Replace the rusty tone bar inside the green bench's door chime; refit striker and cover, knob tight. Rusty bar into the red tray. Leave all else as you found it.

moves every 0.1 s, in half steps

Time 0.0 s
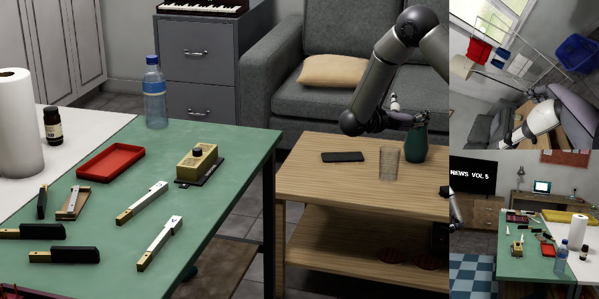C524 R616659664546484587583543464080t513490603i518589604m503590605r489590602e597597617

R494504500
hold
R496504502502502507500e532468496
R496504502507504517500e549462505
R496506502512508532500e569458518
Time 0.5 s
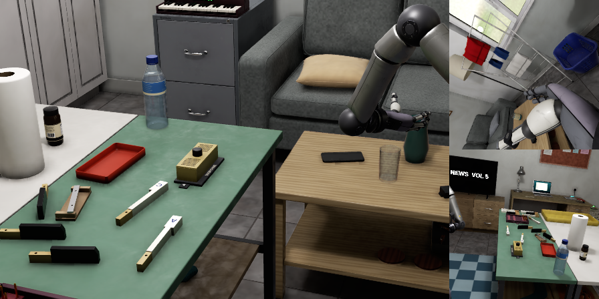C524 R616659664548485587581546464080t513490603i518589604m503590605r489590602e598596618

R493508502519510546500e590456528
R490510502524516558500e613456538
R483508501527522572500e635460544
R479506500531528580500e653470547
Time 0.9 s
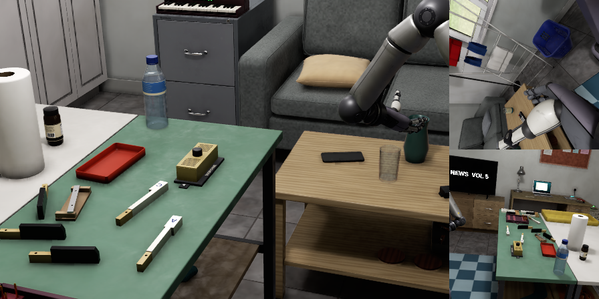C524 R616660663556490582564568464080t513490603i518589604m503590605r489590602e610593625

R472502499533534590500e666482547
R466496499533540593500e673498545
R462490501532546594500e674514541
R460482500527550593500e671530536
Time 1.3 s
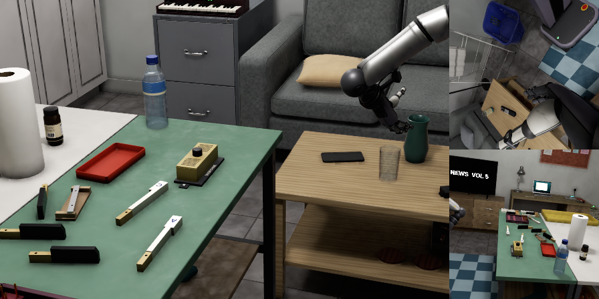C524 R613661662573513567508596472080t513490603i518589604m503590605r489590602e630595635

R460478500523552589500e662542528
R462474501518552582500e647552523
R466474502513548570500e631558517
R470476503508542558500e614558512
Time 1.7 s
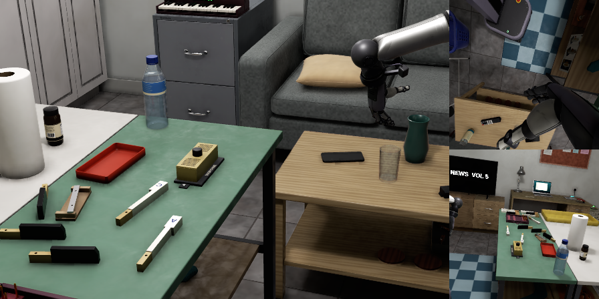C524 R607658661576544548457589488080t513490603i518589604m503590605r489590602e647602640

R476480503504532544500e594552508
R482486503502522528500e577542503
hold
hold
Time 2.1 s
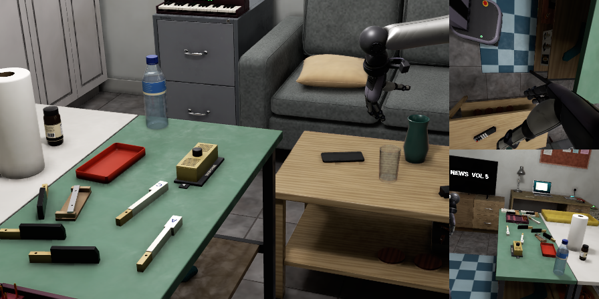C524 R605656661572558539438579497080t513490603i518589604m503590605r489590602e653606642

R495498503502502501500
hold
hold
hold
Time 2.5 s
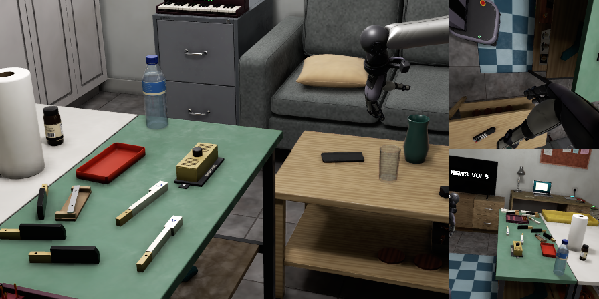C524 R605656661571559539437578498080t513490603i518589604m503590605r489590602e654606642

R490502502499500502500
R472514499501500514500e547534504
R438530491501502535500e551560515
R400544481501506565500e557588523
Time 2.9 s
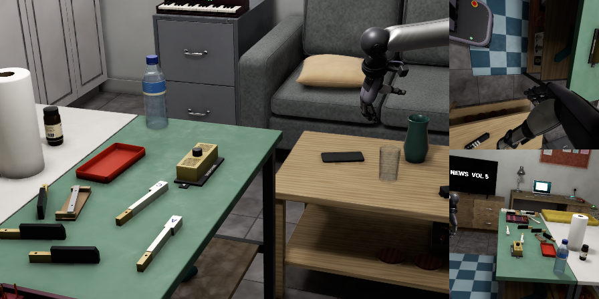C524 R599659660564566539429570498080t513490603i518589604m503590605r489590602e654608643

R369542473496512592500e564618527
R358520468490518614500e578636520
R366490468484526624500e589652511
R391460476478528622500
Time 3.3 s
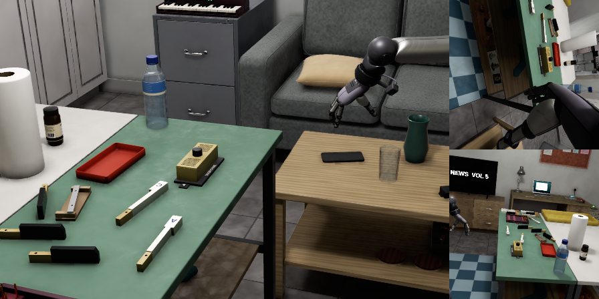C524 R577663654517594530402517504080t513490603i518589604m503590605r489590602e659622647

R423444488479526606500
R452446497484520579500
R472464499490512547500
hold
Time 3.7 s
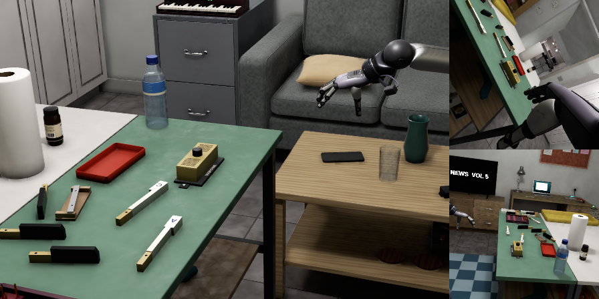C524 R569656653481596522404477515080t513490603i518589604m503590605r489590602e667635646

hold
R492500501
hold
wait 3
R490504499
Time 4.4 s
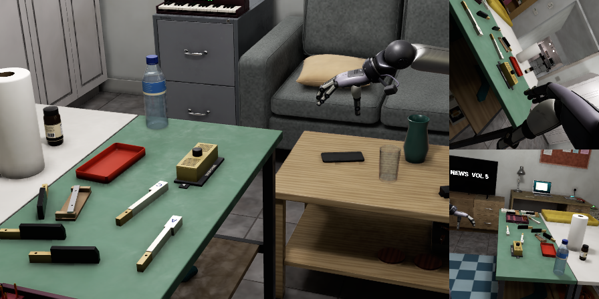C524 R568655653478595522405474515080t513490603i518589604m503590605r489590602e668636646

R486504498
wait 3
R492502501
hold
hold
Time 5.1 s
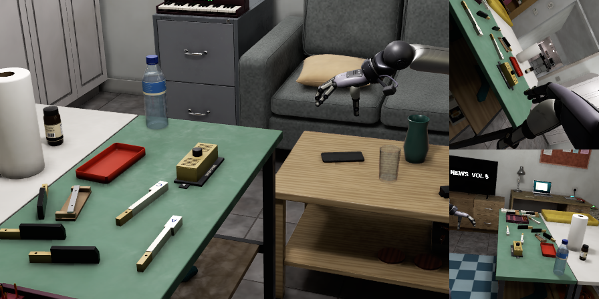C524 R568655653478595522405474515080t513490603i518589604m503590605r489590602e667635646

hold
Rr500495501
Ri501500500m501500500r500472499
Ri502500500m502500500r501448478
Rr502454460
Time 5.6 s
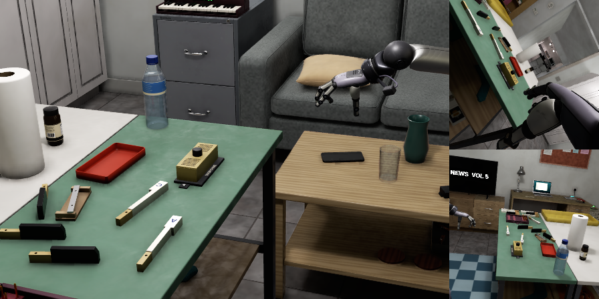C524 R568655653478595522405474515080t513490603i519589604m504590605r491558599e667635646

Rr500476458
hold
Rr501499491
Rr501500497
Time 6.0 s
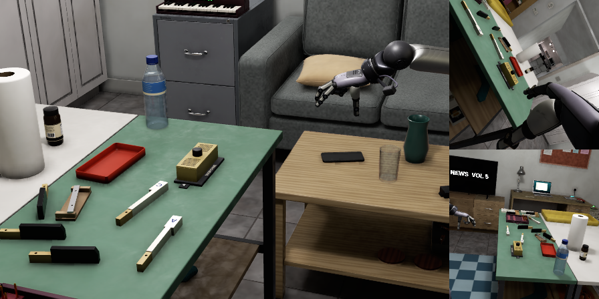C524 R568655653478595522405474515080t513489603i520589604m505590605r491534557e667635646

R492506501
R492516501r500500499e526554488
R492530501e526566488
R493536499e526574488
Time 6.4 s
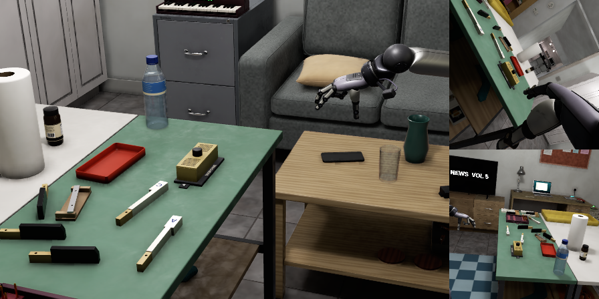C524 R568658653478595522405474515080t513489603i520589604m505590605r492534556e667637646

R493528499e526566488
hold
hold
hold
R492502501
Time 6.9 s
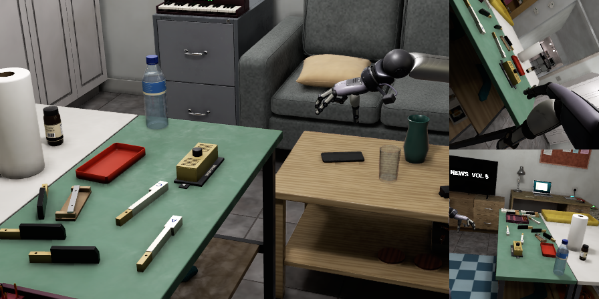C524 R568660653478595522405474515080t513489603i520589604m505590605r492534556e667640646

B504500501
B513501504
B524502508
B536503513
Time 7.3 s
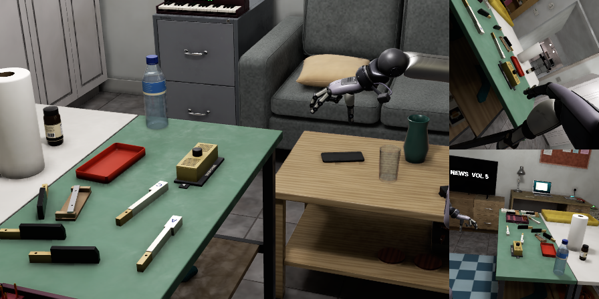C524 R562660654477595522405474514080t513489603i520589604m505590605r492534556e661640649

B546504516
B554505518
B563505516
B569503516
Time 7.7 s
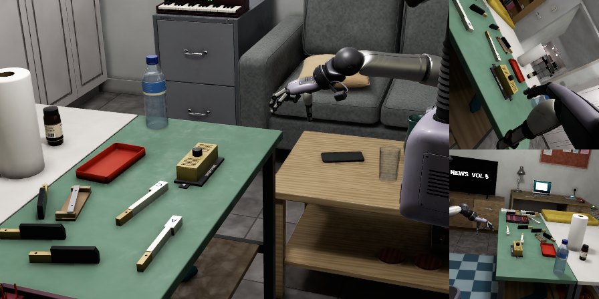C524 R535661661477595519404475510080t513489603i520589604m505590605r492534556e636640659

B570507524
B565508525
R525500508 B560507523
B555506521
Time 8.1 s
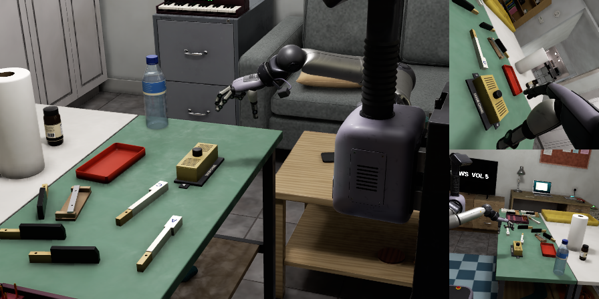C524 R504660665475595518403474504080t513489603i520589604m505590605r492534556e605646670

B549506519
B542505516
B533504512
B522502508
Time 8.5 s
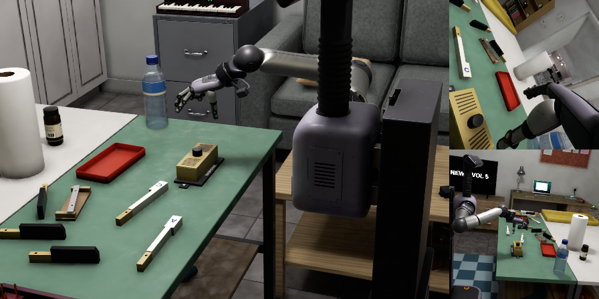C524 R476661666475595517403475498080t513489603i520589604m505590605r492534556e581646677

B510501504
hold
hold
hold
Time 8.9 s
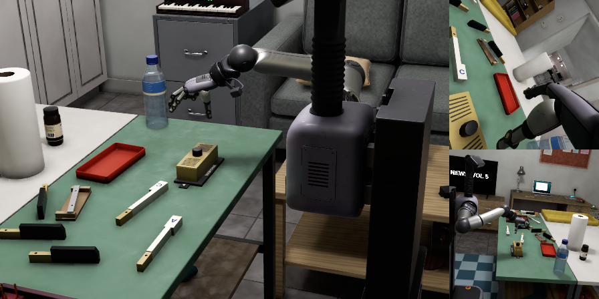C524 R474660666474595517403474497080t513489603i520589604m505590605r492534556e578646678

hold
R497504497496514502500t500502501i500497501m500498500
R500504497490530502500t500510501i500487501m500490500
R501506496482558503500t500511501i500486501m500488500
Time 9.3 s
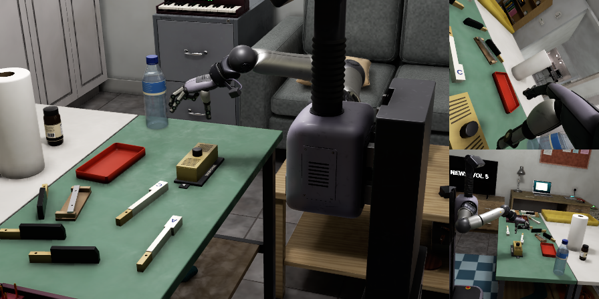C524 R474661666475595516404474504079t513493604i520584606m505586605r492534556e577645678

R502510494473584503500t500513500i500489500m500488500
R502514494470606503500t500512500i500491500m500488500
R502516494469620505500t500506500i500496500m500495500
R501520496469628505500t500505500i500496500m500495500
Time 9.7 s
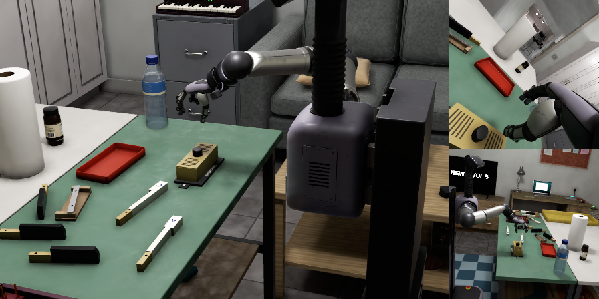C524 R475663665482598512420478555051t513507604i520570606m505572605r492534556e570634678

R501522496470632503500t500506500i500499500
R501526496473634503500t501518498i500493500m500492499r500500498
R502528494476634500500t500505500i500498500m500497500r500500499e377424464
R504534493479634497500t500496500i500501500m500501500e381438457
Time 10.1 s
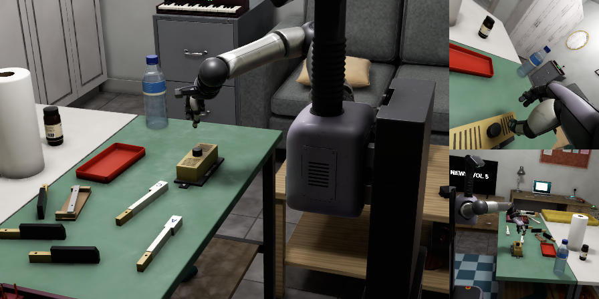C524 R475666665488599507480491598034t513519604i520566606m505566605r492534555e552617674

R504538493481632494500i500502500m500502501r500500501e390434443
R504542493484632491500m500501500e393426425
R504544493487628491500e399430414
R502546494491612492500e414450422
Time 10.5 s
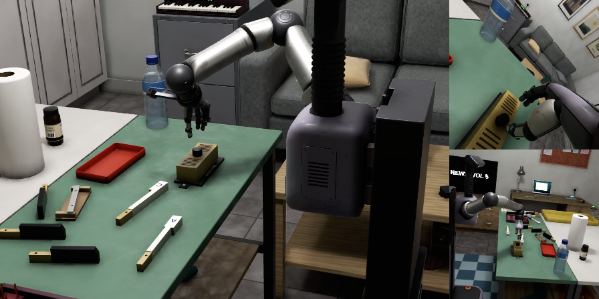C524 R476673664497600502551500586044t513511604i520568606m505568605r492534555e534607664

R502548494494590495500e429472438
R501550496497560497500e448488457
R503550497498534499500e464500474
R501546498
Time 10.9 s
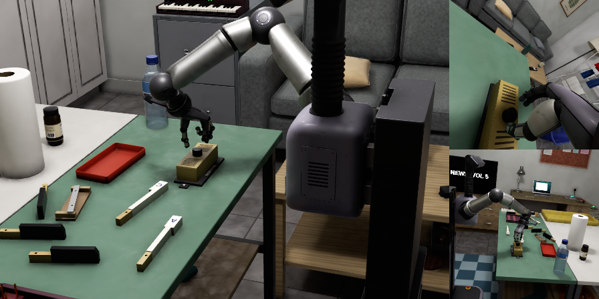C524 R477680664499600500580501560044t513511604i520568606m505568605r492534556e523604655

R501538498
hold
R500512497500500500500
hold
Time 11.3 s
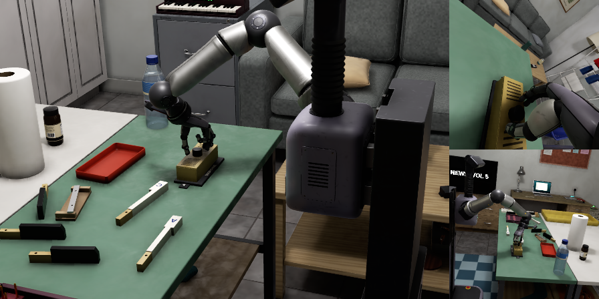C524 R477686664500600500582501557044t513511604i520568606m505568605r492534556e521606655

hold
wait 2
R503502497
R505500497
R508500497
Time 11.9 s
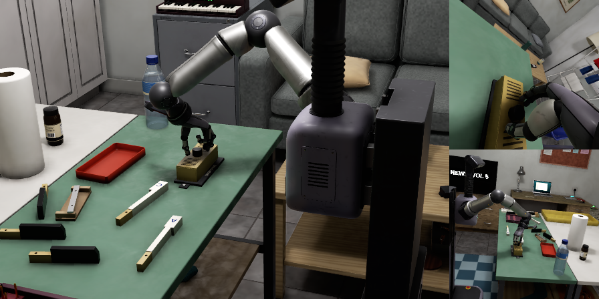C524 R477686664500600500582500557044t513511604i520568606m505568605r492534556e521606655

hold
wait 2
Rt500501500m500499500
R498502499t500506500i500495500m500495500
R497504497500498500500
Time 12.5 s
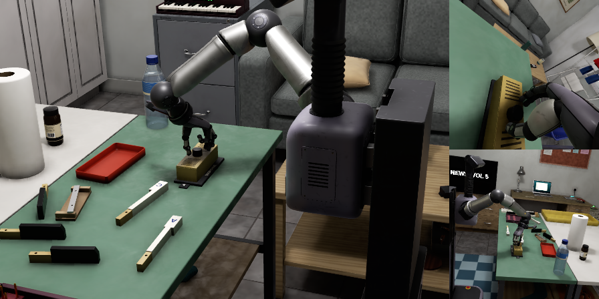C524 R478686664500600500582500557041t513513604i520567606m505566605r492534556e522605655

Ri500495500m500495500
R497504497501496498500t500504500i500494500m500495500
R498502499501494498500t500504500i500494500m500495500
R500502500500494500500i500494500m500495500
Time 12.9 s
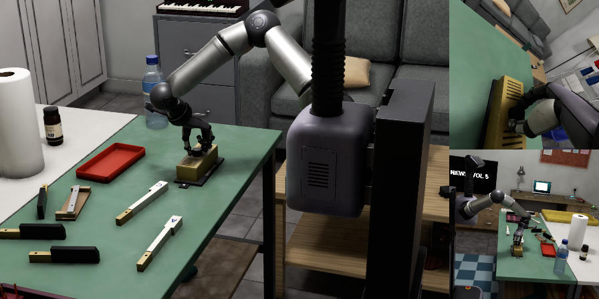C524 R477686664500600500581500558028t513518604i520559606m505560605r492534556e521605655

R501502498500490500500t500504500i500493500m500495500
R501502498500488500500t500504500i500493500m500495500
R500502497500478500500t500499500i500497499m500495500
R500502497500464500500t500506499i500495498m500498499e517488505
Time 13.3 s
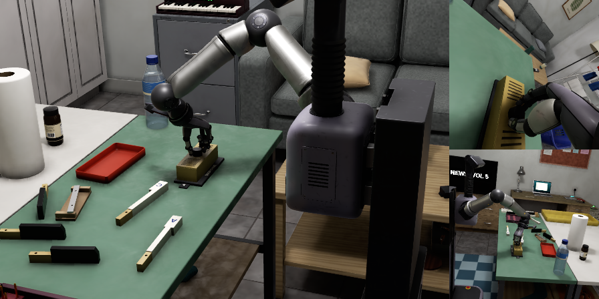C524 R477686664500600500578500562022t513520605i520554606m505555606r492534556e522605655

R500500497500430500500t501518495i499490497m500494497r500500498
R498500499500396500500t502529490i498485495m500489495e555474516
R498500499502370501500t503531488i497483494m499487494r500500497
R498500499502358501500i497482494m499486494e596480533
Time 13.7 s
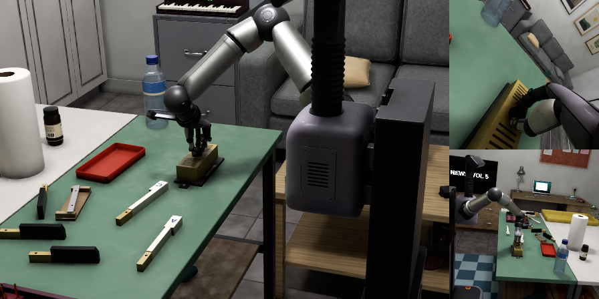C524 R477687664501600500547500588019t512522604i520553606m505554605r492534554e528602657

R500498497500354500500t504531487r500500498
R500498497500354500500m500488495r500500498
R500498494500354500500t505532487r500500498e634522554
R500498494499354502500
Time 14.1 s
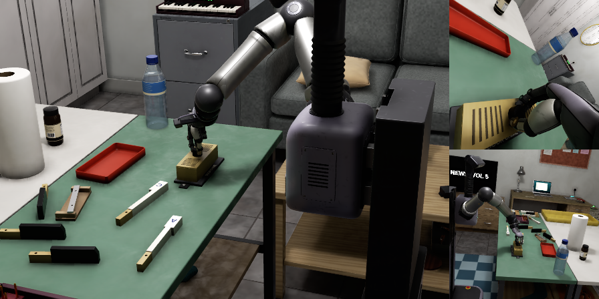C524 R477687664501600500458500591018t512521605i521552606m505552605r492534551e546602664

R500500494499354502500i496483493r500501498
R501502493499356502500e590504504
R501502493500378503500e538464472
R500500497500404503500t504530487i497481492r500501498
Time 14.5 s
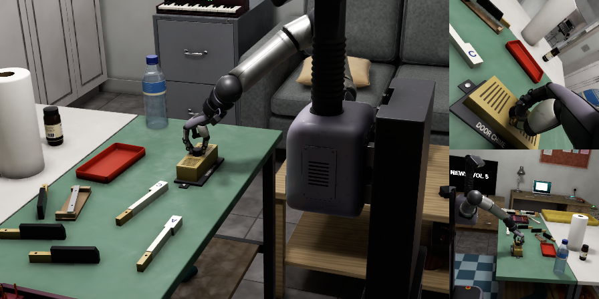C524 R477687664501600499406502533018t513523604i520554606m504554605r492535549e561604668

R498498499502424504500e517498496
R498498499500432503500e528538522
R498498499500424503500e545594552
R498498496500406500500
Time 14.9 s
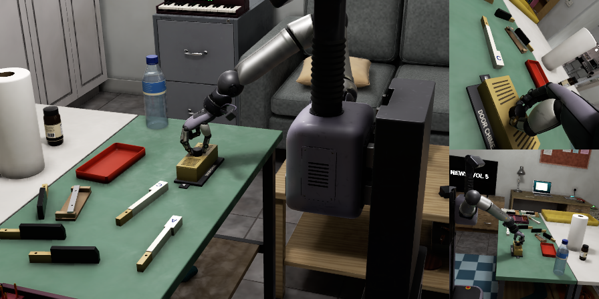C524 R477687664500600500400500492018t513522604i519553606m504553605r491535547e564608669

R500498497500386500500
R503498497500370500500
R503498497499360502500
R503498497499354502500
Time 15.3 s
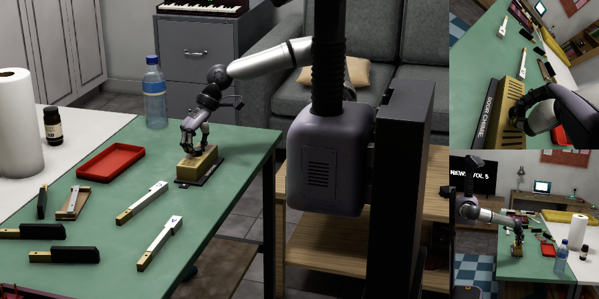C524 R477687664501600501427502431018t513522604i519554606m504553605r491535547e563626677

R503498497497352503500
R501498496497352503500
R501498496499352502500
R501498496500352500500
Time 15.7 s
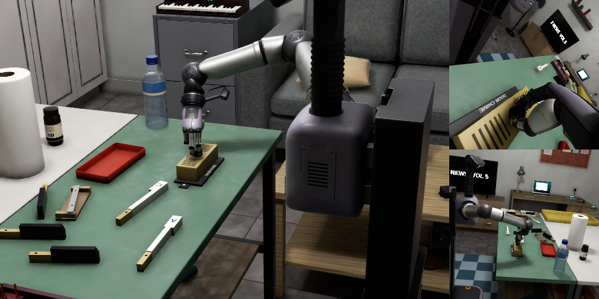C524 R477687664500600500501500400018t513523604i519554606m504553605r491535547e544624675

R501498496500352500500
R503498497500352500500
R503498497500352500500
R501498498500354500500
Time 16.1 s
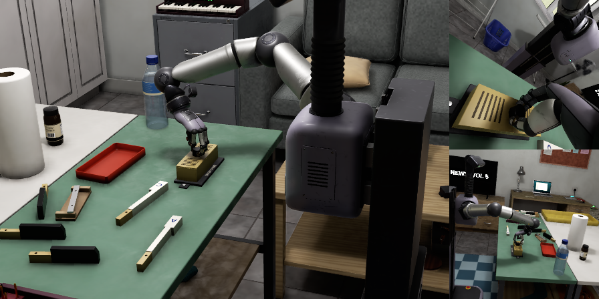C524 R477687663499600500567500426018t513523604i519554606m504553605r491535547e527623669

R501498498500362500500t502529488r500501500e464484474
R501498498500382500500
R501498498500410500500e499504502
R501498498500446500500
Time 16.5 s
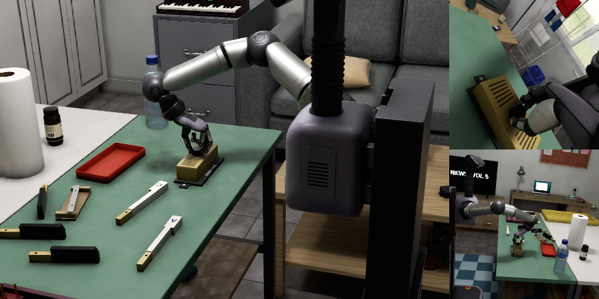C524 R477687664500600499600500497018t513523604i519554606m504553605r491536547e523621666

R501498498502474501500
hold
hold
Rt503525490i498484494m500489494r500500499
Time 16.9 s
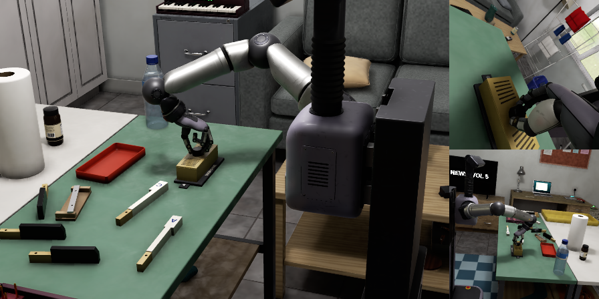C524 R477687664500600500600500509018t512523604i519554606m504553605r491536547e523623667

Rt502521493i499486496m501491496
Ri499486495
R500498497500502500500t501514496i499491497m500494497
R501498498500504500500t501504499i499498499m499498499
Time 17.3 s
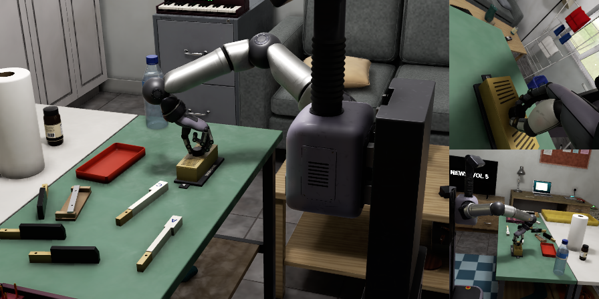C524 R477687664500600500600500508018t512522604i521553606m506553605r491536546e523623667

R500498497500512500500t501499500i499502500m499501500
R500500497500528500500t501498500i499503500m499502500
R500500497500552500500t501497500i499503500m499503500
R501502496500588500500t501496500i499506500m500504500r500500501e515514513
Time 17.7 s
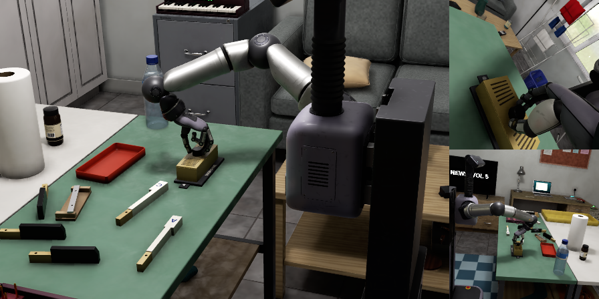C524 R477686664500600500600500499024t512519605i520556606m504556606r491536546e523623667

R503502497500616500500t500494500i499509500m501508500r500499504
R501502498500636500500t500496500i500506500r500499504
R500500497500644500500r500499504
R500500497500646500500r500499504
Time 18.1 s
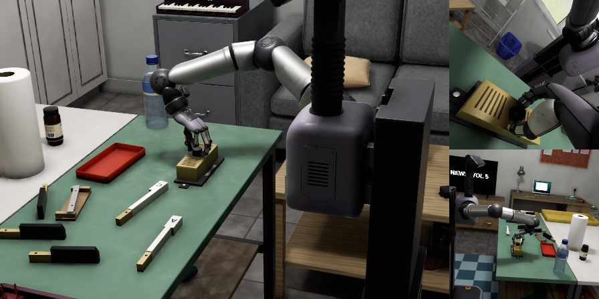C524 R477687664499600500573501432037t513514604i519564606m505564606r492535550e529626671

R500498497500648500500r500499504e597506538
R500500497498648499500r500499504
R500498497498648499500
R500500497498646499500t500501500
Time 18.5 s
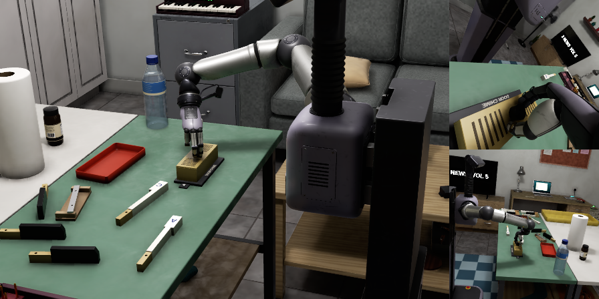C524 R477687664500600501499501400038t513514604i520564606m505564606r492534555e545627677

R500500497498646499500e630532516
R498500496499642502500
R498500496499638502500
R497500495497634503500
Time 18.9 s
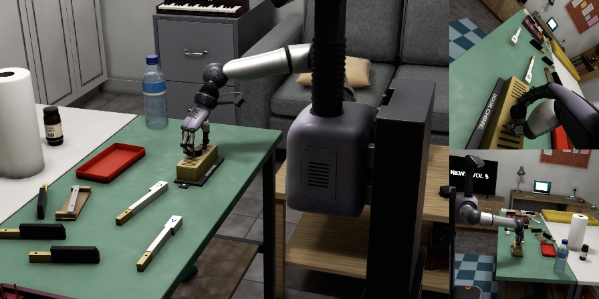C524 R478687664502600502427502432037t513515604i520564606m505564606r492534556e565633679

R495500493497630503500
R494498495499630504500
R494498498500630503500e513518501
R494498500502632504500
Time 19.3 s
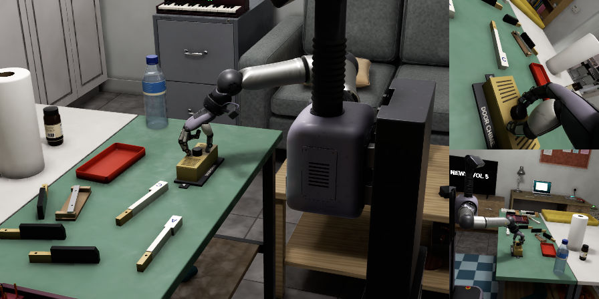C524 R478687663502600500400502497037t513515604i520564606m505564606r492534556e573640679

R496498502503634503500
R496498502503636503500
R496500502502640504500
R497500500502644504500
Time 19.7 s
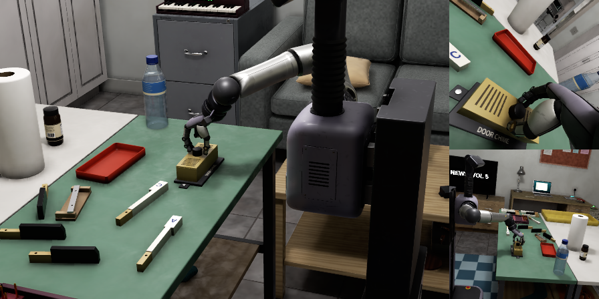C524 R477686664502600500419502559037t513515604i520564606m505564606r492534556e562627678

R497500500503646503500
R497500497504648501500
R498500496503648500500e374458453
R500500494503648500500
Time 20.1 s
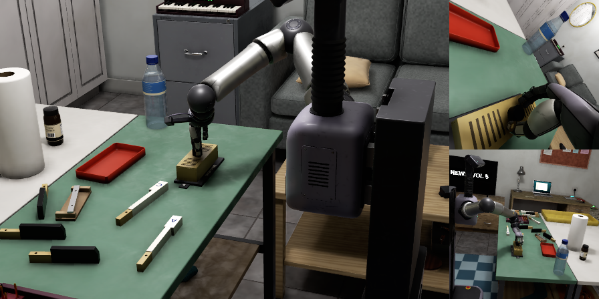C524 R477686664501600499488501599037t513515604i520564606m505564606r492534556e540615671

R501502496503646500500
R501502496503640500500e422480450
R500502494503618500500e439472449
R500498494502590501500e456468453
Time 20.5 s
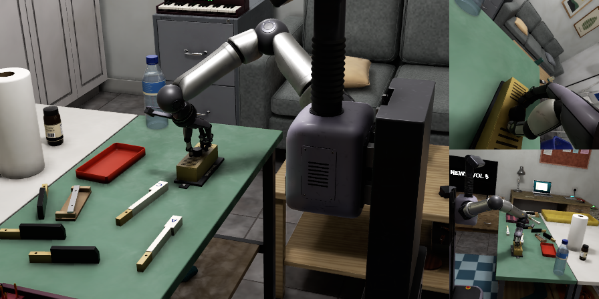C524 R477687664501600500564500577037t513515604i520564606m505564606r492534556e526613663

R501498496502554501500
hold
hold
hold
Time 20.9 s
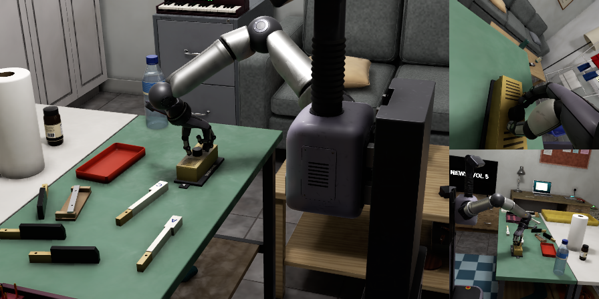C524 R477686664500600500585500553037t513515604i520564606m505564606r492534556e523611660

hold
Rt500502500i500497500m500497500
R500502497500498500500t500505500i500493500m500494500e499488492
Re499482486
R500500497500496500500t500505500i500493500m500494500
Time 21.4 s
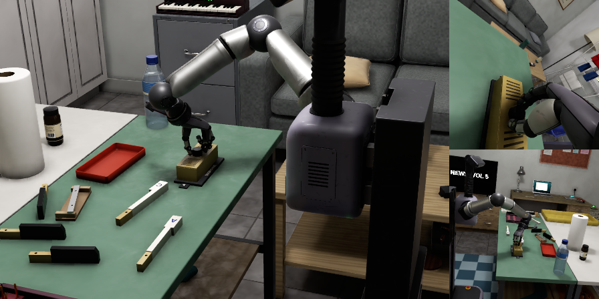C524 R477686664500600500584500554027t513519605i520558606m505559606r492534556e522610659

R500500497500494500500t500504500i500493500m500494500
R501500498500494500500t500504500i500493500m500494500
R501502498500490500500t500499500i500498499m500494499
R500502497500486500500t500508498i499494498m500496498r500500499
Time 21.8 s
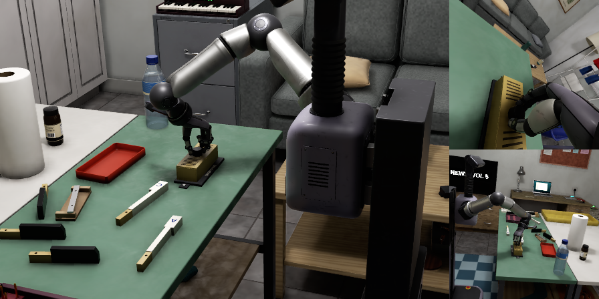C524 R477686664500600500582500557022t513519605i520554606m505554606r492534556e522608658

R500502497500478500500t501517495i499491497m500494497r500500497
R500500497500464500500t502524493i498488496m500492496
R498500499500430500500t501522493m500491496r500500498
R500498500500394500500i498487496m500490496r500500498e553472512
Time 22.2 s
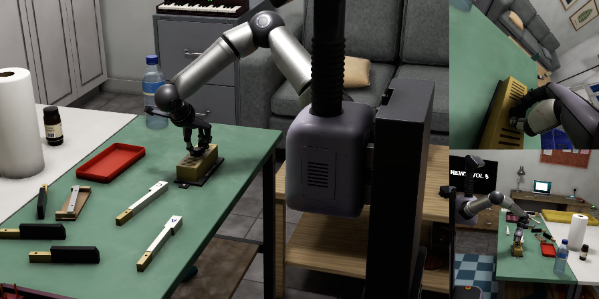C524 R477687664500600500564500577019t513522604i520553606m505553605r492534553e524607658

R500498500500370500500r500500498
R501498498500358500500t502522493i499488496r500500498e594482535
R500500497500354500500e614502549
R500500497500352500500r500500498
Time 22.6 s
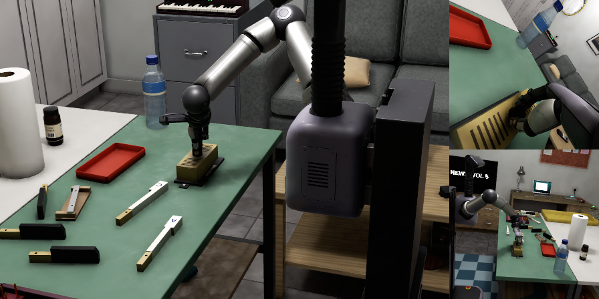C524 R477687664501600500501500600018t513521605i521552606m505553605r492534551e537604663

R500500497500352503500e643544559
R501498496500354503500
R500500494500358503500r500501498e639572545
R500500494502362501500
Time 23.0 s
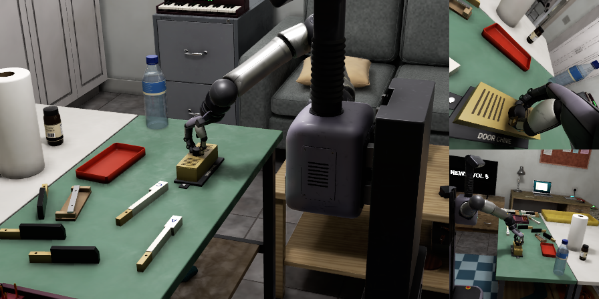C524 R477686664501600499421501562018t514522605i521553606m505553605r492535548e559612672

R500500494502376501500e597592529
R498500496500392503500e576616529
R498500496499404504500r500501499e553620525
R500500497499404502500e525596517
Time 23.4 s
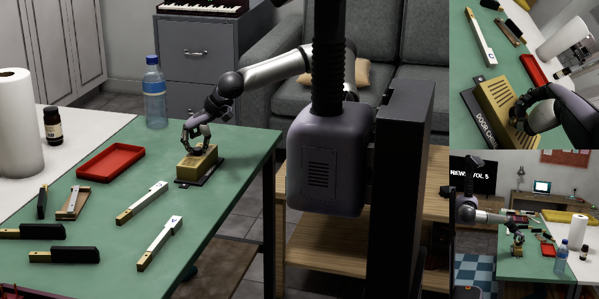C524 R477686664500600500400500505018t513522605i521553606m505554606r492535547e572629677

R500500497500396500500e499550510
R501500498500386500500
R501500498499376502500
R501500498499370502500
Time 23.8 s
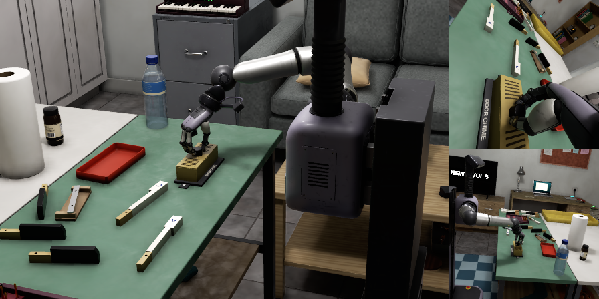C524 R477687664502600500412502453018t513523604i521553606m505554606r492536547e569633678

R500498497497362503500
R501498496497356503500
R501498496497352503500
R501498496497350503500
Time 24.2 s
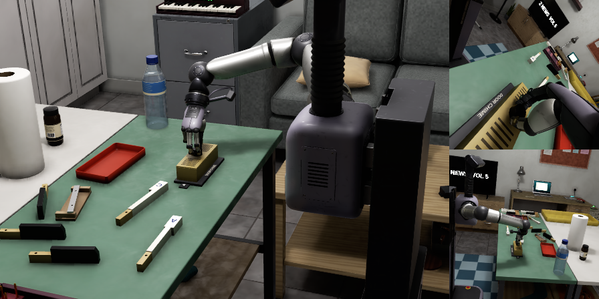C524 R477686664500600501481501402018t513523604i521554606m505555606r492536547e552626677

R501500496499350502500
R501500496498350499500e384494465
R501498496498352499500
R503498497498352499500t503520493i497487496m499488495
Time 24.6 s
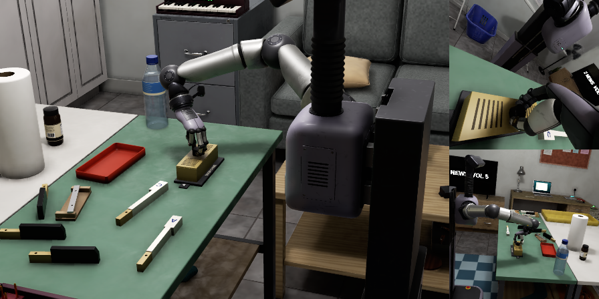C524 R477686664500600500560500420018t513523604i521553606m505554606r492536547e533625672

R503498497500354500500
R501498498500356500500
R501498498500372500500
R501498498500396500500e488488489
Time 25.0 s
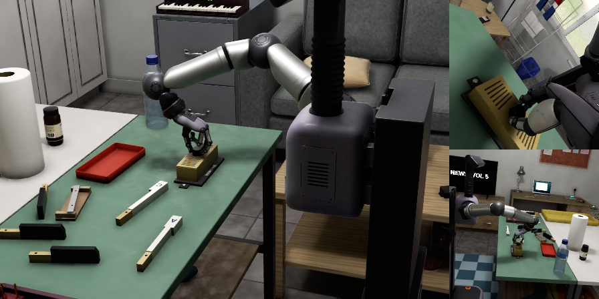C524 R477686664500600500597500478018t514522605i520553606m505553605r492536547e524623667

R501498498501432498500
R501498498500464500500
hold
hold
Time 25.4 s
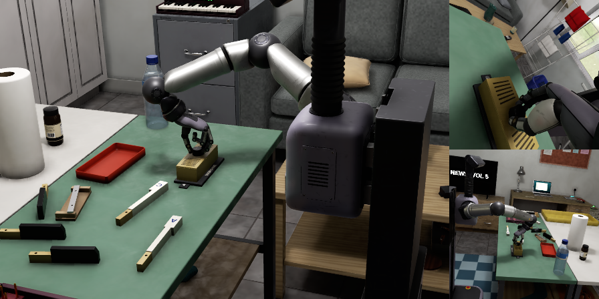C524 R477686664500600500600500508018t514522605i520553606m505553605r492536547e523623667

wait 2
R500498497500504500500t501514496i499492497m500494497
R500500497500510500500t500502500i500499500m500499500
R500500497500526500500t500499500i500501500m500501500
R500500497500546500500t500498500i499502500m500502500
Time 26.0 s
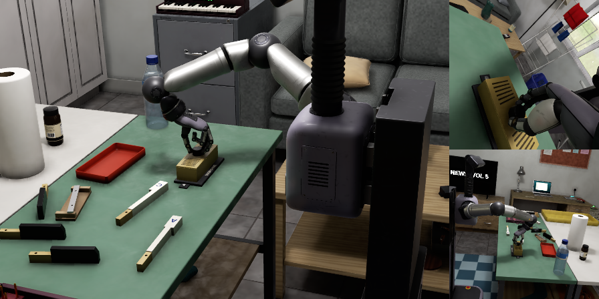C524 R477686664500600499600500503021t513521605i521554606m505555606r492536547e523623667

R500500497500580500500t501497500i499503500m500503500
R501500496501610498500t500494499i500508499m500506499r500499501e524516518
R501500496501632498500t500493500i500511499m500509499r500499504
R500500497501642498500t499496500i500507500m500506500r500500505
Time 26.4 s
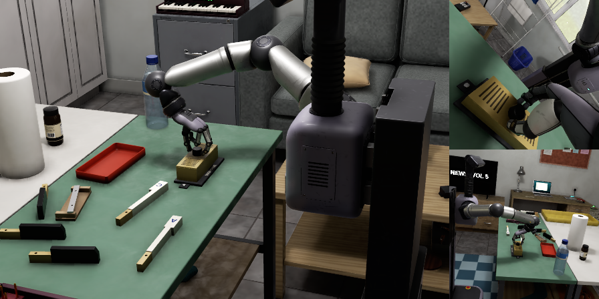C524 R477686663500600500587500451034t514515604i520562605m505561605r492535548e526625669

R501500498500646500500t499499500i500502500r500500505
R500500497500648500500r500499504
R500500497498648499500m501500500r500499504
R500500497498648499500
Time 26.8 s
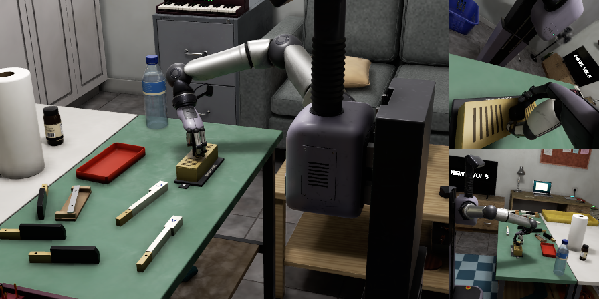C524 R477686664500600501523501403037t513514604i520564605m505564606r492534554e539626675

R500500497498648499500e629520526
R500500497500646500500
R500500497499642502500
R498500496499638502500
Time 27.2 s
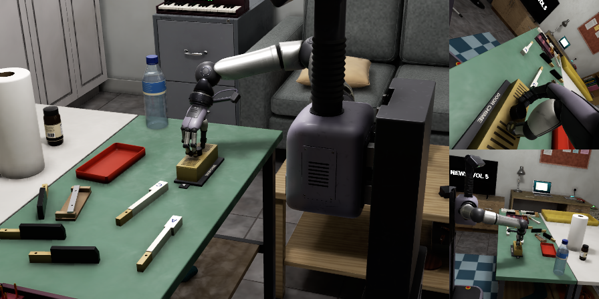C524 R477686664501600502444502417037t513514604i520564605m506564606r492534555e560630679

R497500495497634503500
R495500493497632503500e571564498
R494500495499630504500e545554497
R494500498500630503500e518528500
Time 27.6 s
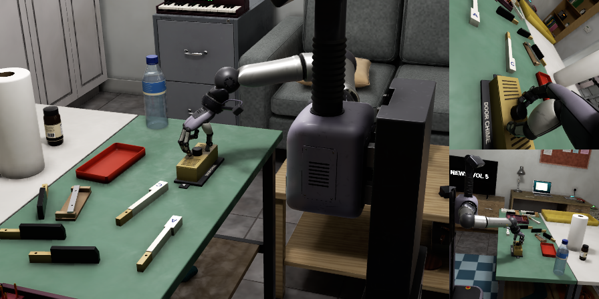C524 R478687663502600500405502468037t513514604i520564605m506564606r492534555e572639679

R494498500500632503500
R496498502500636503500e459450501
R496498502503638503500
R496498502503642503500
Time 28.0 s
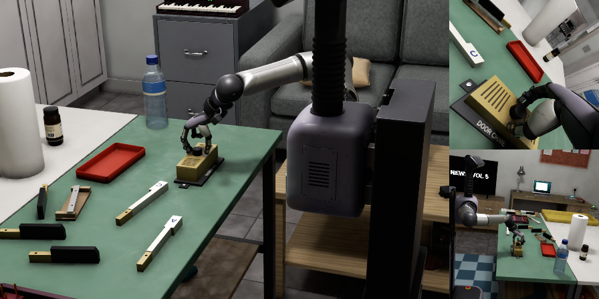C524 R477686663502600499408502540037t513514604i520564605m506564606r492534555e568633679

R496500502503646503500
R497500500503648503500
R498500499503650503500
R498500496504648501500e374458456
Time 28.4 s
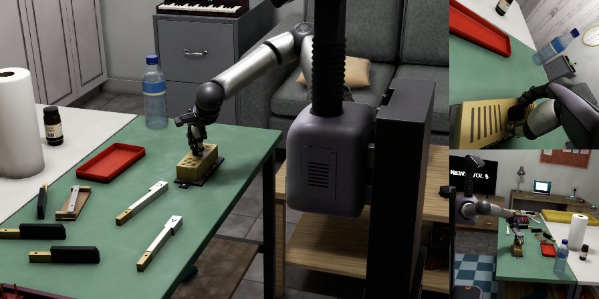C524 R477686664501600499476501597037t513514604i520564605m506564606r492534555e546618674

R500500494503648500500
R500502494503646500500e402484454
R501502496501640498500e416470445
R501500496503620500500e434462442
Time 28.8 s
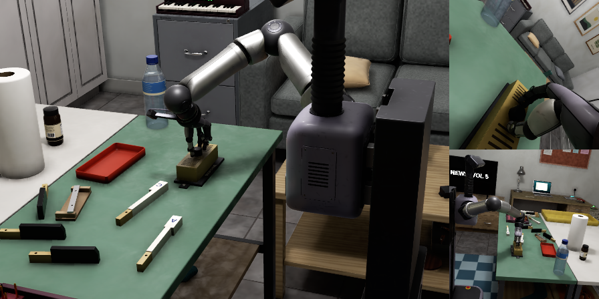C524 R477687664500600499555500584037t513514604i520564605m506564606r492534555e529614666

R500498494503594500500e453464451
R500498494502558501500
hold
hold
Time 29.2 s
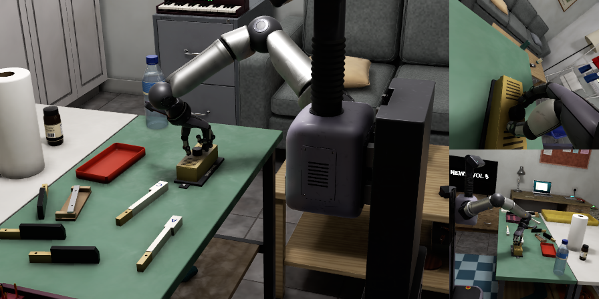C524 R477686664500600500584500554037t513514604i520564605m506564606r492534555e523610660

hold
hold
Rt500505500i500494500m500494500e501490493
hold
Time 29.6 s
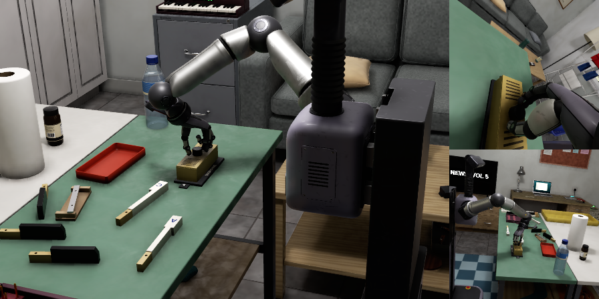C524 R477686664500600500585500553032t513516604i520561606m506561606r492534555e523610660

R501500498500498500500t500505500i500494500m500494500e499482486
R501500498500496500500t500504500i500494500m500494500e499480486
R500500500500494500500t500504500i500494500m500494500
R501502498500494500500t500504500i500494500m500494500
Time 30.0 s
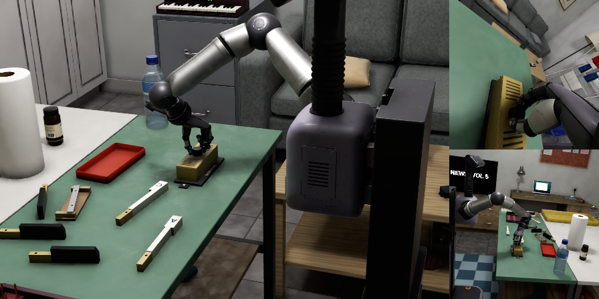C524 R477686664500600500583500555022t513520605i521555606m506555606r492534555e522608658

R500502497500490500500i499497499m500497498
R500502497500486500500t501512497i499495498m499494497r500500498
R500502497500478500500t502520494i498492497m499491496
R500500497500464500500t501521493i498490497m499490496r500500497
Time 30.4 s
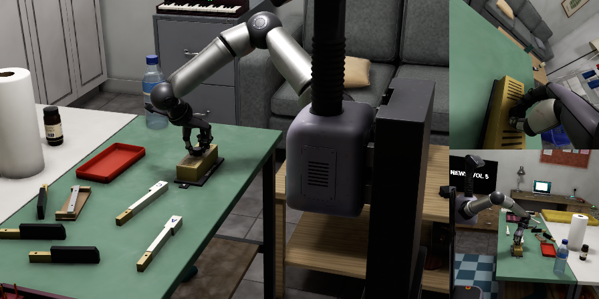C524 R477686664500600500578500562019t514522604i520554605m505554605r492534554e522607657

R501500498502430501500t501521493i498489497m500488496e534480506
R500498500502394501500t500518494i499490497m500490496r500500498
R501498498500370500500t499515496i499492498m500492497r500500498e575474523
R498498499500358500500t500518495m500492497r500500498
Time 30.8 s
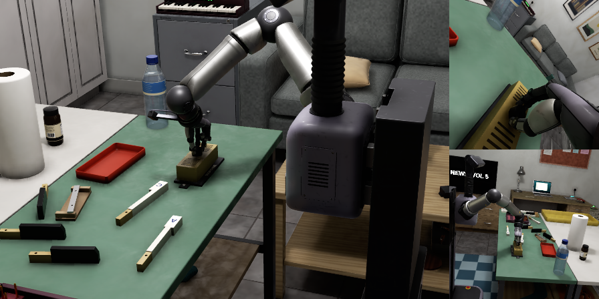C524 R477686664500600500532500595019t513521605i520553605m505553605r492534551e529604659

R500498497500354500500t500520493i499491497m500491496r500500498e614504552
R500498497499352502500t501523492m499490496r500500498
R498498496499352502500r500501498e643544562
R500498494500354503500t500522493i498491497r500501498
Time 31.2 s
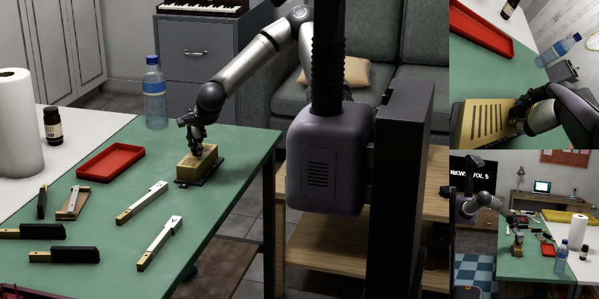C524 R477686664501600499451501587018t514521604i521552605m505553605r492535548e547606668

R500498494502360501500m500491496
R501500496502364501500e615566529
R500500494500378503500r500501499e597592529
R500498497500392503500e579624532
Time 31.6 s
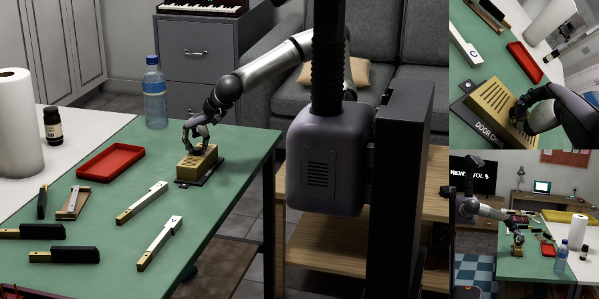C524 R477686664501600500408501539018t514522604i520553605m505554605r492535547e566617674

R500498497499404504500e554626526
R500500497499406502500e527600518
R500500497500398500500e501558511
R501500498500388500500
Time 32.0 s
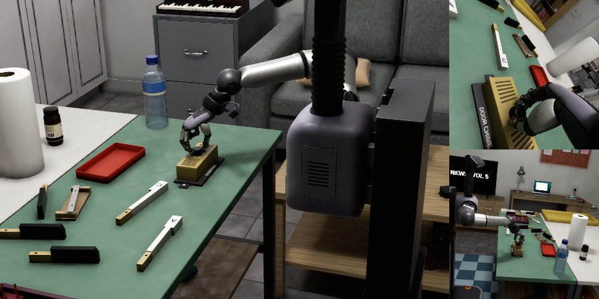C524 R477686663501600500403501478018t513522604i520553605m505554605r492536547e572635678

R501500498500378500500
R501498498499370502500
R500498497499364502500
R500498497497356503500
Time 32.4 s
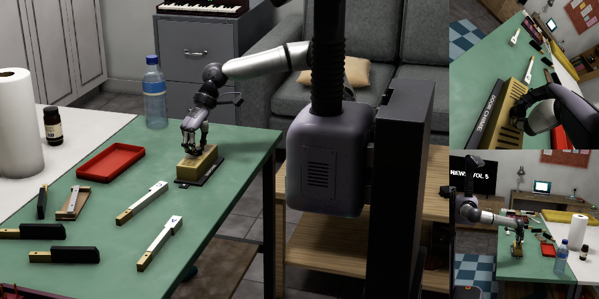C524 R477686664501600501434501425018t513523604i520554606m505555606r492536547e562629678

R500498497497352503500t500520493i498488496m500487495
R500498497499350502500
R500498497499350502500
R500498497500350500500e382492465
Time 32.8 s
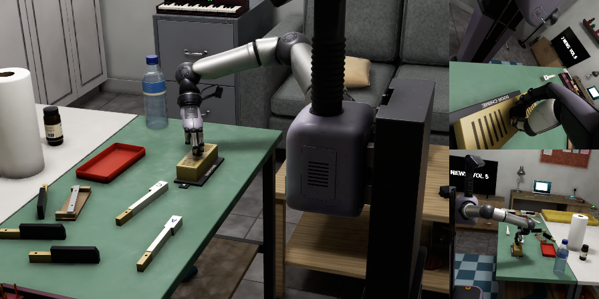C524 R477686664499600500520500402018t512523604i521553605m506555606r492536547e542625675

R501498496501352498500
R501496496501352498500
R501494498501352498500
R501492498501354498500
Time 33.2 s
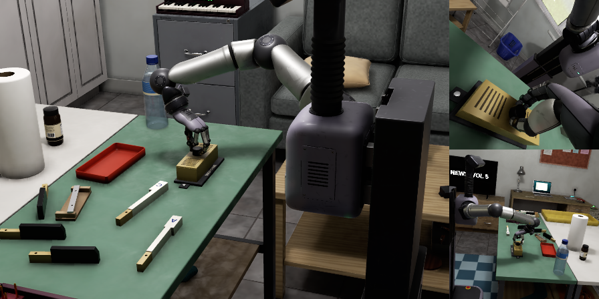C524 R477686664499600500580500441018t512522604i521553605m506554605r492536547e527624669

R501492498501370498500
R501490498501394498500e489486488
R500490497500428500500e500494497
hold
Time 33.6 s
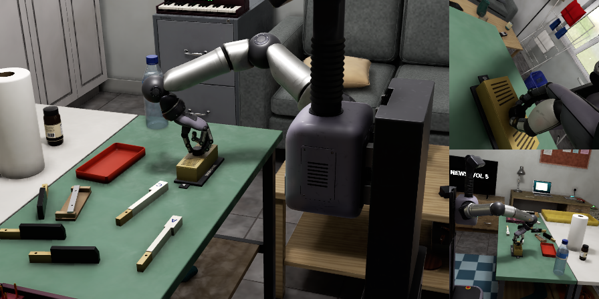C524 R477686664500600499600500504019t512522604i521553605m506554606r492536547e523623667

R500492497502484501500
hold
hold
hold
R503494497500504500500t501514496i498493498m499492497
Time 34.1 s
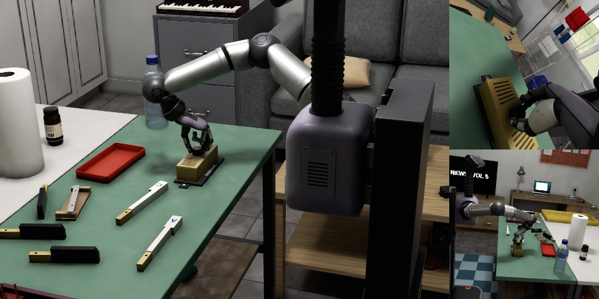C524 R477686664500600500600500508019t512522604i521553606m506555606r492536547e523623667

R501494496500510500500t500503499i500498499m500498499
R501498496500526500500t500499500i500501500m500501500
R501502496500546500500t500498500i500502500m500502500
R501504496500580500500t500497500i500503500m500503500
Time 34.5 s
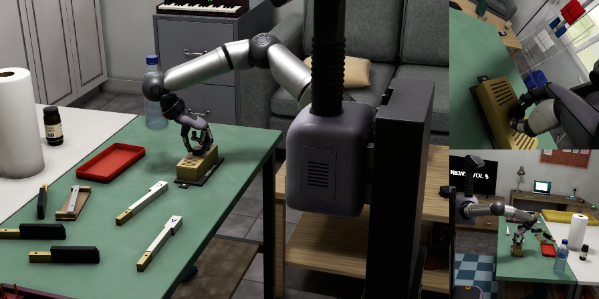C524 R477685664500600500600500496023t512520605i521556606m506557607r492536547e523623667

R503504497500610500500t500495499i500505499m500505499r500500501
R501504498501632498500t501493500i499509499m500507499r500499504
R501502498500642500500t501496500i499507500r500499504e559512533
R500500497498646499500i499503500r500499505
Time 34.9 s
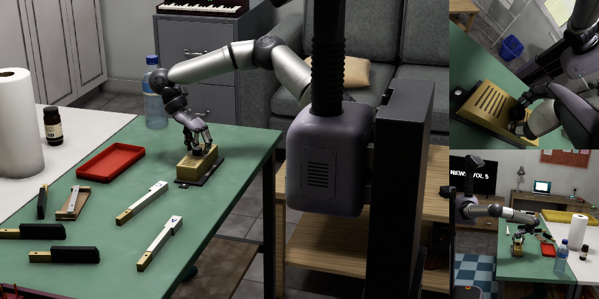C524 R477686663499600500582501443035t512515604i521563605m506563606r492535549e528625670

R500500497498648499500r500499504
R500500497498648499500r500499504
R500500497498648499500
R500500497498648499500e629520526
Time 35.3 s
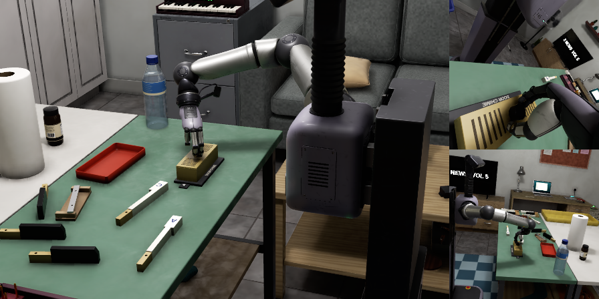C524 R477686664500600501503501400038t512514604i520564605m506565606r492534555e544626676

R500500497498646499500
R500500497500642500500
R498500496499638502500
R497500495499634502500
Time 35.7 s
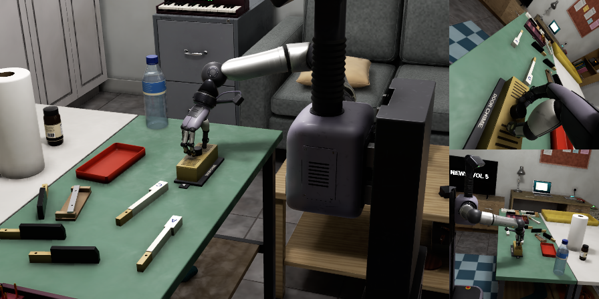C524 R478686664502600502429502429038t512514604i520564605m506565606r492534555e564631679

R495500493497632503500e571562498
R494500495499630504500e544556499
R494500498502630504500e518532500
R496498502502632504500
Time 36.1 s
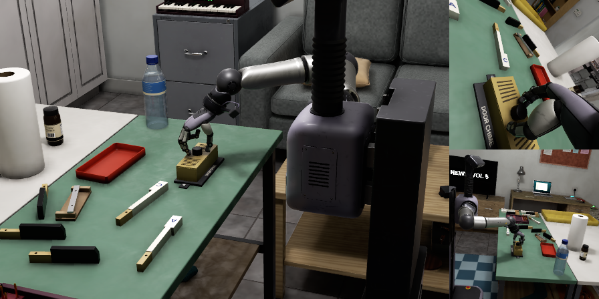C524 R477686663502600500400502494038t512514604i520564605m506565606r492534555e573640679

R496498502502636504500
R496498502502638504500
R496498502502642504500
R497500500503646503500
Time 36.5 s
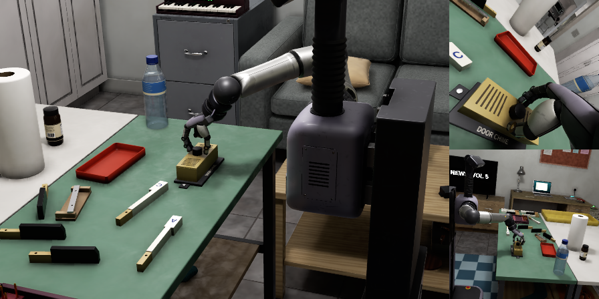C524 R477686664502600499424502565038t512514604i520564605m506565606r492534555e563629678

R498500499503648503500
R498500499503648503500e363432457
R498500496502648501500
R498500496503648500500
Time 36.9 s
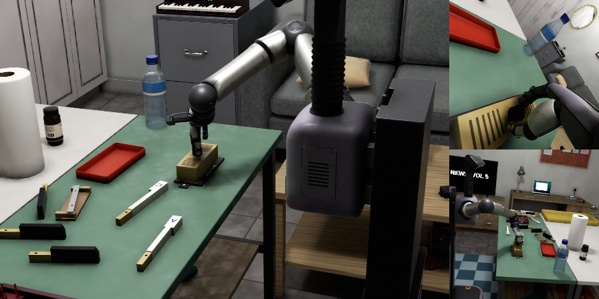C524 R477686664500600499496501600038t512514604i520564605m506565606r492534555e541616672

R501500496501648498500
R500500494501642498500e416472445
R501500496501620498500e434466445
R500500494503594500500e453464448
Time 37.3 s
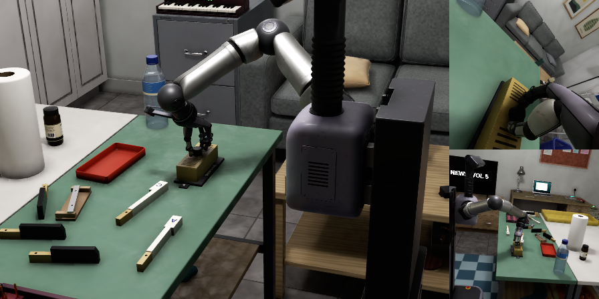C524 R477686664501600499563500578038t512514604i520564605m506565606r492534555e526613664

R501498496502558501500
hold
R501500498
hold
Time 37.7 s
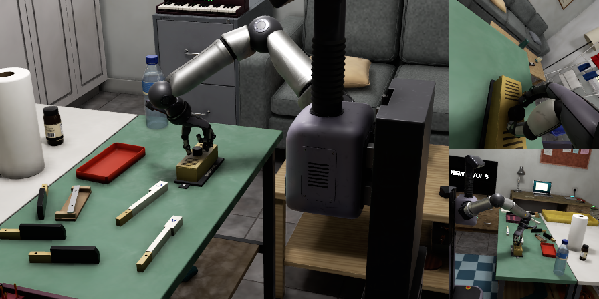C524 R477686664500600500585500553038t512514604i520564605m506565606r492534555e523610660

hold
Rt500501500m500499500
Rt500505500i500495500m500494500e500490494
R501502498500498500500
R500502497500496500500t500505500i500495500m500494500e499482486
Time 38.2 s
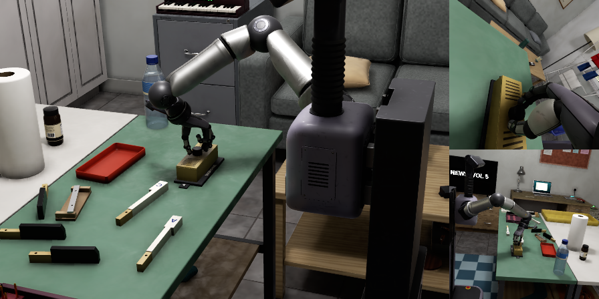C524 R477686664500600499585500553030t512517604i520560605m506560606r492534555e523610659

Rt500504500i500496500m500494500e498482485
R500500497500494500500t500503500i500495500m500494500
R501500498500494500500t500504500i500495500m500494500
R501500498500490500500t500499500i500495500m500499499
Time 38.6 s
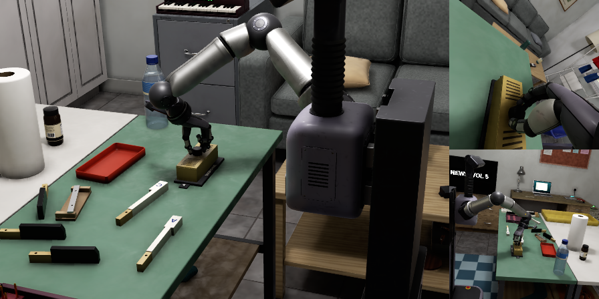C524 R477686664500600499583500556022t512520605i520556605m506555606r492534555e522608658

R500502497502486501500t500505499i500499499m499497498
R500502497502478501500t501514497i499496499m499493497r500500498
R498500499500464500500t502520494i499493497m499491496
R500500500500430500500t501515496i499494498m500492497r500500498e532480506
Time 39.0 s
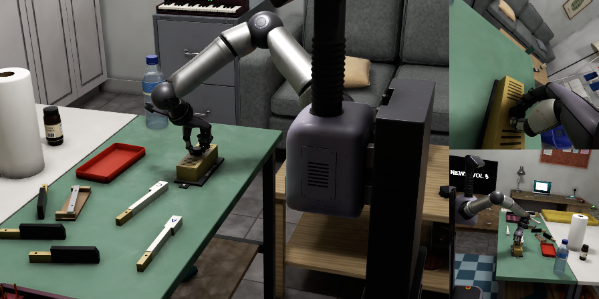C524 R477686664500600500578500563020t513522604i520555605m505554605r492534554e523607657

R500500500500394500500i499492498m500492497r500500498
R500498500502370501500r500500498e575476523
R498498499502358501500t501517495i499492498m500491497r500500498
R498500499500354500500t502520494i499492498m500491497r500500498e614506552
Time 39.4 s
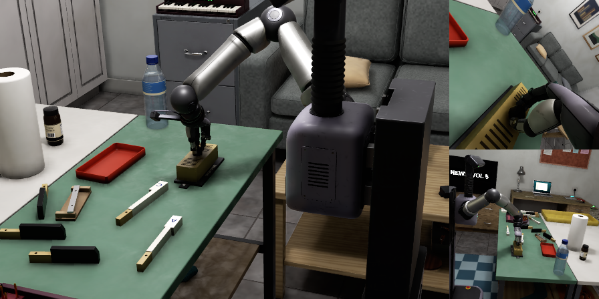C524 R477686664500600500532500595019t512521604i520554605m505553605r492534552e533603661

R500500497500352500500t502522493i499491497m500490496r500500498
R500500497500352500500r500500498e642546563
R498498496502354501500m500491496r500501498
R500498494500358503500
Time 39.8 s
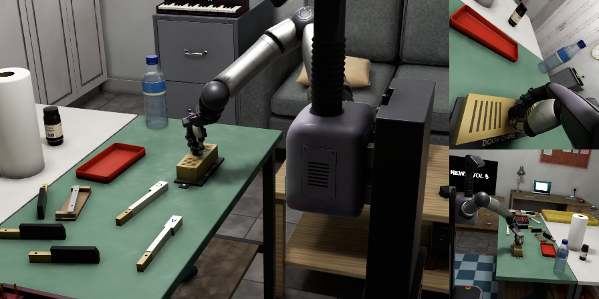C524 R477686664501600499451501587019t513521604i520553605m505552605r492534549e553609670

R500500494500362503500e620574530
R500500494500372503500r500501499e600608532
R497500495500382503500e576630532
R497500495500390503500e547626525
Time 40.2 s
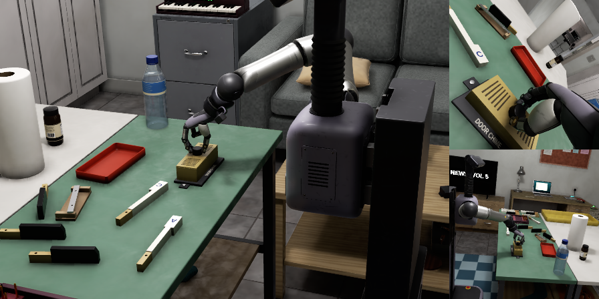C524 R477686664501600500403501522019t513523604i521555605m505554605r492536548e570625676

R498500496499390502500e518588516
R501500496500384500500
R500500497500378500500
R500500497499372502500
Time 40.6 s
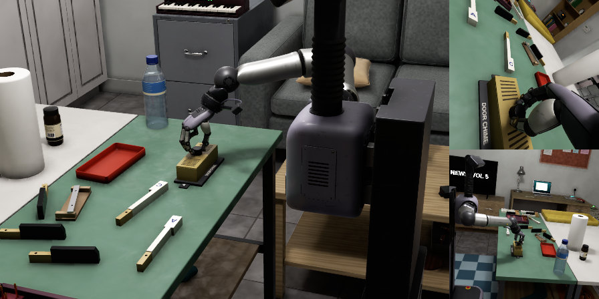C524 R477686664501600501408502460019t512523604i521555605m505554606r492536547e570633678

R500500497499366502500
R501498496497360503500
R501498496497354503500
R501498496497352503500e374478483
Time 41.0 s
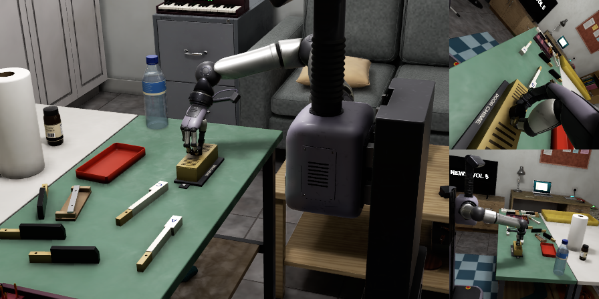C524 R477686664500600501461501408019t512523604i521555605m505555606r492536547e555627678

R501498496497350500500i498488496m499488495
R501498496498350499500
R501500496500350500500
R501500496500352500500
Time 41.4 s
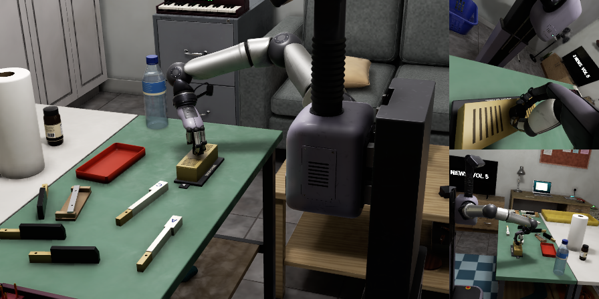C524 R477686664499600500543500409018t512523604i521555605m505554605r492536547e535625673

R501498496500354500500e428490464
R501496498500354500500
R501496498500362497500
R501496498500384497500
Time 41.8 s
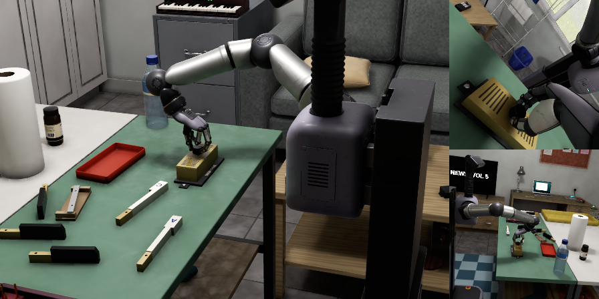C524 R477685664499600500595501469018t512523604i521554605m505554605r492536547e524623667

R500496497501414498500e495490493
R501498498500450500500
R501500498500476500500
hold
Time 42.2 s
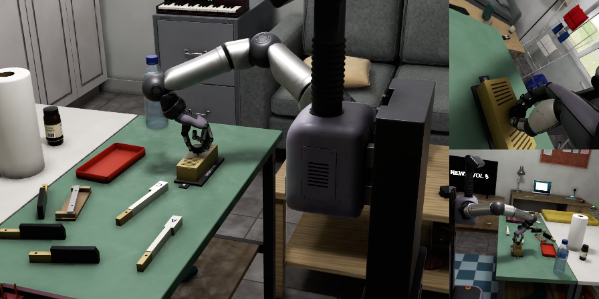C524 R477685664500600500600500507018t512523604i521554605m505554605r492536547e523622667

hold
hold
R500492497
R500484497
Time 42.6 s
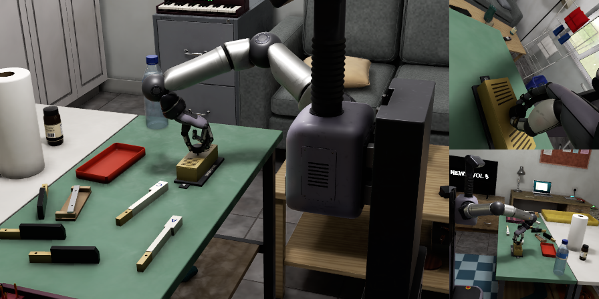C524 R477684664500600500600500508018t512523604i521554605m505554605r492536547e523622667

R495468496500506500500
R490460494500516500500
R475464489500538500500
R458476484500562500500
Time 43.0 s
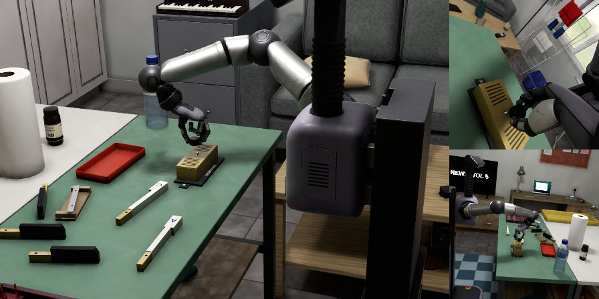C524 R475678663500600500600500495018t512523604i521554605m505554605r492536547e523620665

R439494478500588500500t504520493i497488496m500489496
R426510475500608500500
R419524471500620500500e452542479
R416534471500624500500e461544484
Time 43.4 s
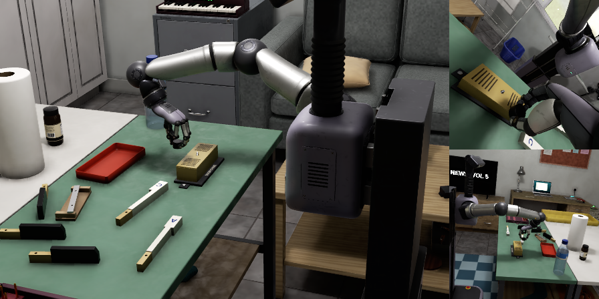C524 R463680659500600500580500440018t513523604i519555605m505553606r492536547e515625661

R419544471500622500500e474542493
R423552472500614500500e486536498
R438562477500594500500
R454570483500572500500
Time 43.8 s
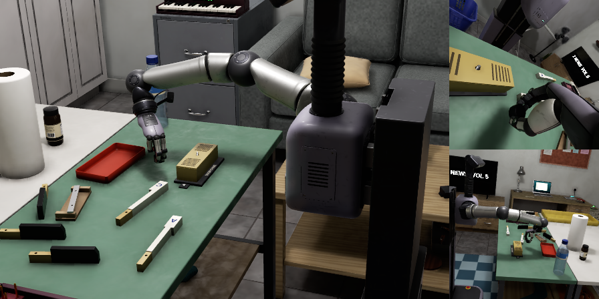C524 R451688655500600500531500405018t514523604i519555605m505553606r492536547e511632660

R472570489500544500500t501520493m500490496
R487562494
R495548496502508501500
R500532497
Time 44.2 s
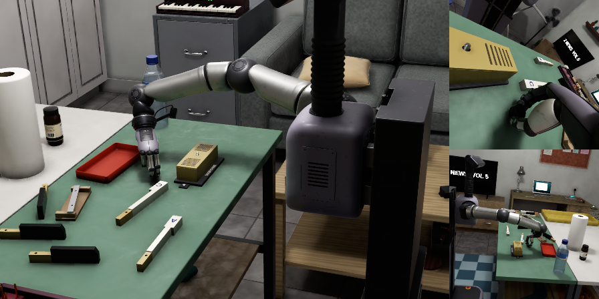C524 R448697654500600500518499402018t513523604i519555605m505553606r492536547e510637660

R500518497
hold
R501504498
hold
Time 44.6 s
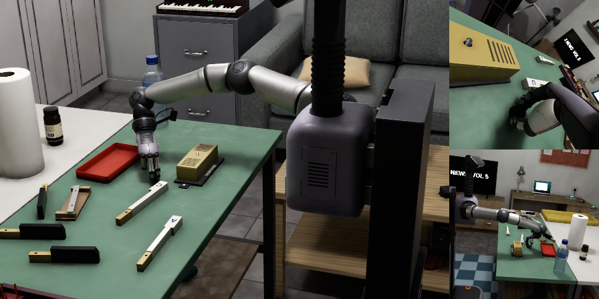C524 R448699654500600500518500402018t513523604i519555605m505553606r492536547e510638660

hold
hold
Rt500510497i499494498m500495498
Rt501500500i500499500m500499500
Rt500499500i500502500m500502500
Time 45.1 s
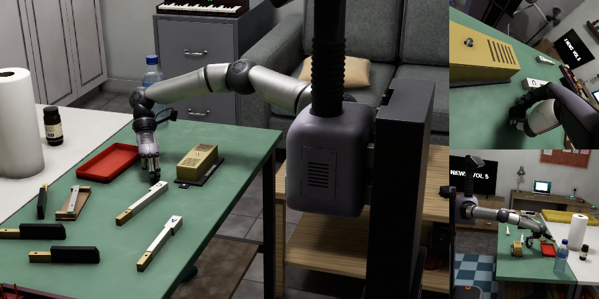C524 R448699654500600500518500402020t513521604i519555605m505553606r492536547e510638660

Rt500498500i500503500m500503500
Rt500498500i500504500m500504500
Rt500493500i500508500m500510500r500499502
R500500497t500486500i500516501m500517500r500499504
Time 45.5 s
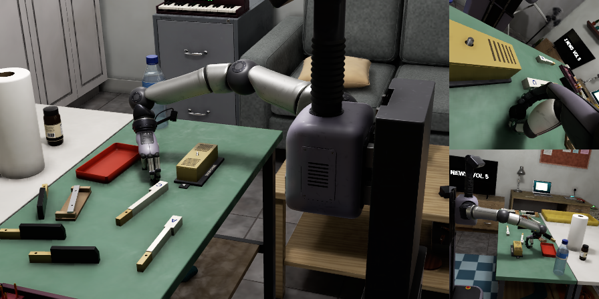C524 R448699654500600500518500402026t513519604i519558605m505557606r492536547e510638660

Rt500479500i500522500m500522499r500499505
Rt500481500i500519500m500520499r500499505
Rr500499504
hold
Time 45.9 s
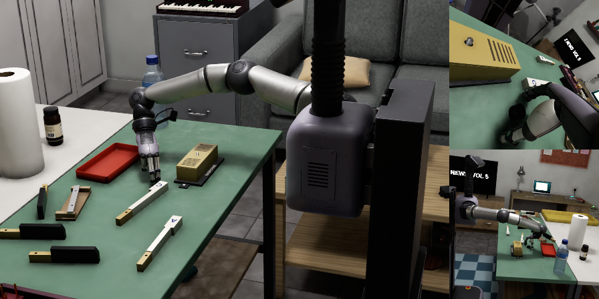C524 R448699654500600500518500402075t513496605i519584605m505583605r492534554e510638660

hold
Ri501500500
hold
R501494498
R501480498
R503466497500502500500
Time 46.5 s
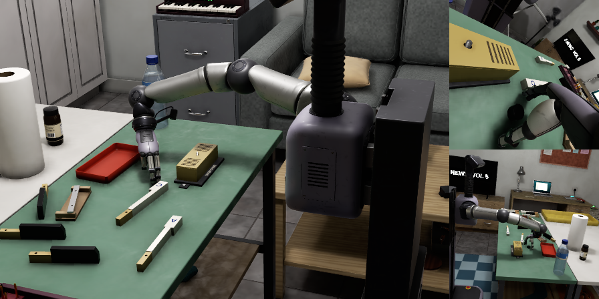C524 R448698654500600500518500402077t513494604i520584605m505585605r492534555e510637660

R504452498499504502500
R514446502499514504500
R526446507498526506500
R540450512495544509500
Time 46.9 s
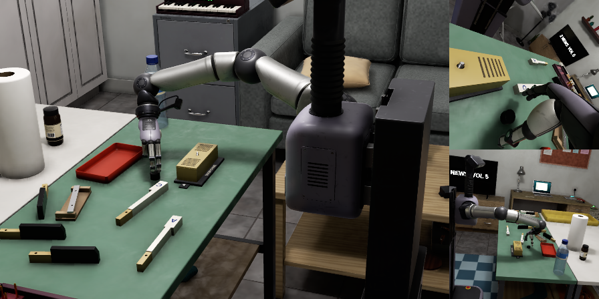C524 R451689655498600499508500400077t513494604i520584605m505585605r492534555e515631664

R553454515491562513500
R561460516488580514500
R565466517484596515500e678490561
R566474516479608511500e687514547
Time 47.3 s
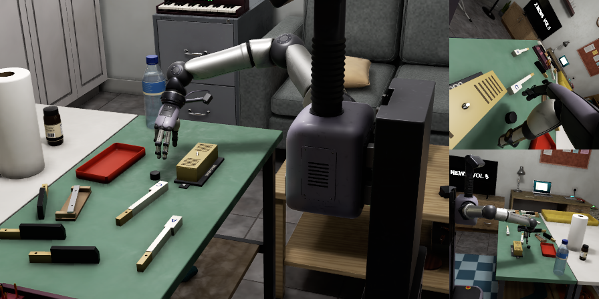C524 R460683659489599497464493407077t513494604i520584605m505585605r492534555e538626674

R565480514475620510500
R559486512472624507500
R551490505469620508500
R541494499468612506500
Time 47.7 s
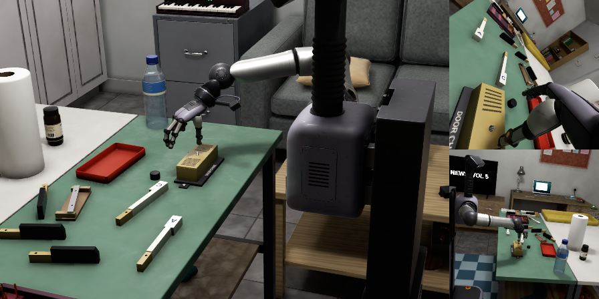C524 R470680662481598493414480453077t513494604i520584605m505585605r492534555e568634679

R535498499466610505500e598638482
R533502505466616502500
R535512515467612501500
R531522516475596502500
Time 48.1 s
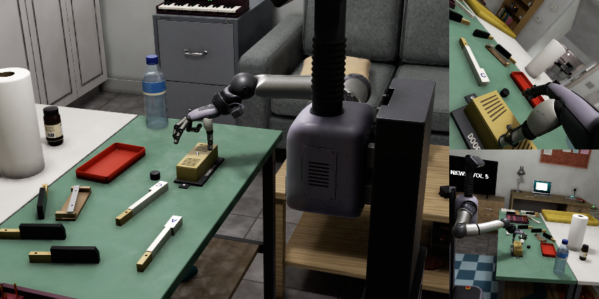C524 R476681662475596488404477514077t513494604i520584605m505585605r492534555e582654676

R521538513480568501500
R510556506489540501500
R503562503
R500556500
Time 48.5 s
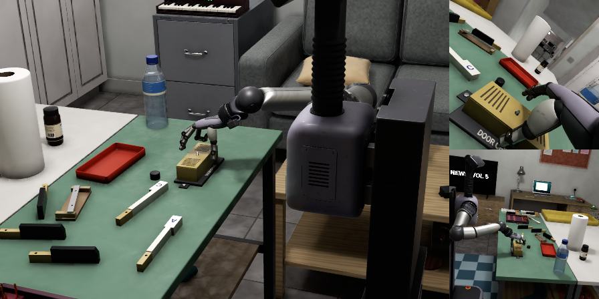C524 R478689664472595488410478538077t513494604i520584605m505585605r492534555e585660673

R498540499
hold
hold
R500506497
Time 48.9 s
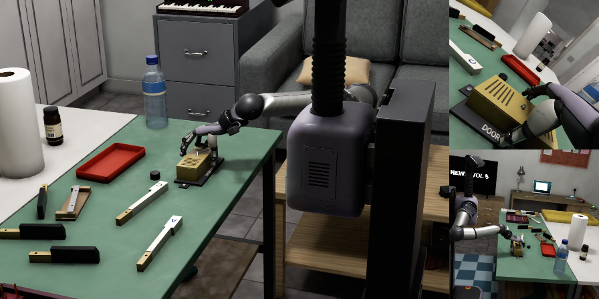C524 R478693664471595488410478538077t513494604i520584605m505585605r492534555e585660673

R500504497
hold
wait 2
R496502499
hold
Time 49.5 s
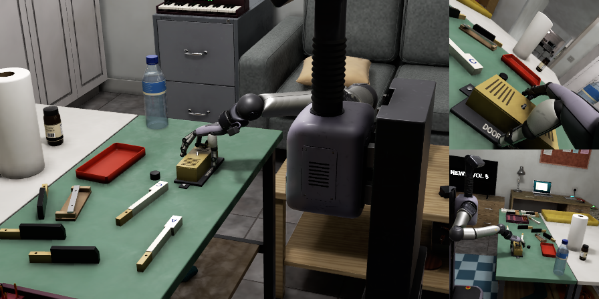C524 R478693664471595488410478538077t513494604i520584605m505585605r492534555e586660673

R496504499
hold
hold
hold
Rt500505500i500496500m500495500
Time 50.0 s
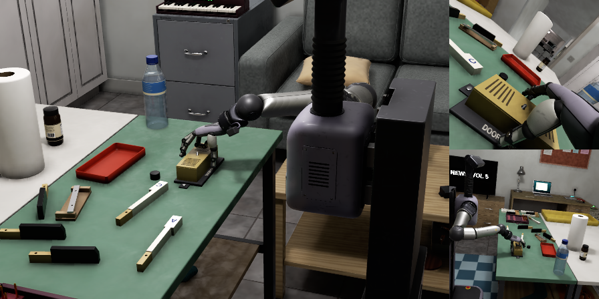C524 R477693664472595488410478538077t513494604i520584605m505585605r492534555e585659673

Ri500495500m500494500
Rt500505500m500494501
Rt500504500i500496500m500494501
Rt499505500i500496500m500495500
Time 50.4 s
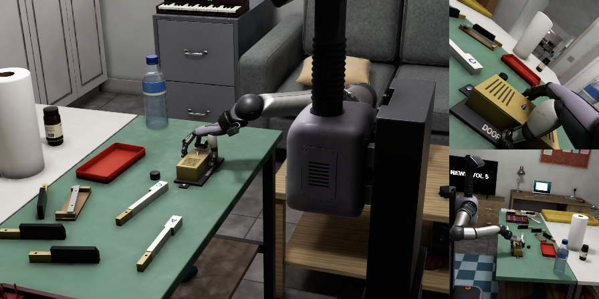C524 R477693664471595488410478538063t513501605i520578606m505576606r492534555e585659673

Rt500505500i500496500m500495500
Rt500504500i500496500m500495500
Rt500504500i500496500m500495500
Rt500499500i500496500m500501500
Rt499500500i500501500m501500500
Rt500507500i499498500m500496499
Rt501515500i499495500m500492499r500500498
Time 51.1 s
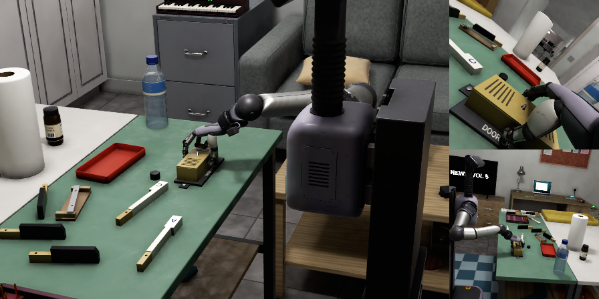C524 R477693664472595488410478538056t512504605i520573605m505573605r492534555e585659673

R498500499t501519499i499491500m500491499
R498492499r500500497
R498482499m500490498
R497462497t501518498r500500498
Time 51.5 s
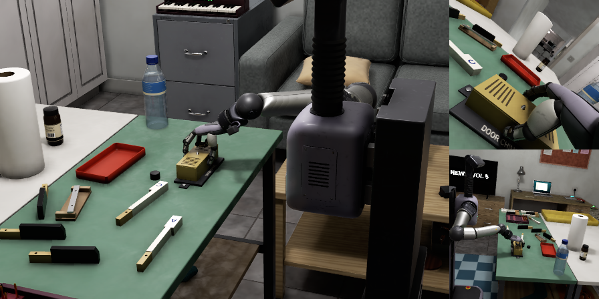C524 R477692664472595488410478538053t513506605i520572606m505572605r492534552e585659673

R497442497r500500498
R497422500501502498500
R495414509501506498500m500491499r500500498
R488426532504522498500
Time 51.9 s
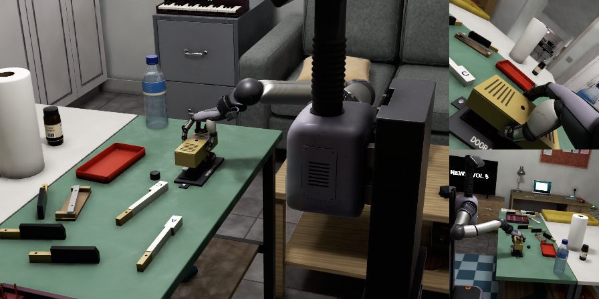C524 R477681664472595488410478539053t513506605i520572606m505572605r492534550e584657674

R477450560505540497500
R466482593505560497500r500501498
R457506616504576498500
R452530631502584501500
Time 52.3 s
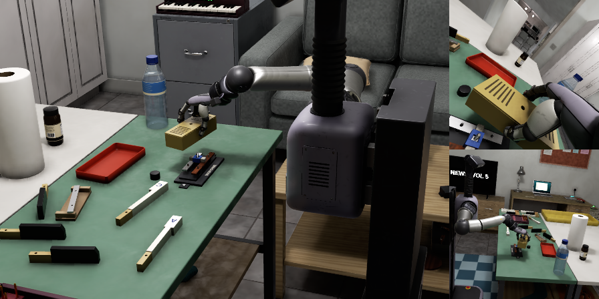C524 R472675678472596498424479562053t513506605i520572606m505572605r492535548e577646678

R452546631500584503500
R459566610500570506500r500501499
R470578583500552506500
R483582549500532506500
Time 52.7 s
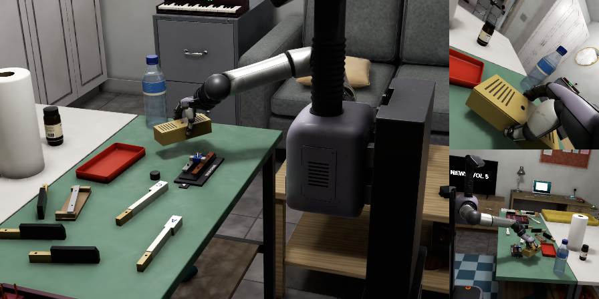C524 R465684697472595509456479587053t513506605i520572606m505572605r492535547e562632679

R493574523
R499556507
R500538500500502500500
hold
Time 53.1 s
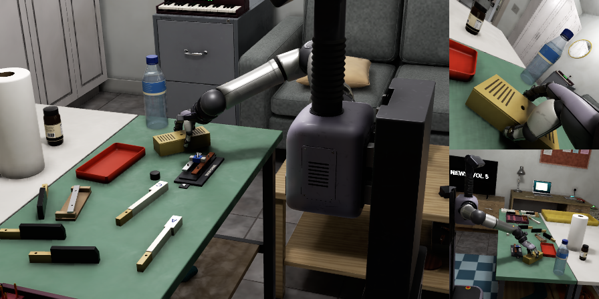C524 R464694700471595511463478590053t513506605i520572606m505572605r492536546e556632679

hold
hold
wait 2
Rt500513499i500494500m499493499
Rt500504500i500498500m500498500
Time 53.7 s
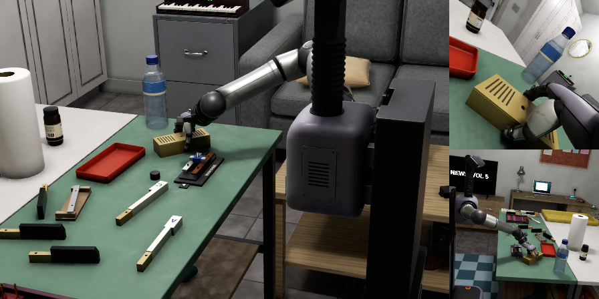C524 R464695700471595511463478590053t513506605i520572606m505572605r492536546e556632679

Rt500499500i500501500m500501500
Rt500498500i500502500m500502500
Rt500497500i500503500m500503500
Rt500496500i500504500m500504500
Rt500494500i500505500m500506500r500499504
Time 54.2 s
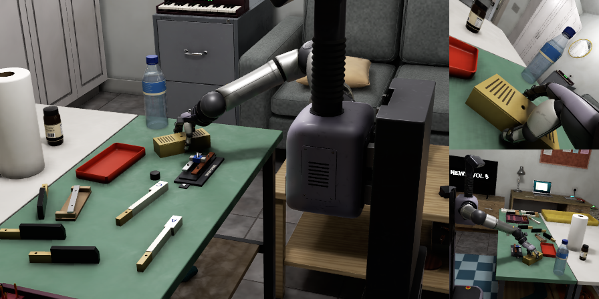C524 R464695700471595511463478590063t513501605i520577606m505577605r492536547e556632679

Rt500496500i500504500r500499505
Ri500503500r500500506
Rr500499505
hold
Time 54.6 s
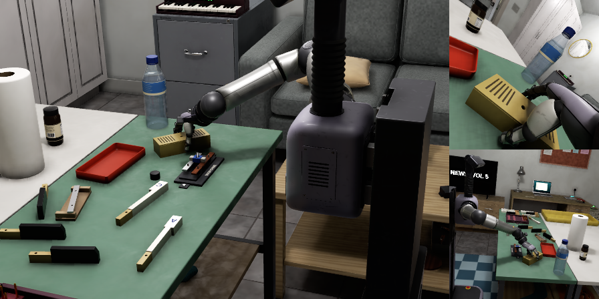C524 R464695700471595511463478590070t513498605i520581606m505580605r492534554e556632679

Rr500499502
R498500499
R498492499
R500480497
R500472497
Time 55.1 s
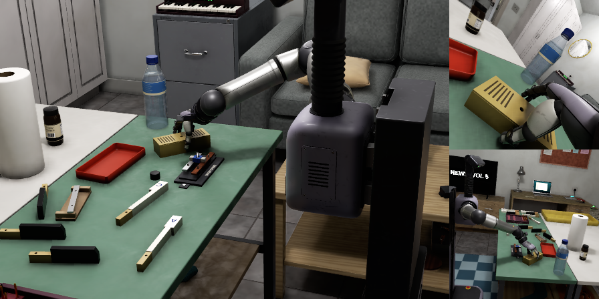C524 R464693700471595511463478590070t513498605i520581606m505580605r492534555e556632679

R500466497
R500466497
R500468497
R501470493503492497500
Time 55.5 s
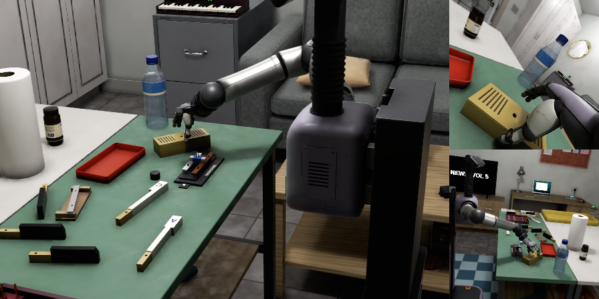C524 R464688700471595511463478590070t513498605i520581606m505580605r492534555e558631679

R502472489507482495500
R507474474514456491500
R512478460519432485500
R518480444524406481500
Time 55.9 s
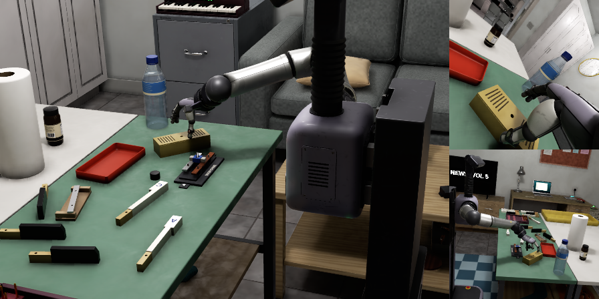C524 R465684697474596511445475580070t513498605i520581606m505580605r492534555e564633679

R520482435527388478500
R521486431530380478500
R519488429528376480500
R518490428526376480500
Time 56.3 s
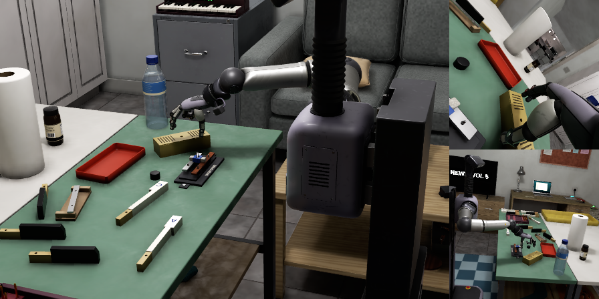C524 R469682687479597511407477527070t513498605i520581606m505580605r492534555e575644678

R518490428524374479500
R519492429521370479500
R521494428520366477500
R521496428514366478500
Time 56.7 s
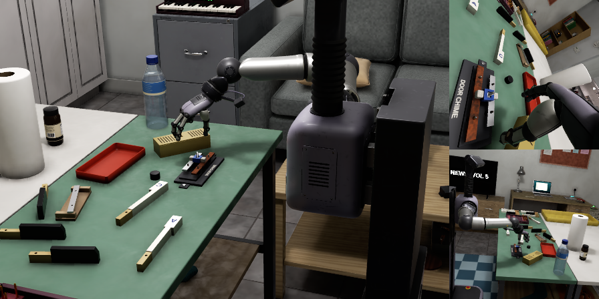C524 R474680674485598510415493448070t513498605i520581606m505580605r492534555e573640678

R518496428511370478500e422418501
R516498437506390481500
R509498450505414486500
R508500467501444490500
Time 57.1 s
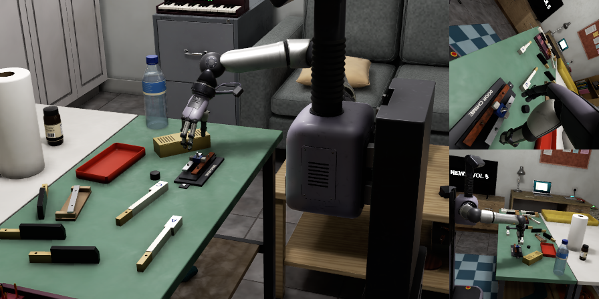C524 R476680665490599508458503409070t513498605i520581606m505580605r492534555e562629678

hold
R502502491
hold
hold
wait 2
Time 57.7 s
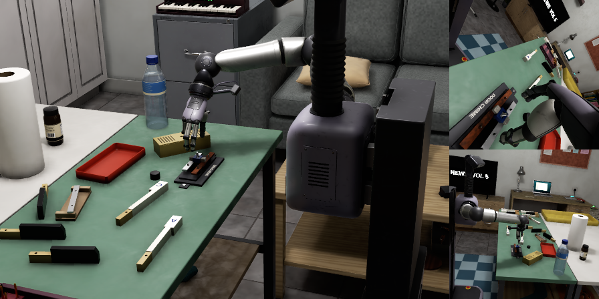C524 R477680663492599506466503406070t513498605i520581606m505580605r492534555e558627678

hold
R501502498
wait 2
R501510498t500505500i500496500m500495500
R501520498t500512500i500489500m500488500
R501536498503498500500t500512500m500488500
R501548498t500511500i500490500m500489500
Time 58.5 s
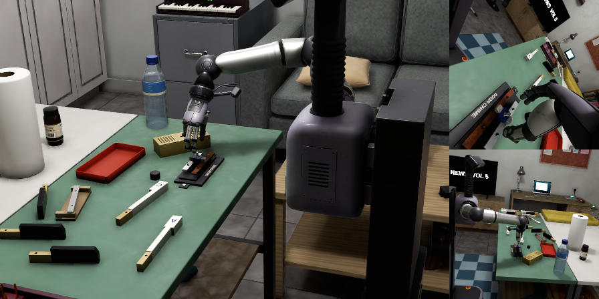C524 R477681663492599507466503406054t513506605i520573606m505572605r492534555e559628678

R501550498t500504500i500496500m500495500
R500546497500500500500t500503500i500496500m500497500
R500536497t500501500i500499500
R500528497t500506499i500496499m500496499r500500499
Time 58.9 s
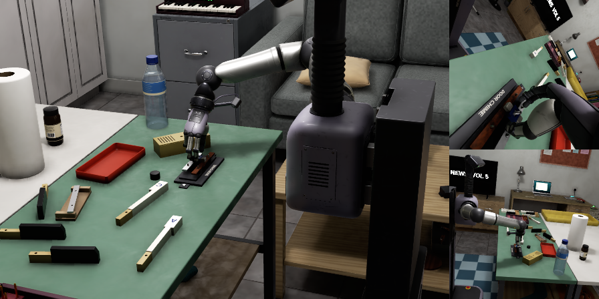C524 R477690663492599507466504406040t513513605i520566606m505565605r492534555e557629679

R498518499t500502500i500498500m500498500r500500501
Rt500508499i500495499m500496499r500500499
Rt500499500i501500500m500502500r500500501
Ri500501500
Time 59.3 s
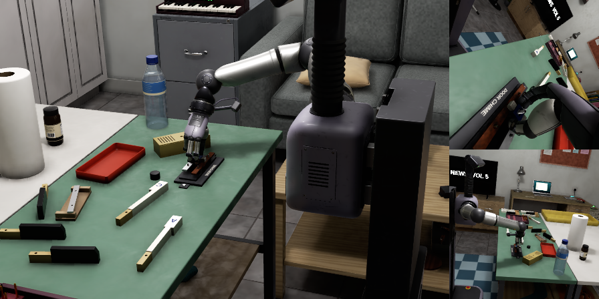C524 R477692663492599507466504406031t513518604i520562605m505562605r492534555e557630679

hold
hold
Rt500505500i500495500m500496500
Rt500505500
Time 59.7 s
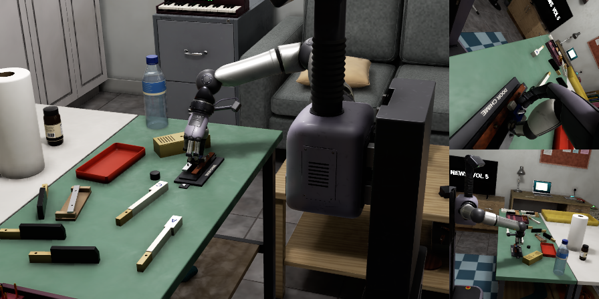C524 R477692663492599507466504406032t513517604i520562605m505562605r492534556e557630679

Ri500495500m500496500
Rt500503500i500495500m500496500
Rt499503500i500495500m500496500
Rt499503500i500495500m500496500
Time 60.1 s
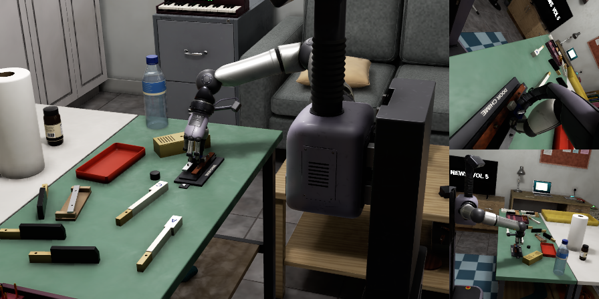C524 R477692663492599507466504406022t513521604i520555605m505557605r492534556e557630679

Rt500503500i500495500m500496500
R501502498t500504500i500497500m500496500
Rt500499500i500500499m500496500
Rt500502499i499497499m500499499
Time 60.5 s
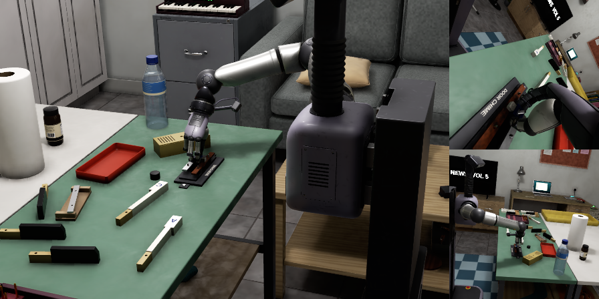C524 R477692663491599507466504406019t512522605i520554606m505554605r492534556e557630679

Rt501507499i499495499m500498499r500500498
Rt501511497i499493498m500496498
R500496497i499493498r500500497
R500488497t501510497i499492498m500495498
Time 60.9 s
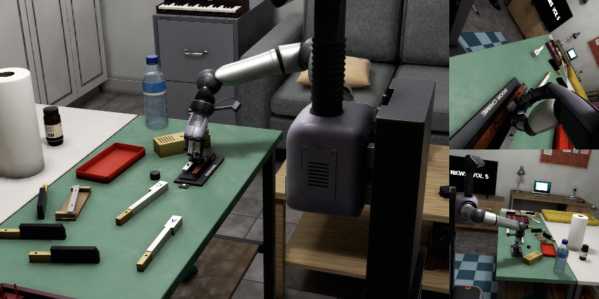C524 R477692663492599507466504406017t513524604i520553605m505554605r492534553e557630679

R500470497r500500498
R498452499r500500498
R490446505r500500498
R473454516
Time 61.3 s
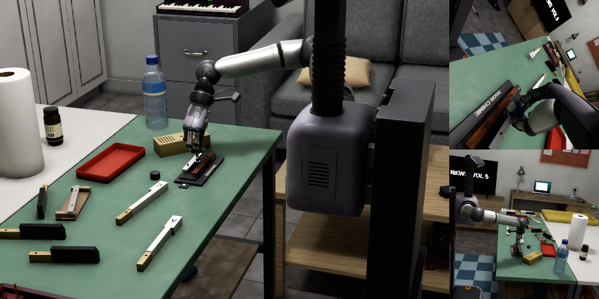C524 R477684664491599507466504406017t513524604i520553606m505554605r492534551e558628678

R448476529r500500498
R421504545
R414536547
R425562540t501511497r500501498
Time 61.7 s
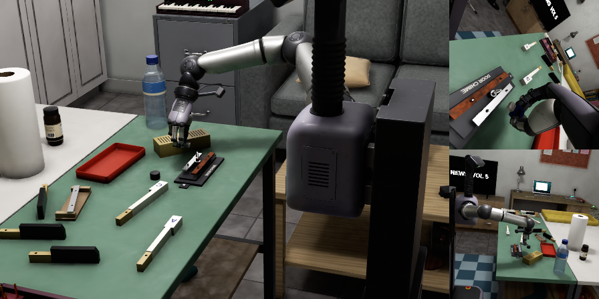C524 R465685671492599507466504406017t512524604i520553606m505554605r492534549e546625676

R448578526
R473580513
R490568505
R498550499r500501499
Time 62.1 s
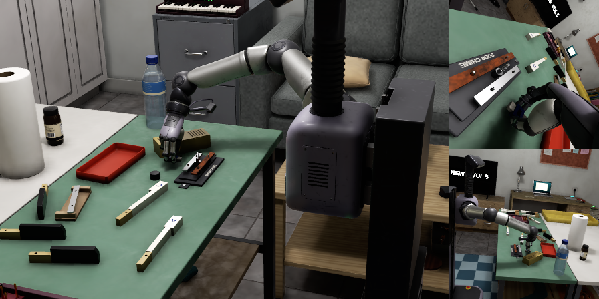C524 R460696673492599507466504406017t512524604i520553606m505554605r492535547e536630675

R501530498
hold
hold
hold
Rt501508498i499495499m500497499r500501500
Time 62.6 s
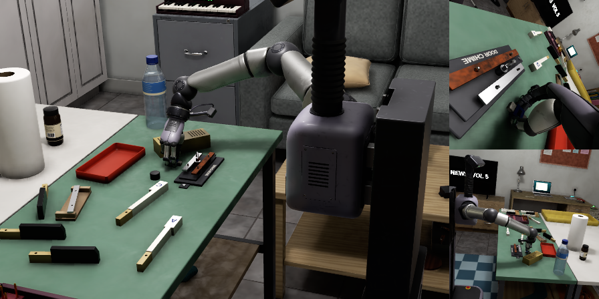C524 R460699673491599507466504406017t512524604i520552605m506554605r492536547e535631675

Rt500503500i500498500m500499500r500501500
Rt500499500i500501500m500501500r500499500
Rt500498500i500503500m500502500r500499500
Rt500497500i500504500m500504500
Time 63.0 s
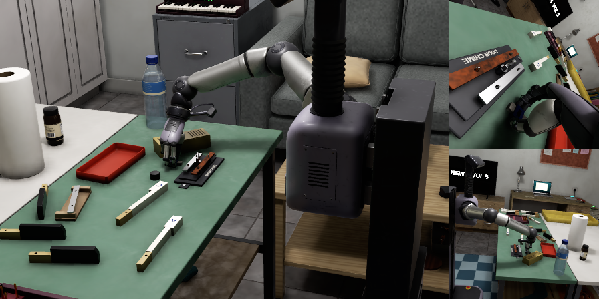C524 R460699674491599507466504406021t512521604i520553605m506555605r492535547e535631675

Ri500504500m500503500
R500504497i500504500
Rt501500500i500504501
Ri500504501
Ri501505501
R500500497
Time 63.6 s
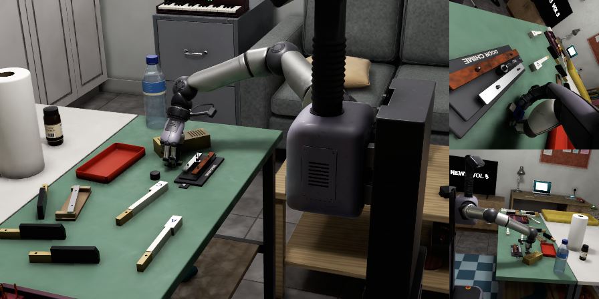C524 R460699673491599507466504406024t513520604i519555605m506558605r492535547e535631675

R500488497i501505501
R500472497i501505501
R505452497501490498500i500504500r500500502
R512436495500476497500i500500499m500501500r500499504
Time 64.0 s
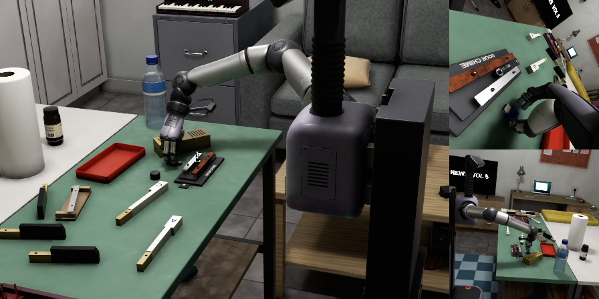C524 R460694673492599507469504405027t513520604i520561606m506558605r492535548e536630675

R525432490501450493500r500499504
R537434485501422490500r500499505
R551442481501394487500r500499505e465486482
R559450478499376486500e460484479
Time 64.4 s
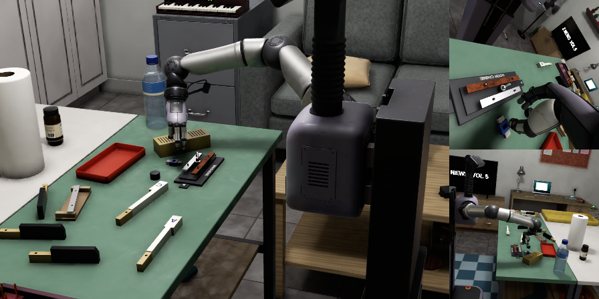C524 R467684671494600505513505401027t513520604i520560605m506559605r492533554e533626673

R566462476498366485500e465484480
R566470476496364486500
R564480479495372488500
R557490481494384489500
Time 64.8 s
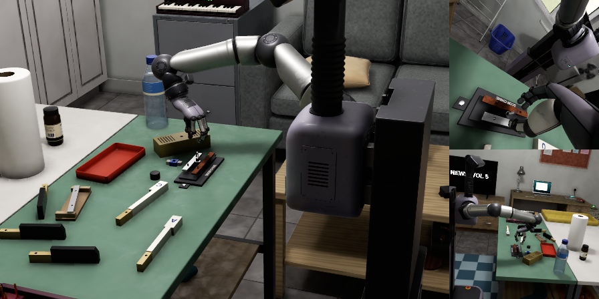C524 R477679668499600501577501436027t513520604i520560605m506559605r492533555e529624670

R544514483494412492500
R530534487495440493500
R517546493498466496500
R508546497
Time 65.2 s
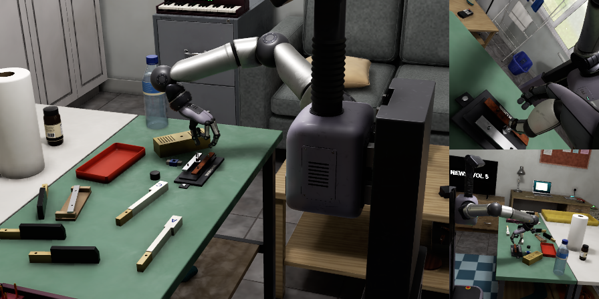C524 R482684666503600499594497465027t513520604i520560605m506559605r492533555e528623670

R503534497r500500501
hold
hold
hold
hold
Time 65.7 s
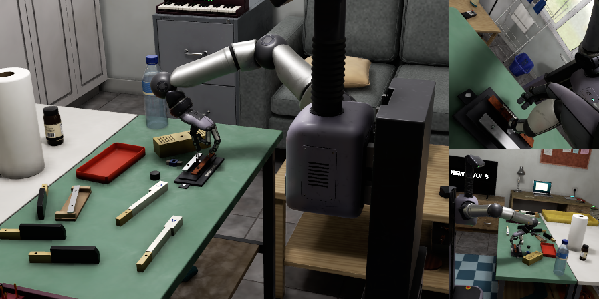C524 R482687666503600499594497466027t513520604i520560605m506559605r492533556e528625670

R501510498t500504500i499497500m500497500
R501516498i499496500m500496500
R501524498t500501500i500498500m500499500
R500528497t500502499m500499500r500501499
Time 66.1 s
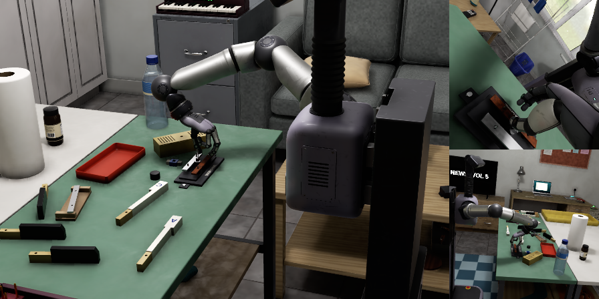C524 R482689666503600499594497466021t513523604i520557605m506556605r492533556e527625670

R500530497t500501500i500499500r500501500
R500528497t500502500r500500499
R501528498r500500498
R501524498t500502500m500499500
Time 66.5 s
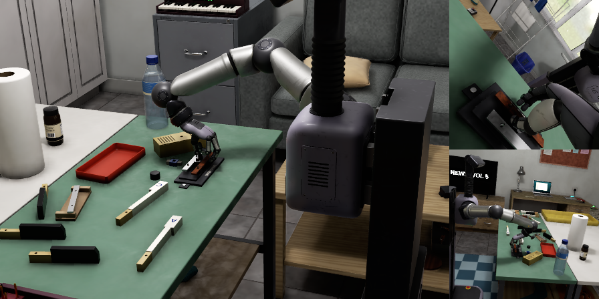C524 R482693666503600499594497466019t513524604i520556605m506556605r492534554e526627670

R501518498t500501500r500500501
Rt500499500
hold
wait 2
Rt499501500i499499500m500499500
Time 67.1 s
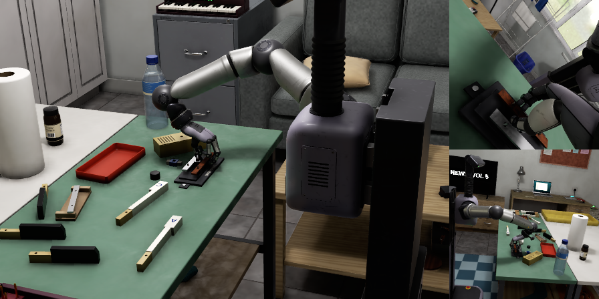C524 R482695666503600499594497466018t512524604i519555605m506554605r492534555e526628670

hold
hold
hold
Ri500499500m500499500
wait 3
Ri500499500m500499500
hold
hold
Rt501509500i499496500m498494499
Ri499496500
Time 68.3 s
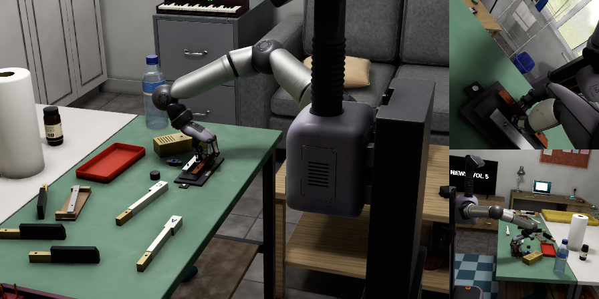C524 R482695666503600499594497466011t512527605i518551605m504551605r492534555e526628670

Rt501509500i499496500m499494499
Rt501512498i500495500m499493498
Rt502516496i500495499m499492497
R500500497t502518495i500493499
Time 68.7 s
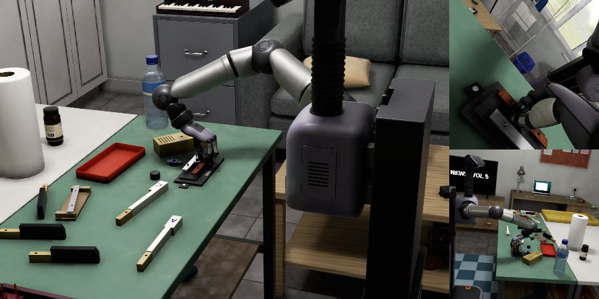C524 R482695666503600499594497466010t512528606i518550606m502550606r492534555e526628670

R500496497t501519494i499493498
R500488497
R500482497t501520494
R500476497
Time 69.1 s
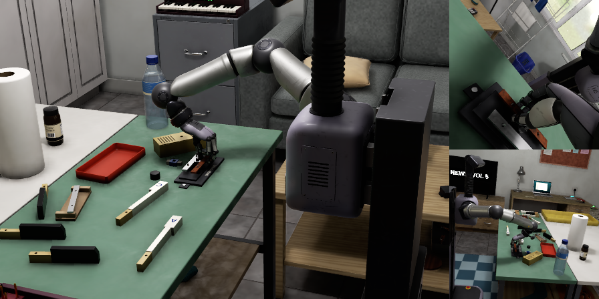C524 R482694666503600499594497466009t512528606i518551606m502550606r492534555e526627670

R501468496
R501460496
R500454497
R498452499500504500500e513484501
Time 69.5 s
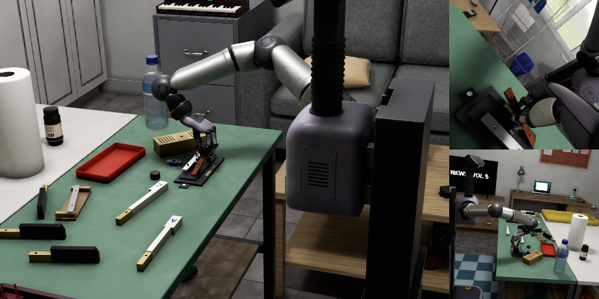C524 R482688666503600499594497466003t512533605i518551606m502548605r492534555e527625670

R496450499503518503500
R490458496508538507500t499496500
R476468497512572513500
R462474498517606520500
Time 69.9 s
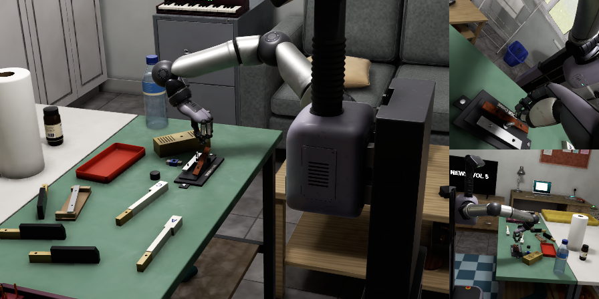C524 R480681666498600503583503444000t511536603i517545605m503543603r492534555e530623670

R455480500517628529500t499498500
R450484499515640534500
R449486498508644539500e591500527
R447488496504644544500e599508526
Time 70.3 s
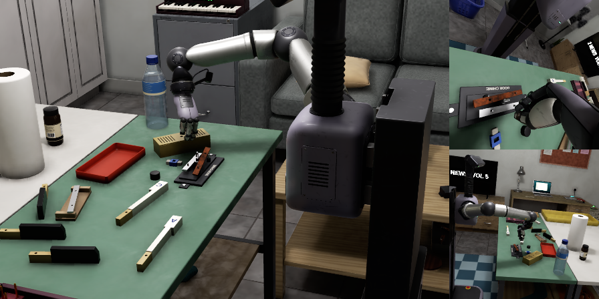C524 R472678667488598516528519406000t511535604i517544604m503543603r492534555e540621673

R443490498499642547500
R440492498495638551500
R440494498489628552500
R440496495488618550500e542470492
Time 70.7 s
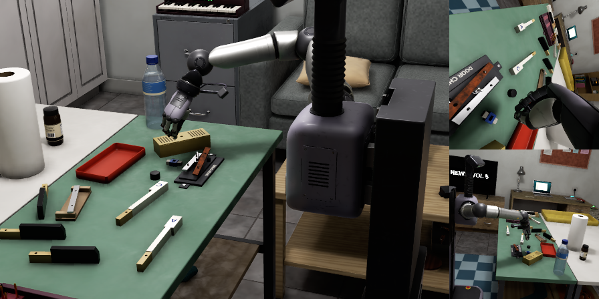C524 R461676668479593529441512420000t511535604i517544604m503543603r492534555e554622676

R447498494487598545500e511430472
R460498494489570533500e490416462
R474500496493544523500e480420459
R483502498494530516500
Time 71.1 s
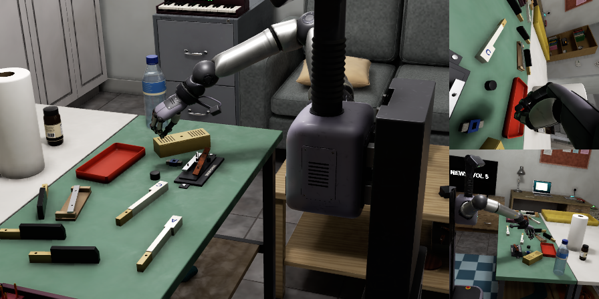C524 R455676668475591533414495449000t511535604i517544604m503543603r492534555e554611672

R484504500495526512500
R484504497494524510500
R487510491492522506500e419398392
R485504492492522509500e393396353
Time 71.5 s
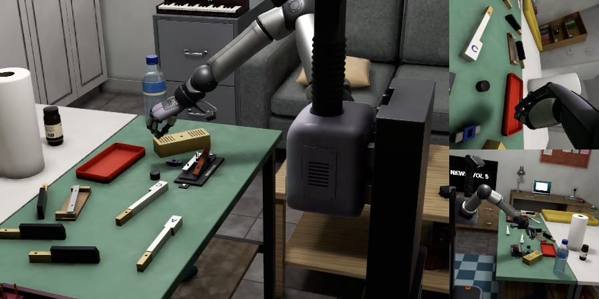C524 R452677667475591532409488461000t511535604i517544604m503543603r492534555e545598660

R484500497495524512500e398422355
R483496501497524513500e422456386
R483498501498524511500e445480420
R476502503494532513500e446492428
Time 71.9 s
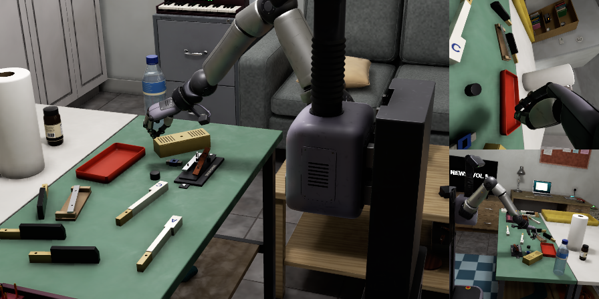C524 R450676668473590533405481475000t511535604i517544604m503543603r492534555e530588640

R452506503484552518500e423506411
R428510503474572520500
R409512503468576515500
R403516505465568507500
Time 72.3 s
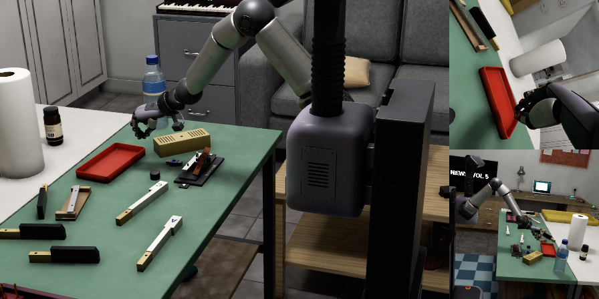C524 R440677669476592531404473508000t511535604i517544604m503543603r492534555e516591626

R401520504463554497500
R403524505461540490500
R405528505462528483500
R417528507465518480500
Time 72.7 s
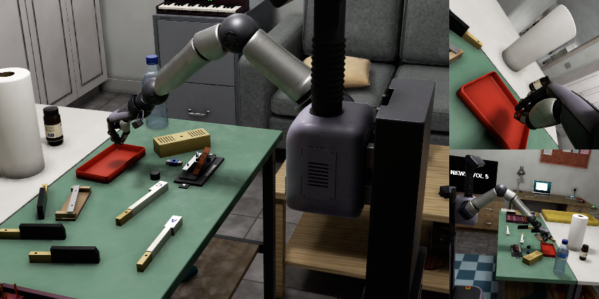C524 R423682669489599513409485539000t511535604i517544604m503543603r492534555e507601629

R435528507470512482500
R457524507479506487500
R478516504
hold
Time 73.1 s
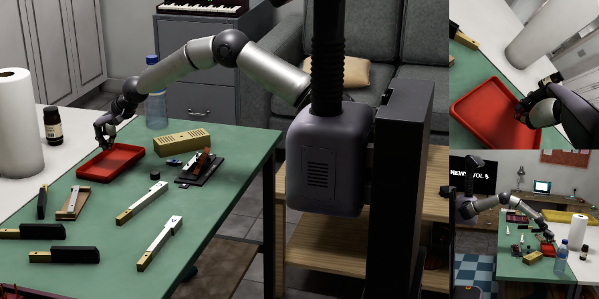C524 R416686670497600502410497544000t511535604i517544604m503543603r492534555e502612637

hold
hold
hold
R503492497500496500500t502491501i502509501m502509503
R508484497500488500500t502485501i502515501m503516503
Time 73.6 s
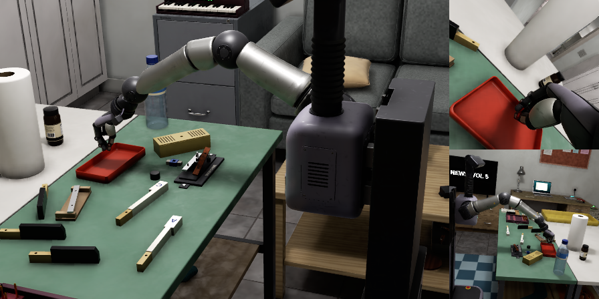C524 R415685670497600502410497543000t511533604i518546605m503545603r492534555e502613638

R521476494502462501500i502513501
R536474492504432501500
R552476487506400502500m500503500
R563474486509378502500
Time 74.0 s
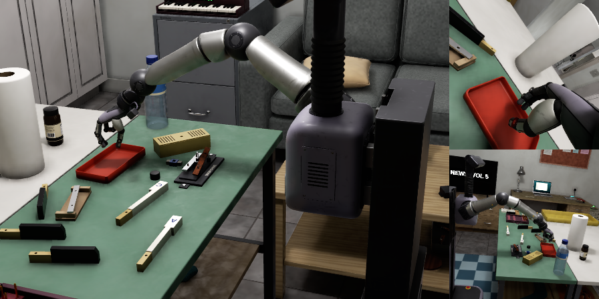C524 R420682669497600502401497514025t513520605i520559606m505559606r492534555e511611650

R570474487510364504500
R574474488512356505500
R577478488513354503500
R581482486511354502500
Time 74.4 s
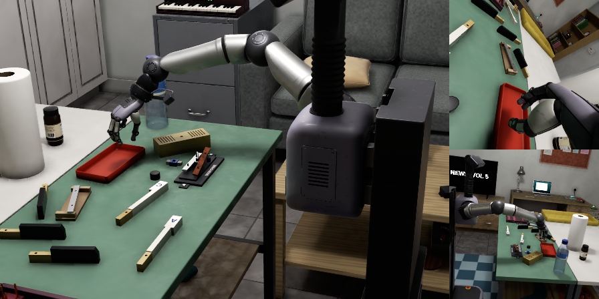C524 R430679667494600505414497449026t513520605i520559606m505559605r492534555e522622666

R584488483511356499500
R585492482511356496500
R587496480511362494500
R587498480511366491500
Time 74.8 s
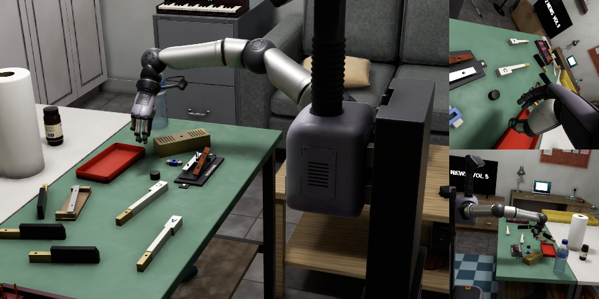C524 R445676665489599506486504401026t513520605i520559606m505559605r492534555e520626666

R588500481509374489500
R588502481508380488500
R588506481505388486500
R587512480503394484500
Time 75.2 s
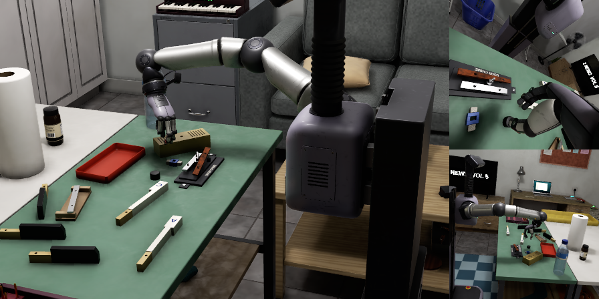C524 R459677662491599504552508415026t513520605i520559606m505559605r492534555e519624664

R585516482502400483500e519488509
R582518482499406483500
R575522484498416485500
R564524487496430486500
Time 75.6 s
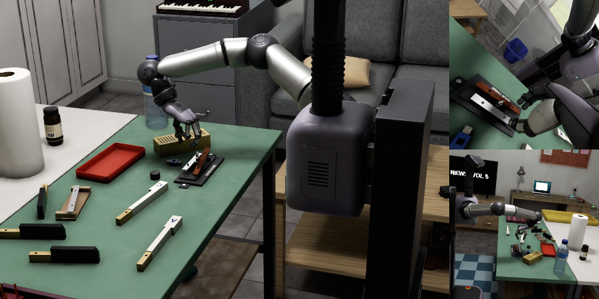C524 R472679660498600501589502455026t513520605i520559606m505559605r492534555e522623666

R546528490496450489500
R531532492497468492500
R517534496
R508532497
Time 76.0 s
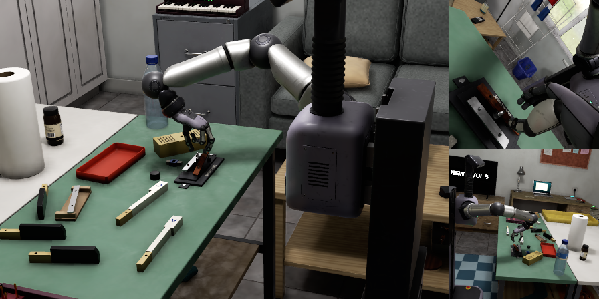C524 R479684659503600499597497476026t513520605i520559606m505559605r492534555e524624667

R503522497500498500500
hold
hold
hold
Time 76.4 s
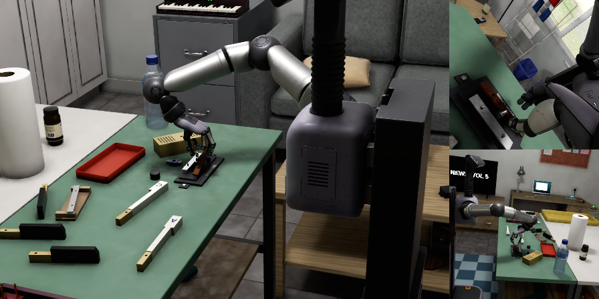C524 R479687659503600499597497477026t513520605i520559606m505559605r492534555e523624667

hold
R503506497509500508500t500504499i500498499m500498499
R503510497518500516500t500511498i500494499m500495499r500500499
R504514495524498521500t500504499i500498499m500498499r499500500
R504514495524498521500t501510498i499495499m500495499r500500498
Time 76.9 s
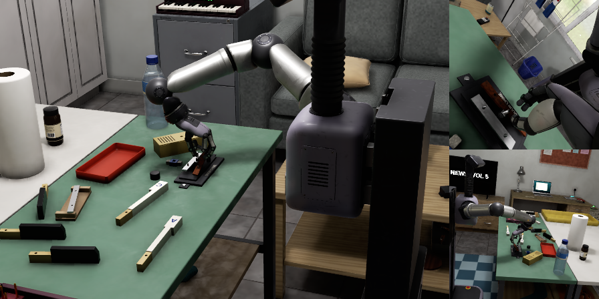C524 R479688659497600507597505478016t513527603i520555605m505556605r492534555e526623668

R504516495520500517500t500496501i500501501m500501501r500500501
R501518496514500512500m500501501r500500501
R500522497
R500524497
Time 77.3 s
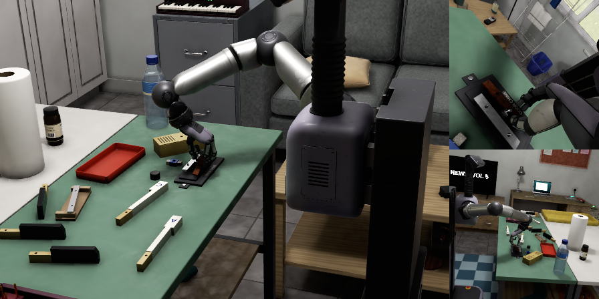C524 R479690659489598515597514479018t513525604i520556605m505556605r492534555e528622669

R501524498
R501522498
R501516498
hold
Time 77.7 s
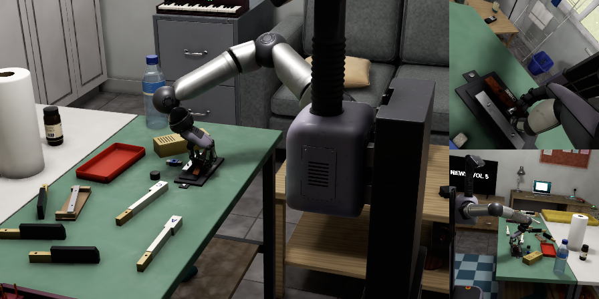C524 R479694659489598516597515479020t513523604i520556606m505556605r491534556e527623669

hold
hold
Rt500506500i498496500m498495500
Rt500508501m498494500
Rt500509500i499495500m499494499
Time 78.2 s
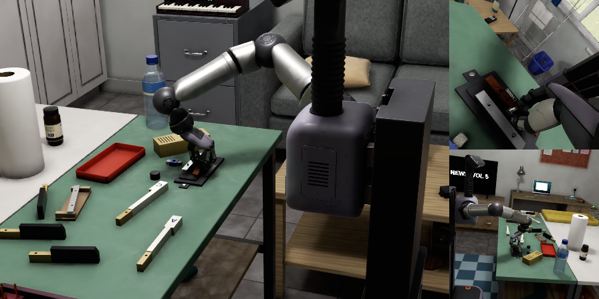C524 R479694659489598516597515479013t513527605i518553606m503552605r491534556e527623669

Rt501510499i500494499m500493498
Rt501514497i500493499m500492498
Rt501517495i500492497m500493497
Rt501518495i499491497
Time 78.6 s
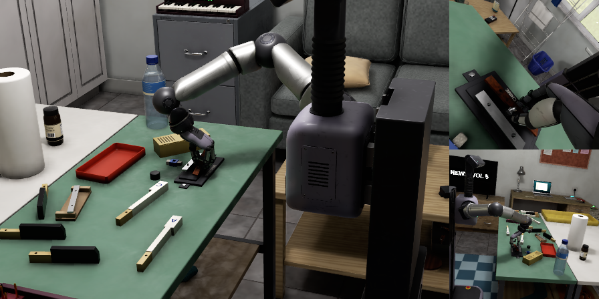C524 R479694659489598516597515479010t513529606i519551606m503551606r491534556e527623669

Rt500518494
Rt500519494
Rt500519494m501493497
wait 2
R500500497
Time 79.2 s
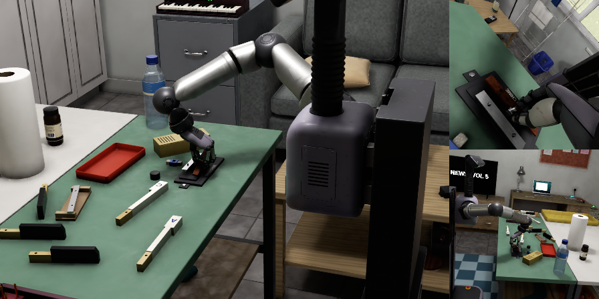C524 R479694659489598516597515479009t512529606i518551606m503551605r491534556e527623669

R500496497
R500492497
R500486497
R500482497
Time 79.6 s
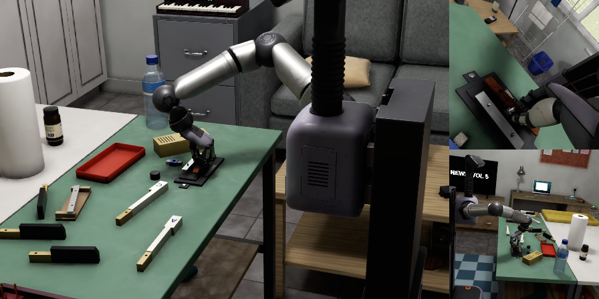C524 R479693659489598516597515479009t512529606i518551606m503551606r491534556e527623669

R501478498e511492502
R501474498e513492503
R501468498
R500468497
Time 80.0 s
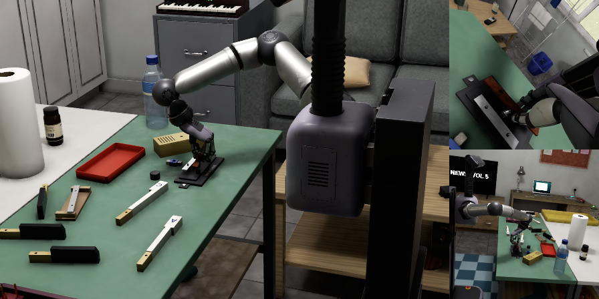C524 R479688659488598516597515479009t512529606i518551606m503551606r491534556e528622669

R500472497
R500480497
hold
hold
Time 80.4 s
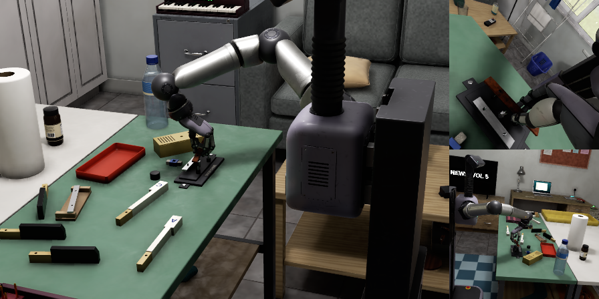C524 R479685659489598516597515479009t512529606i518551606m503551606r491534556e529620669

hold
hold
R498490499499504502500
R493480499497512503500
R480470504493532508500
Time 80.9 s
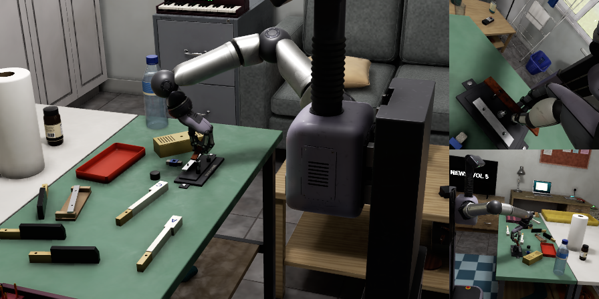C524 R478683659488598515596515475009t512529606i518551606m503551606r491534556e529620669

R464466508492554512500
R444470512487584518500
R429476517482606521500
R421484521479622524500
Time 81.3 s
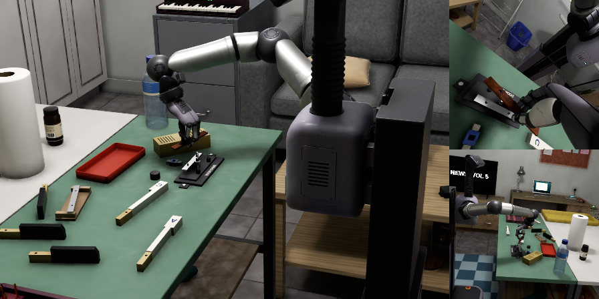C524 R469678661485598513572520434009t512529606i518551606m503551606r491534556e529620669

R415490524476628524500e506522511
R414496523476630521500e512526513
R414502523476632521500e518522516
R414508523476632519500
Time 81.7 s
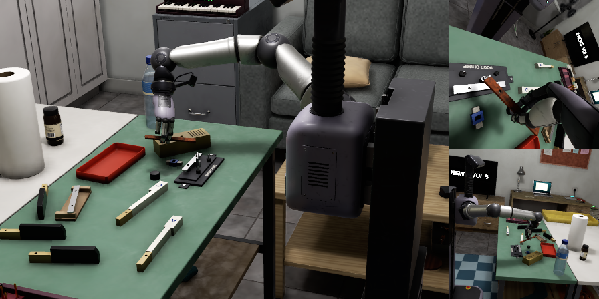C524 R455677665483598512506513401009t512529606i518551606m503551606r491534556e529624671

R414510523474632517500
R414516523474632514500
R414520523474634512500
R412524521475634507500
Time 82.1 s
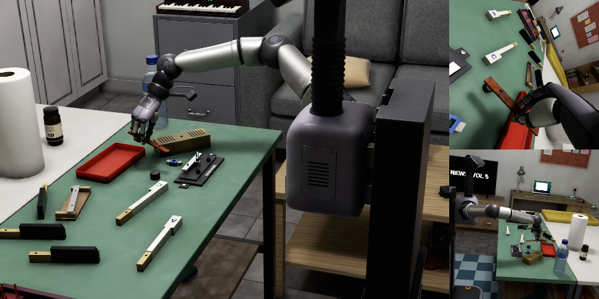C524 R441680669485598510436498423009t512529606i518551606m503551606r491534556e531625672

R411526520475634504500
R411532520476634500500
R412536521477630496500
R421540521481618494500
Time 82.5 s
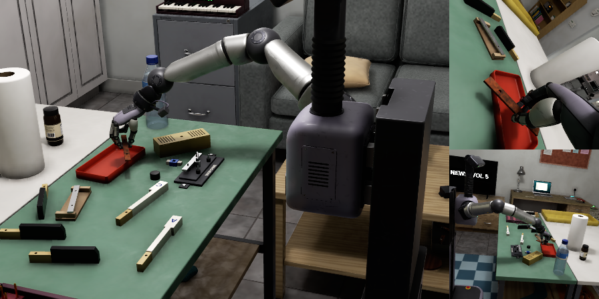C524 R428685672492600505403494479009t512529606i518551606m503551606r491534556e522619664

R433540519486600495500
R453542512493572496500
R471546506496544499500
R487548502498522499500
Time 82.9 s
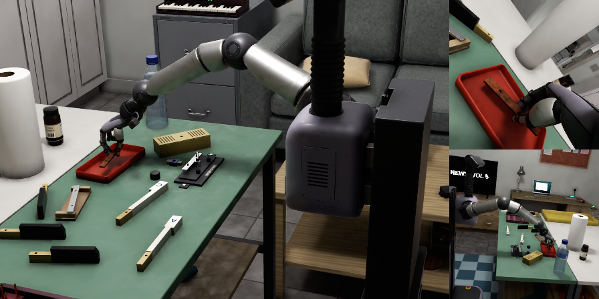C524 R419692675497600501404497527009t512529606i518551606m503551606r491534556e508618651

R497548500
R501540498
R501530496
R500518497
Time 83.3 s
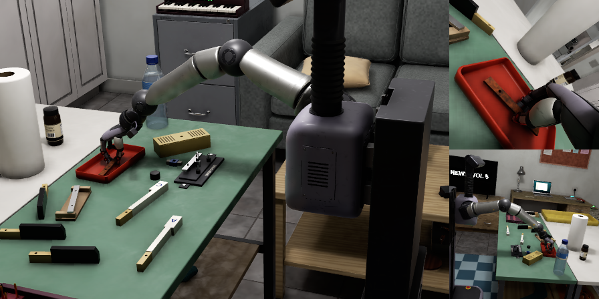C524 R418698675497600501404497529009t512529606i518551606m503552606r491534556e505622650

hold
hold
hold
R501506498t501514496i499493498m500494498
R501502498t500505499i500498499m500498499
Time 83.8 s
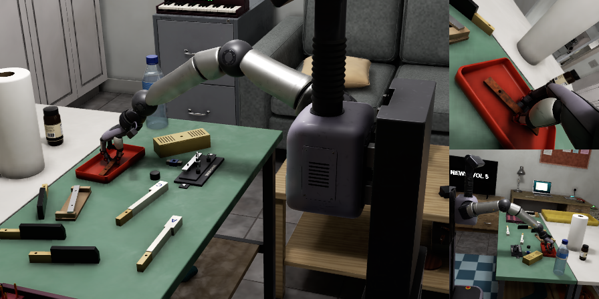C524 R418698675497600501404496529009t512529606i518551606m503552606r491534556e505622650

Rt500499500i500501500m500501500
R503500497t500498500i500502500m500502500
R503492497t500497500i500503500m500503500
R503482497t500496500i500504500m500504500
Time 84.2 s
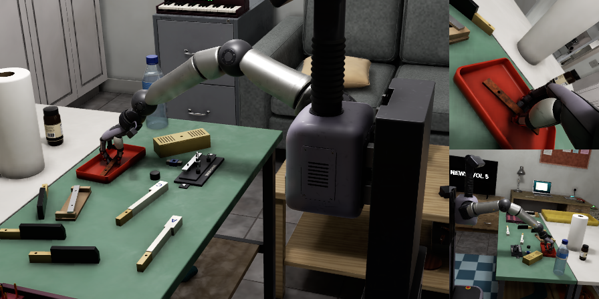C524 R418698675497600501404497529014t512527606i518554606m503554606r491534556e505622650

R501472498t500488498i500508499m501509499
R501466498t501491498i501505499m501506499
R501466496t501495499i501502500m502501500
R499468489500498500500t501500500i501500500
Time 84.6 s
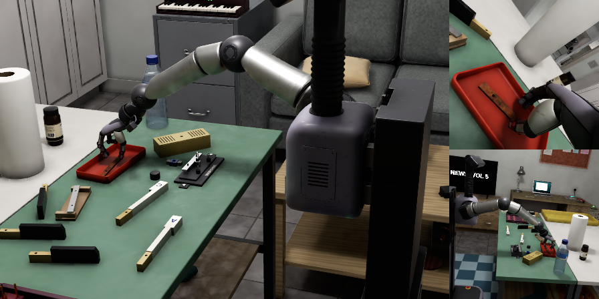C524 R418694675497600501404497529030t512518605i519560605m504561605r491534556e506619649

R492470467500494500500i501499500
R485474441500488500500t500501500
R477476405500480500500
R468478376500474500500
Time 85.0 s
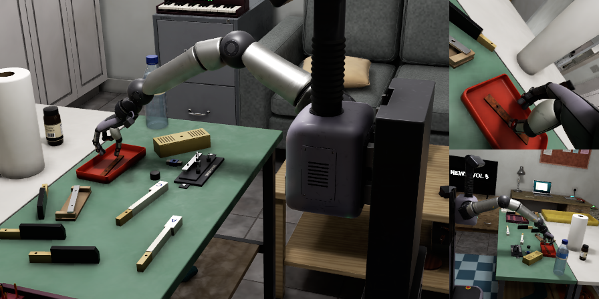C524 R417689669497600500403497525028t513519605i520559605m505559606r491534556e506615647

R462482355500468500500
R460484345500466500500
R461488341500466500500
R461490341500466500500
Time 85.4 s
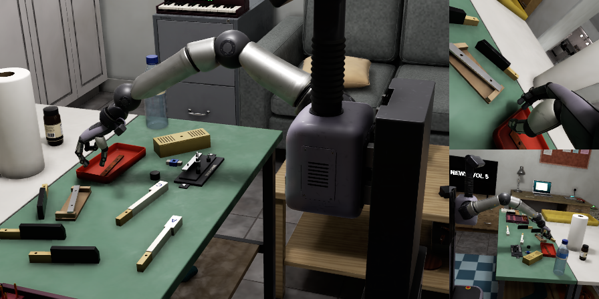C524 R411686647497600500400497508028t513519605i520559605m505559606r491534556e502613638

R463492348500466500500
R464494359500470500500
R473498388500476500500
R481502419499482502500
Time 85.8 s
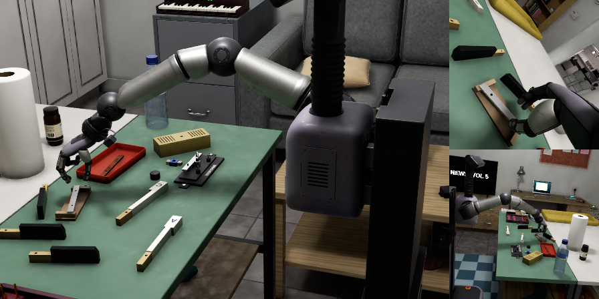C524 R404684620497600500401497488028t513519605i520559605m505559606r491534556e498615630

R490502451
hold
R499502492
hold
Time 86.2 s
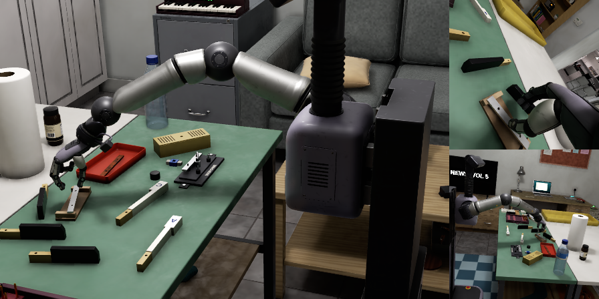C524 R403685614497600499401497484028t513519605i520559605m505559606r491534556e496617627

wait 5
R503500500
hold
hold
hold
R501508498
R501518498
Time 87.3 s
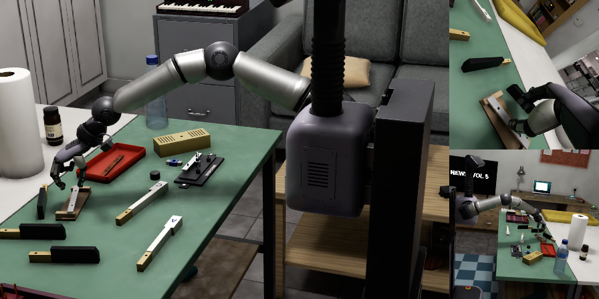C524 R403685615497600499401497484028t513519605i520559605m505559606r491534556e496617628

R501534498
R501544498
R501548498
R501544498
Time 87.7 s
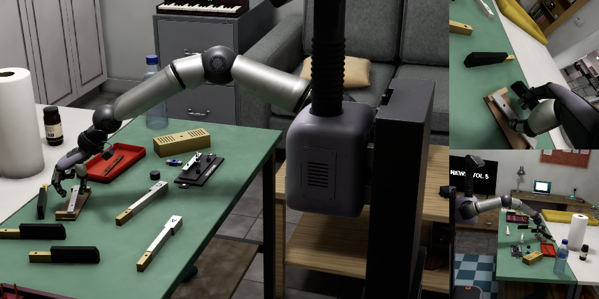C524 R403690615497600499401497484028t513519605i520559605m505559606r491534556e495620628

R501536498
R503528497
R503518497
hold
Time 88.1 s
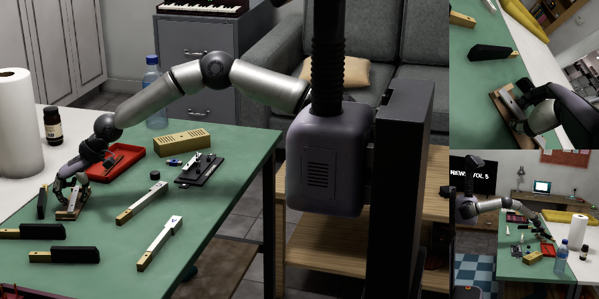C524 R403695615497600499401497484028t513519605i520559605m505559606r491534556e494622628

hold
hold
hold
R500502500
hold
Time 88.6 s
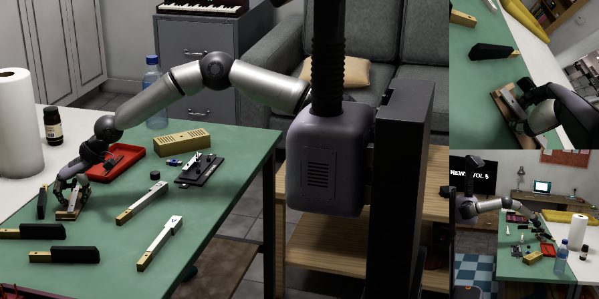C524 R403696615497600499401497484028t513519605i520559605m505559606r491534556e494623628

hold
hold
Rt501507500i498495500m498494500
Rt501510500i499496500
Rt501510500i499496500m498494499
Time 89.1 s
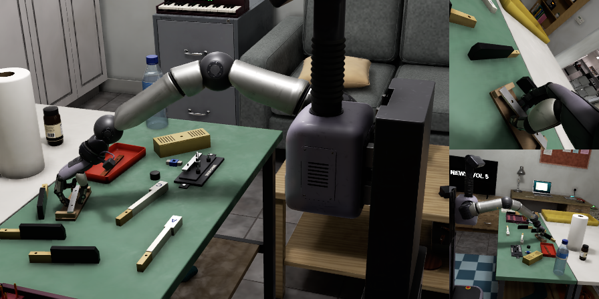C524 R403696615497600499401497484018t513524605i518556605m504555606r491534556e494623628

Rt501510499i500496500m500493498
Ri500496500m500493498
Rt500511498i500495500
Rt500515496m500493498
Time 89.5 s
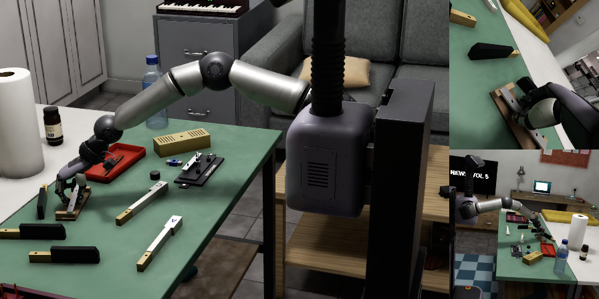C524 R403696615497600499401497484010t514530605i519553606m503551605r491534556e494623628

Rt500517495i499495500
Rt500518494i499493499m501493498
Rt499518494
Rt498517494
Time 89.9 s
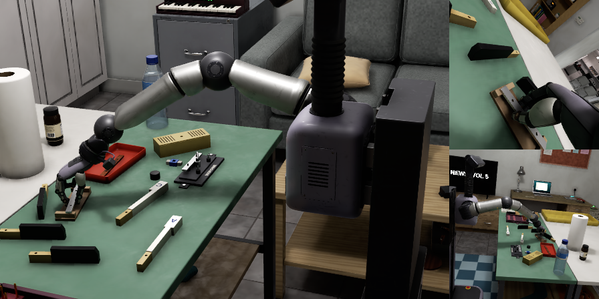C524 R403696615497600499401497484009t513532605i518555607m503553606r491534556e494623628

hold
hold
R500496497
R500488497
R500474497
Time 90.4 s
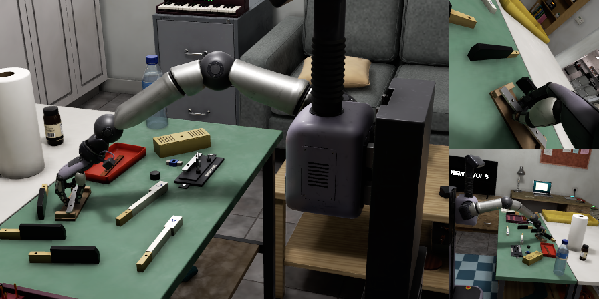C524 R403695615497600499401497484009t512532605i518555607m503553607r491534556e494622628

R503460500502496501500
R515452508505484504500
R531450516506466508500e538468566
R559452533511434515500
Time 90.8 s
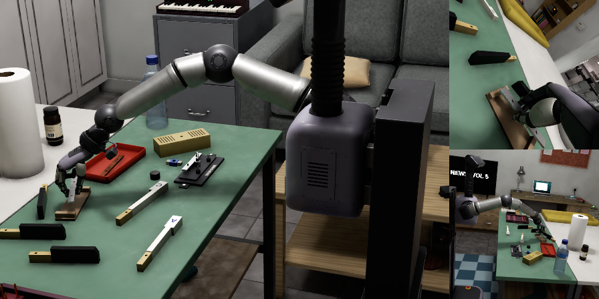C524 R405689616495600501403495476009t512532605i518554607m503553607r491534556e497618631

R584454550517404523500
R605458563526382528500
R617462570533370529500
R624466574540364524500
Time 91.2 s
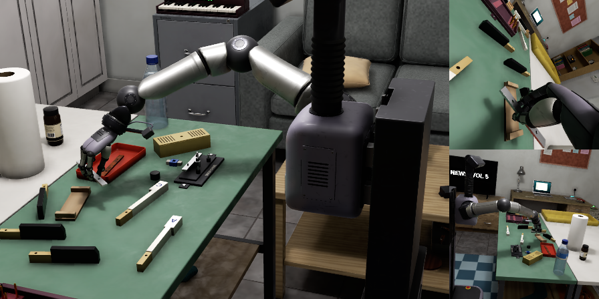C524 R417683624483598505426491433009t512532605i518554607m503553607r491534556e511621656

R628472578544362517500
R631478581543362509500
R633482582544366499500
R634486583537372488500
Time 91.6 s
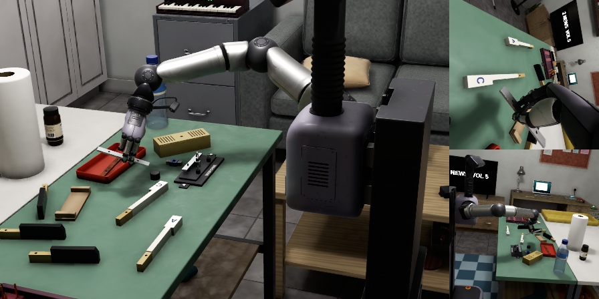C524 R439678639467594510503511401009t512532605i518554607m503553607r491534556e523625667

R634490583533378478500
R632496584525384469500
R629502584517388462500e513498506
R626510584508394454500e506506505
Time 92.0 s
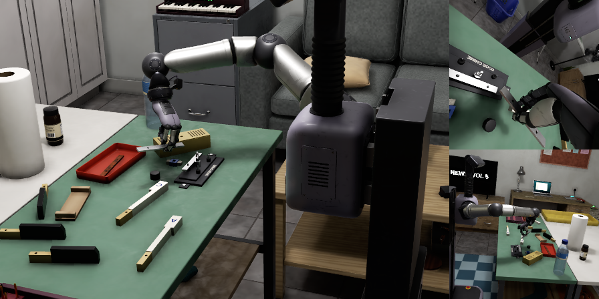C524 R460677653474596505565521427009t512532605i518554607m503554607r491534556e527624669

R619518580500402452500
R599528566494418455500
R577538549492438464500
R549548529496462475500e494502498
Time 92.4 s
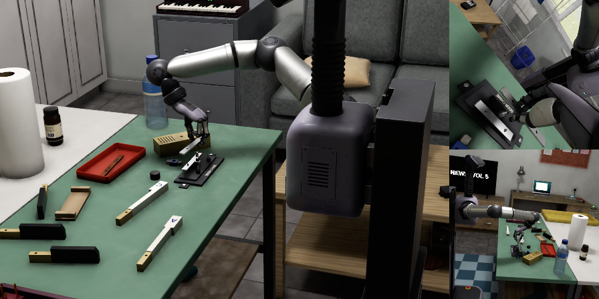C524 R478680664497600497594502467009t512532605i518554607m503554607r491534556e528626671

R527554515498480485500
R512554505
R504546501
R501532498
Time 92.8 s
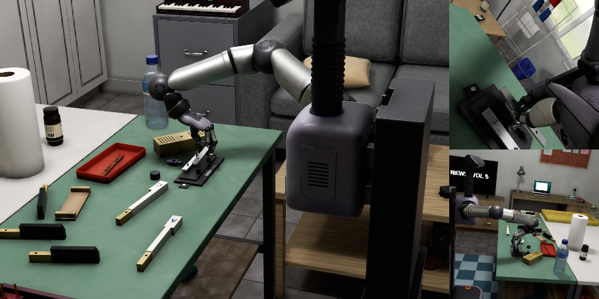C524 R481689666504600495597495475009t512532605i518554607m503554607r491534556e526628670

hold
hold
hold
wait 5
R500504497498504496500
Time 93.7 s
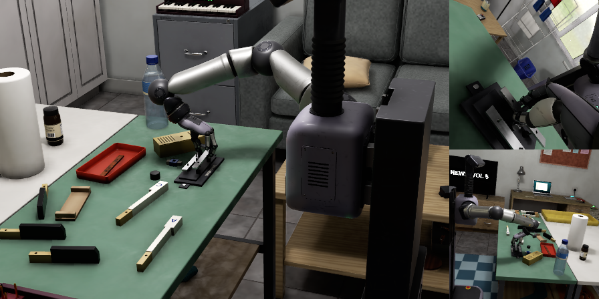C524 R481691666504600496597495475009t512532605i518554607m503554607r491534556e526629670

R500508497495508493500
R500510497497508492500
R500512500
R500512500
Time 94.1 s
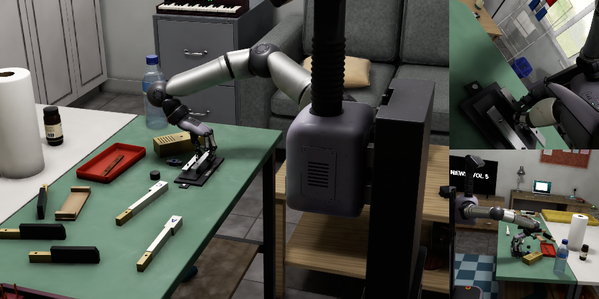C524 R481692666507600494596491472009t512532605i518554607m503554607r491534556e524630669

R501512498
hold
hold
hold
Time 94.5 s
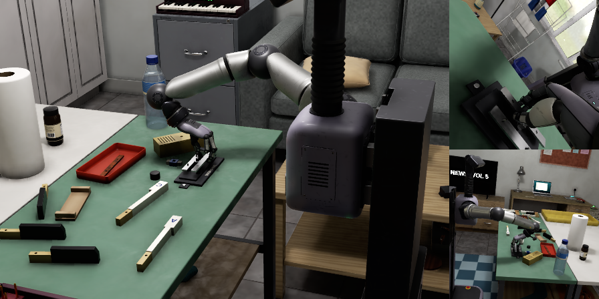C524 R481693666508599494595491471009t512532605i518554607m503554607r491534556e524631669

hold
R500504497
R500506497
R500510497
R501512498
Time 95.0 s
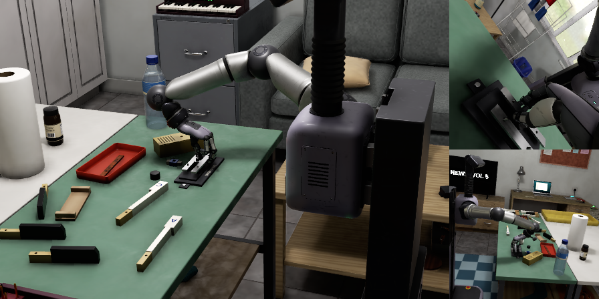C524 R481694666508599494595491472009t512532605i518554607m503554607r491534556e523631669

R501510498
hold
hold
hold
R503502497t499502499i500496499m500495498
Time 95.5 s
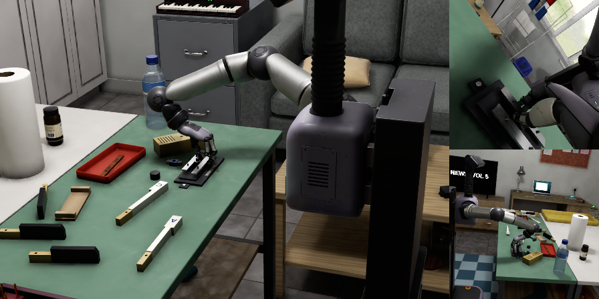C524 R481695666508599494595491472009t512532605i518554607m503554607r491534556e523631669

Rt500499500i500499500m500499500
R505502497t500499500i500502500m500502500
R505498497t500499500i499504500m500503500
R504486495t500498500i499505500m500504500
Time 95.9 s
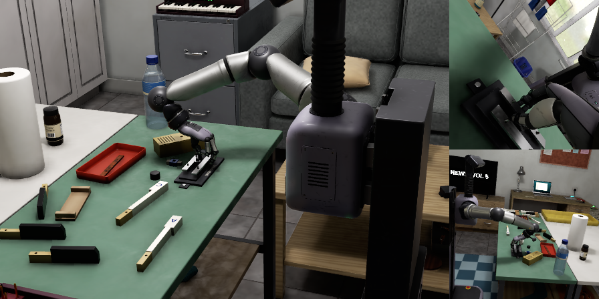C524 R482695666508599494595491472015t512528606i518557607m503556607r491534556e524631669

R503470497t500492499i500505499m500506499
R503452497i501500499m501502499
R501442498t501496499i502498499m502498499
R497442497500506500500t501500499i502497499
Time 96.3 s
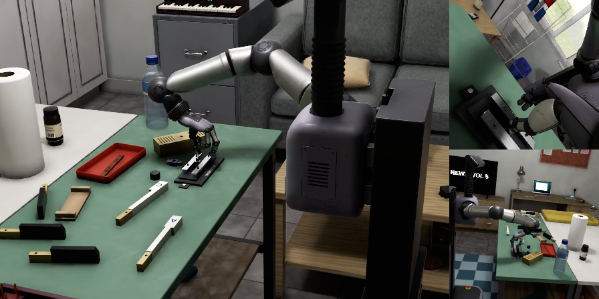C524 R482689666508600494595491472023t512522605i519558606m504558606r491534556e525628670

R492450501502516501500i501497499m501497499
R479462506506542502500t500501500
R467474511510570504500
R453486514513598506500e500506503
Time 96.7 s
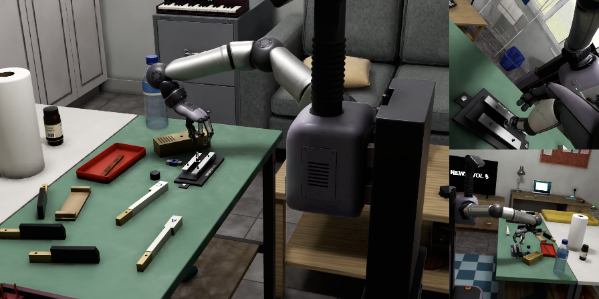C524 R478681667505600496585494448019t513523604i520555605m505555605r491534556e525626669

R442498518513618509500
R438508520512632511500
R436514521509636514500
R438522523508632515500
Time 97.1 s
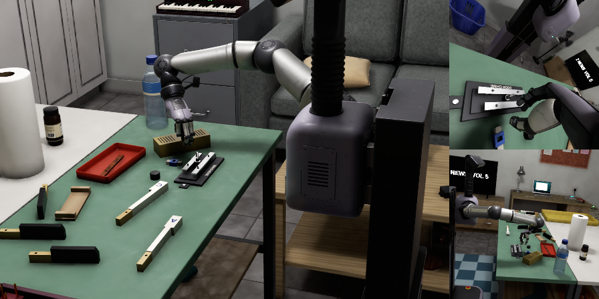C524 R468682671497600502529503404019t513523604i520555605m505555605r491534556e528628671

R443526519504620517500
R456530514502594515500
R468530509501566511500
R482522503499538507500
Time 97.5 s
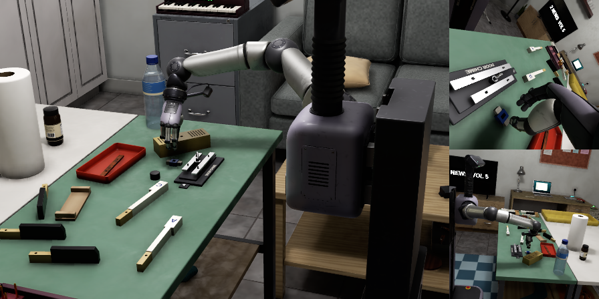C524 R461686674492600506481504402019t513523604i520555605m505555605r491534556e535629674

hold
hold
hold
hold
R501510498t500495500i500504500m500505500
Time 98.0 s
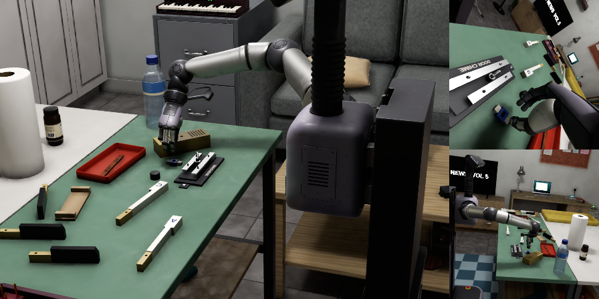C524 R460688674491599506473503404019t513523604i520555605m505555605r491534556e536629675

R503520497t500491500i500509500m500509500
R503534497503500500500
R503544497
R500546497
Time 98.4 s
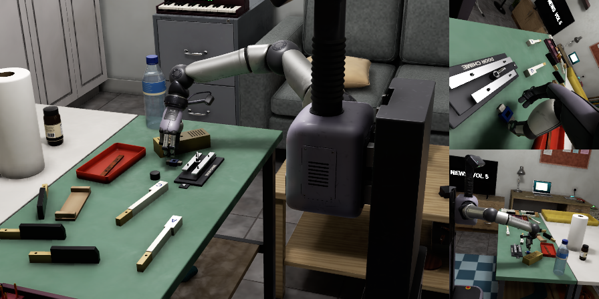C524 R460692674491599507473504404036t513515605i520564605m505564605r491534556e536630675

R500544497
R500536497
R501528498
R501518498
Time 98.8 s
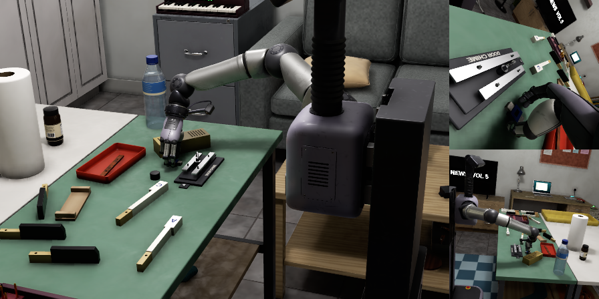C524 R460698674491599507473504404037t513515604i520564605m505564605r491534556e534633675

hold
hold
hold
Rt500506500i500495500m500495500
hold
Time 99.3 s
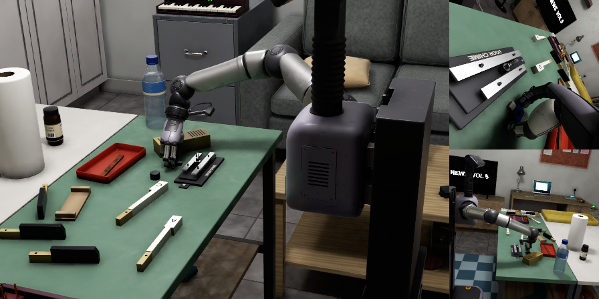C524 R460699674491599507473504404035t513516605i520564605m505563605r491534556e534633675

Rm500495500
Rt500504500i500495500m500495500
Rt500504500m500495500
Rt500504500i500495500m500495500
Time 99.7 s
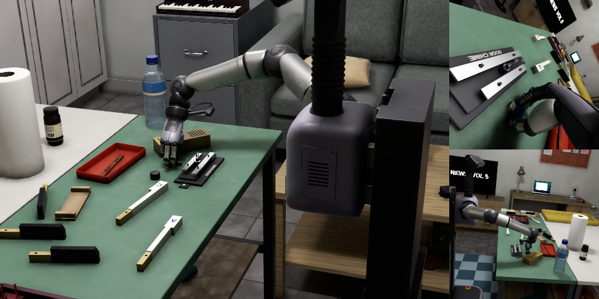C524 R460699674491599507473504404024t513521605i520559605m505557605r491534556e534633675

Rt500504500i500495500m500495500
Rt500499500i500495500m501500500
Rt500499500i500495500m500501500
Rt500505499i500499500m500498499
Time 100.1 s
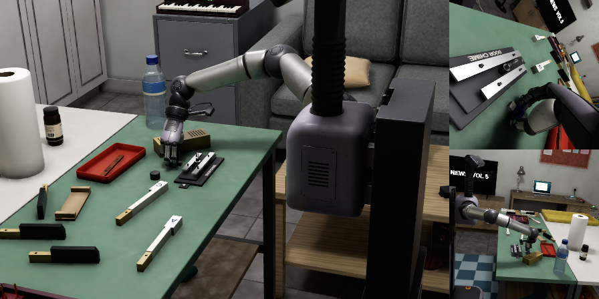C524 R460699674491599507473504404020t513521605i520554606m506555605r491534556e534633675

Rt501511497i500498499m500495498r500500498
Rt501515496i499496498m500493498
R500498497t501513496r500500497
R500488497t501512497
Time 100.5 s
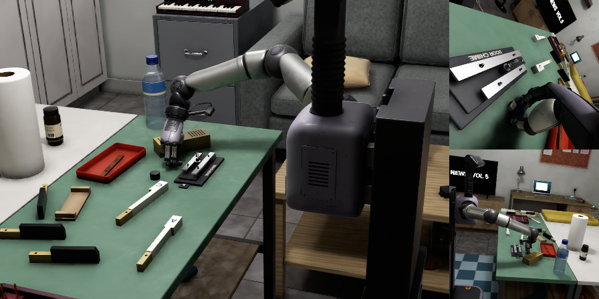C524 R460699674491599507473504404017t513524604i520554605m506554605r491534554e534633675

R501468496t501511497r500500498
R505442494500502500500r500500498e523482504
R522426484500504500500e544472507
R542418470500506500500r500500498
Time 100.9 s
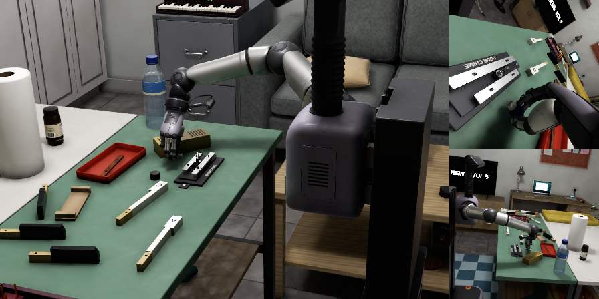C524 R461692673491599507473504404017t513524604i520554605m506554605r491534551e537631675

R564426458500508500500
R577440448500508500500r500501498
R576462450500508500500
R561486458500506500500
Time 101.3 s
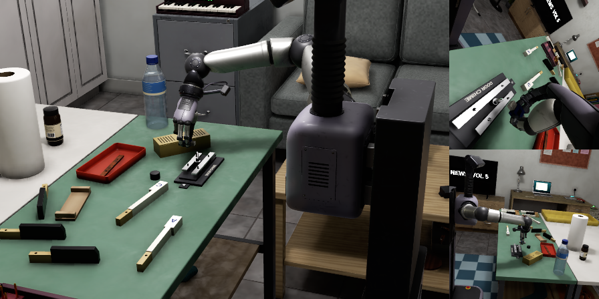C524 R472681666491599508468505405017t513524604i520554605m506554605r491535549e553628678

R539506471500504500500r500501498
R519520482
R507524492
hold
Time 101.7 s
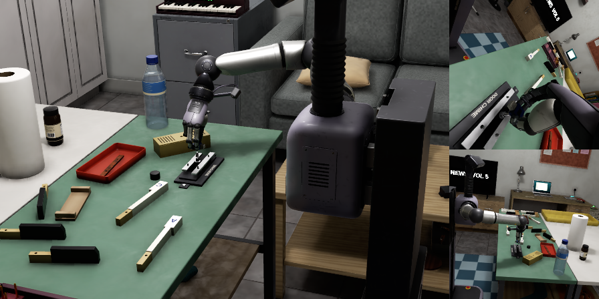C524 R477682663491599508466505406017t513524604i520554605m506554605r491536547e559630679

hold
hold
hold
R500504500500498506500
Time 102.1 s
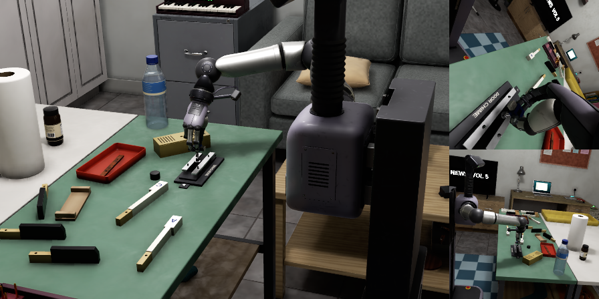C524 R477683663491599508467504406017t513524604i520554605m506554605r491536547e559630679

R502508501501496511500
R502518501504496511500
R500528500
R498532499
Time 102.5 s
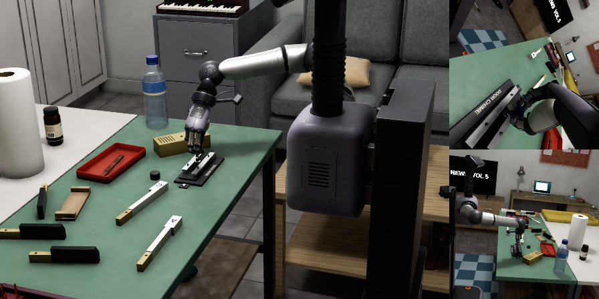C524 R477686664486599509468504405017t513524604i520554605m506554605r491536547e560632679

R498530499
R500526497
R501524498
R500522497
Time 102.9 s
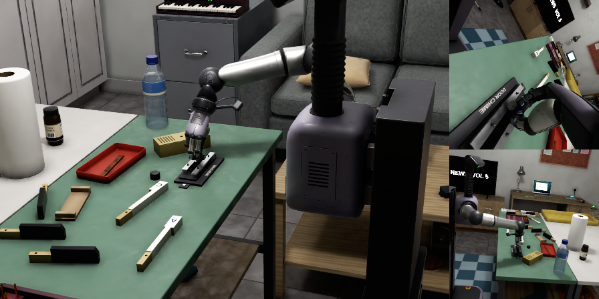C524 R477690664486599509468504405017t513524604i520554605m506554605r491536547e560633679

R498518499
R498512499m499493497
hold
hold
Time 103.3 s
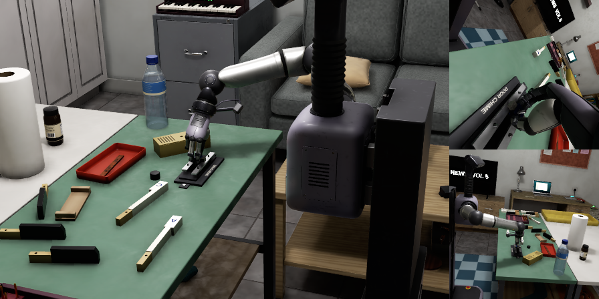C524 R477692664486599509468504405017t513524604i519554605m505553605r491536547e559633679

Rt501508498i500496499m500495498
Rt500503500i500499500m500498500
Rt500499500i500501500m500501500
Rt500498500i500502500m500502500
Rt500497500i500504500m500504500
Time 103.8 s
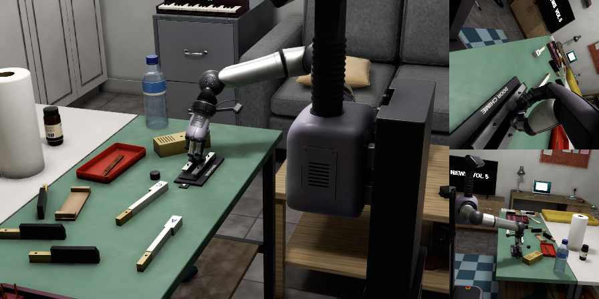C524 R477692664486599509468504405020t513522605i520555605m505555605r491536547e559633679

Rt500496500i500505500m500505500
Rt500489500i500512500m500513500r500499504
Rt500481500i500518500m500519500
Rt500476500i500520501m500523500r500499505
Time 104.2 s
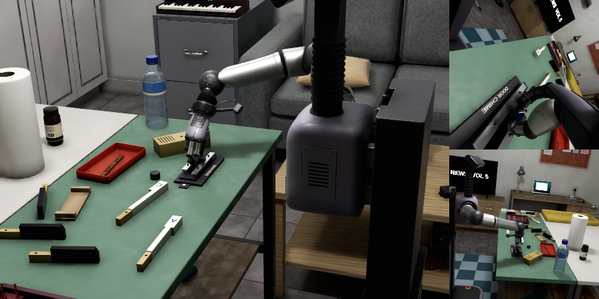C524 R477692664486599509468504405044t513511605i520568605m505568606r491535550e559633679

Rt500483500i500515500r500499505
Ri500510499
hold
Rr500500501
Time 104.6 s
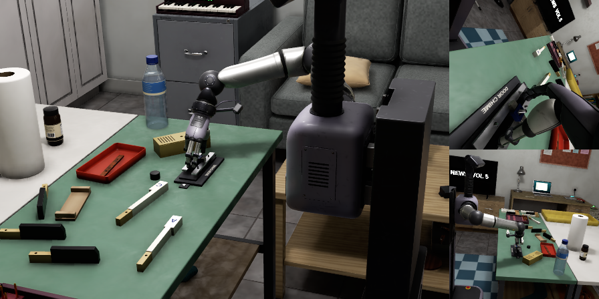C524 R477692664486599509468504405077t513494605i520584605m505584605r491534555e559633679

Ri501500500m500501500r500500501
R500500497i500499500
R500492497
R501482498
R501472498
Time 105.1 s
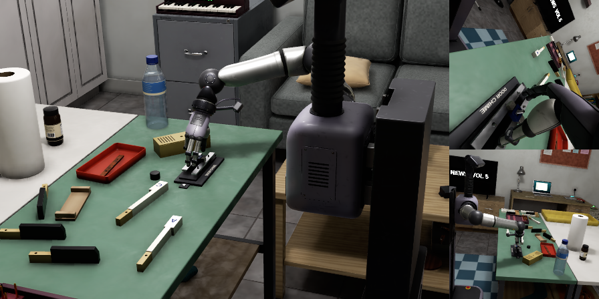C524 R477690664486599509468504405077t513495605i520584605m505585605r491534555e560633679

R501468498
R498466499
R497468500499502502500
R496470507497516503500
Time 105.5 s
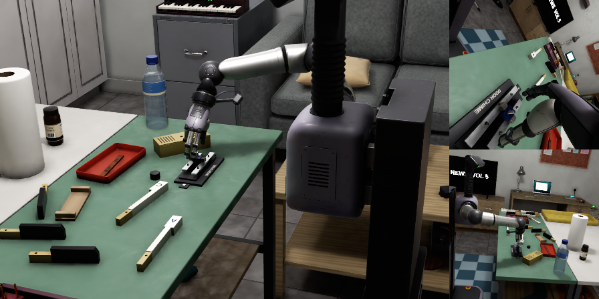C524 R477685664485599509467504406077t513495605i520584605m505585605r491534555e561632679

R494474516495534506500
R489478530492564509500
R485480545488588514500
R482484556484610518500
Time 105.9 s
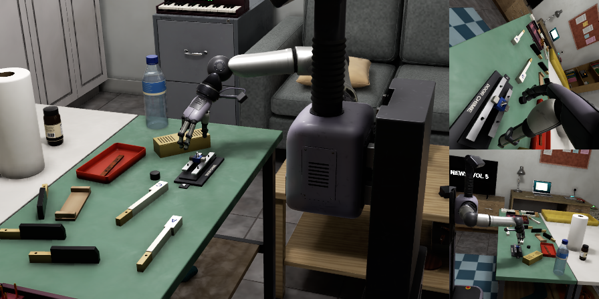C524 R475681670484598510436497423077t513495605i520584605m505585605r491534555e567635679

R479486564482620521500
R477488565477626523500
R475490565476628524500
R475494565475630523500
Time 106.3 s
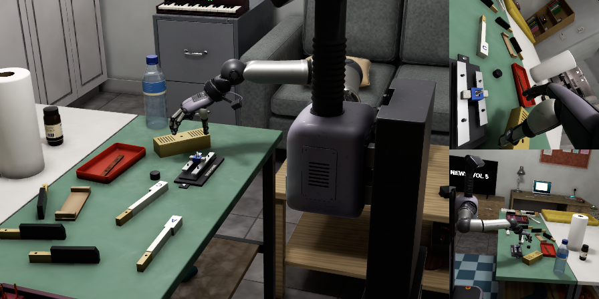C524 R471679680480597511403482484077t513495605i520584605m505585605r491534555e576645678

R475496565473628524500
R476500567470628525500
R475504568470628525500
R476510567470624525500e434434509
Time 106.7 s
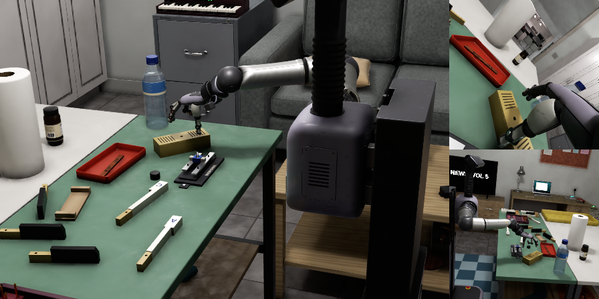C524 R468679690477597510415475547077t513495605i520584605m505585605r491534555e573642679

R476514561473614522500e422438506
R482518548479592518500e431454503
R485518532484566515500e442464500
R493514517491540511500e466482499
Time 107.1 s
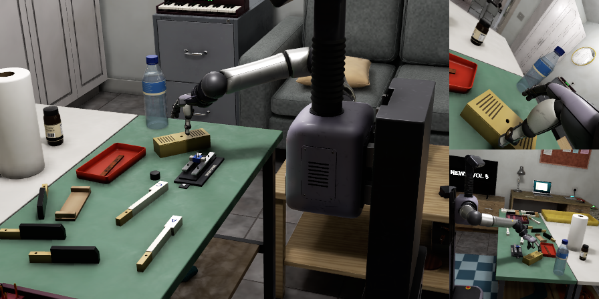C524 R464682699472595511459478588077t513495605i520584605m505585605r491534555e562633679

R496508507496520505500e484492500
Re493494499
hold
hold
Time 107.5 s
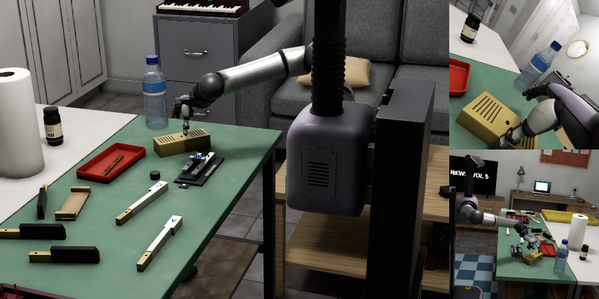C524 R464682700471595512464478591077t513495605i520584605m505585605r491534555e560632679

hold
hold
R500510497
R501522496
R503538497
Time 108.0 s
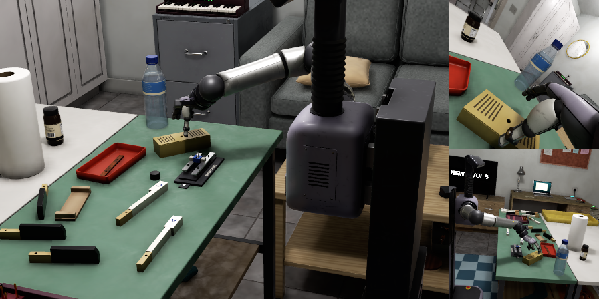C524 R464684700471595512464478591077t513495605i520584605m505585605r491534555e559632679

R500550497
R500554497
R500552497
R500542497
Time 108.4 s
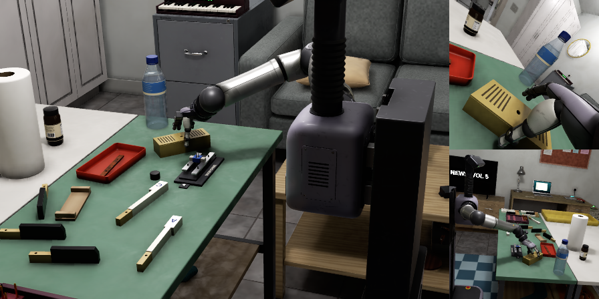C524 R464691700471595511464478591077t513495605i520584605m505585605r491534555e557633679

R501532498
R501520498
hold
hold
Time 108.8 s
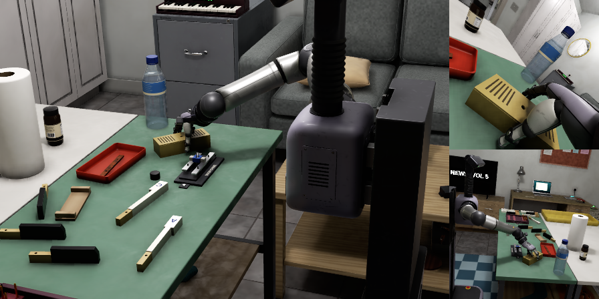C524 R464695700471595512464478591077t513495605i520584605m505585605r491534555e556634679

hold
Rt500503500i500495500m500496500
Rt500504500
Ri500495500m500496500
Rt500503500i500495500m500495500
Rt500503500i500495500m500495500
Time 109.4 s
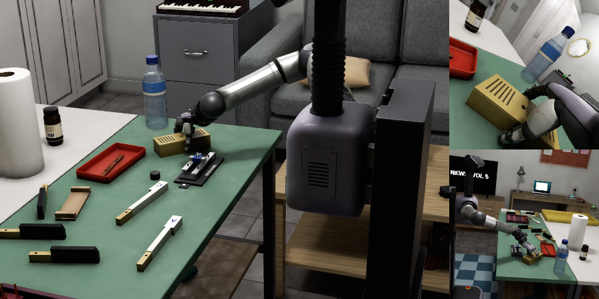C524 R464695700471595512464478591068t513499605i520578605m505580605r491534555e556634679

Rt500503500i500495500m500495500
Rt500503500i500495500m500495500
Rt500503500i500495500m500495500
Rt500503500i500495500m500495500
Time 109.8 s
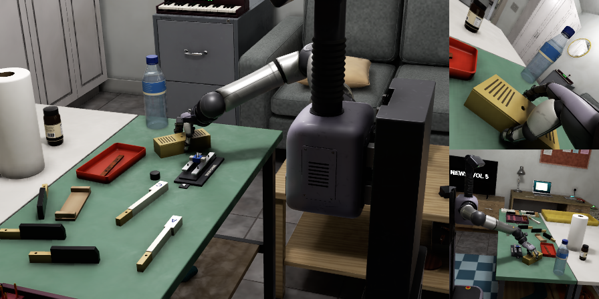C524 R464695700471595511464478591058t513502605i520572605m505574605r491534555e556634679

Rt500498500i500501500m500495500
Ri500501500m500498500
Rt500506500i500497500m500498499r500500499
Rt500514500i500493500m500495499r500500497
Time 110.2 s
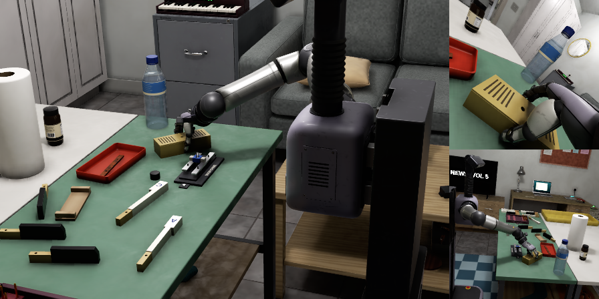C524 R464695700471595511464478591055t513502605i520570605m505570605r491534555e556634679

Rt500519499i500491499m500492498
R498500499i499491499m500491498r500500498
R498490499t501517499i499490499m500490498r500500498
R500476497r500500498
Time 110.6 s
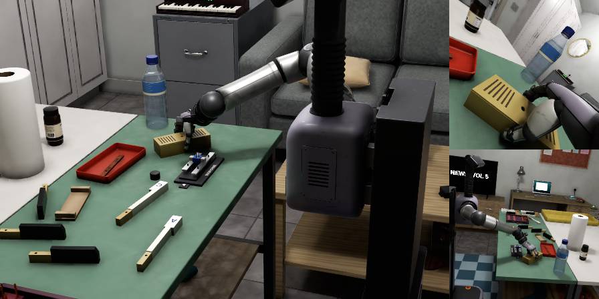C524 R464695700472595511464478591053t513503605i520569605m505569605r491534552e556634679

R502450491500496500500r500500498
R506430481501490498500t501518499r500500498
R515418455501474496500
R525418429501456496500r500501498
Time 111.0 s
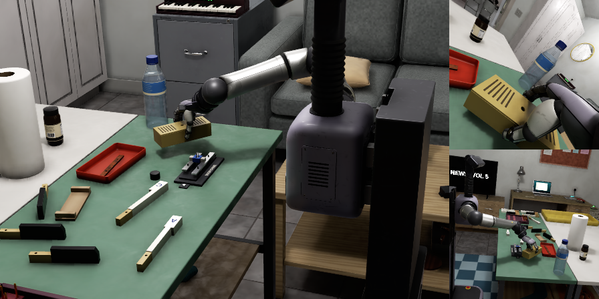C524 R466683696472595509456478587053t513503605i520569605m505569605r491534549e561633679

R536428398502436494500
R544442377503422497500
R547458368500416500500r500501499
R544474371497418503500
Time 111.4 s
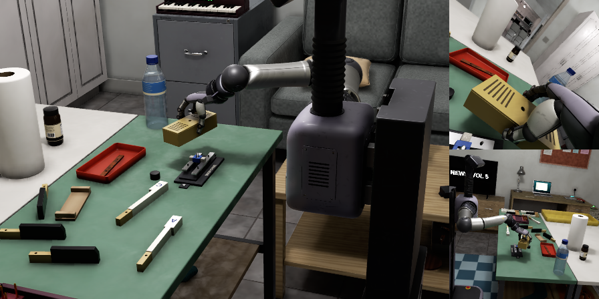C524 R472675680472596500428479566053t513503605i520569605m505569605r491535548e576644678

R536500393496432505500
R526522419496448505500
R517536451497468503500
R508538473
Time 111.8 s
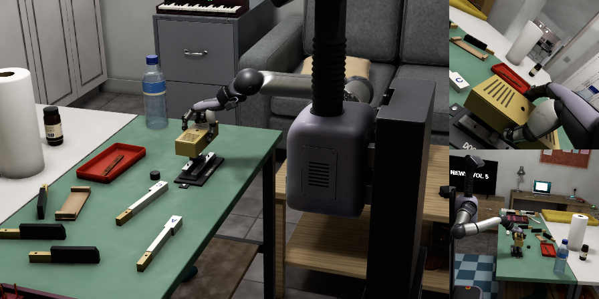C524 R477677665472595489411478539053t513503605i520569605m505569605r491536548e583656675

R503528487497494500500
R500516494
R500508497
hold
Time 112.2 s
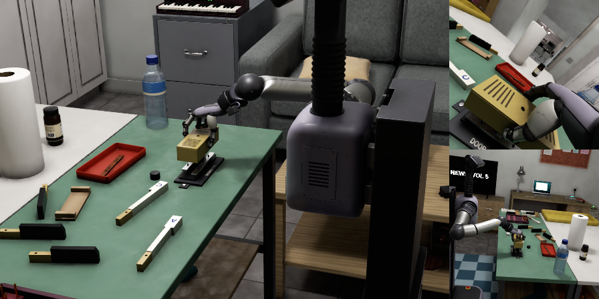C524 R478679664472595487410478538053t513503605i520569605m505569605r491536548e584657674

hold
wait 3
R496502499
hold
hold
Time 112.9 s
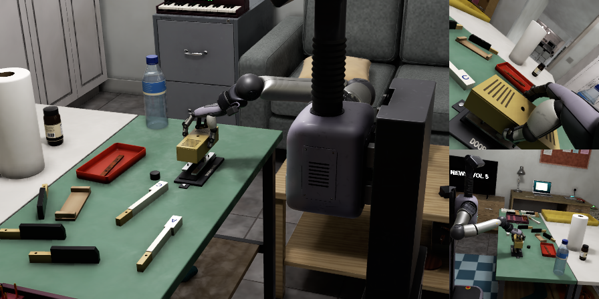C524 R477680664472595487410478538053t513503605i520569605m505569605r491536548e584657674

hold
hold
R496504499500500497500
R492508501498500496500
R492518501
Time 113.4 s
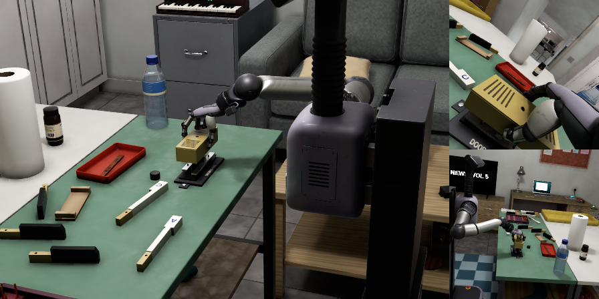C524 R477680664473595487410480538053t513503605i520569605m505569605r491536548e583656675

R493528499
R497536497
R500542497
R500544497
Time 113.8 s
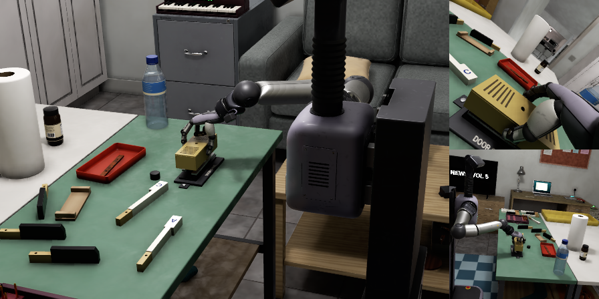C524 R476686664474595486410480538053t513503605i520569605m505569605r491536548e583655675

R498544499t502518499m499492499r500501499
R498538499
R498532499
R500526497
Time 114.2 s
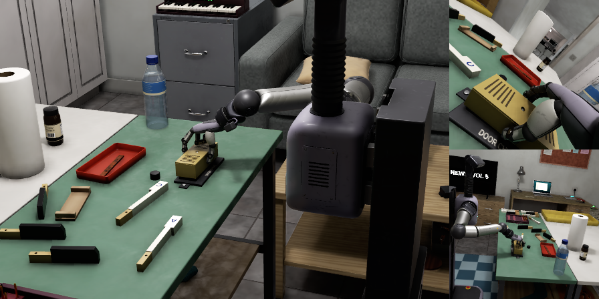C524 R476692664473595486410480538053t514503605i520569605m505569605r491537547e583656675

R500522497
hold
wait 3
Rt500509500i500496500m500496500
Rt500499500i500499500m500499500
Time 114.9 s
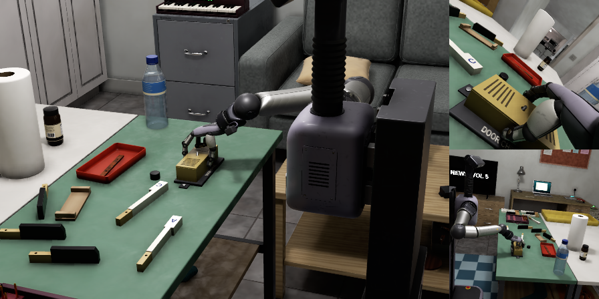C524 R476694664473595486410480538054t513503604i520569605m505569605r491537547e583656675

Rt500499500i500501500m500501500
Rt500498500i500503500m500503500
Rt500497500i500504500m500504500
Rt500494500i500510500m500510500r500499502
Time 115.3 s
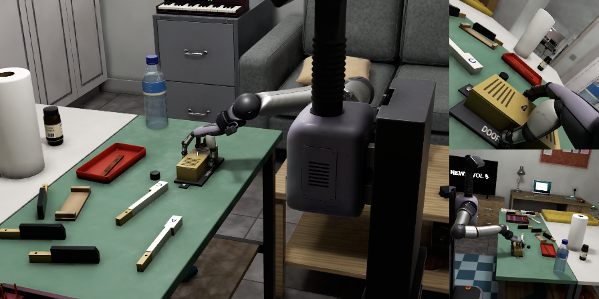C524 R477694664474595486410480538061t513499604i520573605m505573605r491537547e583656675

Rt500497500r500499504
Rt500501500r500499504
Rt500502500r500499505
Rr500499504
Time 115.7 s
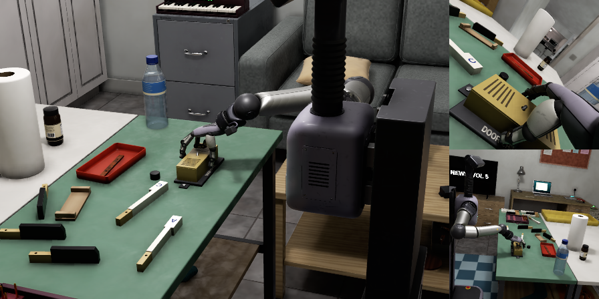C524 R477694664474595486410480538070t513498604i520580605m505580605r492535551e583656675

Rr500499504
hold
R497496497
R498484499
R498468499
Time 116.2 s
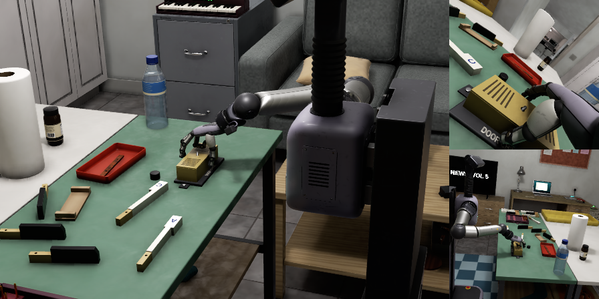C524 R476693664474595486410480538070t513498604i520580605m505580605r492534555e583656675

R498456499
R497452497501498498500
R495452496501494498500
R490458494506480500500
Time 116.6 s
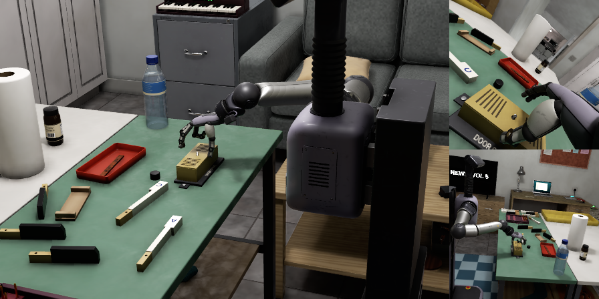C524 R476685664474596486409481537070t513498604i520580605m505580605r492534555e583655675

R478466492513460501500
R467474487521434500500
R454482483527410500500
R448490481528396498500
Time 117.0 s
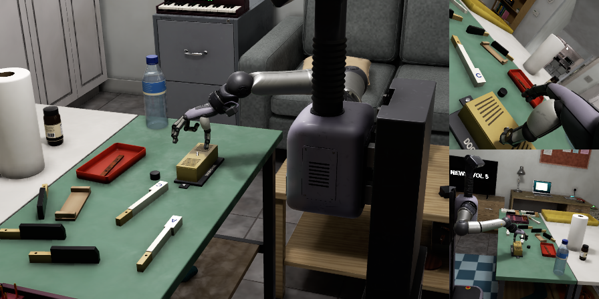C524 R473681663478597488403479513070t513498604i520580605m505580605r492534555e578648677

R445496481528390498500
R442500481527388500500
R439504478525382498500e361432498
R435508475521376497500
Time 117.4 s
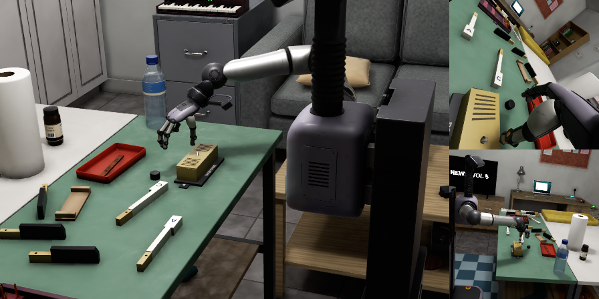C524 R464680660488599494418487445070t513498604i520580605m505581605r492534555e560631679

R434514469518370495500
R434518469514370493500
R439524470511376494500
R446526474509388492500
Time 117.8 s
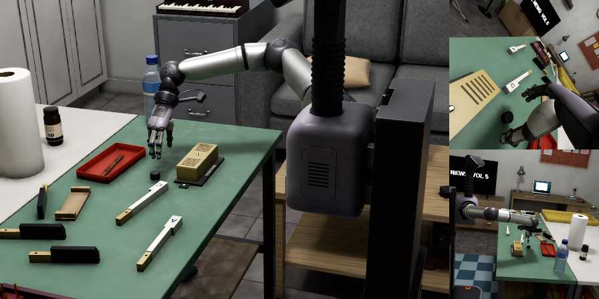C524 R454683657496600498475497403070t513498604i520580605m505581605r492534555e531629673

R460530479507412492500
R473526485504438495500
R487520491503466497500
hold
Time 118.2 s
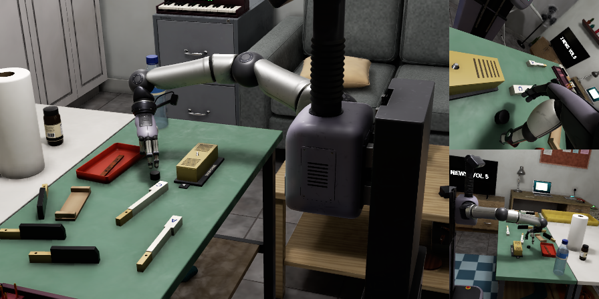C524 R448687654500600499514499401070t513498604i520580605m505581605r492534555e513634662

hold
hold
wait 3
R501500498
R504498498
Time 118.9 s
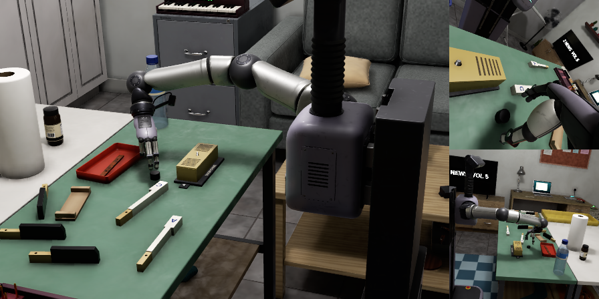C524 R448688654500600500518500402070t513498604i520580605m505581605r492534555e512634661

hold
hold
hold
R500502497t500501500i500499500m500499500
R501508498t500510500i500490500m500491500
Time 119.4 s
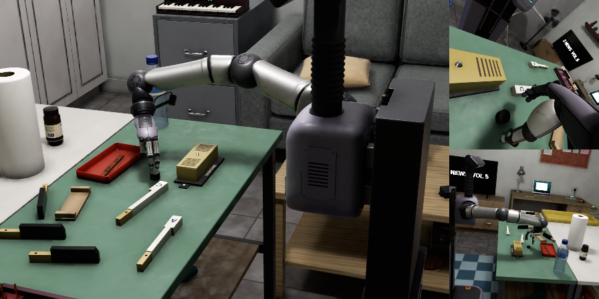C524 R448688654500600500518500402068t513499604i520579605m505580605r492534555e512634662

R501518498t500512500i500488500m500488500
R503534500t499505500i500499500m501496500
R503546500t500506500i500498500m500497500
R503548500t500502500i500496500m500497500
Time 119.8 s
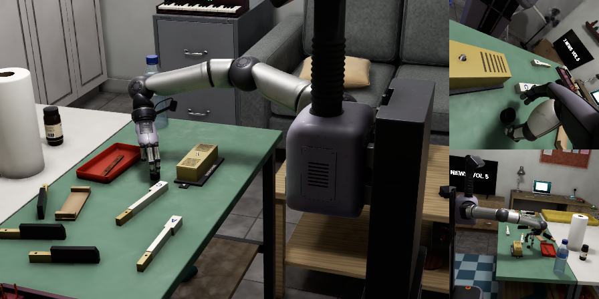C524 R449693654500600500518500402050t513509605i520572605m505571605r492534555e512636662

R501544498t500504500i500495500m500495500
R503536497i500499500m500498500
R503528497t500511499i500496500m500495499r500500499
Rt500503500i500498500m500498500r500499500
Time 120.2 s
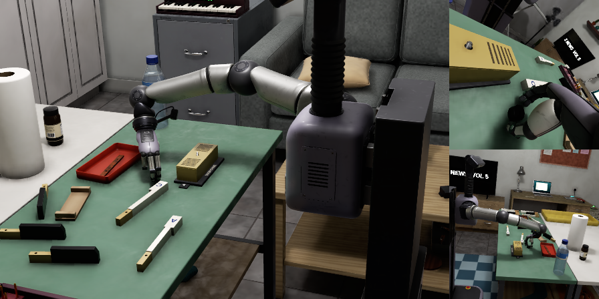C524 R449698654500600500518500402041t513513604i520568605m505567605r492534555e511639662

R501510498t500498500i500499500m501500500
R500504497m500502500r500500501
hold
R500500497t500499500
hold
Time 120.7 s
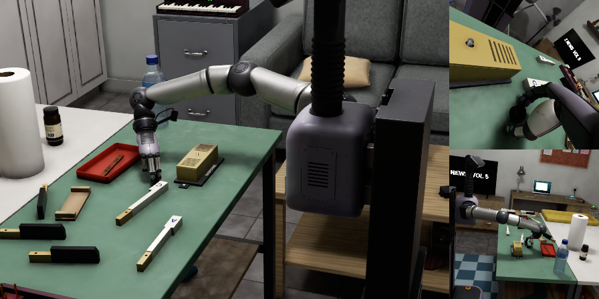C524 R449699654500600500518500402042t513512604i520567605m505567605r492534556e511639661

Rt500505500i500495500m500495500
hold
Rt500505500i500495500
Rt500504500i500495500m500496500
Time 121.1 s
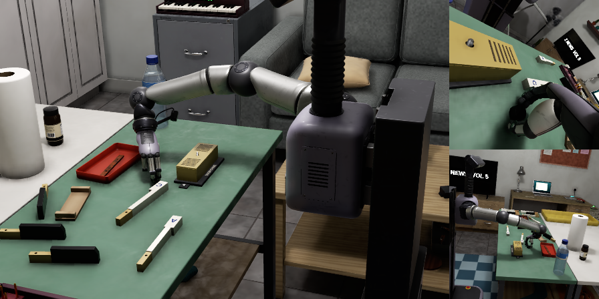C524 R449699654500600500518500402032t513517604i520561605m505562605r492534556e511639661

Rt500504500i500495500m500496500
Rt500504500i500495500m500496500
Rt500504500i500494500m500496500
Rt500504500i500494500m500496500
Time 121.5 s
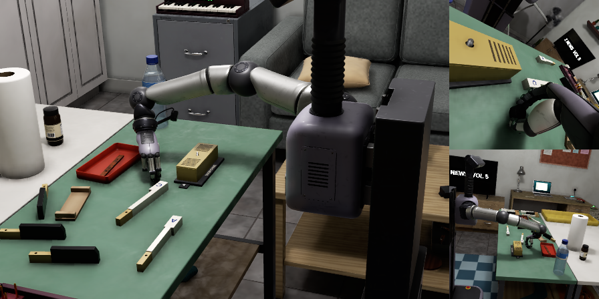C524 R449699654500600500518500402023t513520605i520555606m505557605r492534556e511639661

Rt499500500i500498500m500496500
Ri500500499m500496501
Rm500496500
Rt501501500
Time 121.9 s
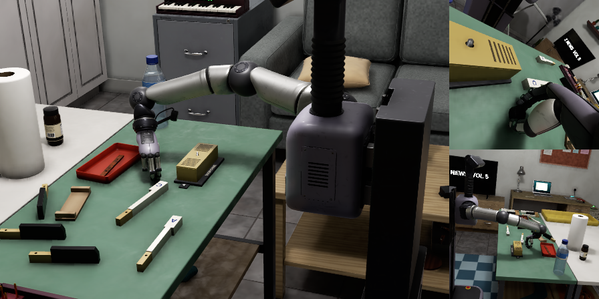C524 R449699654500600500518500402022t512519605i520555605m505554606r492534556e511639661

Rt501508499i499496500m500498499r500500499
Rt501512497i499494499m500497498r500500497
R501494498
R501482498t501512497i499494498m500495498r500500498
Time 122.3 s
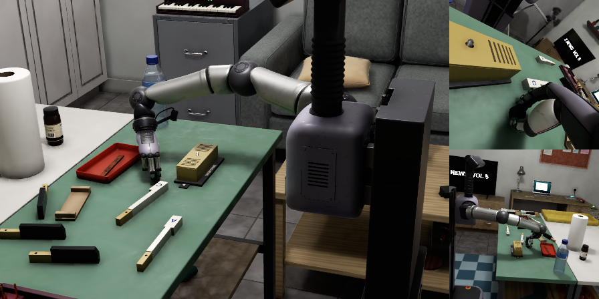C524 R449699654500600500518500402019t512522604i520554605m505554605r492534553e511639661

R504462498500496500500t501513497i499493498m500494498r500500498
R508442499500488500500t501514497i499492498r500500498
R523428504500468500500r500500498
R543426511500442500500r500500498e510468501
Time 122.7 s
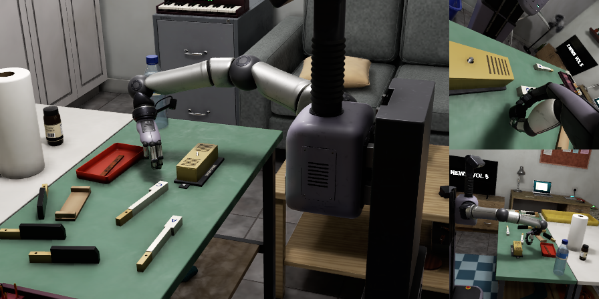C524 R451689655500600500528500404019t512522605i520554606m505553605r492534551e512635662

R566432518500414500500r500500498e514466505
R584444526500392500500t502515496m500493497r500501498
R594456529500378500500t502517495i499491497m500492497r500501498
R598466528500370500500t502518494i498490496m499491496r500501498
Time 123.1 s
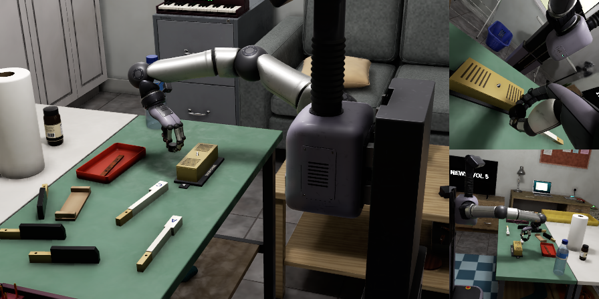C524 R464680659499600500577501436018t512522604i520554605m506553605r492535548e515630663

R592482525501378498500t502519494i498489496e554450521
R579500522501394498500r500501499e552458519
R561518516500422497500
R537530509500450497500
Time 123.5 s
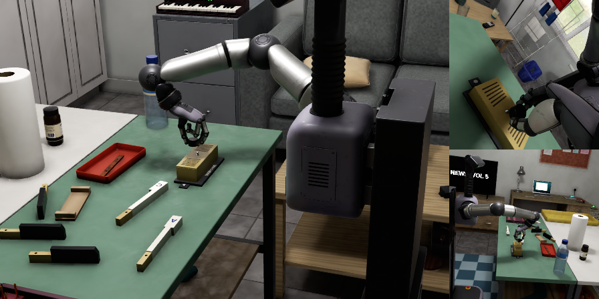C524 R476680663499600500599501487018t512522604i520554605m505553605r492536547e523623667

R520532504t502516495i499491497m500493497
R507522501500490500500t502513496i499492498m500495498
hold
hold
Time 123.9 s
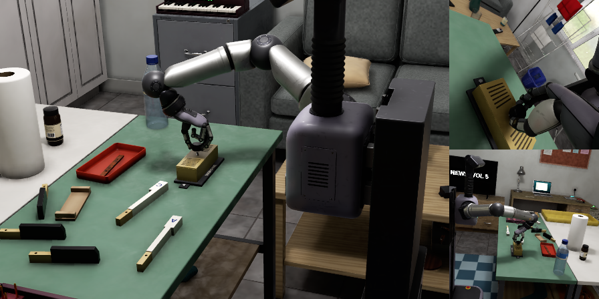C524 R477684664500600500600500494019t512522604i520554605m505553605r492536547e524624668

hold
hold
R500504497
R500508497
R500510497
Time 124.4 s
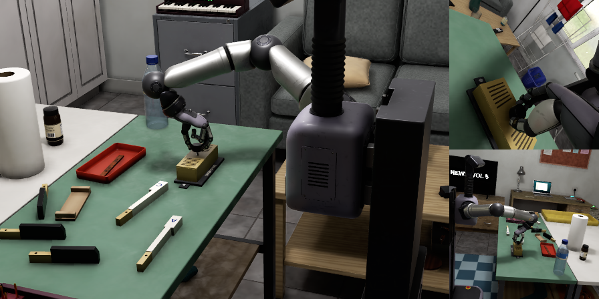C524 R477684664500600500600500494019t512522604i520554605m505553605r492536547e524624668

R500512497
R500514497
R500514497
hold
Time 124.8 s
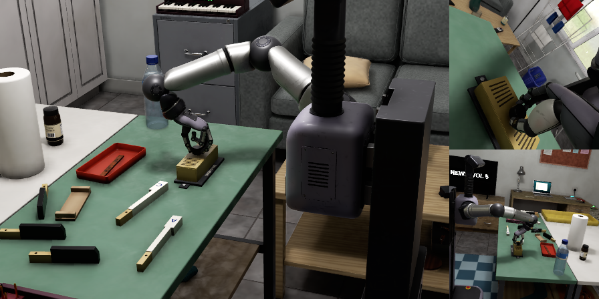C524 R477686664500600500600500494019t512522604i520554605m505553605r492536547e524625668

hold
hold
Rt502513497
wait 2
R501500498500524500500t502516496i498490497m500493498
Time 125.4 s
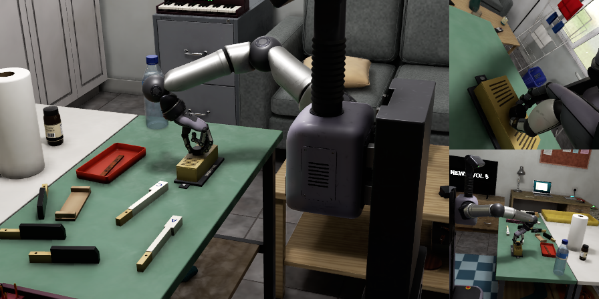C524 R477686664500600500600500494019t512522604i520554605m505553605r492536547e524625668

R501500498500552500500t502517495m500493497
R500500497500590500500
R500500497500620500500
R500500497500640500500t503518494i499489496m500492497e553512531
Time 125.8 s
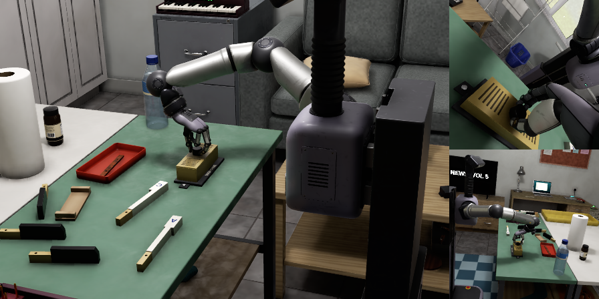C524 R477686663500600500584500446018t511522604i520553605m505553605r492536547e526626669

R500500497500648500500t504521493i498488495
R498500499500652500500t504518494i498489496
R498500499500654500500t504521493i498488496m500491496
R498500499500654500500t504523492i498487495m500490495
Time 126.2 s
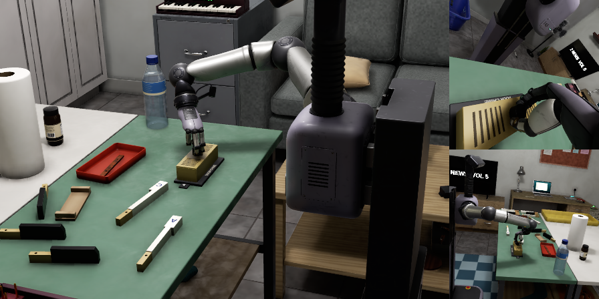C524 R477687663500600501515501401018t511523604i520554605m505553605r492536547e539628675

R500500500500654500500t504524492i498486495e636524527
R500500500500654500500m499489495
R500500500499652502500
R500500497499646502500
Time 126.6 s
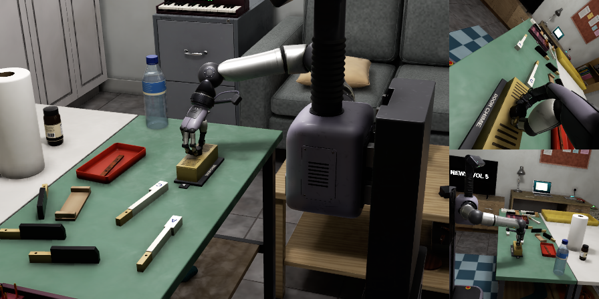C524 R477687664502600501434502425017t511524604i521554605m505554605r492536547e560632679

R500500497499636504500
R500500497500630503500
R498500496500628503500
R497500497502630501500t505522492i497484494m500488495
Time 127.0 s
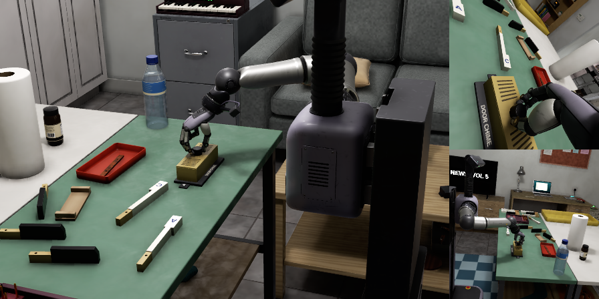C524 R477687664502600499402502480017t511524604i521554605m505554605r492536547e572640679

R498500499503634503500
R498500499504636501500e455446503
R500500497504642501500
R498500499504648501500
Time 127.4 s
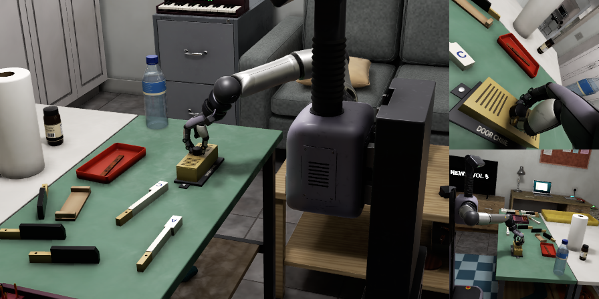C524 R477687664502600498421503561018t512523604i520554605m505553605r492536547e567634679

R500500500504652501500
R500500500506654500500
R500498497506654500500m500490496e363438457
R500496497504654501500
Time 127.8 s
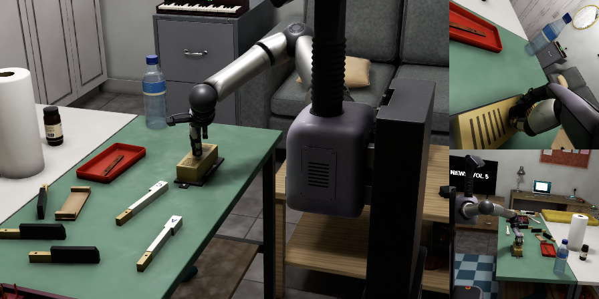C524 R477687664501600499495501600018t513522605i520553605m505552605r492536547e545619674

R500496497503652500500
R500494497503648500500e407462442
R500492497503630500500e424450436
R500490497503604500500e443446437
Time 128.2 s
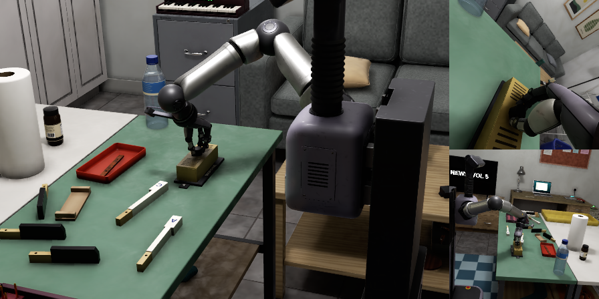C524 R477687664501600499568500573018t512522605i520553605m505552605r492536547e528614665

R500490497502566501500t504525491i498487495m500491496e469462457
hold
R498492499
hold
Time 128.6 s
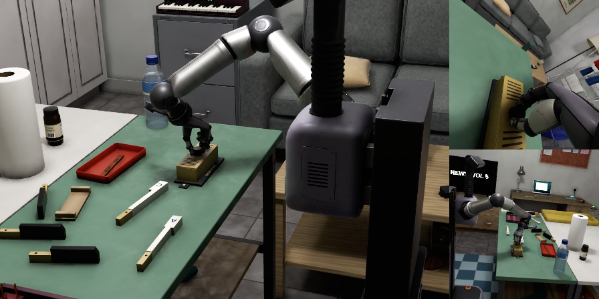C524 R477686664500600499582500557018t511522604i521553605m506553605r492536547e523610660

hold
R498492499502500501500
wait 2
R498492499502496501500t503513497i498493498m499495498
R498494499502490501500t501500500i500499500m500499500e505480491
R500496500499474502500t500498500i500501500m500501500
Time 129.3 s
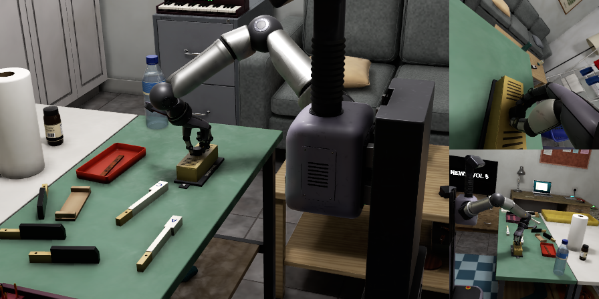C524 R477686664500600500581500558020t511521605i521554605m506554606r492536547e523610659

R500500500499454502500t500498500i500502500m500502500
R500502500499420502500t500497499i500503499m500503499
R500504500500390500500t501493500i500508500m500508499r500499502
R500504497500370500500t501494500m500510499r500499504
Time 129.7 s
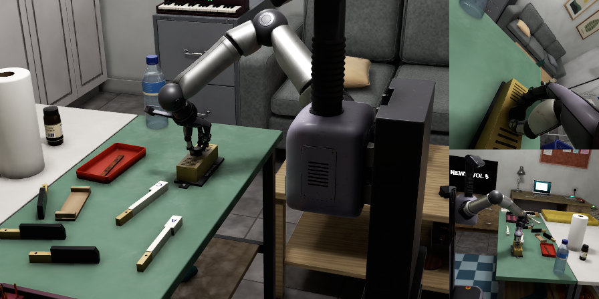C524 R477686664500600499554501584029t511517604i521558605m506558605r492536547e527605659

R501502496500360500500t501497500i499506500m500507500r500498505e593484531
R501502496500358500500m500502500r500499505e612508551
R501502496500356500500r500499504
R498502496502356501500r500500503e638546558
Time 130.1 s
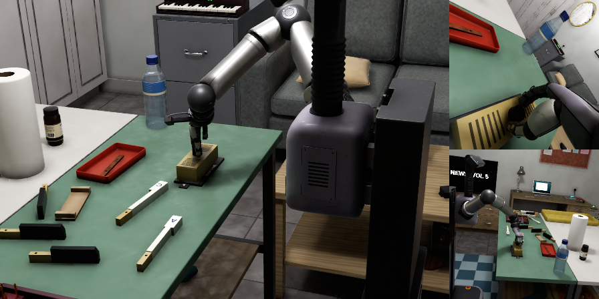C524 R477686664501600499479501598038t512514604i520564605m506565605r492534554e543605666

R497500495502356501500
R498500493502360501500t500501500
R498500493502364501500
R497502495500376503500e591584527
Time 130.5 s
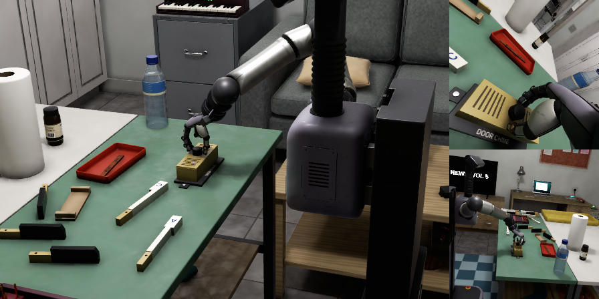C524 R477686664501600499421502561037t512514604i520564605m506565605r492534555e563615673

R495500496502392504500e573612529
R497502497502404504500e547616525
R497502497502402501500e521596518
R500502497500394500500
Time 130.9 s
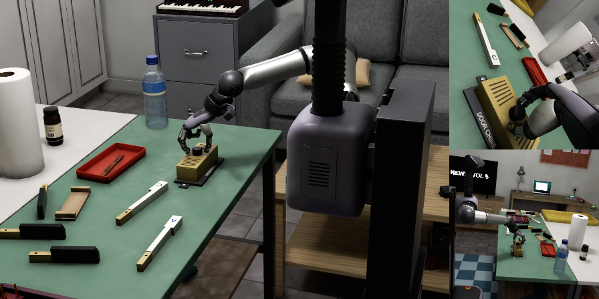C524 R477686664501600500400501498037t512515604i520564605m506564605r492534555e572632678

R501502498500386500500
R500500500500378503500
R497500497500372503500
R497498495497364503500
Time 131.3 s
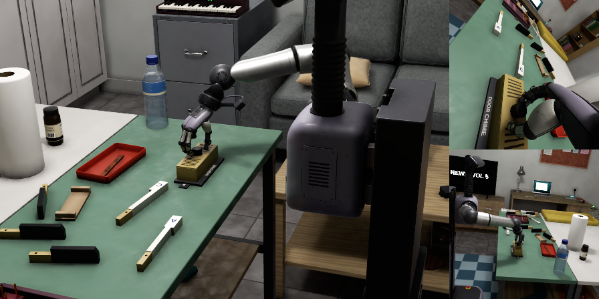C524 R478687664502600501417502445037t512515604i520564605m506564605r492534555e566630678

R494498492497358503500
R495498490495356503500e379476487
R497500492495354503500e377486480
R498500493496354502500e381492472
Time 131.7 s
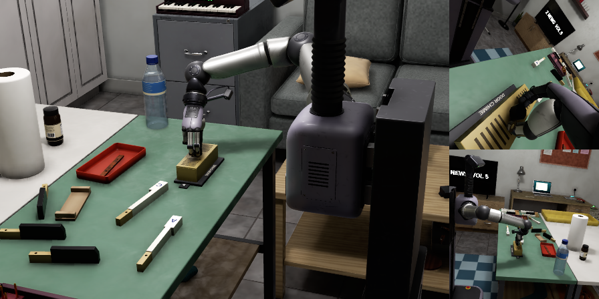C524 R477686664501600501480502402037t512515604i520564605m506564605r492534555e547626677

R501502496499354502500
R501502496499354502500
R503500497500356500500
R501500498498356499500
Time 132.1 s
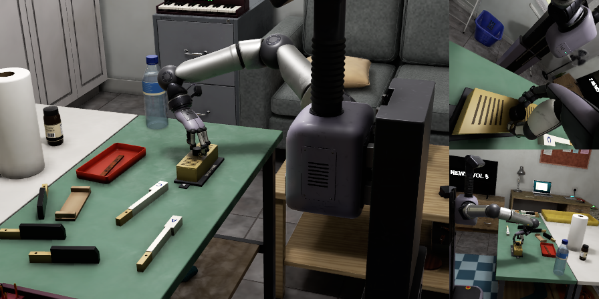C524 R477686664499600501558501419037t512515604i520564605m506564605r492534555e530625671

R501500498500360497500
R501500498498378499500
R501500498500402500500e486486488
R501500498500438500500
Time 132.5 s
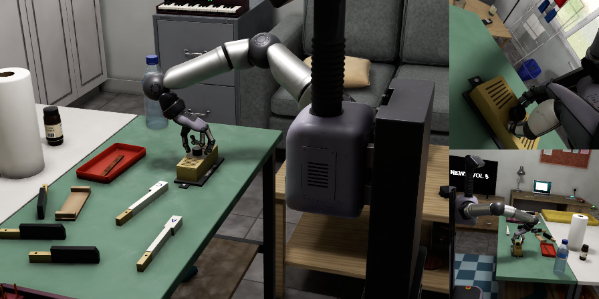C524 R477686664500600500599500487037t512515604i520564605m506564605r492534555e523622667

hold
R500502497500488500500
hold
R500500497
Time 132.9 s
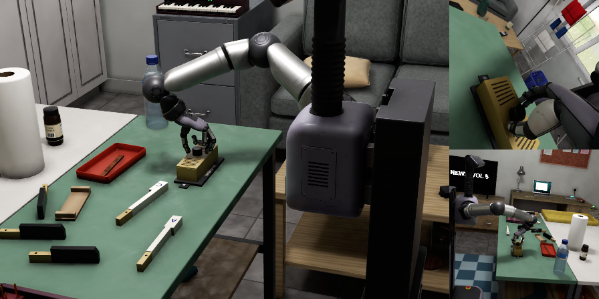C524 R477686664500600500600500501037t512515604i520564605m506564605r492534555e523622666

hold
Rt500505500i500496500m500495500
hold
R501502498502502501500i500496500m500495500
R501502498502504501500t500504500i500496500m500495500
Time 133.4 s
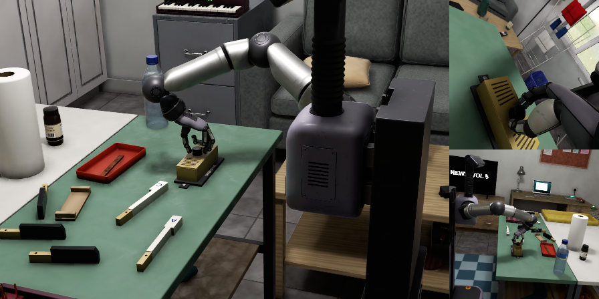C524 R477686664500600500600500501028t512519604i520560605m506560605r492534555e523622666

R501502498500506500500i500496500m500495500
R500500497500506500500t500504500i500496500m500495500
R500500497500508500500t500499500i500496500m500495500
R500500497500510500500i500496500m499500500
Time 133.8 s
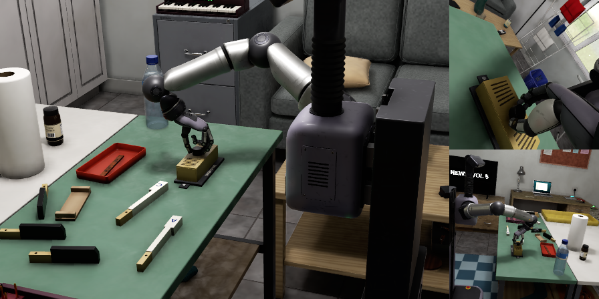C524 R477686664500600500600500497023t512520605i520556605m506555606r492534555e523622666

R500502497500516500500t501504499i500499500m499498499
R500502497500526500500t501515497i499496499m499493497r500500499
R500502497500548500500t502520494i499493497m500490496r500500497
R501502498500582500500t502518495i499492497
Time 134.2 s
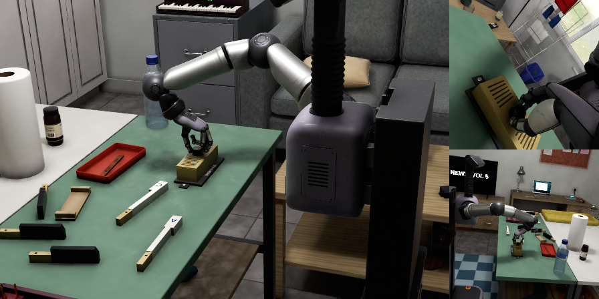C524 R477686664499600500599500484019t512523604i520555605m505554605r492534554e523623667

R501500498501614498500i499491497r500500498
R501500498501632498500r500500498
R500500497500640500500t502520494i498491498m499489496r500500498e568510535
R500500497500644500500t503522492i498490497m499488495r500500498
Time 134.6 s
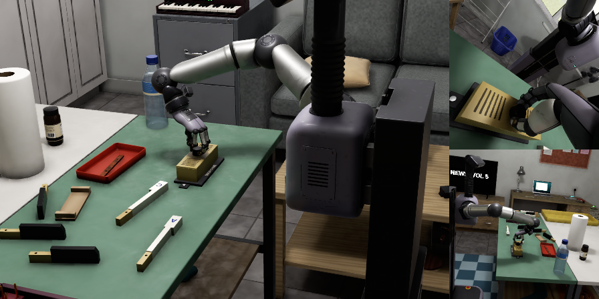C524 R477687664500600501567501426019t512523604i520554605m505554605r492534551e529625671

R500500497500646500500t503524491i498488496m499487495r500500498
R500500497498646499500r500501498
R500500497498644499500r500501498
R500500497499644502500r500501498
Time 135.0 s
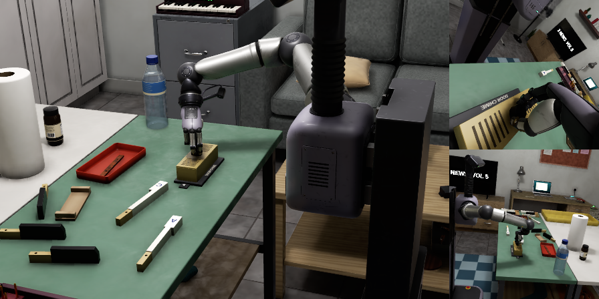C524 R477687664500600501501501400018t512523604i520555605m504554605r492535549e546626676

R500500497500642500500e628530514
R498500499500640500500
R498500499499634502500
R500500497500628503500
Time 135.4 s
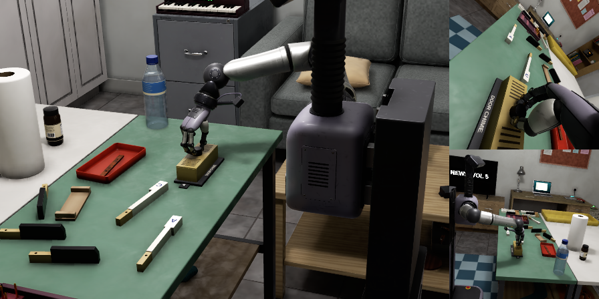C524 R477687664502600501429502430018t512524604i520555605m504554605r492535547e565631678

R498500496500622503500e562556499
R497500497500622503500e537554500
R497500497503624503500e513536503
R498500499504628501500
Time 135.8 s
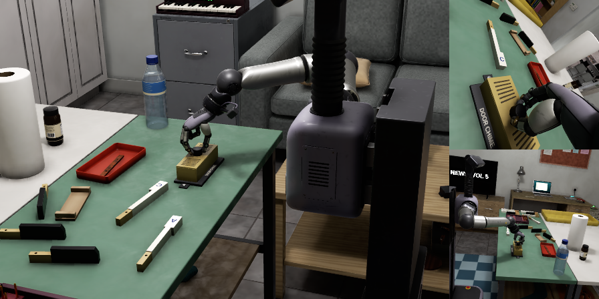C524 R477687664502600499400502500018t512524604i520555605m504554605r492535547e573639679

R498500499504634501500
R497500500504638501500
R499500502504640501500
R499500502504642501500
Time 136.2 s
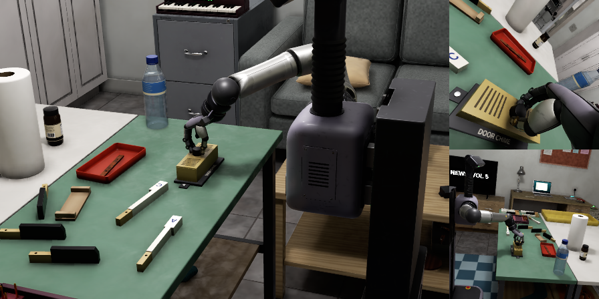C524 R477687664502600499427502569018t513524604i520555605m504553605r492535547e562628678

R500500500504644501500
R500500500504646501500
R500500500503646500500
R501500498503646500500e394480457
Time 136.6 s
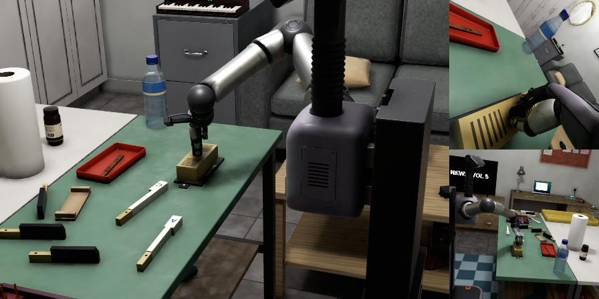C524 R477687664500600499500501600018t513522604i520554605m504552605r492535547e540615671

R501500498503644500500t501525491m501490495r500501499e409484455
R501500498503634500500e424474450
R501500498500612500500e440466447
R500498497502582501500
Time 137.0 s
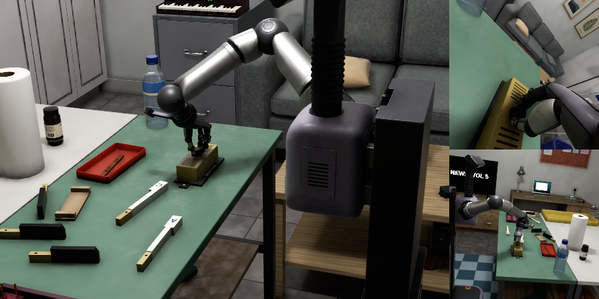C524 R477687664501600500568500573018t511523604i520553604m505553605r492536546e526612663

Re480478474
R501500498502522501500
hold
hold
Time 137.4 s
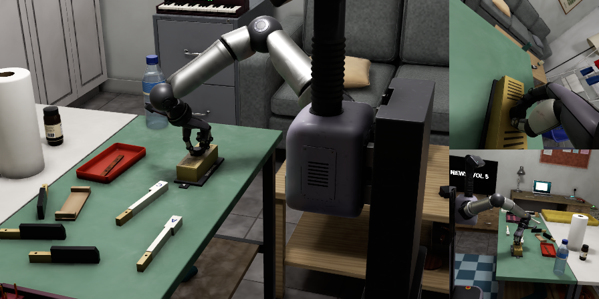C524 R477687664500600500582500557018t510523604i520553604m506554605r492536546e523610660

hold
R501500498499496502500t504520494i499492498m499490496
R501500498499490502500t502508498i499497499m500496498
R501500498500476500500t500499500i500501500m500501500
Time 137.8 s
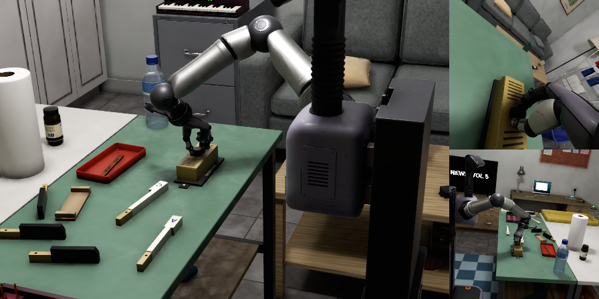C524 R477687664500600500580500560019t510522604i520554605m505554605r492536546e523610660

R501500498500456500500t500498500i500502500m500502500
R501500498500422500500t499498500i500503500m500503500e536480508
R501500498500392500500t499497500i500504500m500504500
R501500498500370500500t501493500i500507500m500509500r500499504e577482528
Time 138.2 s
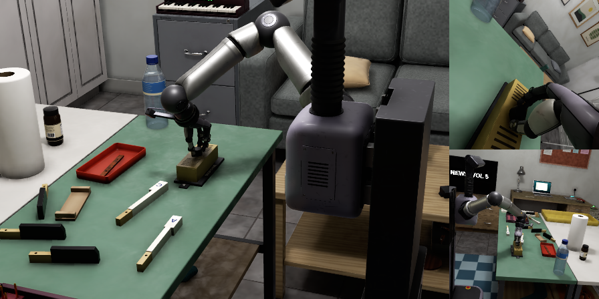C524 R477687664500600500547500588027t510518604i520558605m505558605r492536547e528608661

R500500497500360500500t502494500m500507500r500498505
R498500496500356500500t502497500i500504500r500498506
R498502496500356500500r500499505e625522549
R500502494500356500500t501501500
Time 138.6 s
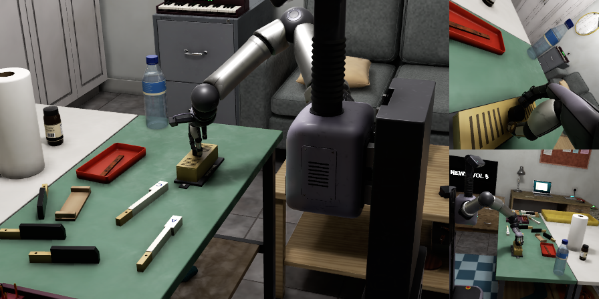C524 R477686664501600499469501595037t512514604i520563605m505564605r492534554e543607668

R500502494500356503500i500501500r500500502
R498500493500360503500
R498502493500364503500r500500501
R497502495502372501500e586576520
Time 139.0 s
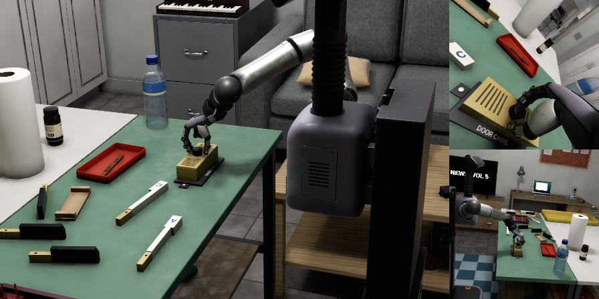C524 R477687664501600499411502545037t512515604i520564605m505564605r492534555e564618675

R495500496503380503500e565594520
R494500498502386504500e539602519
R497502497500386503500e512574513
R500504500502382501500
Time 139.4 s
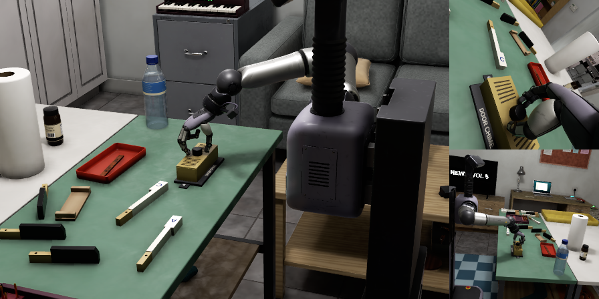C524 R477687664502600500402502483037t512515604i520564605m505564605r492534555e572633678

R501502498502376501500
R498498496500372503500
R497498495497366503500
R495498493496362505500
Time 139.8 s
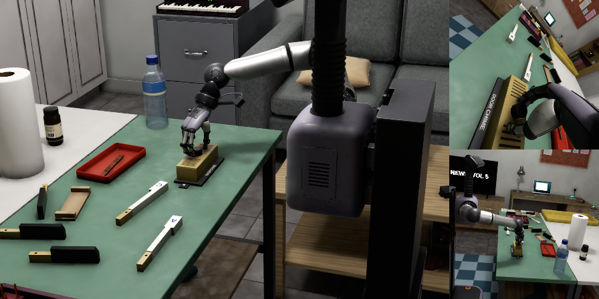C524 R478687664502600502437503422037t512515604i520564605m505564605r492534555e563629678

R494498492495356503500
R497500492496354502500
R497500492496354502500
R500500494496354502500e386494469
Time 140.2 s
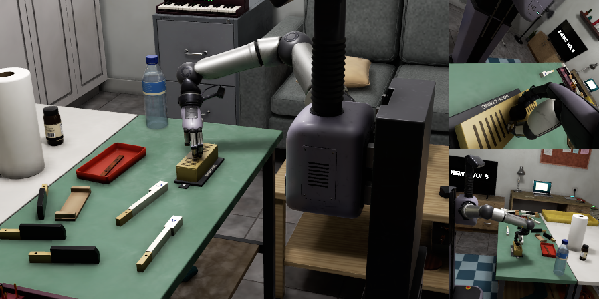C524 R477687664500600501513501401037t512515604i520564605m505564605r492534555e543625676

R501500496497356500500
R503500497499356502500
R501502498500356500500
R500500497500356500500
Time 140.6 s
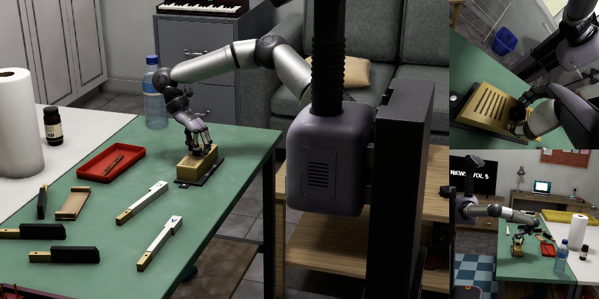C524 R477687664499600500581501442037t512515604i520564605m505564605r492534555e528624670

R500500497500370500500
R501500498501392498500e482486484
R501500498501424498500
R501500498500456500500
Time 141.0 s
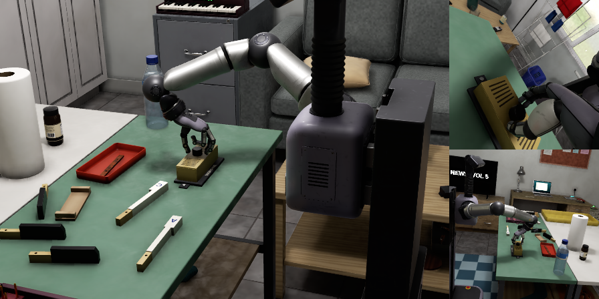C524 R477686664500600500600500496037t512515604i520564605m505564605r492534555e523622666

hold
hold
hold
hold
Rt500504500i500497500m500496500
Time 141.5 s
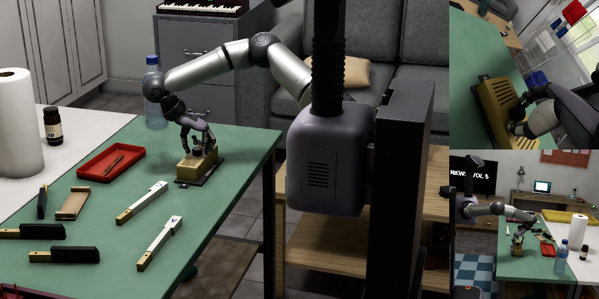C524 R477686664499600500600501501036t512515604i520564605m505564605r492534555e523622666

R501502498500502500500t500505500i500496500m500495500
R501502498500504500500m500495500
Rt500504500i500496500m500495500
R500502497500506500500t500504500i500496500m500495500
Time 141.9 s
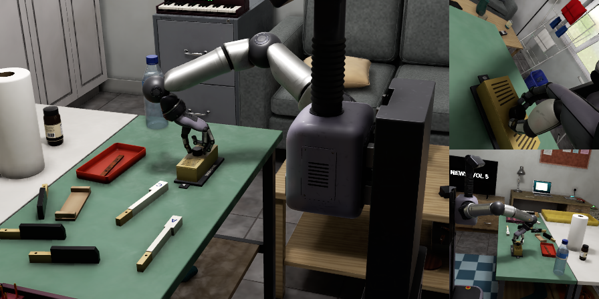C524 R477687664499600500600501499026t512520604i520559605m505557605r492534555e523622666

R500500497500506500500t500504500m500495500
R500500497501510498500t500499500i500497501m500495500
R501500498501512498500i500497501m500500499
R501502498500522500500i500496500m500500499
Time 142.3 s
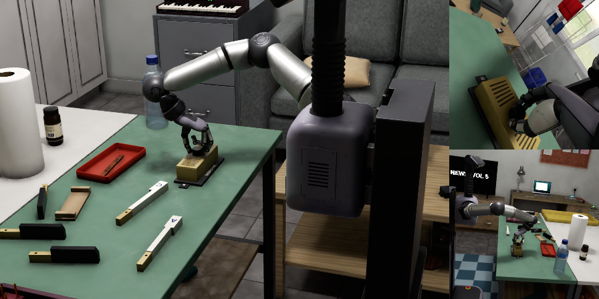C524 R477686664500600500600500495023t512519605i520556606m505555606r492534555e523622666

R500502497500536500500i500493500
R500502497500570500500t501505499i499497499m500498499
R500502497500602500500t501514497i499493498m500494498r500500498
R500502497500626500500t502521494i498490496m499490497
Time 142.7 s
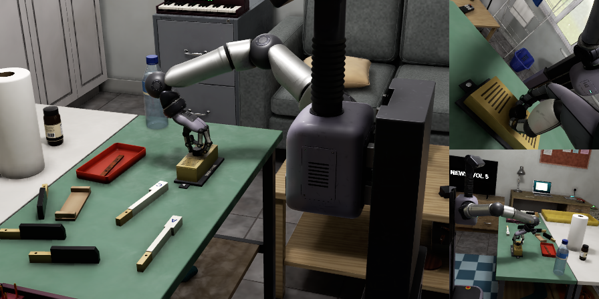C524 R477687664500600500593500463021t512521604i520553606m505555605r492534555e524624668

R498500496500638500500t502522493i498488496m499490496r500500497
R498500496500642500500i498488496m499489496e579508537
R498500496500644500500r500500498
R498500496498644499500r500500498
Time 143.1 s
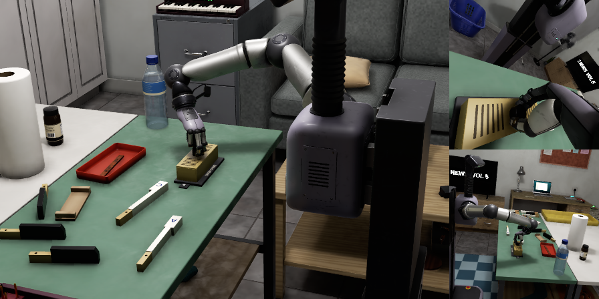C524 R477687664499600501530501405018t512522604i521552605m504554605r492534552e535625673

R497500497498646499500t502522493i497488496r500500498
R497500497498646499500t503524492i497487495m500488495r500500498
R497500500500644500500r500500498
R497500500500640500500i498486495r500501498e622532509
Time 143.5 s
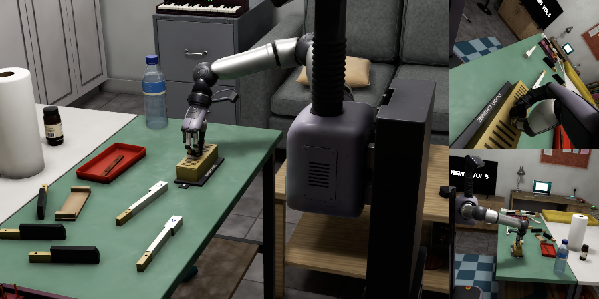C524 R477687664501600501451502413018t513523604i520553606m505554605r492534549e554627678

R497500500500636500500r500501498
R497502500500628503500
R498502499500622503500e571548498
R497502497500618503500t502523492r500501499e545556500
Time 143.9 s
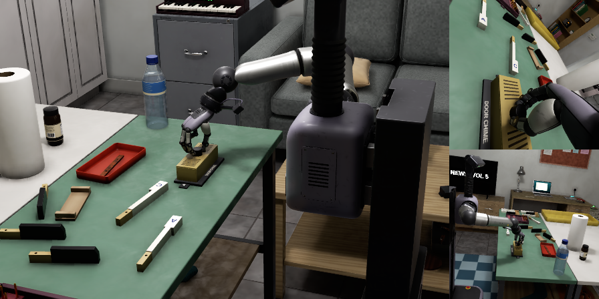C524 R477687663501600500405501467018t513523604i521553605m505554605r492535548e570633678

R497500500502620501500e524548503
R499500502503624500500
R500500503504632501500
R500500503504636501500
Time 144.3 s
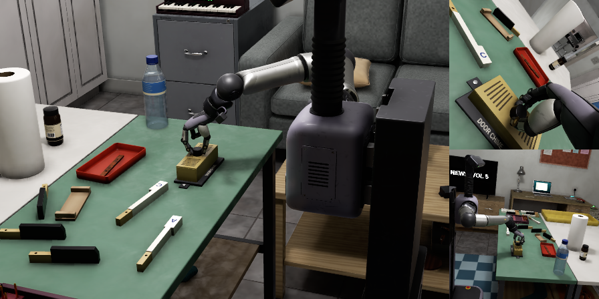C524 R477687663502600498407502536018t512523604i521552605m505554605r492536547e571636679

R500500503504640501500
R500500503506642500500
R502500501506644500500e364406464
R502500501506646500500
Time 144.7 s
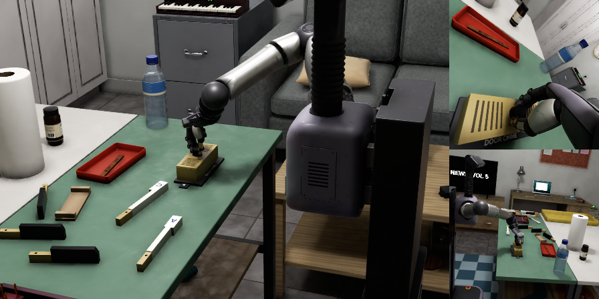C524 R477687664500600498460502592018t513522604i521552605m505554605r492536547e553619675

R503500500506646500500
R503500500504646498500e387474456
R504500498504644498500
R503500497503640497500e415490457
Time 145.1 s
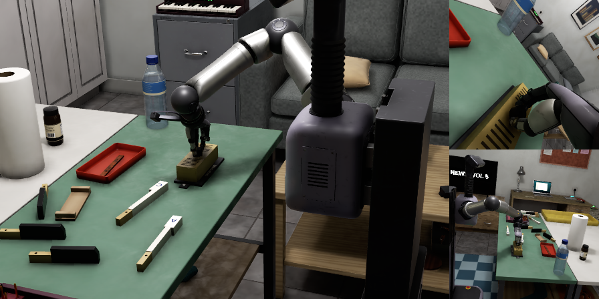C524 R477687664499600499540501592018t512522605i521552605m505553605r492536547e534614668

R504500495501622498500e432480453
R503500497501598498500e449474455
R501500496501564498500
hold
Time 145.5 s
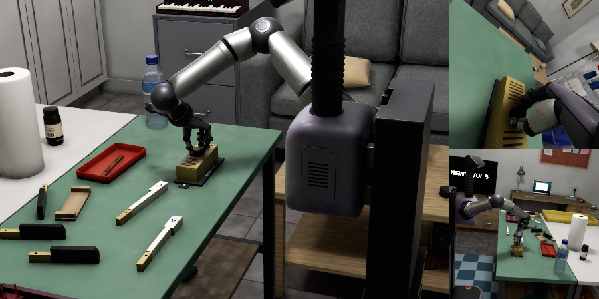C524 R477687664500600500580500560018t512522604i521552605m505553605r492536547e524611661

Rt502522492i497489496m500490495
Rt502523492m500489495
Rt502525491i497488496
hold
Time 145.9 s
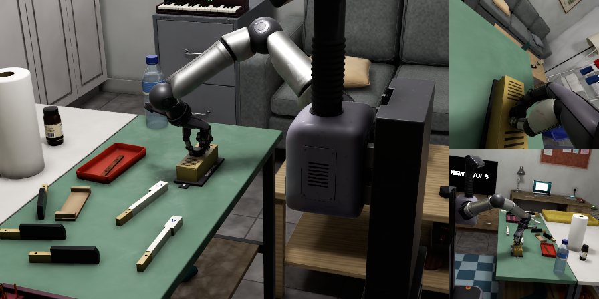C524 R477687664500600500582500557018t512522604i520552605m505554605r492536547e523611661

R503500497502498501500t501514496i499493498m500493497
R503500497502494501500t500501500i500499500m500499500e505484494
R503500497500484500500t500498500i500501500m500501500e506474487
R501500496500466500500t500498500i500502500m500502500
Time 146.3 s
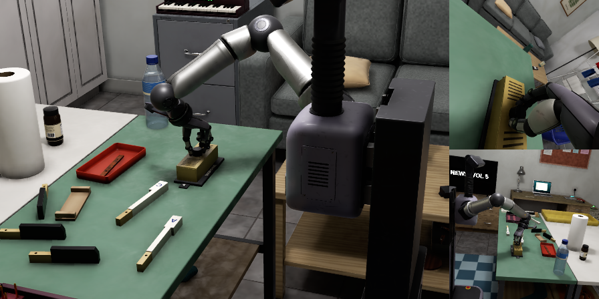C524 R477687664500600500579500561022t513520605i520554606m505555605r492536547e523610660

R500500497500438500500t500497500i500503500m500504500
R501500498500404500500t500494500i500509500m500507500r500499502
R500500500500376500500i500511499m500508500r500499504e569472518
R501502498500358500500t500497500i500507499m500505500r500498505
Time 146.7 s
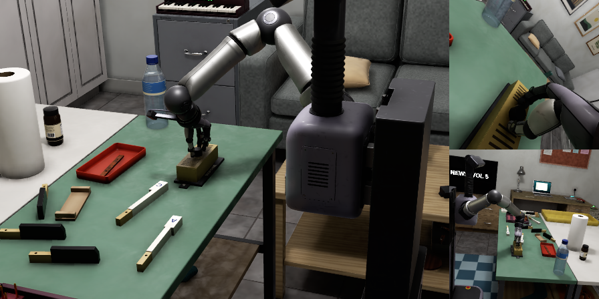C524 R477687664500600500537500593036t513515605i520564605m505563605r492535550e528605660

R500502497500352500500r500499505e612500548
R498500496500350500500r500499504e627522558
R498500496500348500500i500499500r500500503
R498500496500348503500
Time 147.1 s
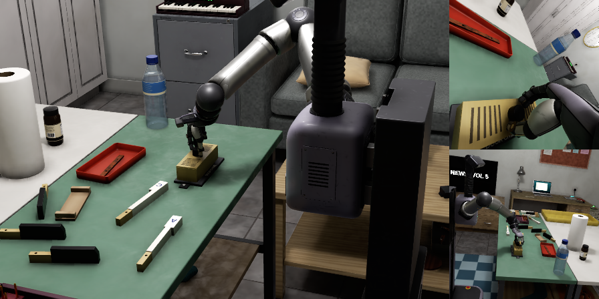C524 R477687664501600499465501593037t512514605i520565605m505564605r492534554e547608668

R498502493500352503500
R498502493500362503500e617572531
R498502493503374503500e591570521
R497500495503384503500e571592522
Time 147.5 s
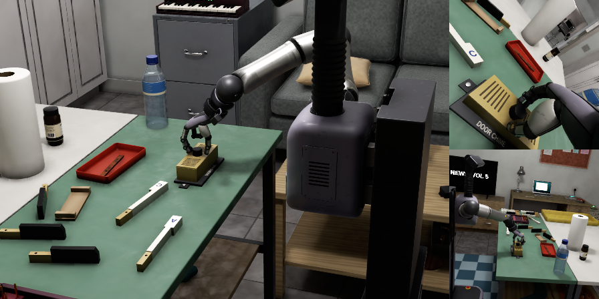C524 R477687664501600499406502533037t512514605i520564605m505564605r492534555e567619675

R495500496502392504500e548604521
R497502497500398503500e527598518
R498502499502394501500e499566513
R500502500502386501500
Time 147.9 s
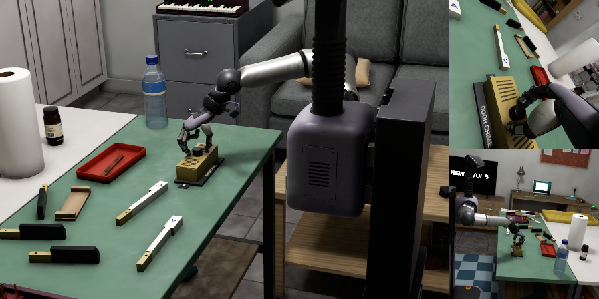C524 R477687664501600500403501475037t512514605i520564605m505564605r492534555e572634678

R500502497500376500500
R498500496499366502500
R495498493497358503500
R495498493496352505500
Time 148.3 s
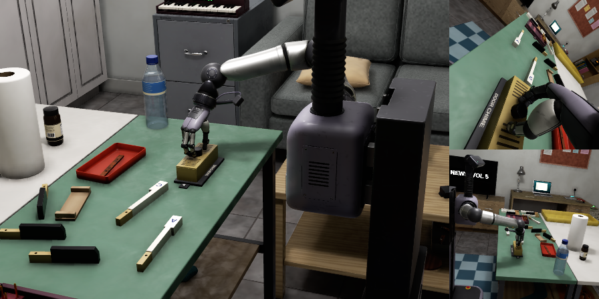C524 R478687664502600502445503416037t512514605i520564605m505564605r492534555e561629678

R495498493496350505500
R497500492495348503500e371486477
R498500493496348502500e378492470
R500500494497348500500
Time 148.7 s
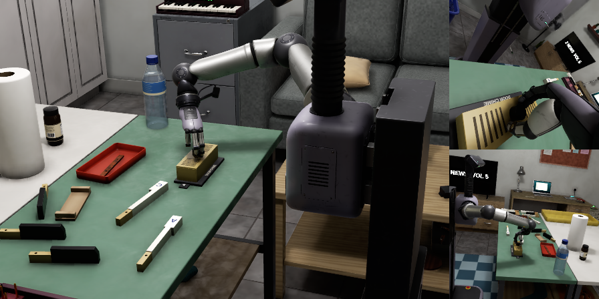C524 R477687664500600501527501404037t512514605i520564605m505564605r492534555e540626675

R501500496498356499500
R503500497498376499500
R501500498498406499500
R501500498500444500500
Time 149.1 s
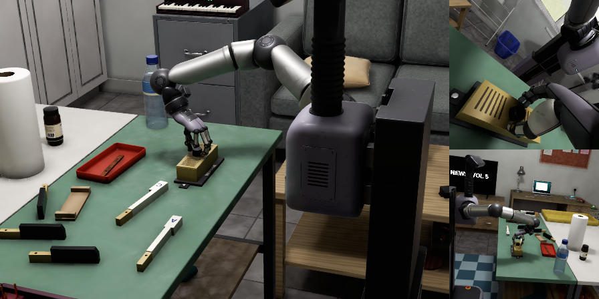C524 R477687663500600500581500441037t512514605i520564605m505564605r492534555e527625670

hold
hold
hold
hold
Rt500506500i500496500m500495500
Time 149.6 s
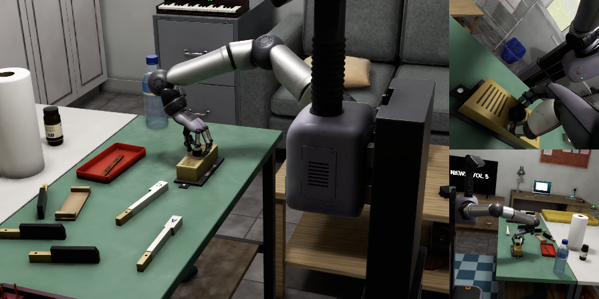C524 R477687663500600500585500447037t512514605i520564605m505564605r492534555e526624669

hold
R500502497500502500500t500505500i500496500m500495500
R500502497500504500500t500505500i500496500m500495500
R501502498500506500500t500505500i500496500m500495500
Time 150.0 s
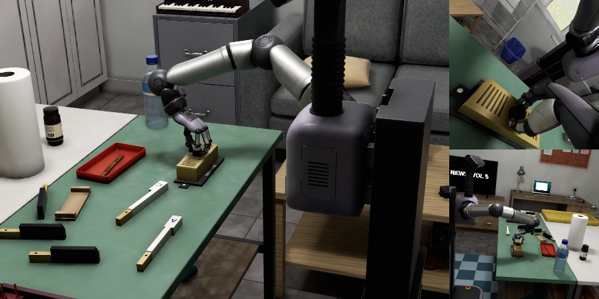C524 R477687663500600500584500446025t513520605i520559605m505557605r492534555e526624669

R501502498500508500500t500503500i500496500m500495500
R501500498500510500500t500500499i500496501m500499500
R501500498500514500500i500498500
R501502498500524500500t501512497i499497499m500495498
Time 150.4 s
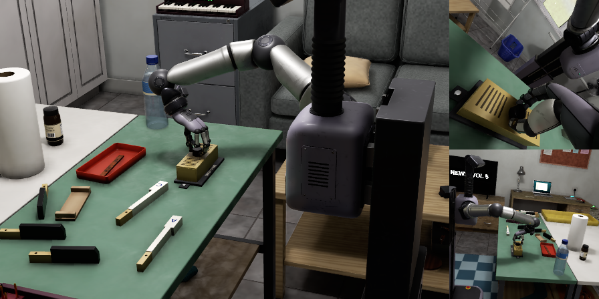C524 R477687663500600500581500442023t512520604i520555606m505556606r492534555e526624669

R501502498500538500500t502521494i499493497m500490496r500500498
R500500497500574500500
R500500497502610501500i499493498r500500497e569506531
R500500497502636501500t503518495
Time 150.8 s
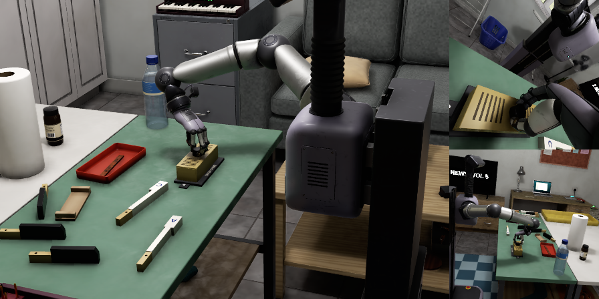C524 R477687664500600500556500417019t512523604i520555605m506554605r492534553e531625672

R501500498500648500500r500500498
R500500497498652499500t503520494i498491498m499489496r500500498
R500500497498654499500t504522492i498490497m499488495r500500498
R500500497500650500500t504524491i498488496m499487494r500500498
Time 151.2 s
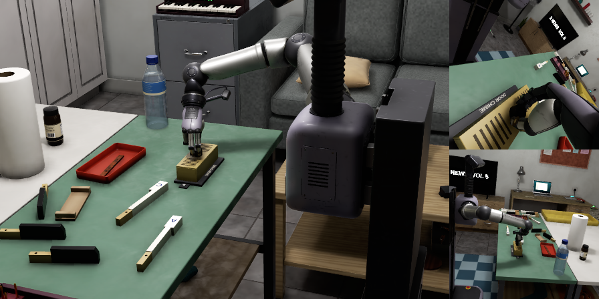C524 R477687664500600501486501401019t512524604i520555605m505555605r492534551e550627677

R500500497499646502500r500501498e624534507
R500500497500636503500r500501498
R498500496500628503500e585552500
R498500496500622503500e564564500
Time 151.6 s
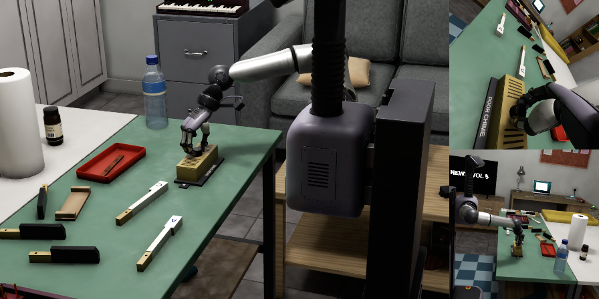C524 R477687664502600501419502442018t512524604i520556605m505555605r492535548e568632678

R498500496500620503500r500501499e541564502
R497500497500622503500
R498500499502628501500e487496502
R498500499503634500500
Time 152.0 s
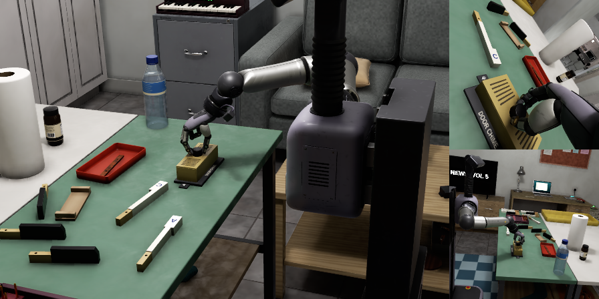C524 R477687664502600499401502515018t512524604i520555605m505554605r492536547e572639679

R498500499504640501500
R500500500504646501500
R500498500504638501500
R498498499504618501500
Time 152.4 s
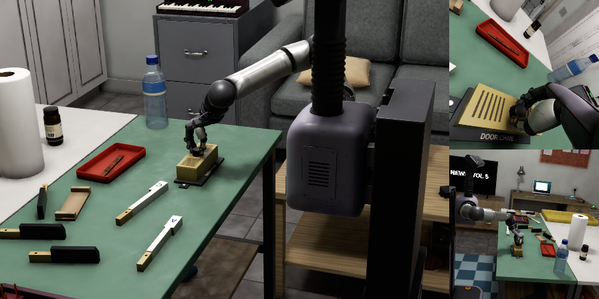C524 R477687664501600498433502574018t513524604i520555605m505554605r492536547e557625677

R498498499504584501500
hold
R498498499502522501500
hold
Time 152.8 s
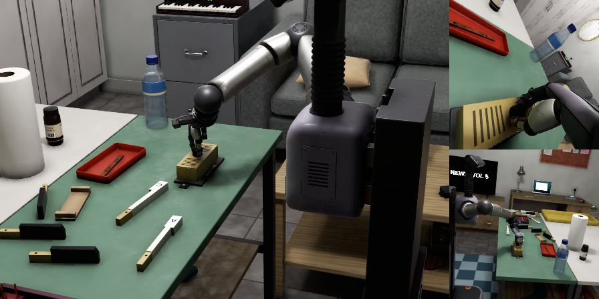C524 R477687664500600500472500596018t513524604i520555605m505554605r492536547e547618674

hold
hold
R499498502500496500500t502519494i499491497m500491497
R499498502500490500500t501506498i500497499m500497499
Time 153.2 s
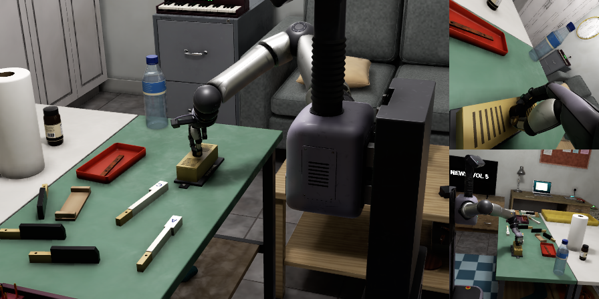C524 R477687664500600500474500597018t513523604i520555605m505554605r492536547e546618674

R500500500500476500500t500499500i500501500m500501500
R498500499500458500500t500499500i500503500m500502500
R498500499500424500500t500498500i500504500m500504500
R500500497500392500500t500498500i500505500m500505500
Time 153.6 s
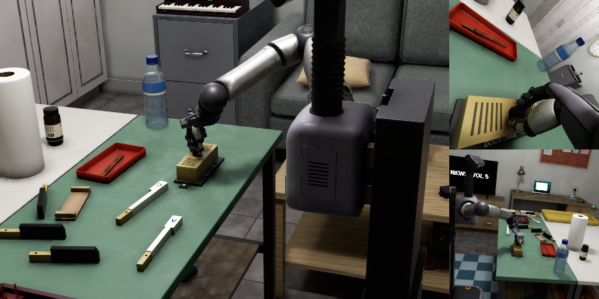C524 R477687664501600499448501586026t514519605i520558605m505557605r492536547e552621676

R500502497500370500500t499493500i500506501m500508500r500499504
R501502496500362503500t499494499i500504500
R498502496500362503500t499497500i500503500r500499505
R497502495500364503500r500499505
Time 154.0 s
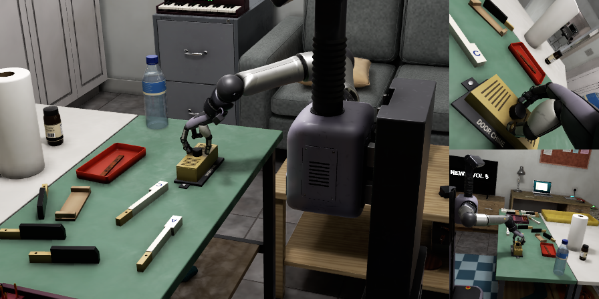C524 R477687664502600499404502527037t512514604i520564605m505564605r492534552e570635679

R495500496502368504500m501500500
R497500497502370504500
R498500499500370503500r500500501e468470504
R498500499500368503500
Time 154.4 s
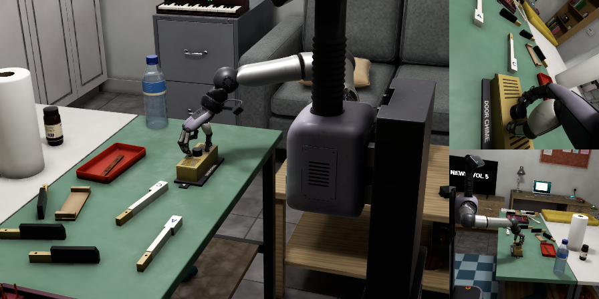C524 R478687664502600501410502456037t512514605i520564605m506564605r492534555e571637679

R497498497497364503500
R495498493496360505500
R495498493496356505500
R497498492496356505500
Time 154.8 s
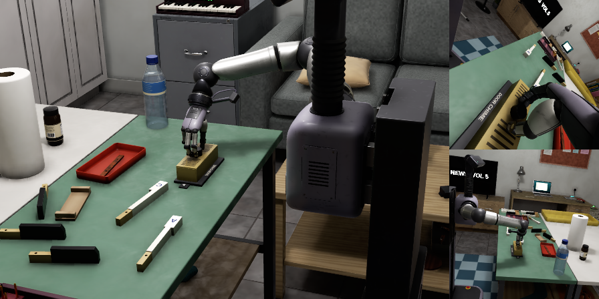C524 R477687664501600501458502409037t512514605i520564605m506564605r492534555e556629679

R498498493496366502500
R498500493497390500500
R500500494497422500500
R500500497499456502500
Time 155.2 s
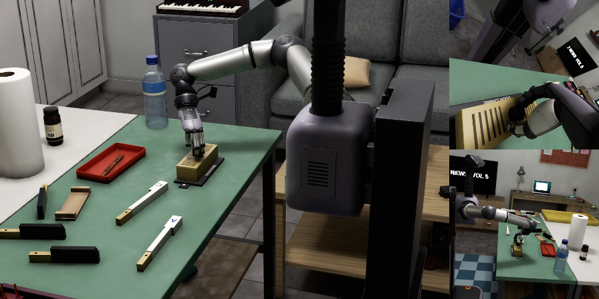C524 R477687663500600500526500403037t512514605i520564605m506564605r492534555e539627675

hold
R501502498
hold
hold
hold
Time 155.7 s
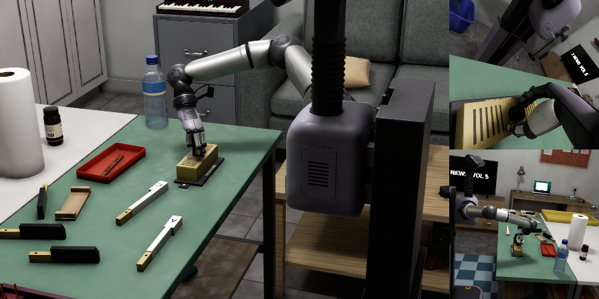C524 R477687663500600500530500405037t512514605i520564605m506564605r492534555e537627675

hold
Rt500506500i500495500m500495500
hold
R500500497501502498500t500506500i500495500m500495500
Rt500505500i500495500m500495500
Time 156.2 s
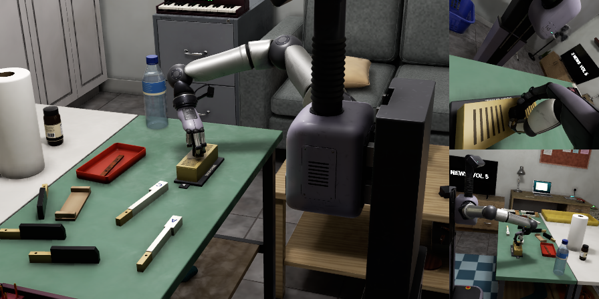C524 R477687663500600500530500405026t512520605i520559605m506558605r492534555e537627675

R500500497500504500500t500505500i500495500m500495500
R501502498500506500500t500500499i500495500m500495500
R501502498500510500500i500495500
R501502498500512500500t501511497i499497499m499496498
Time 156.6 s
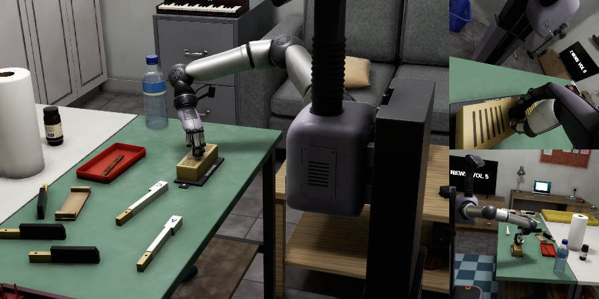C524 R477687663500600500526500404022t512520604i521554606m506554606r492534555e538627675

R501500498502520501500t502522494i498493497m499493496r500500498
R501500498500534500500t503529490i498490496m499489495
R500500497502568501500i498489496r500500497e561508516
R500500497500602500500t504525491
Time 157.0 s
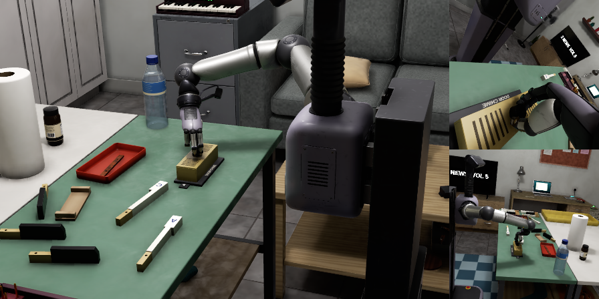C524 R477687664500600501502501400018t512524604i520555605m505554605r492534552e542627676

R500498497500626500500i498488496r500500498
R500498497500636500500r500500498
R500500497500640500500
R500500497500638500500r500500498e608548501
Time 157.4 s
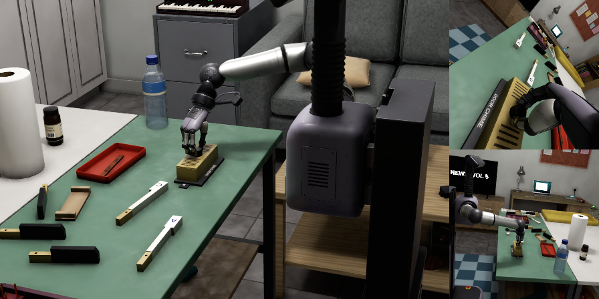C524 R477687664502600501433502426018t511524604i519555605m505555605r492534550e560630679

R500500497499634502500
R497500497500630503500m500488495r500501498
R497500497500628503500
R496500499502630501500e510514501
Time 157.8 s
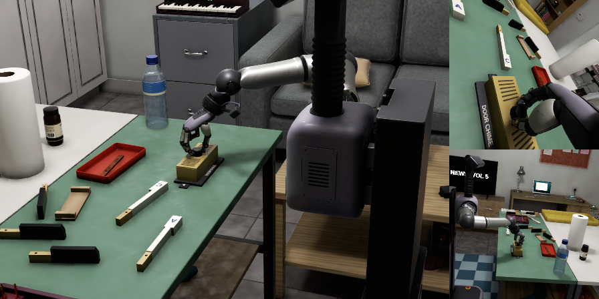C524 R477687663502600500401502489018t509524604i520554605m505555605r492535548e572639679

R497498500502634501500
R499498502502640501500t508524491m500487494r500501499
R499498502503644503500
R499498502503644503500e387384480
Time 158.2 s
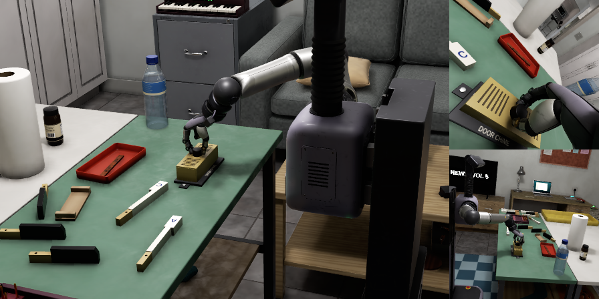C524 R477687663502600499421502561018t507524604i520554605m506556605r492536547e566632679

R500498503503634503500t510524491
R500498503504612501500
R503498503503582500500t516524491m498486494
R503498503503550500500t519524491m498485494
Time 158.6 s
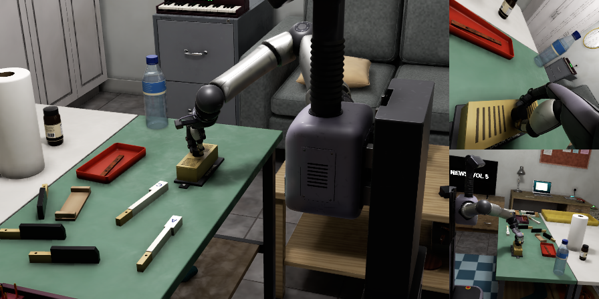C524 R476687663500600499467501594016t503524603i520551604m507556605r492536547e549618674

R506498502
Rt517526490i498494498
hold
hold
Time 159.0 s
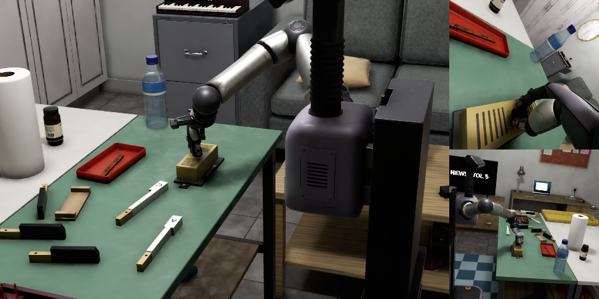C524 R476687663499600500473500596017t508524604i520550604m507556605r492536547e546617673

Rt513521493i499495498m498487495
Rt505508498i499498499m499495498
Rt500499500i500501500m500501500
R507498504t500498500i500502500m500502500
Rt500497500i500503500m500503500
Rt500497500i499504500m500504500
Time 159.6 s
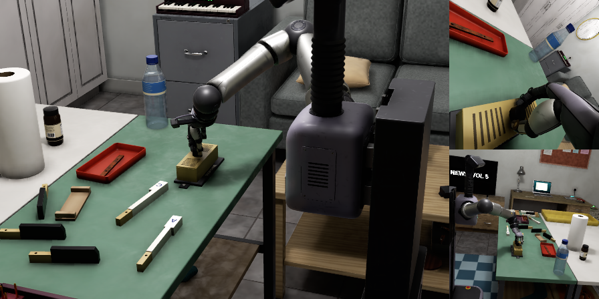C524 R477687664499600500474500597025t508519604i521555605m508559605r492536547e546617673

Rt502490500i500512501m499510500r500499503
Rt504482500i499523500m499517500r500498505
Rt504485500i500518500m498513500r500498505
Rt503492500i500509500r500499505
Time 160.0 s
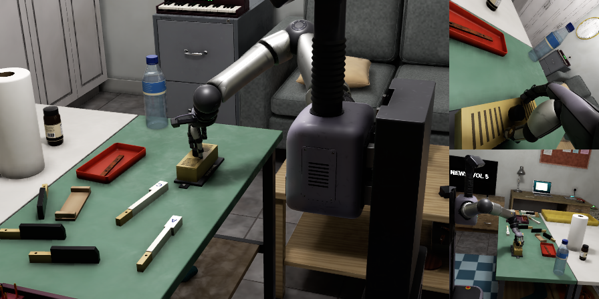C524 R477687664500600500474500597059t512504605i520575605m506575606r492534552e546617673

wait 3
Rr500500501
R500500497
R500490497
R501476498
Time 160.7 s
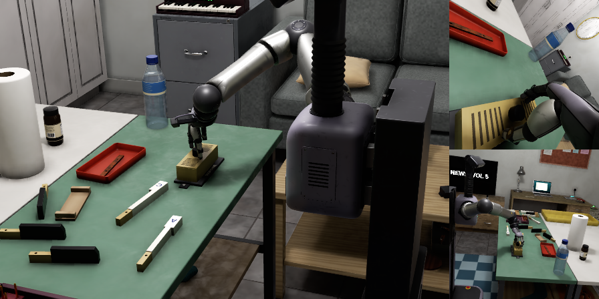C524 R477687664500600500474500597060t513503605i520575606m505576605r492534556e546617673

R502456501500496500500
R505438504502490501500
R511430518508470507500e573516514
R520432531515450510500
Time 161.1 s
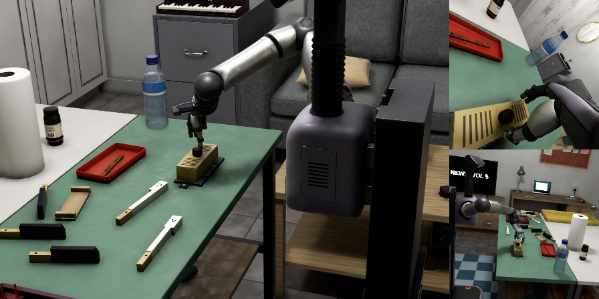C524 R477679665499600500471500596060t513503605i520575606m505576605r492534556e552616674

R531442546521432513500
R535454554526420512500
R535462554530412511500e624708507
R535470557536406508500e607708482
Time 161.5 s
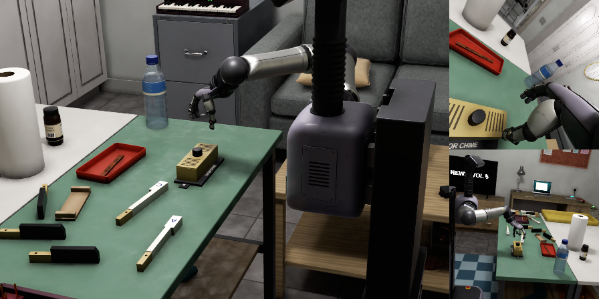C524 R482668674489599510434485573060t513503605i520575606m505576605r492534556e574638678

R535476560537414506500e583670463
R535484554533432505500e561614461
R527488539526454504500
R514496520516474500500
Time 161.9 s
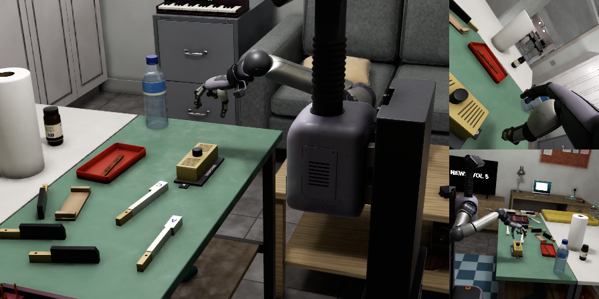C524 R487664683479595521411472536060t513503605i520575606m505576605r492534556e585661673

hold
hold
R498502499
hold
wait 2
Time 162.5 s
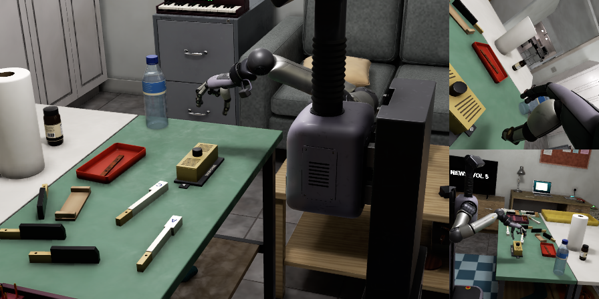C524 R488664684478595523409472531060t513503605i520575606m505576605r492534556e586663672

R497502497
hold
R497502497
hold
hold
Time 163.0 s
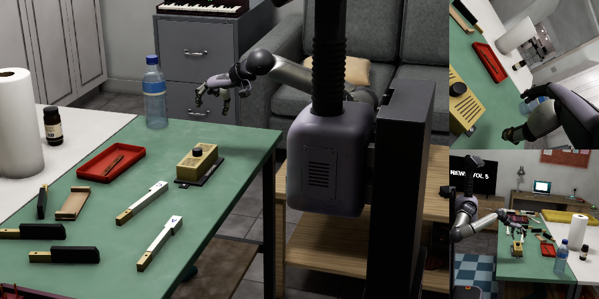C524 R487664684478595523409472531060t513503605i520575606m505576605r492534556e586662672

hold
hold
hold
hold
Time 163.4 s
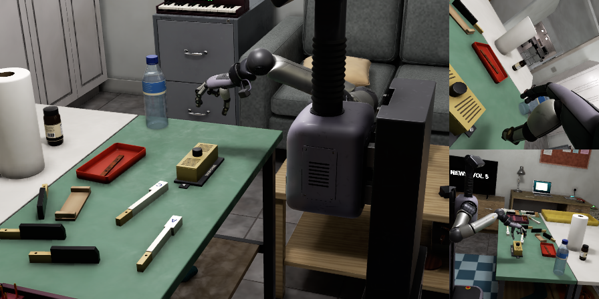C524 R487664684478595523409472531060t513503605i520575606m505576605r492534556e586662672

done
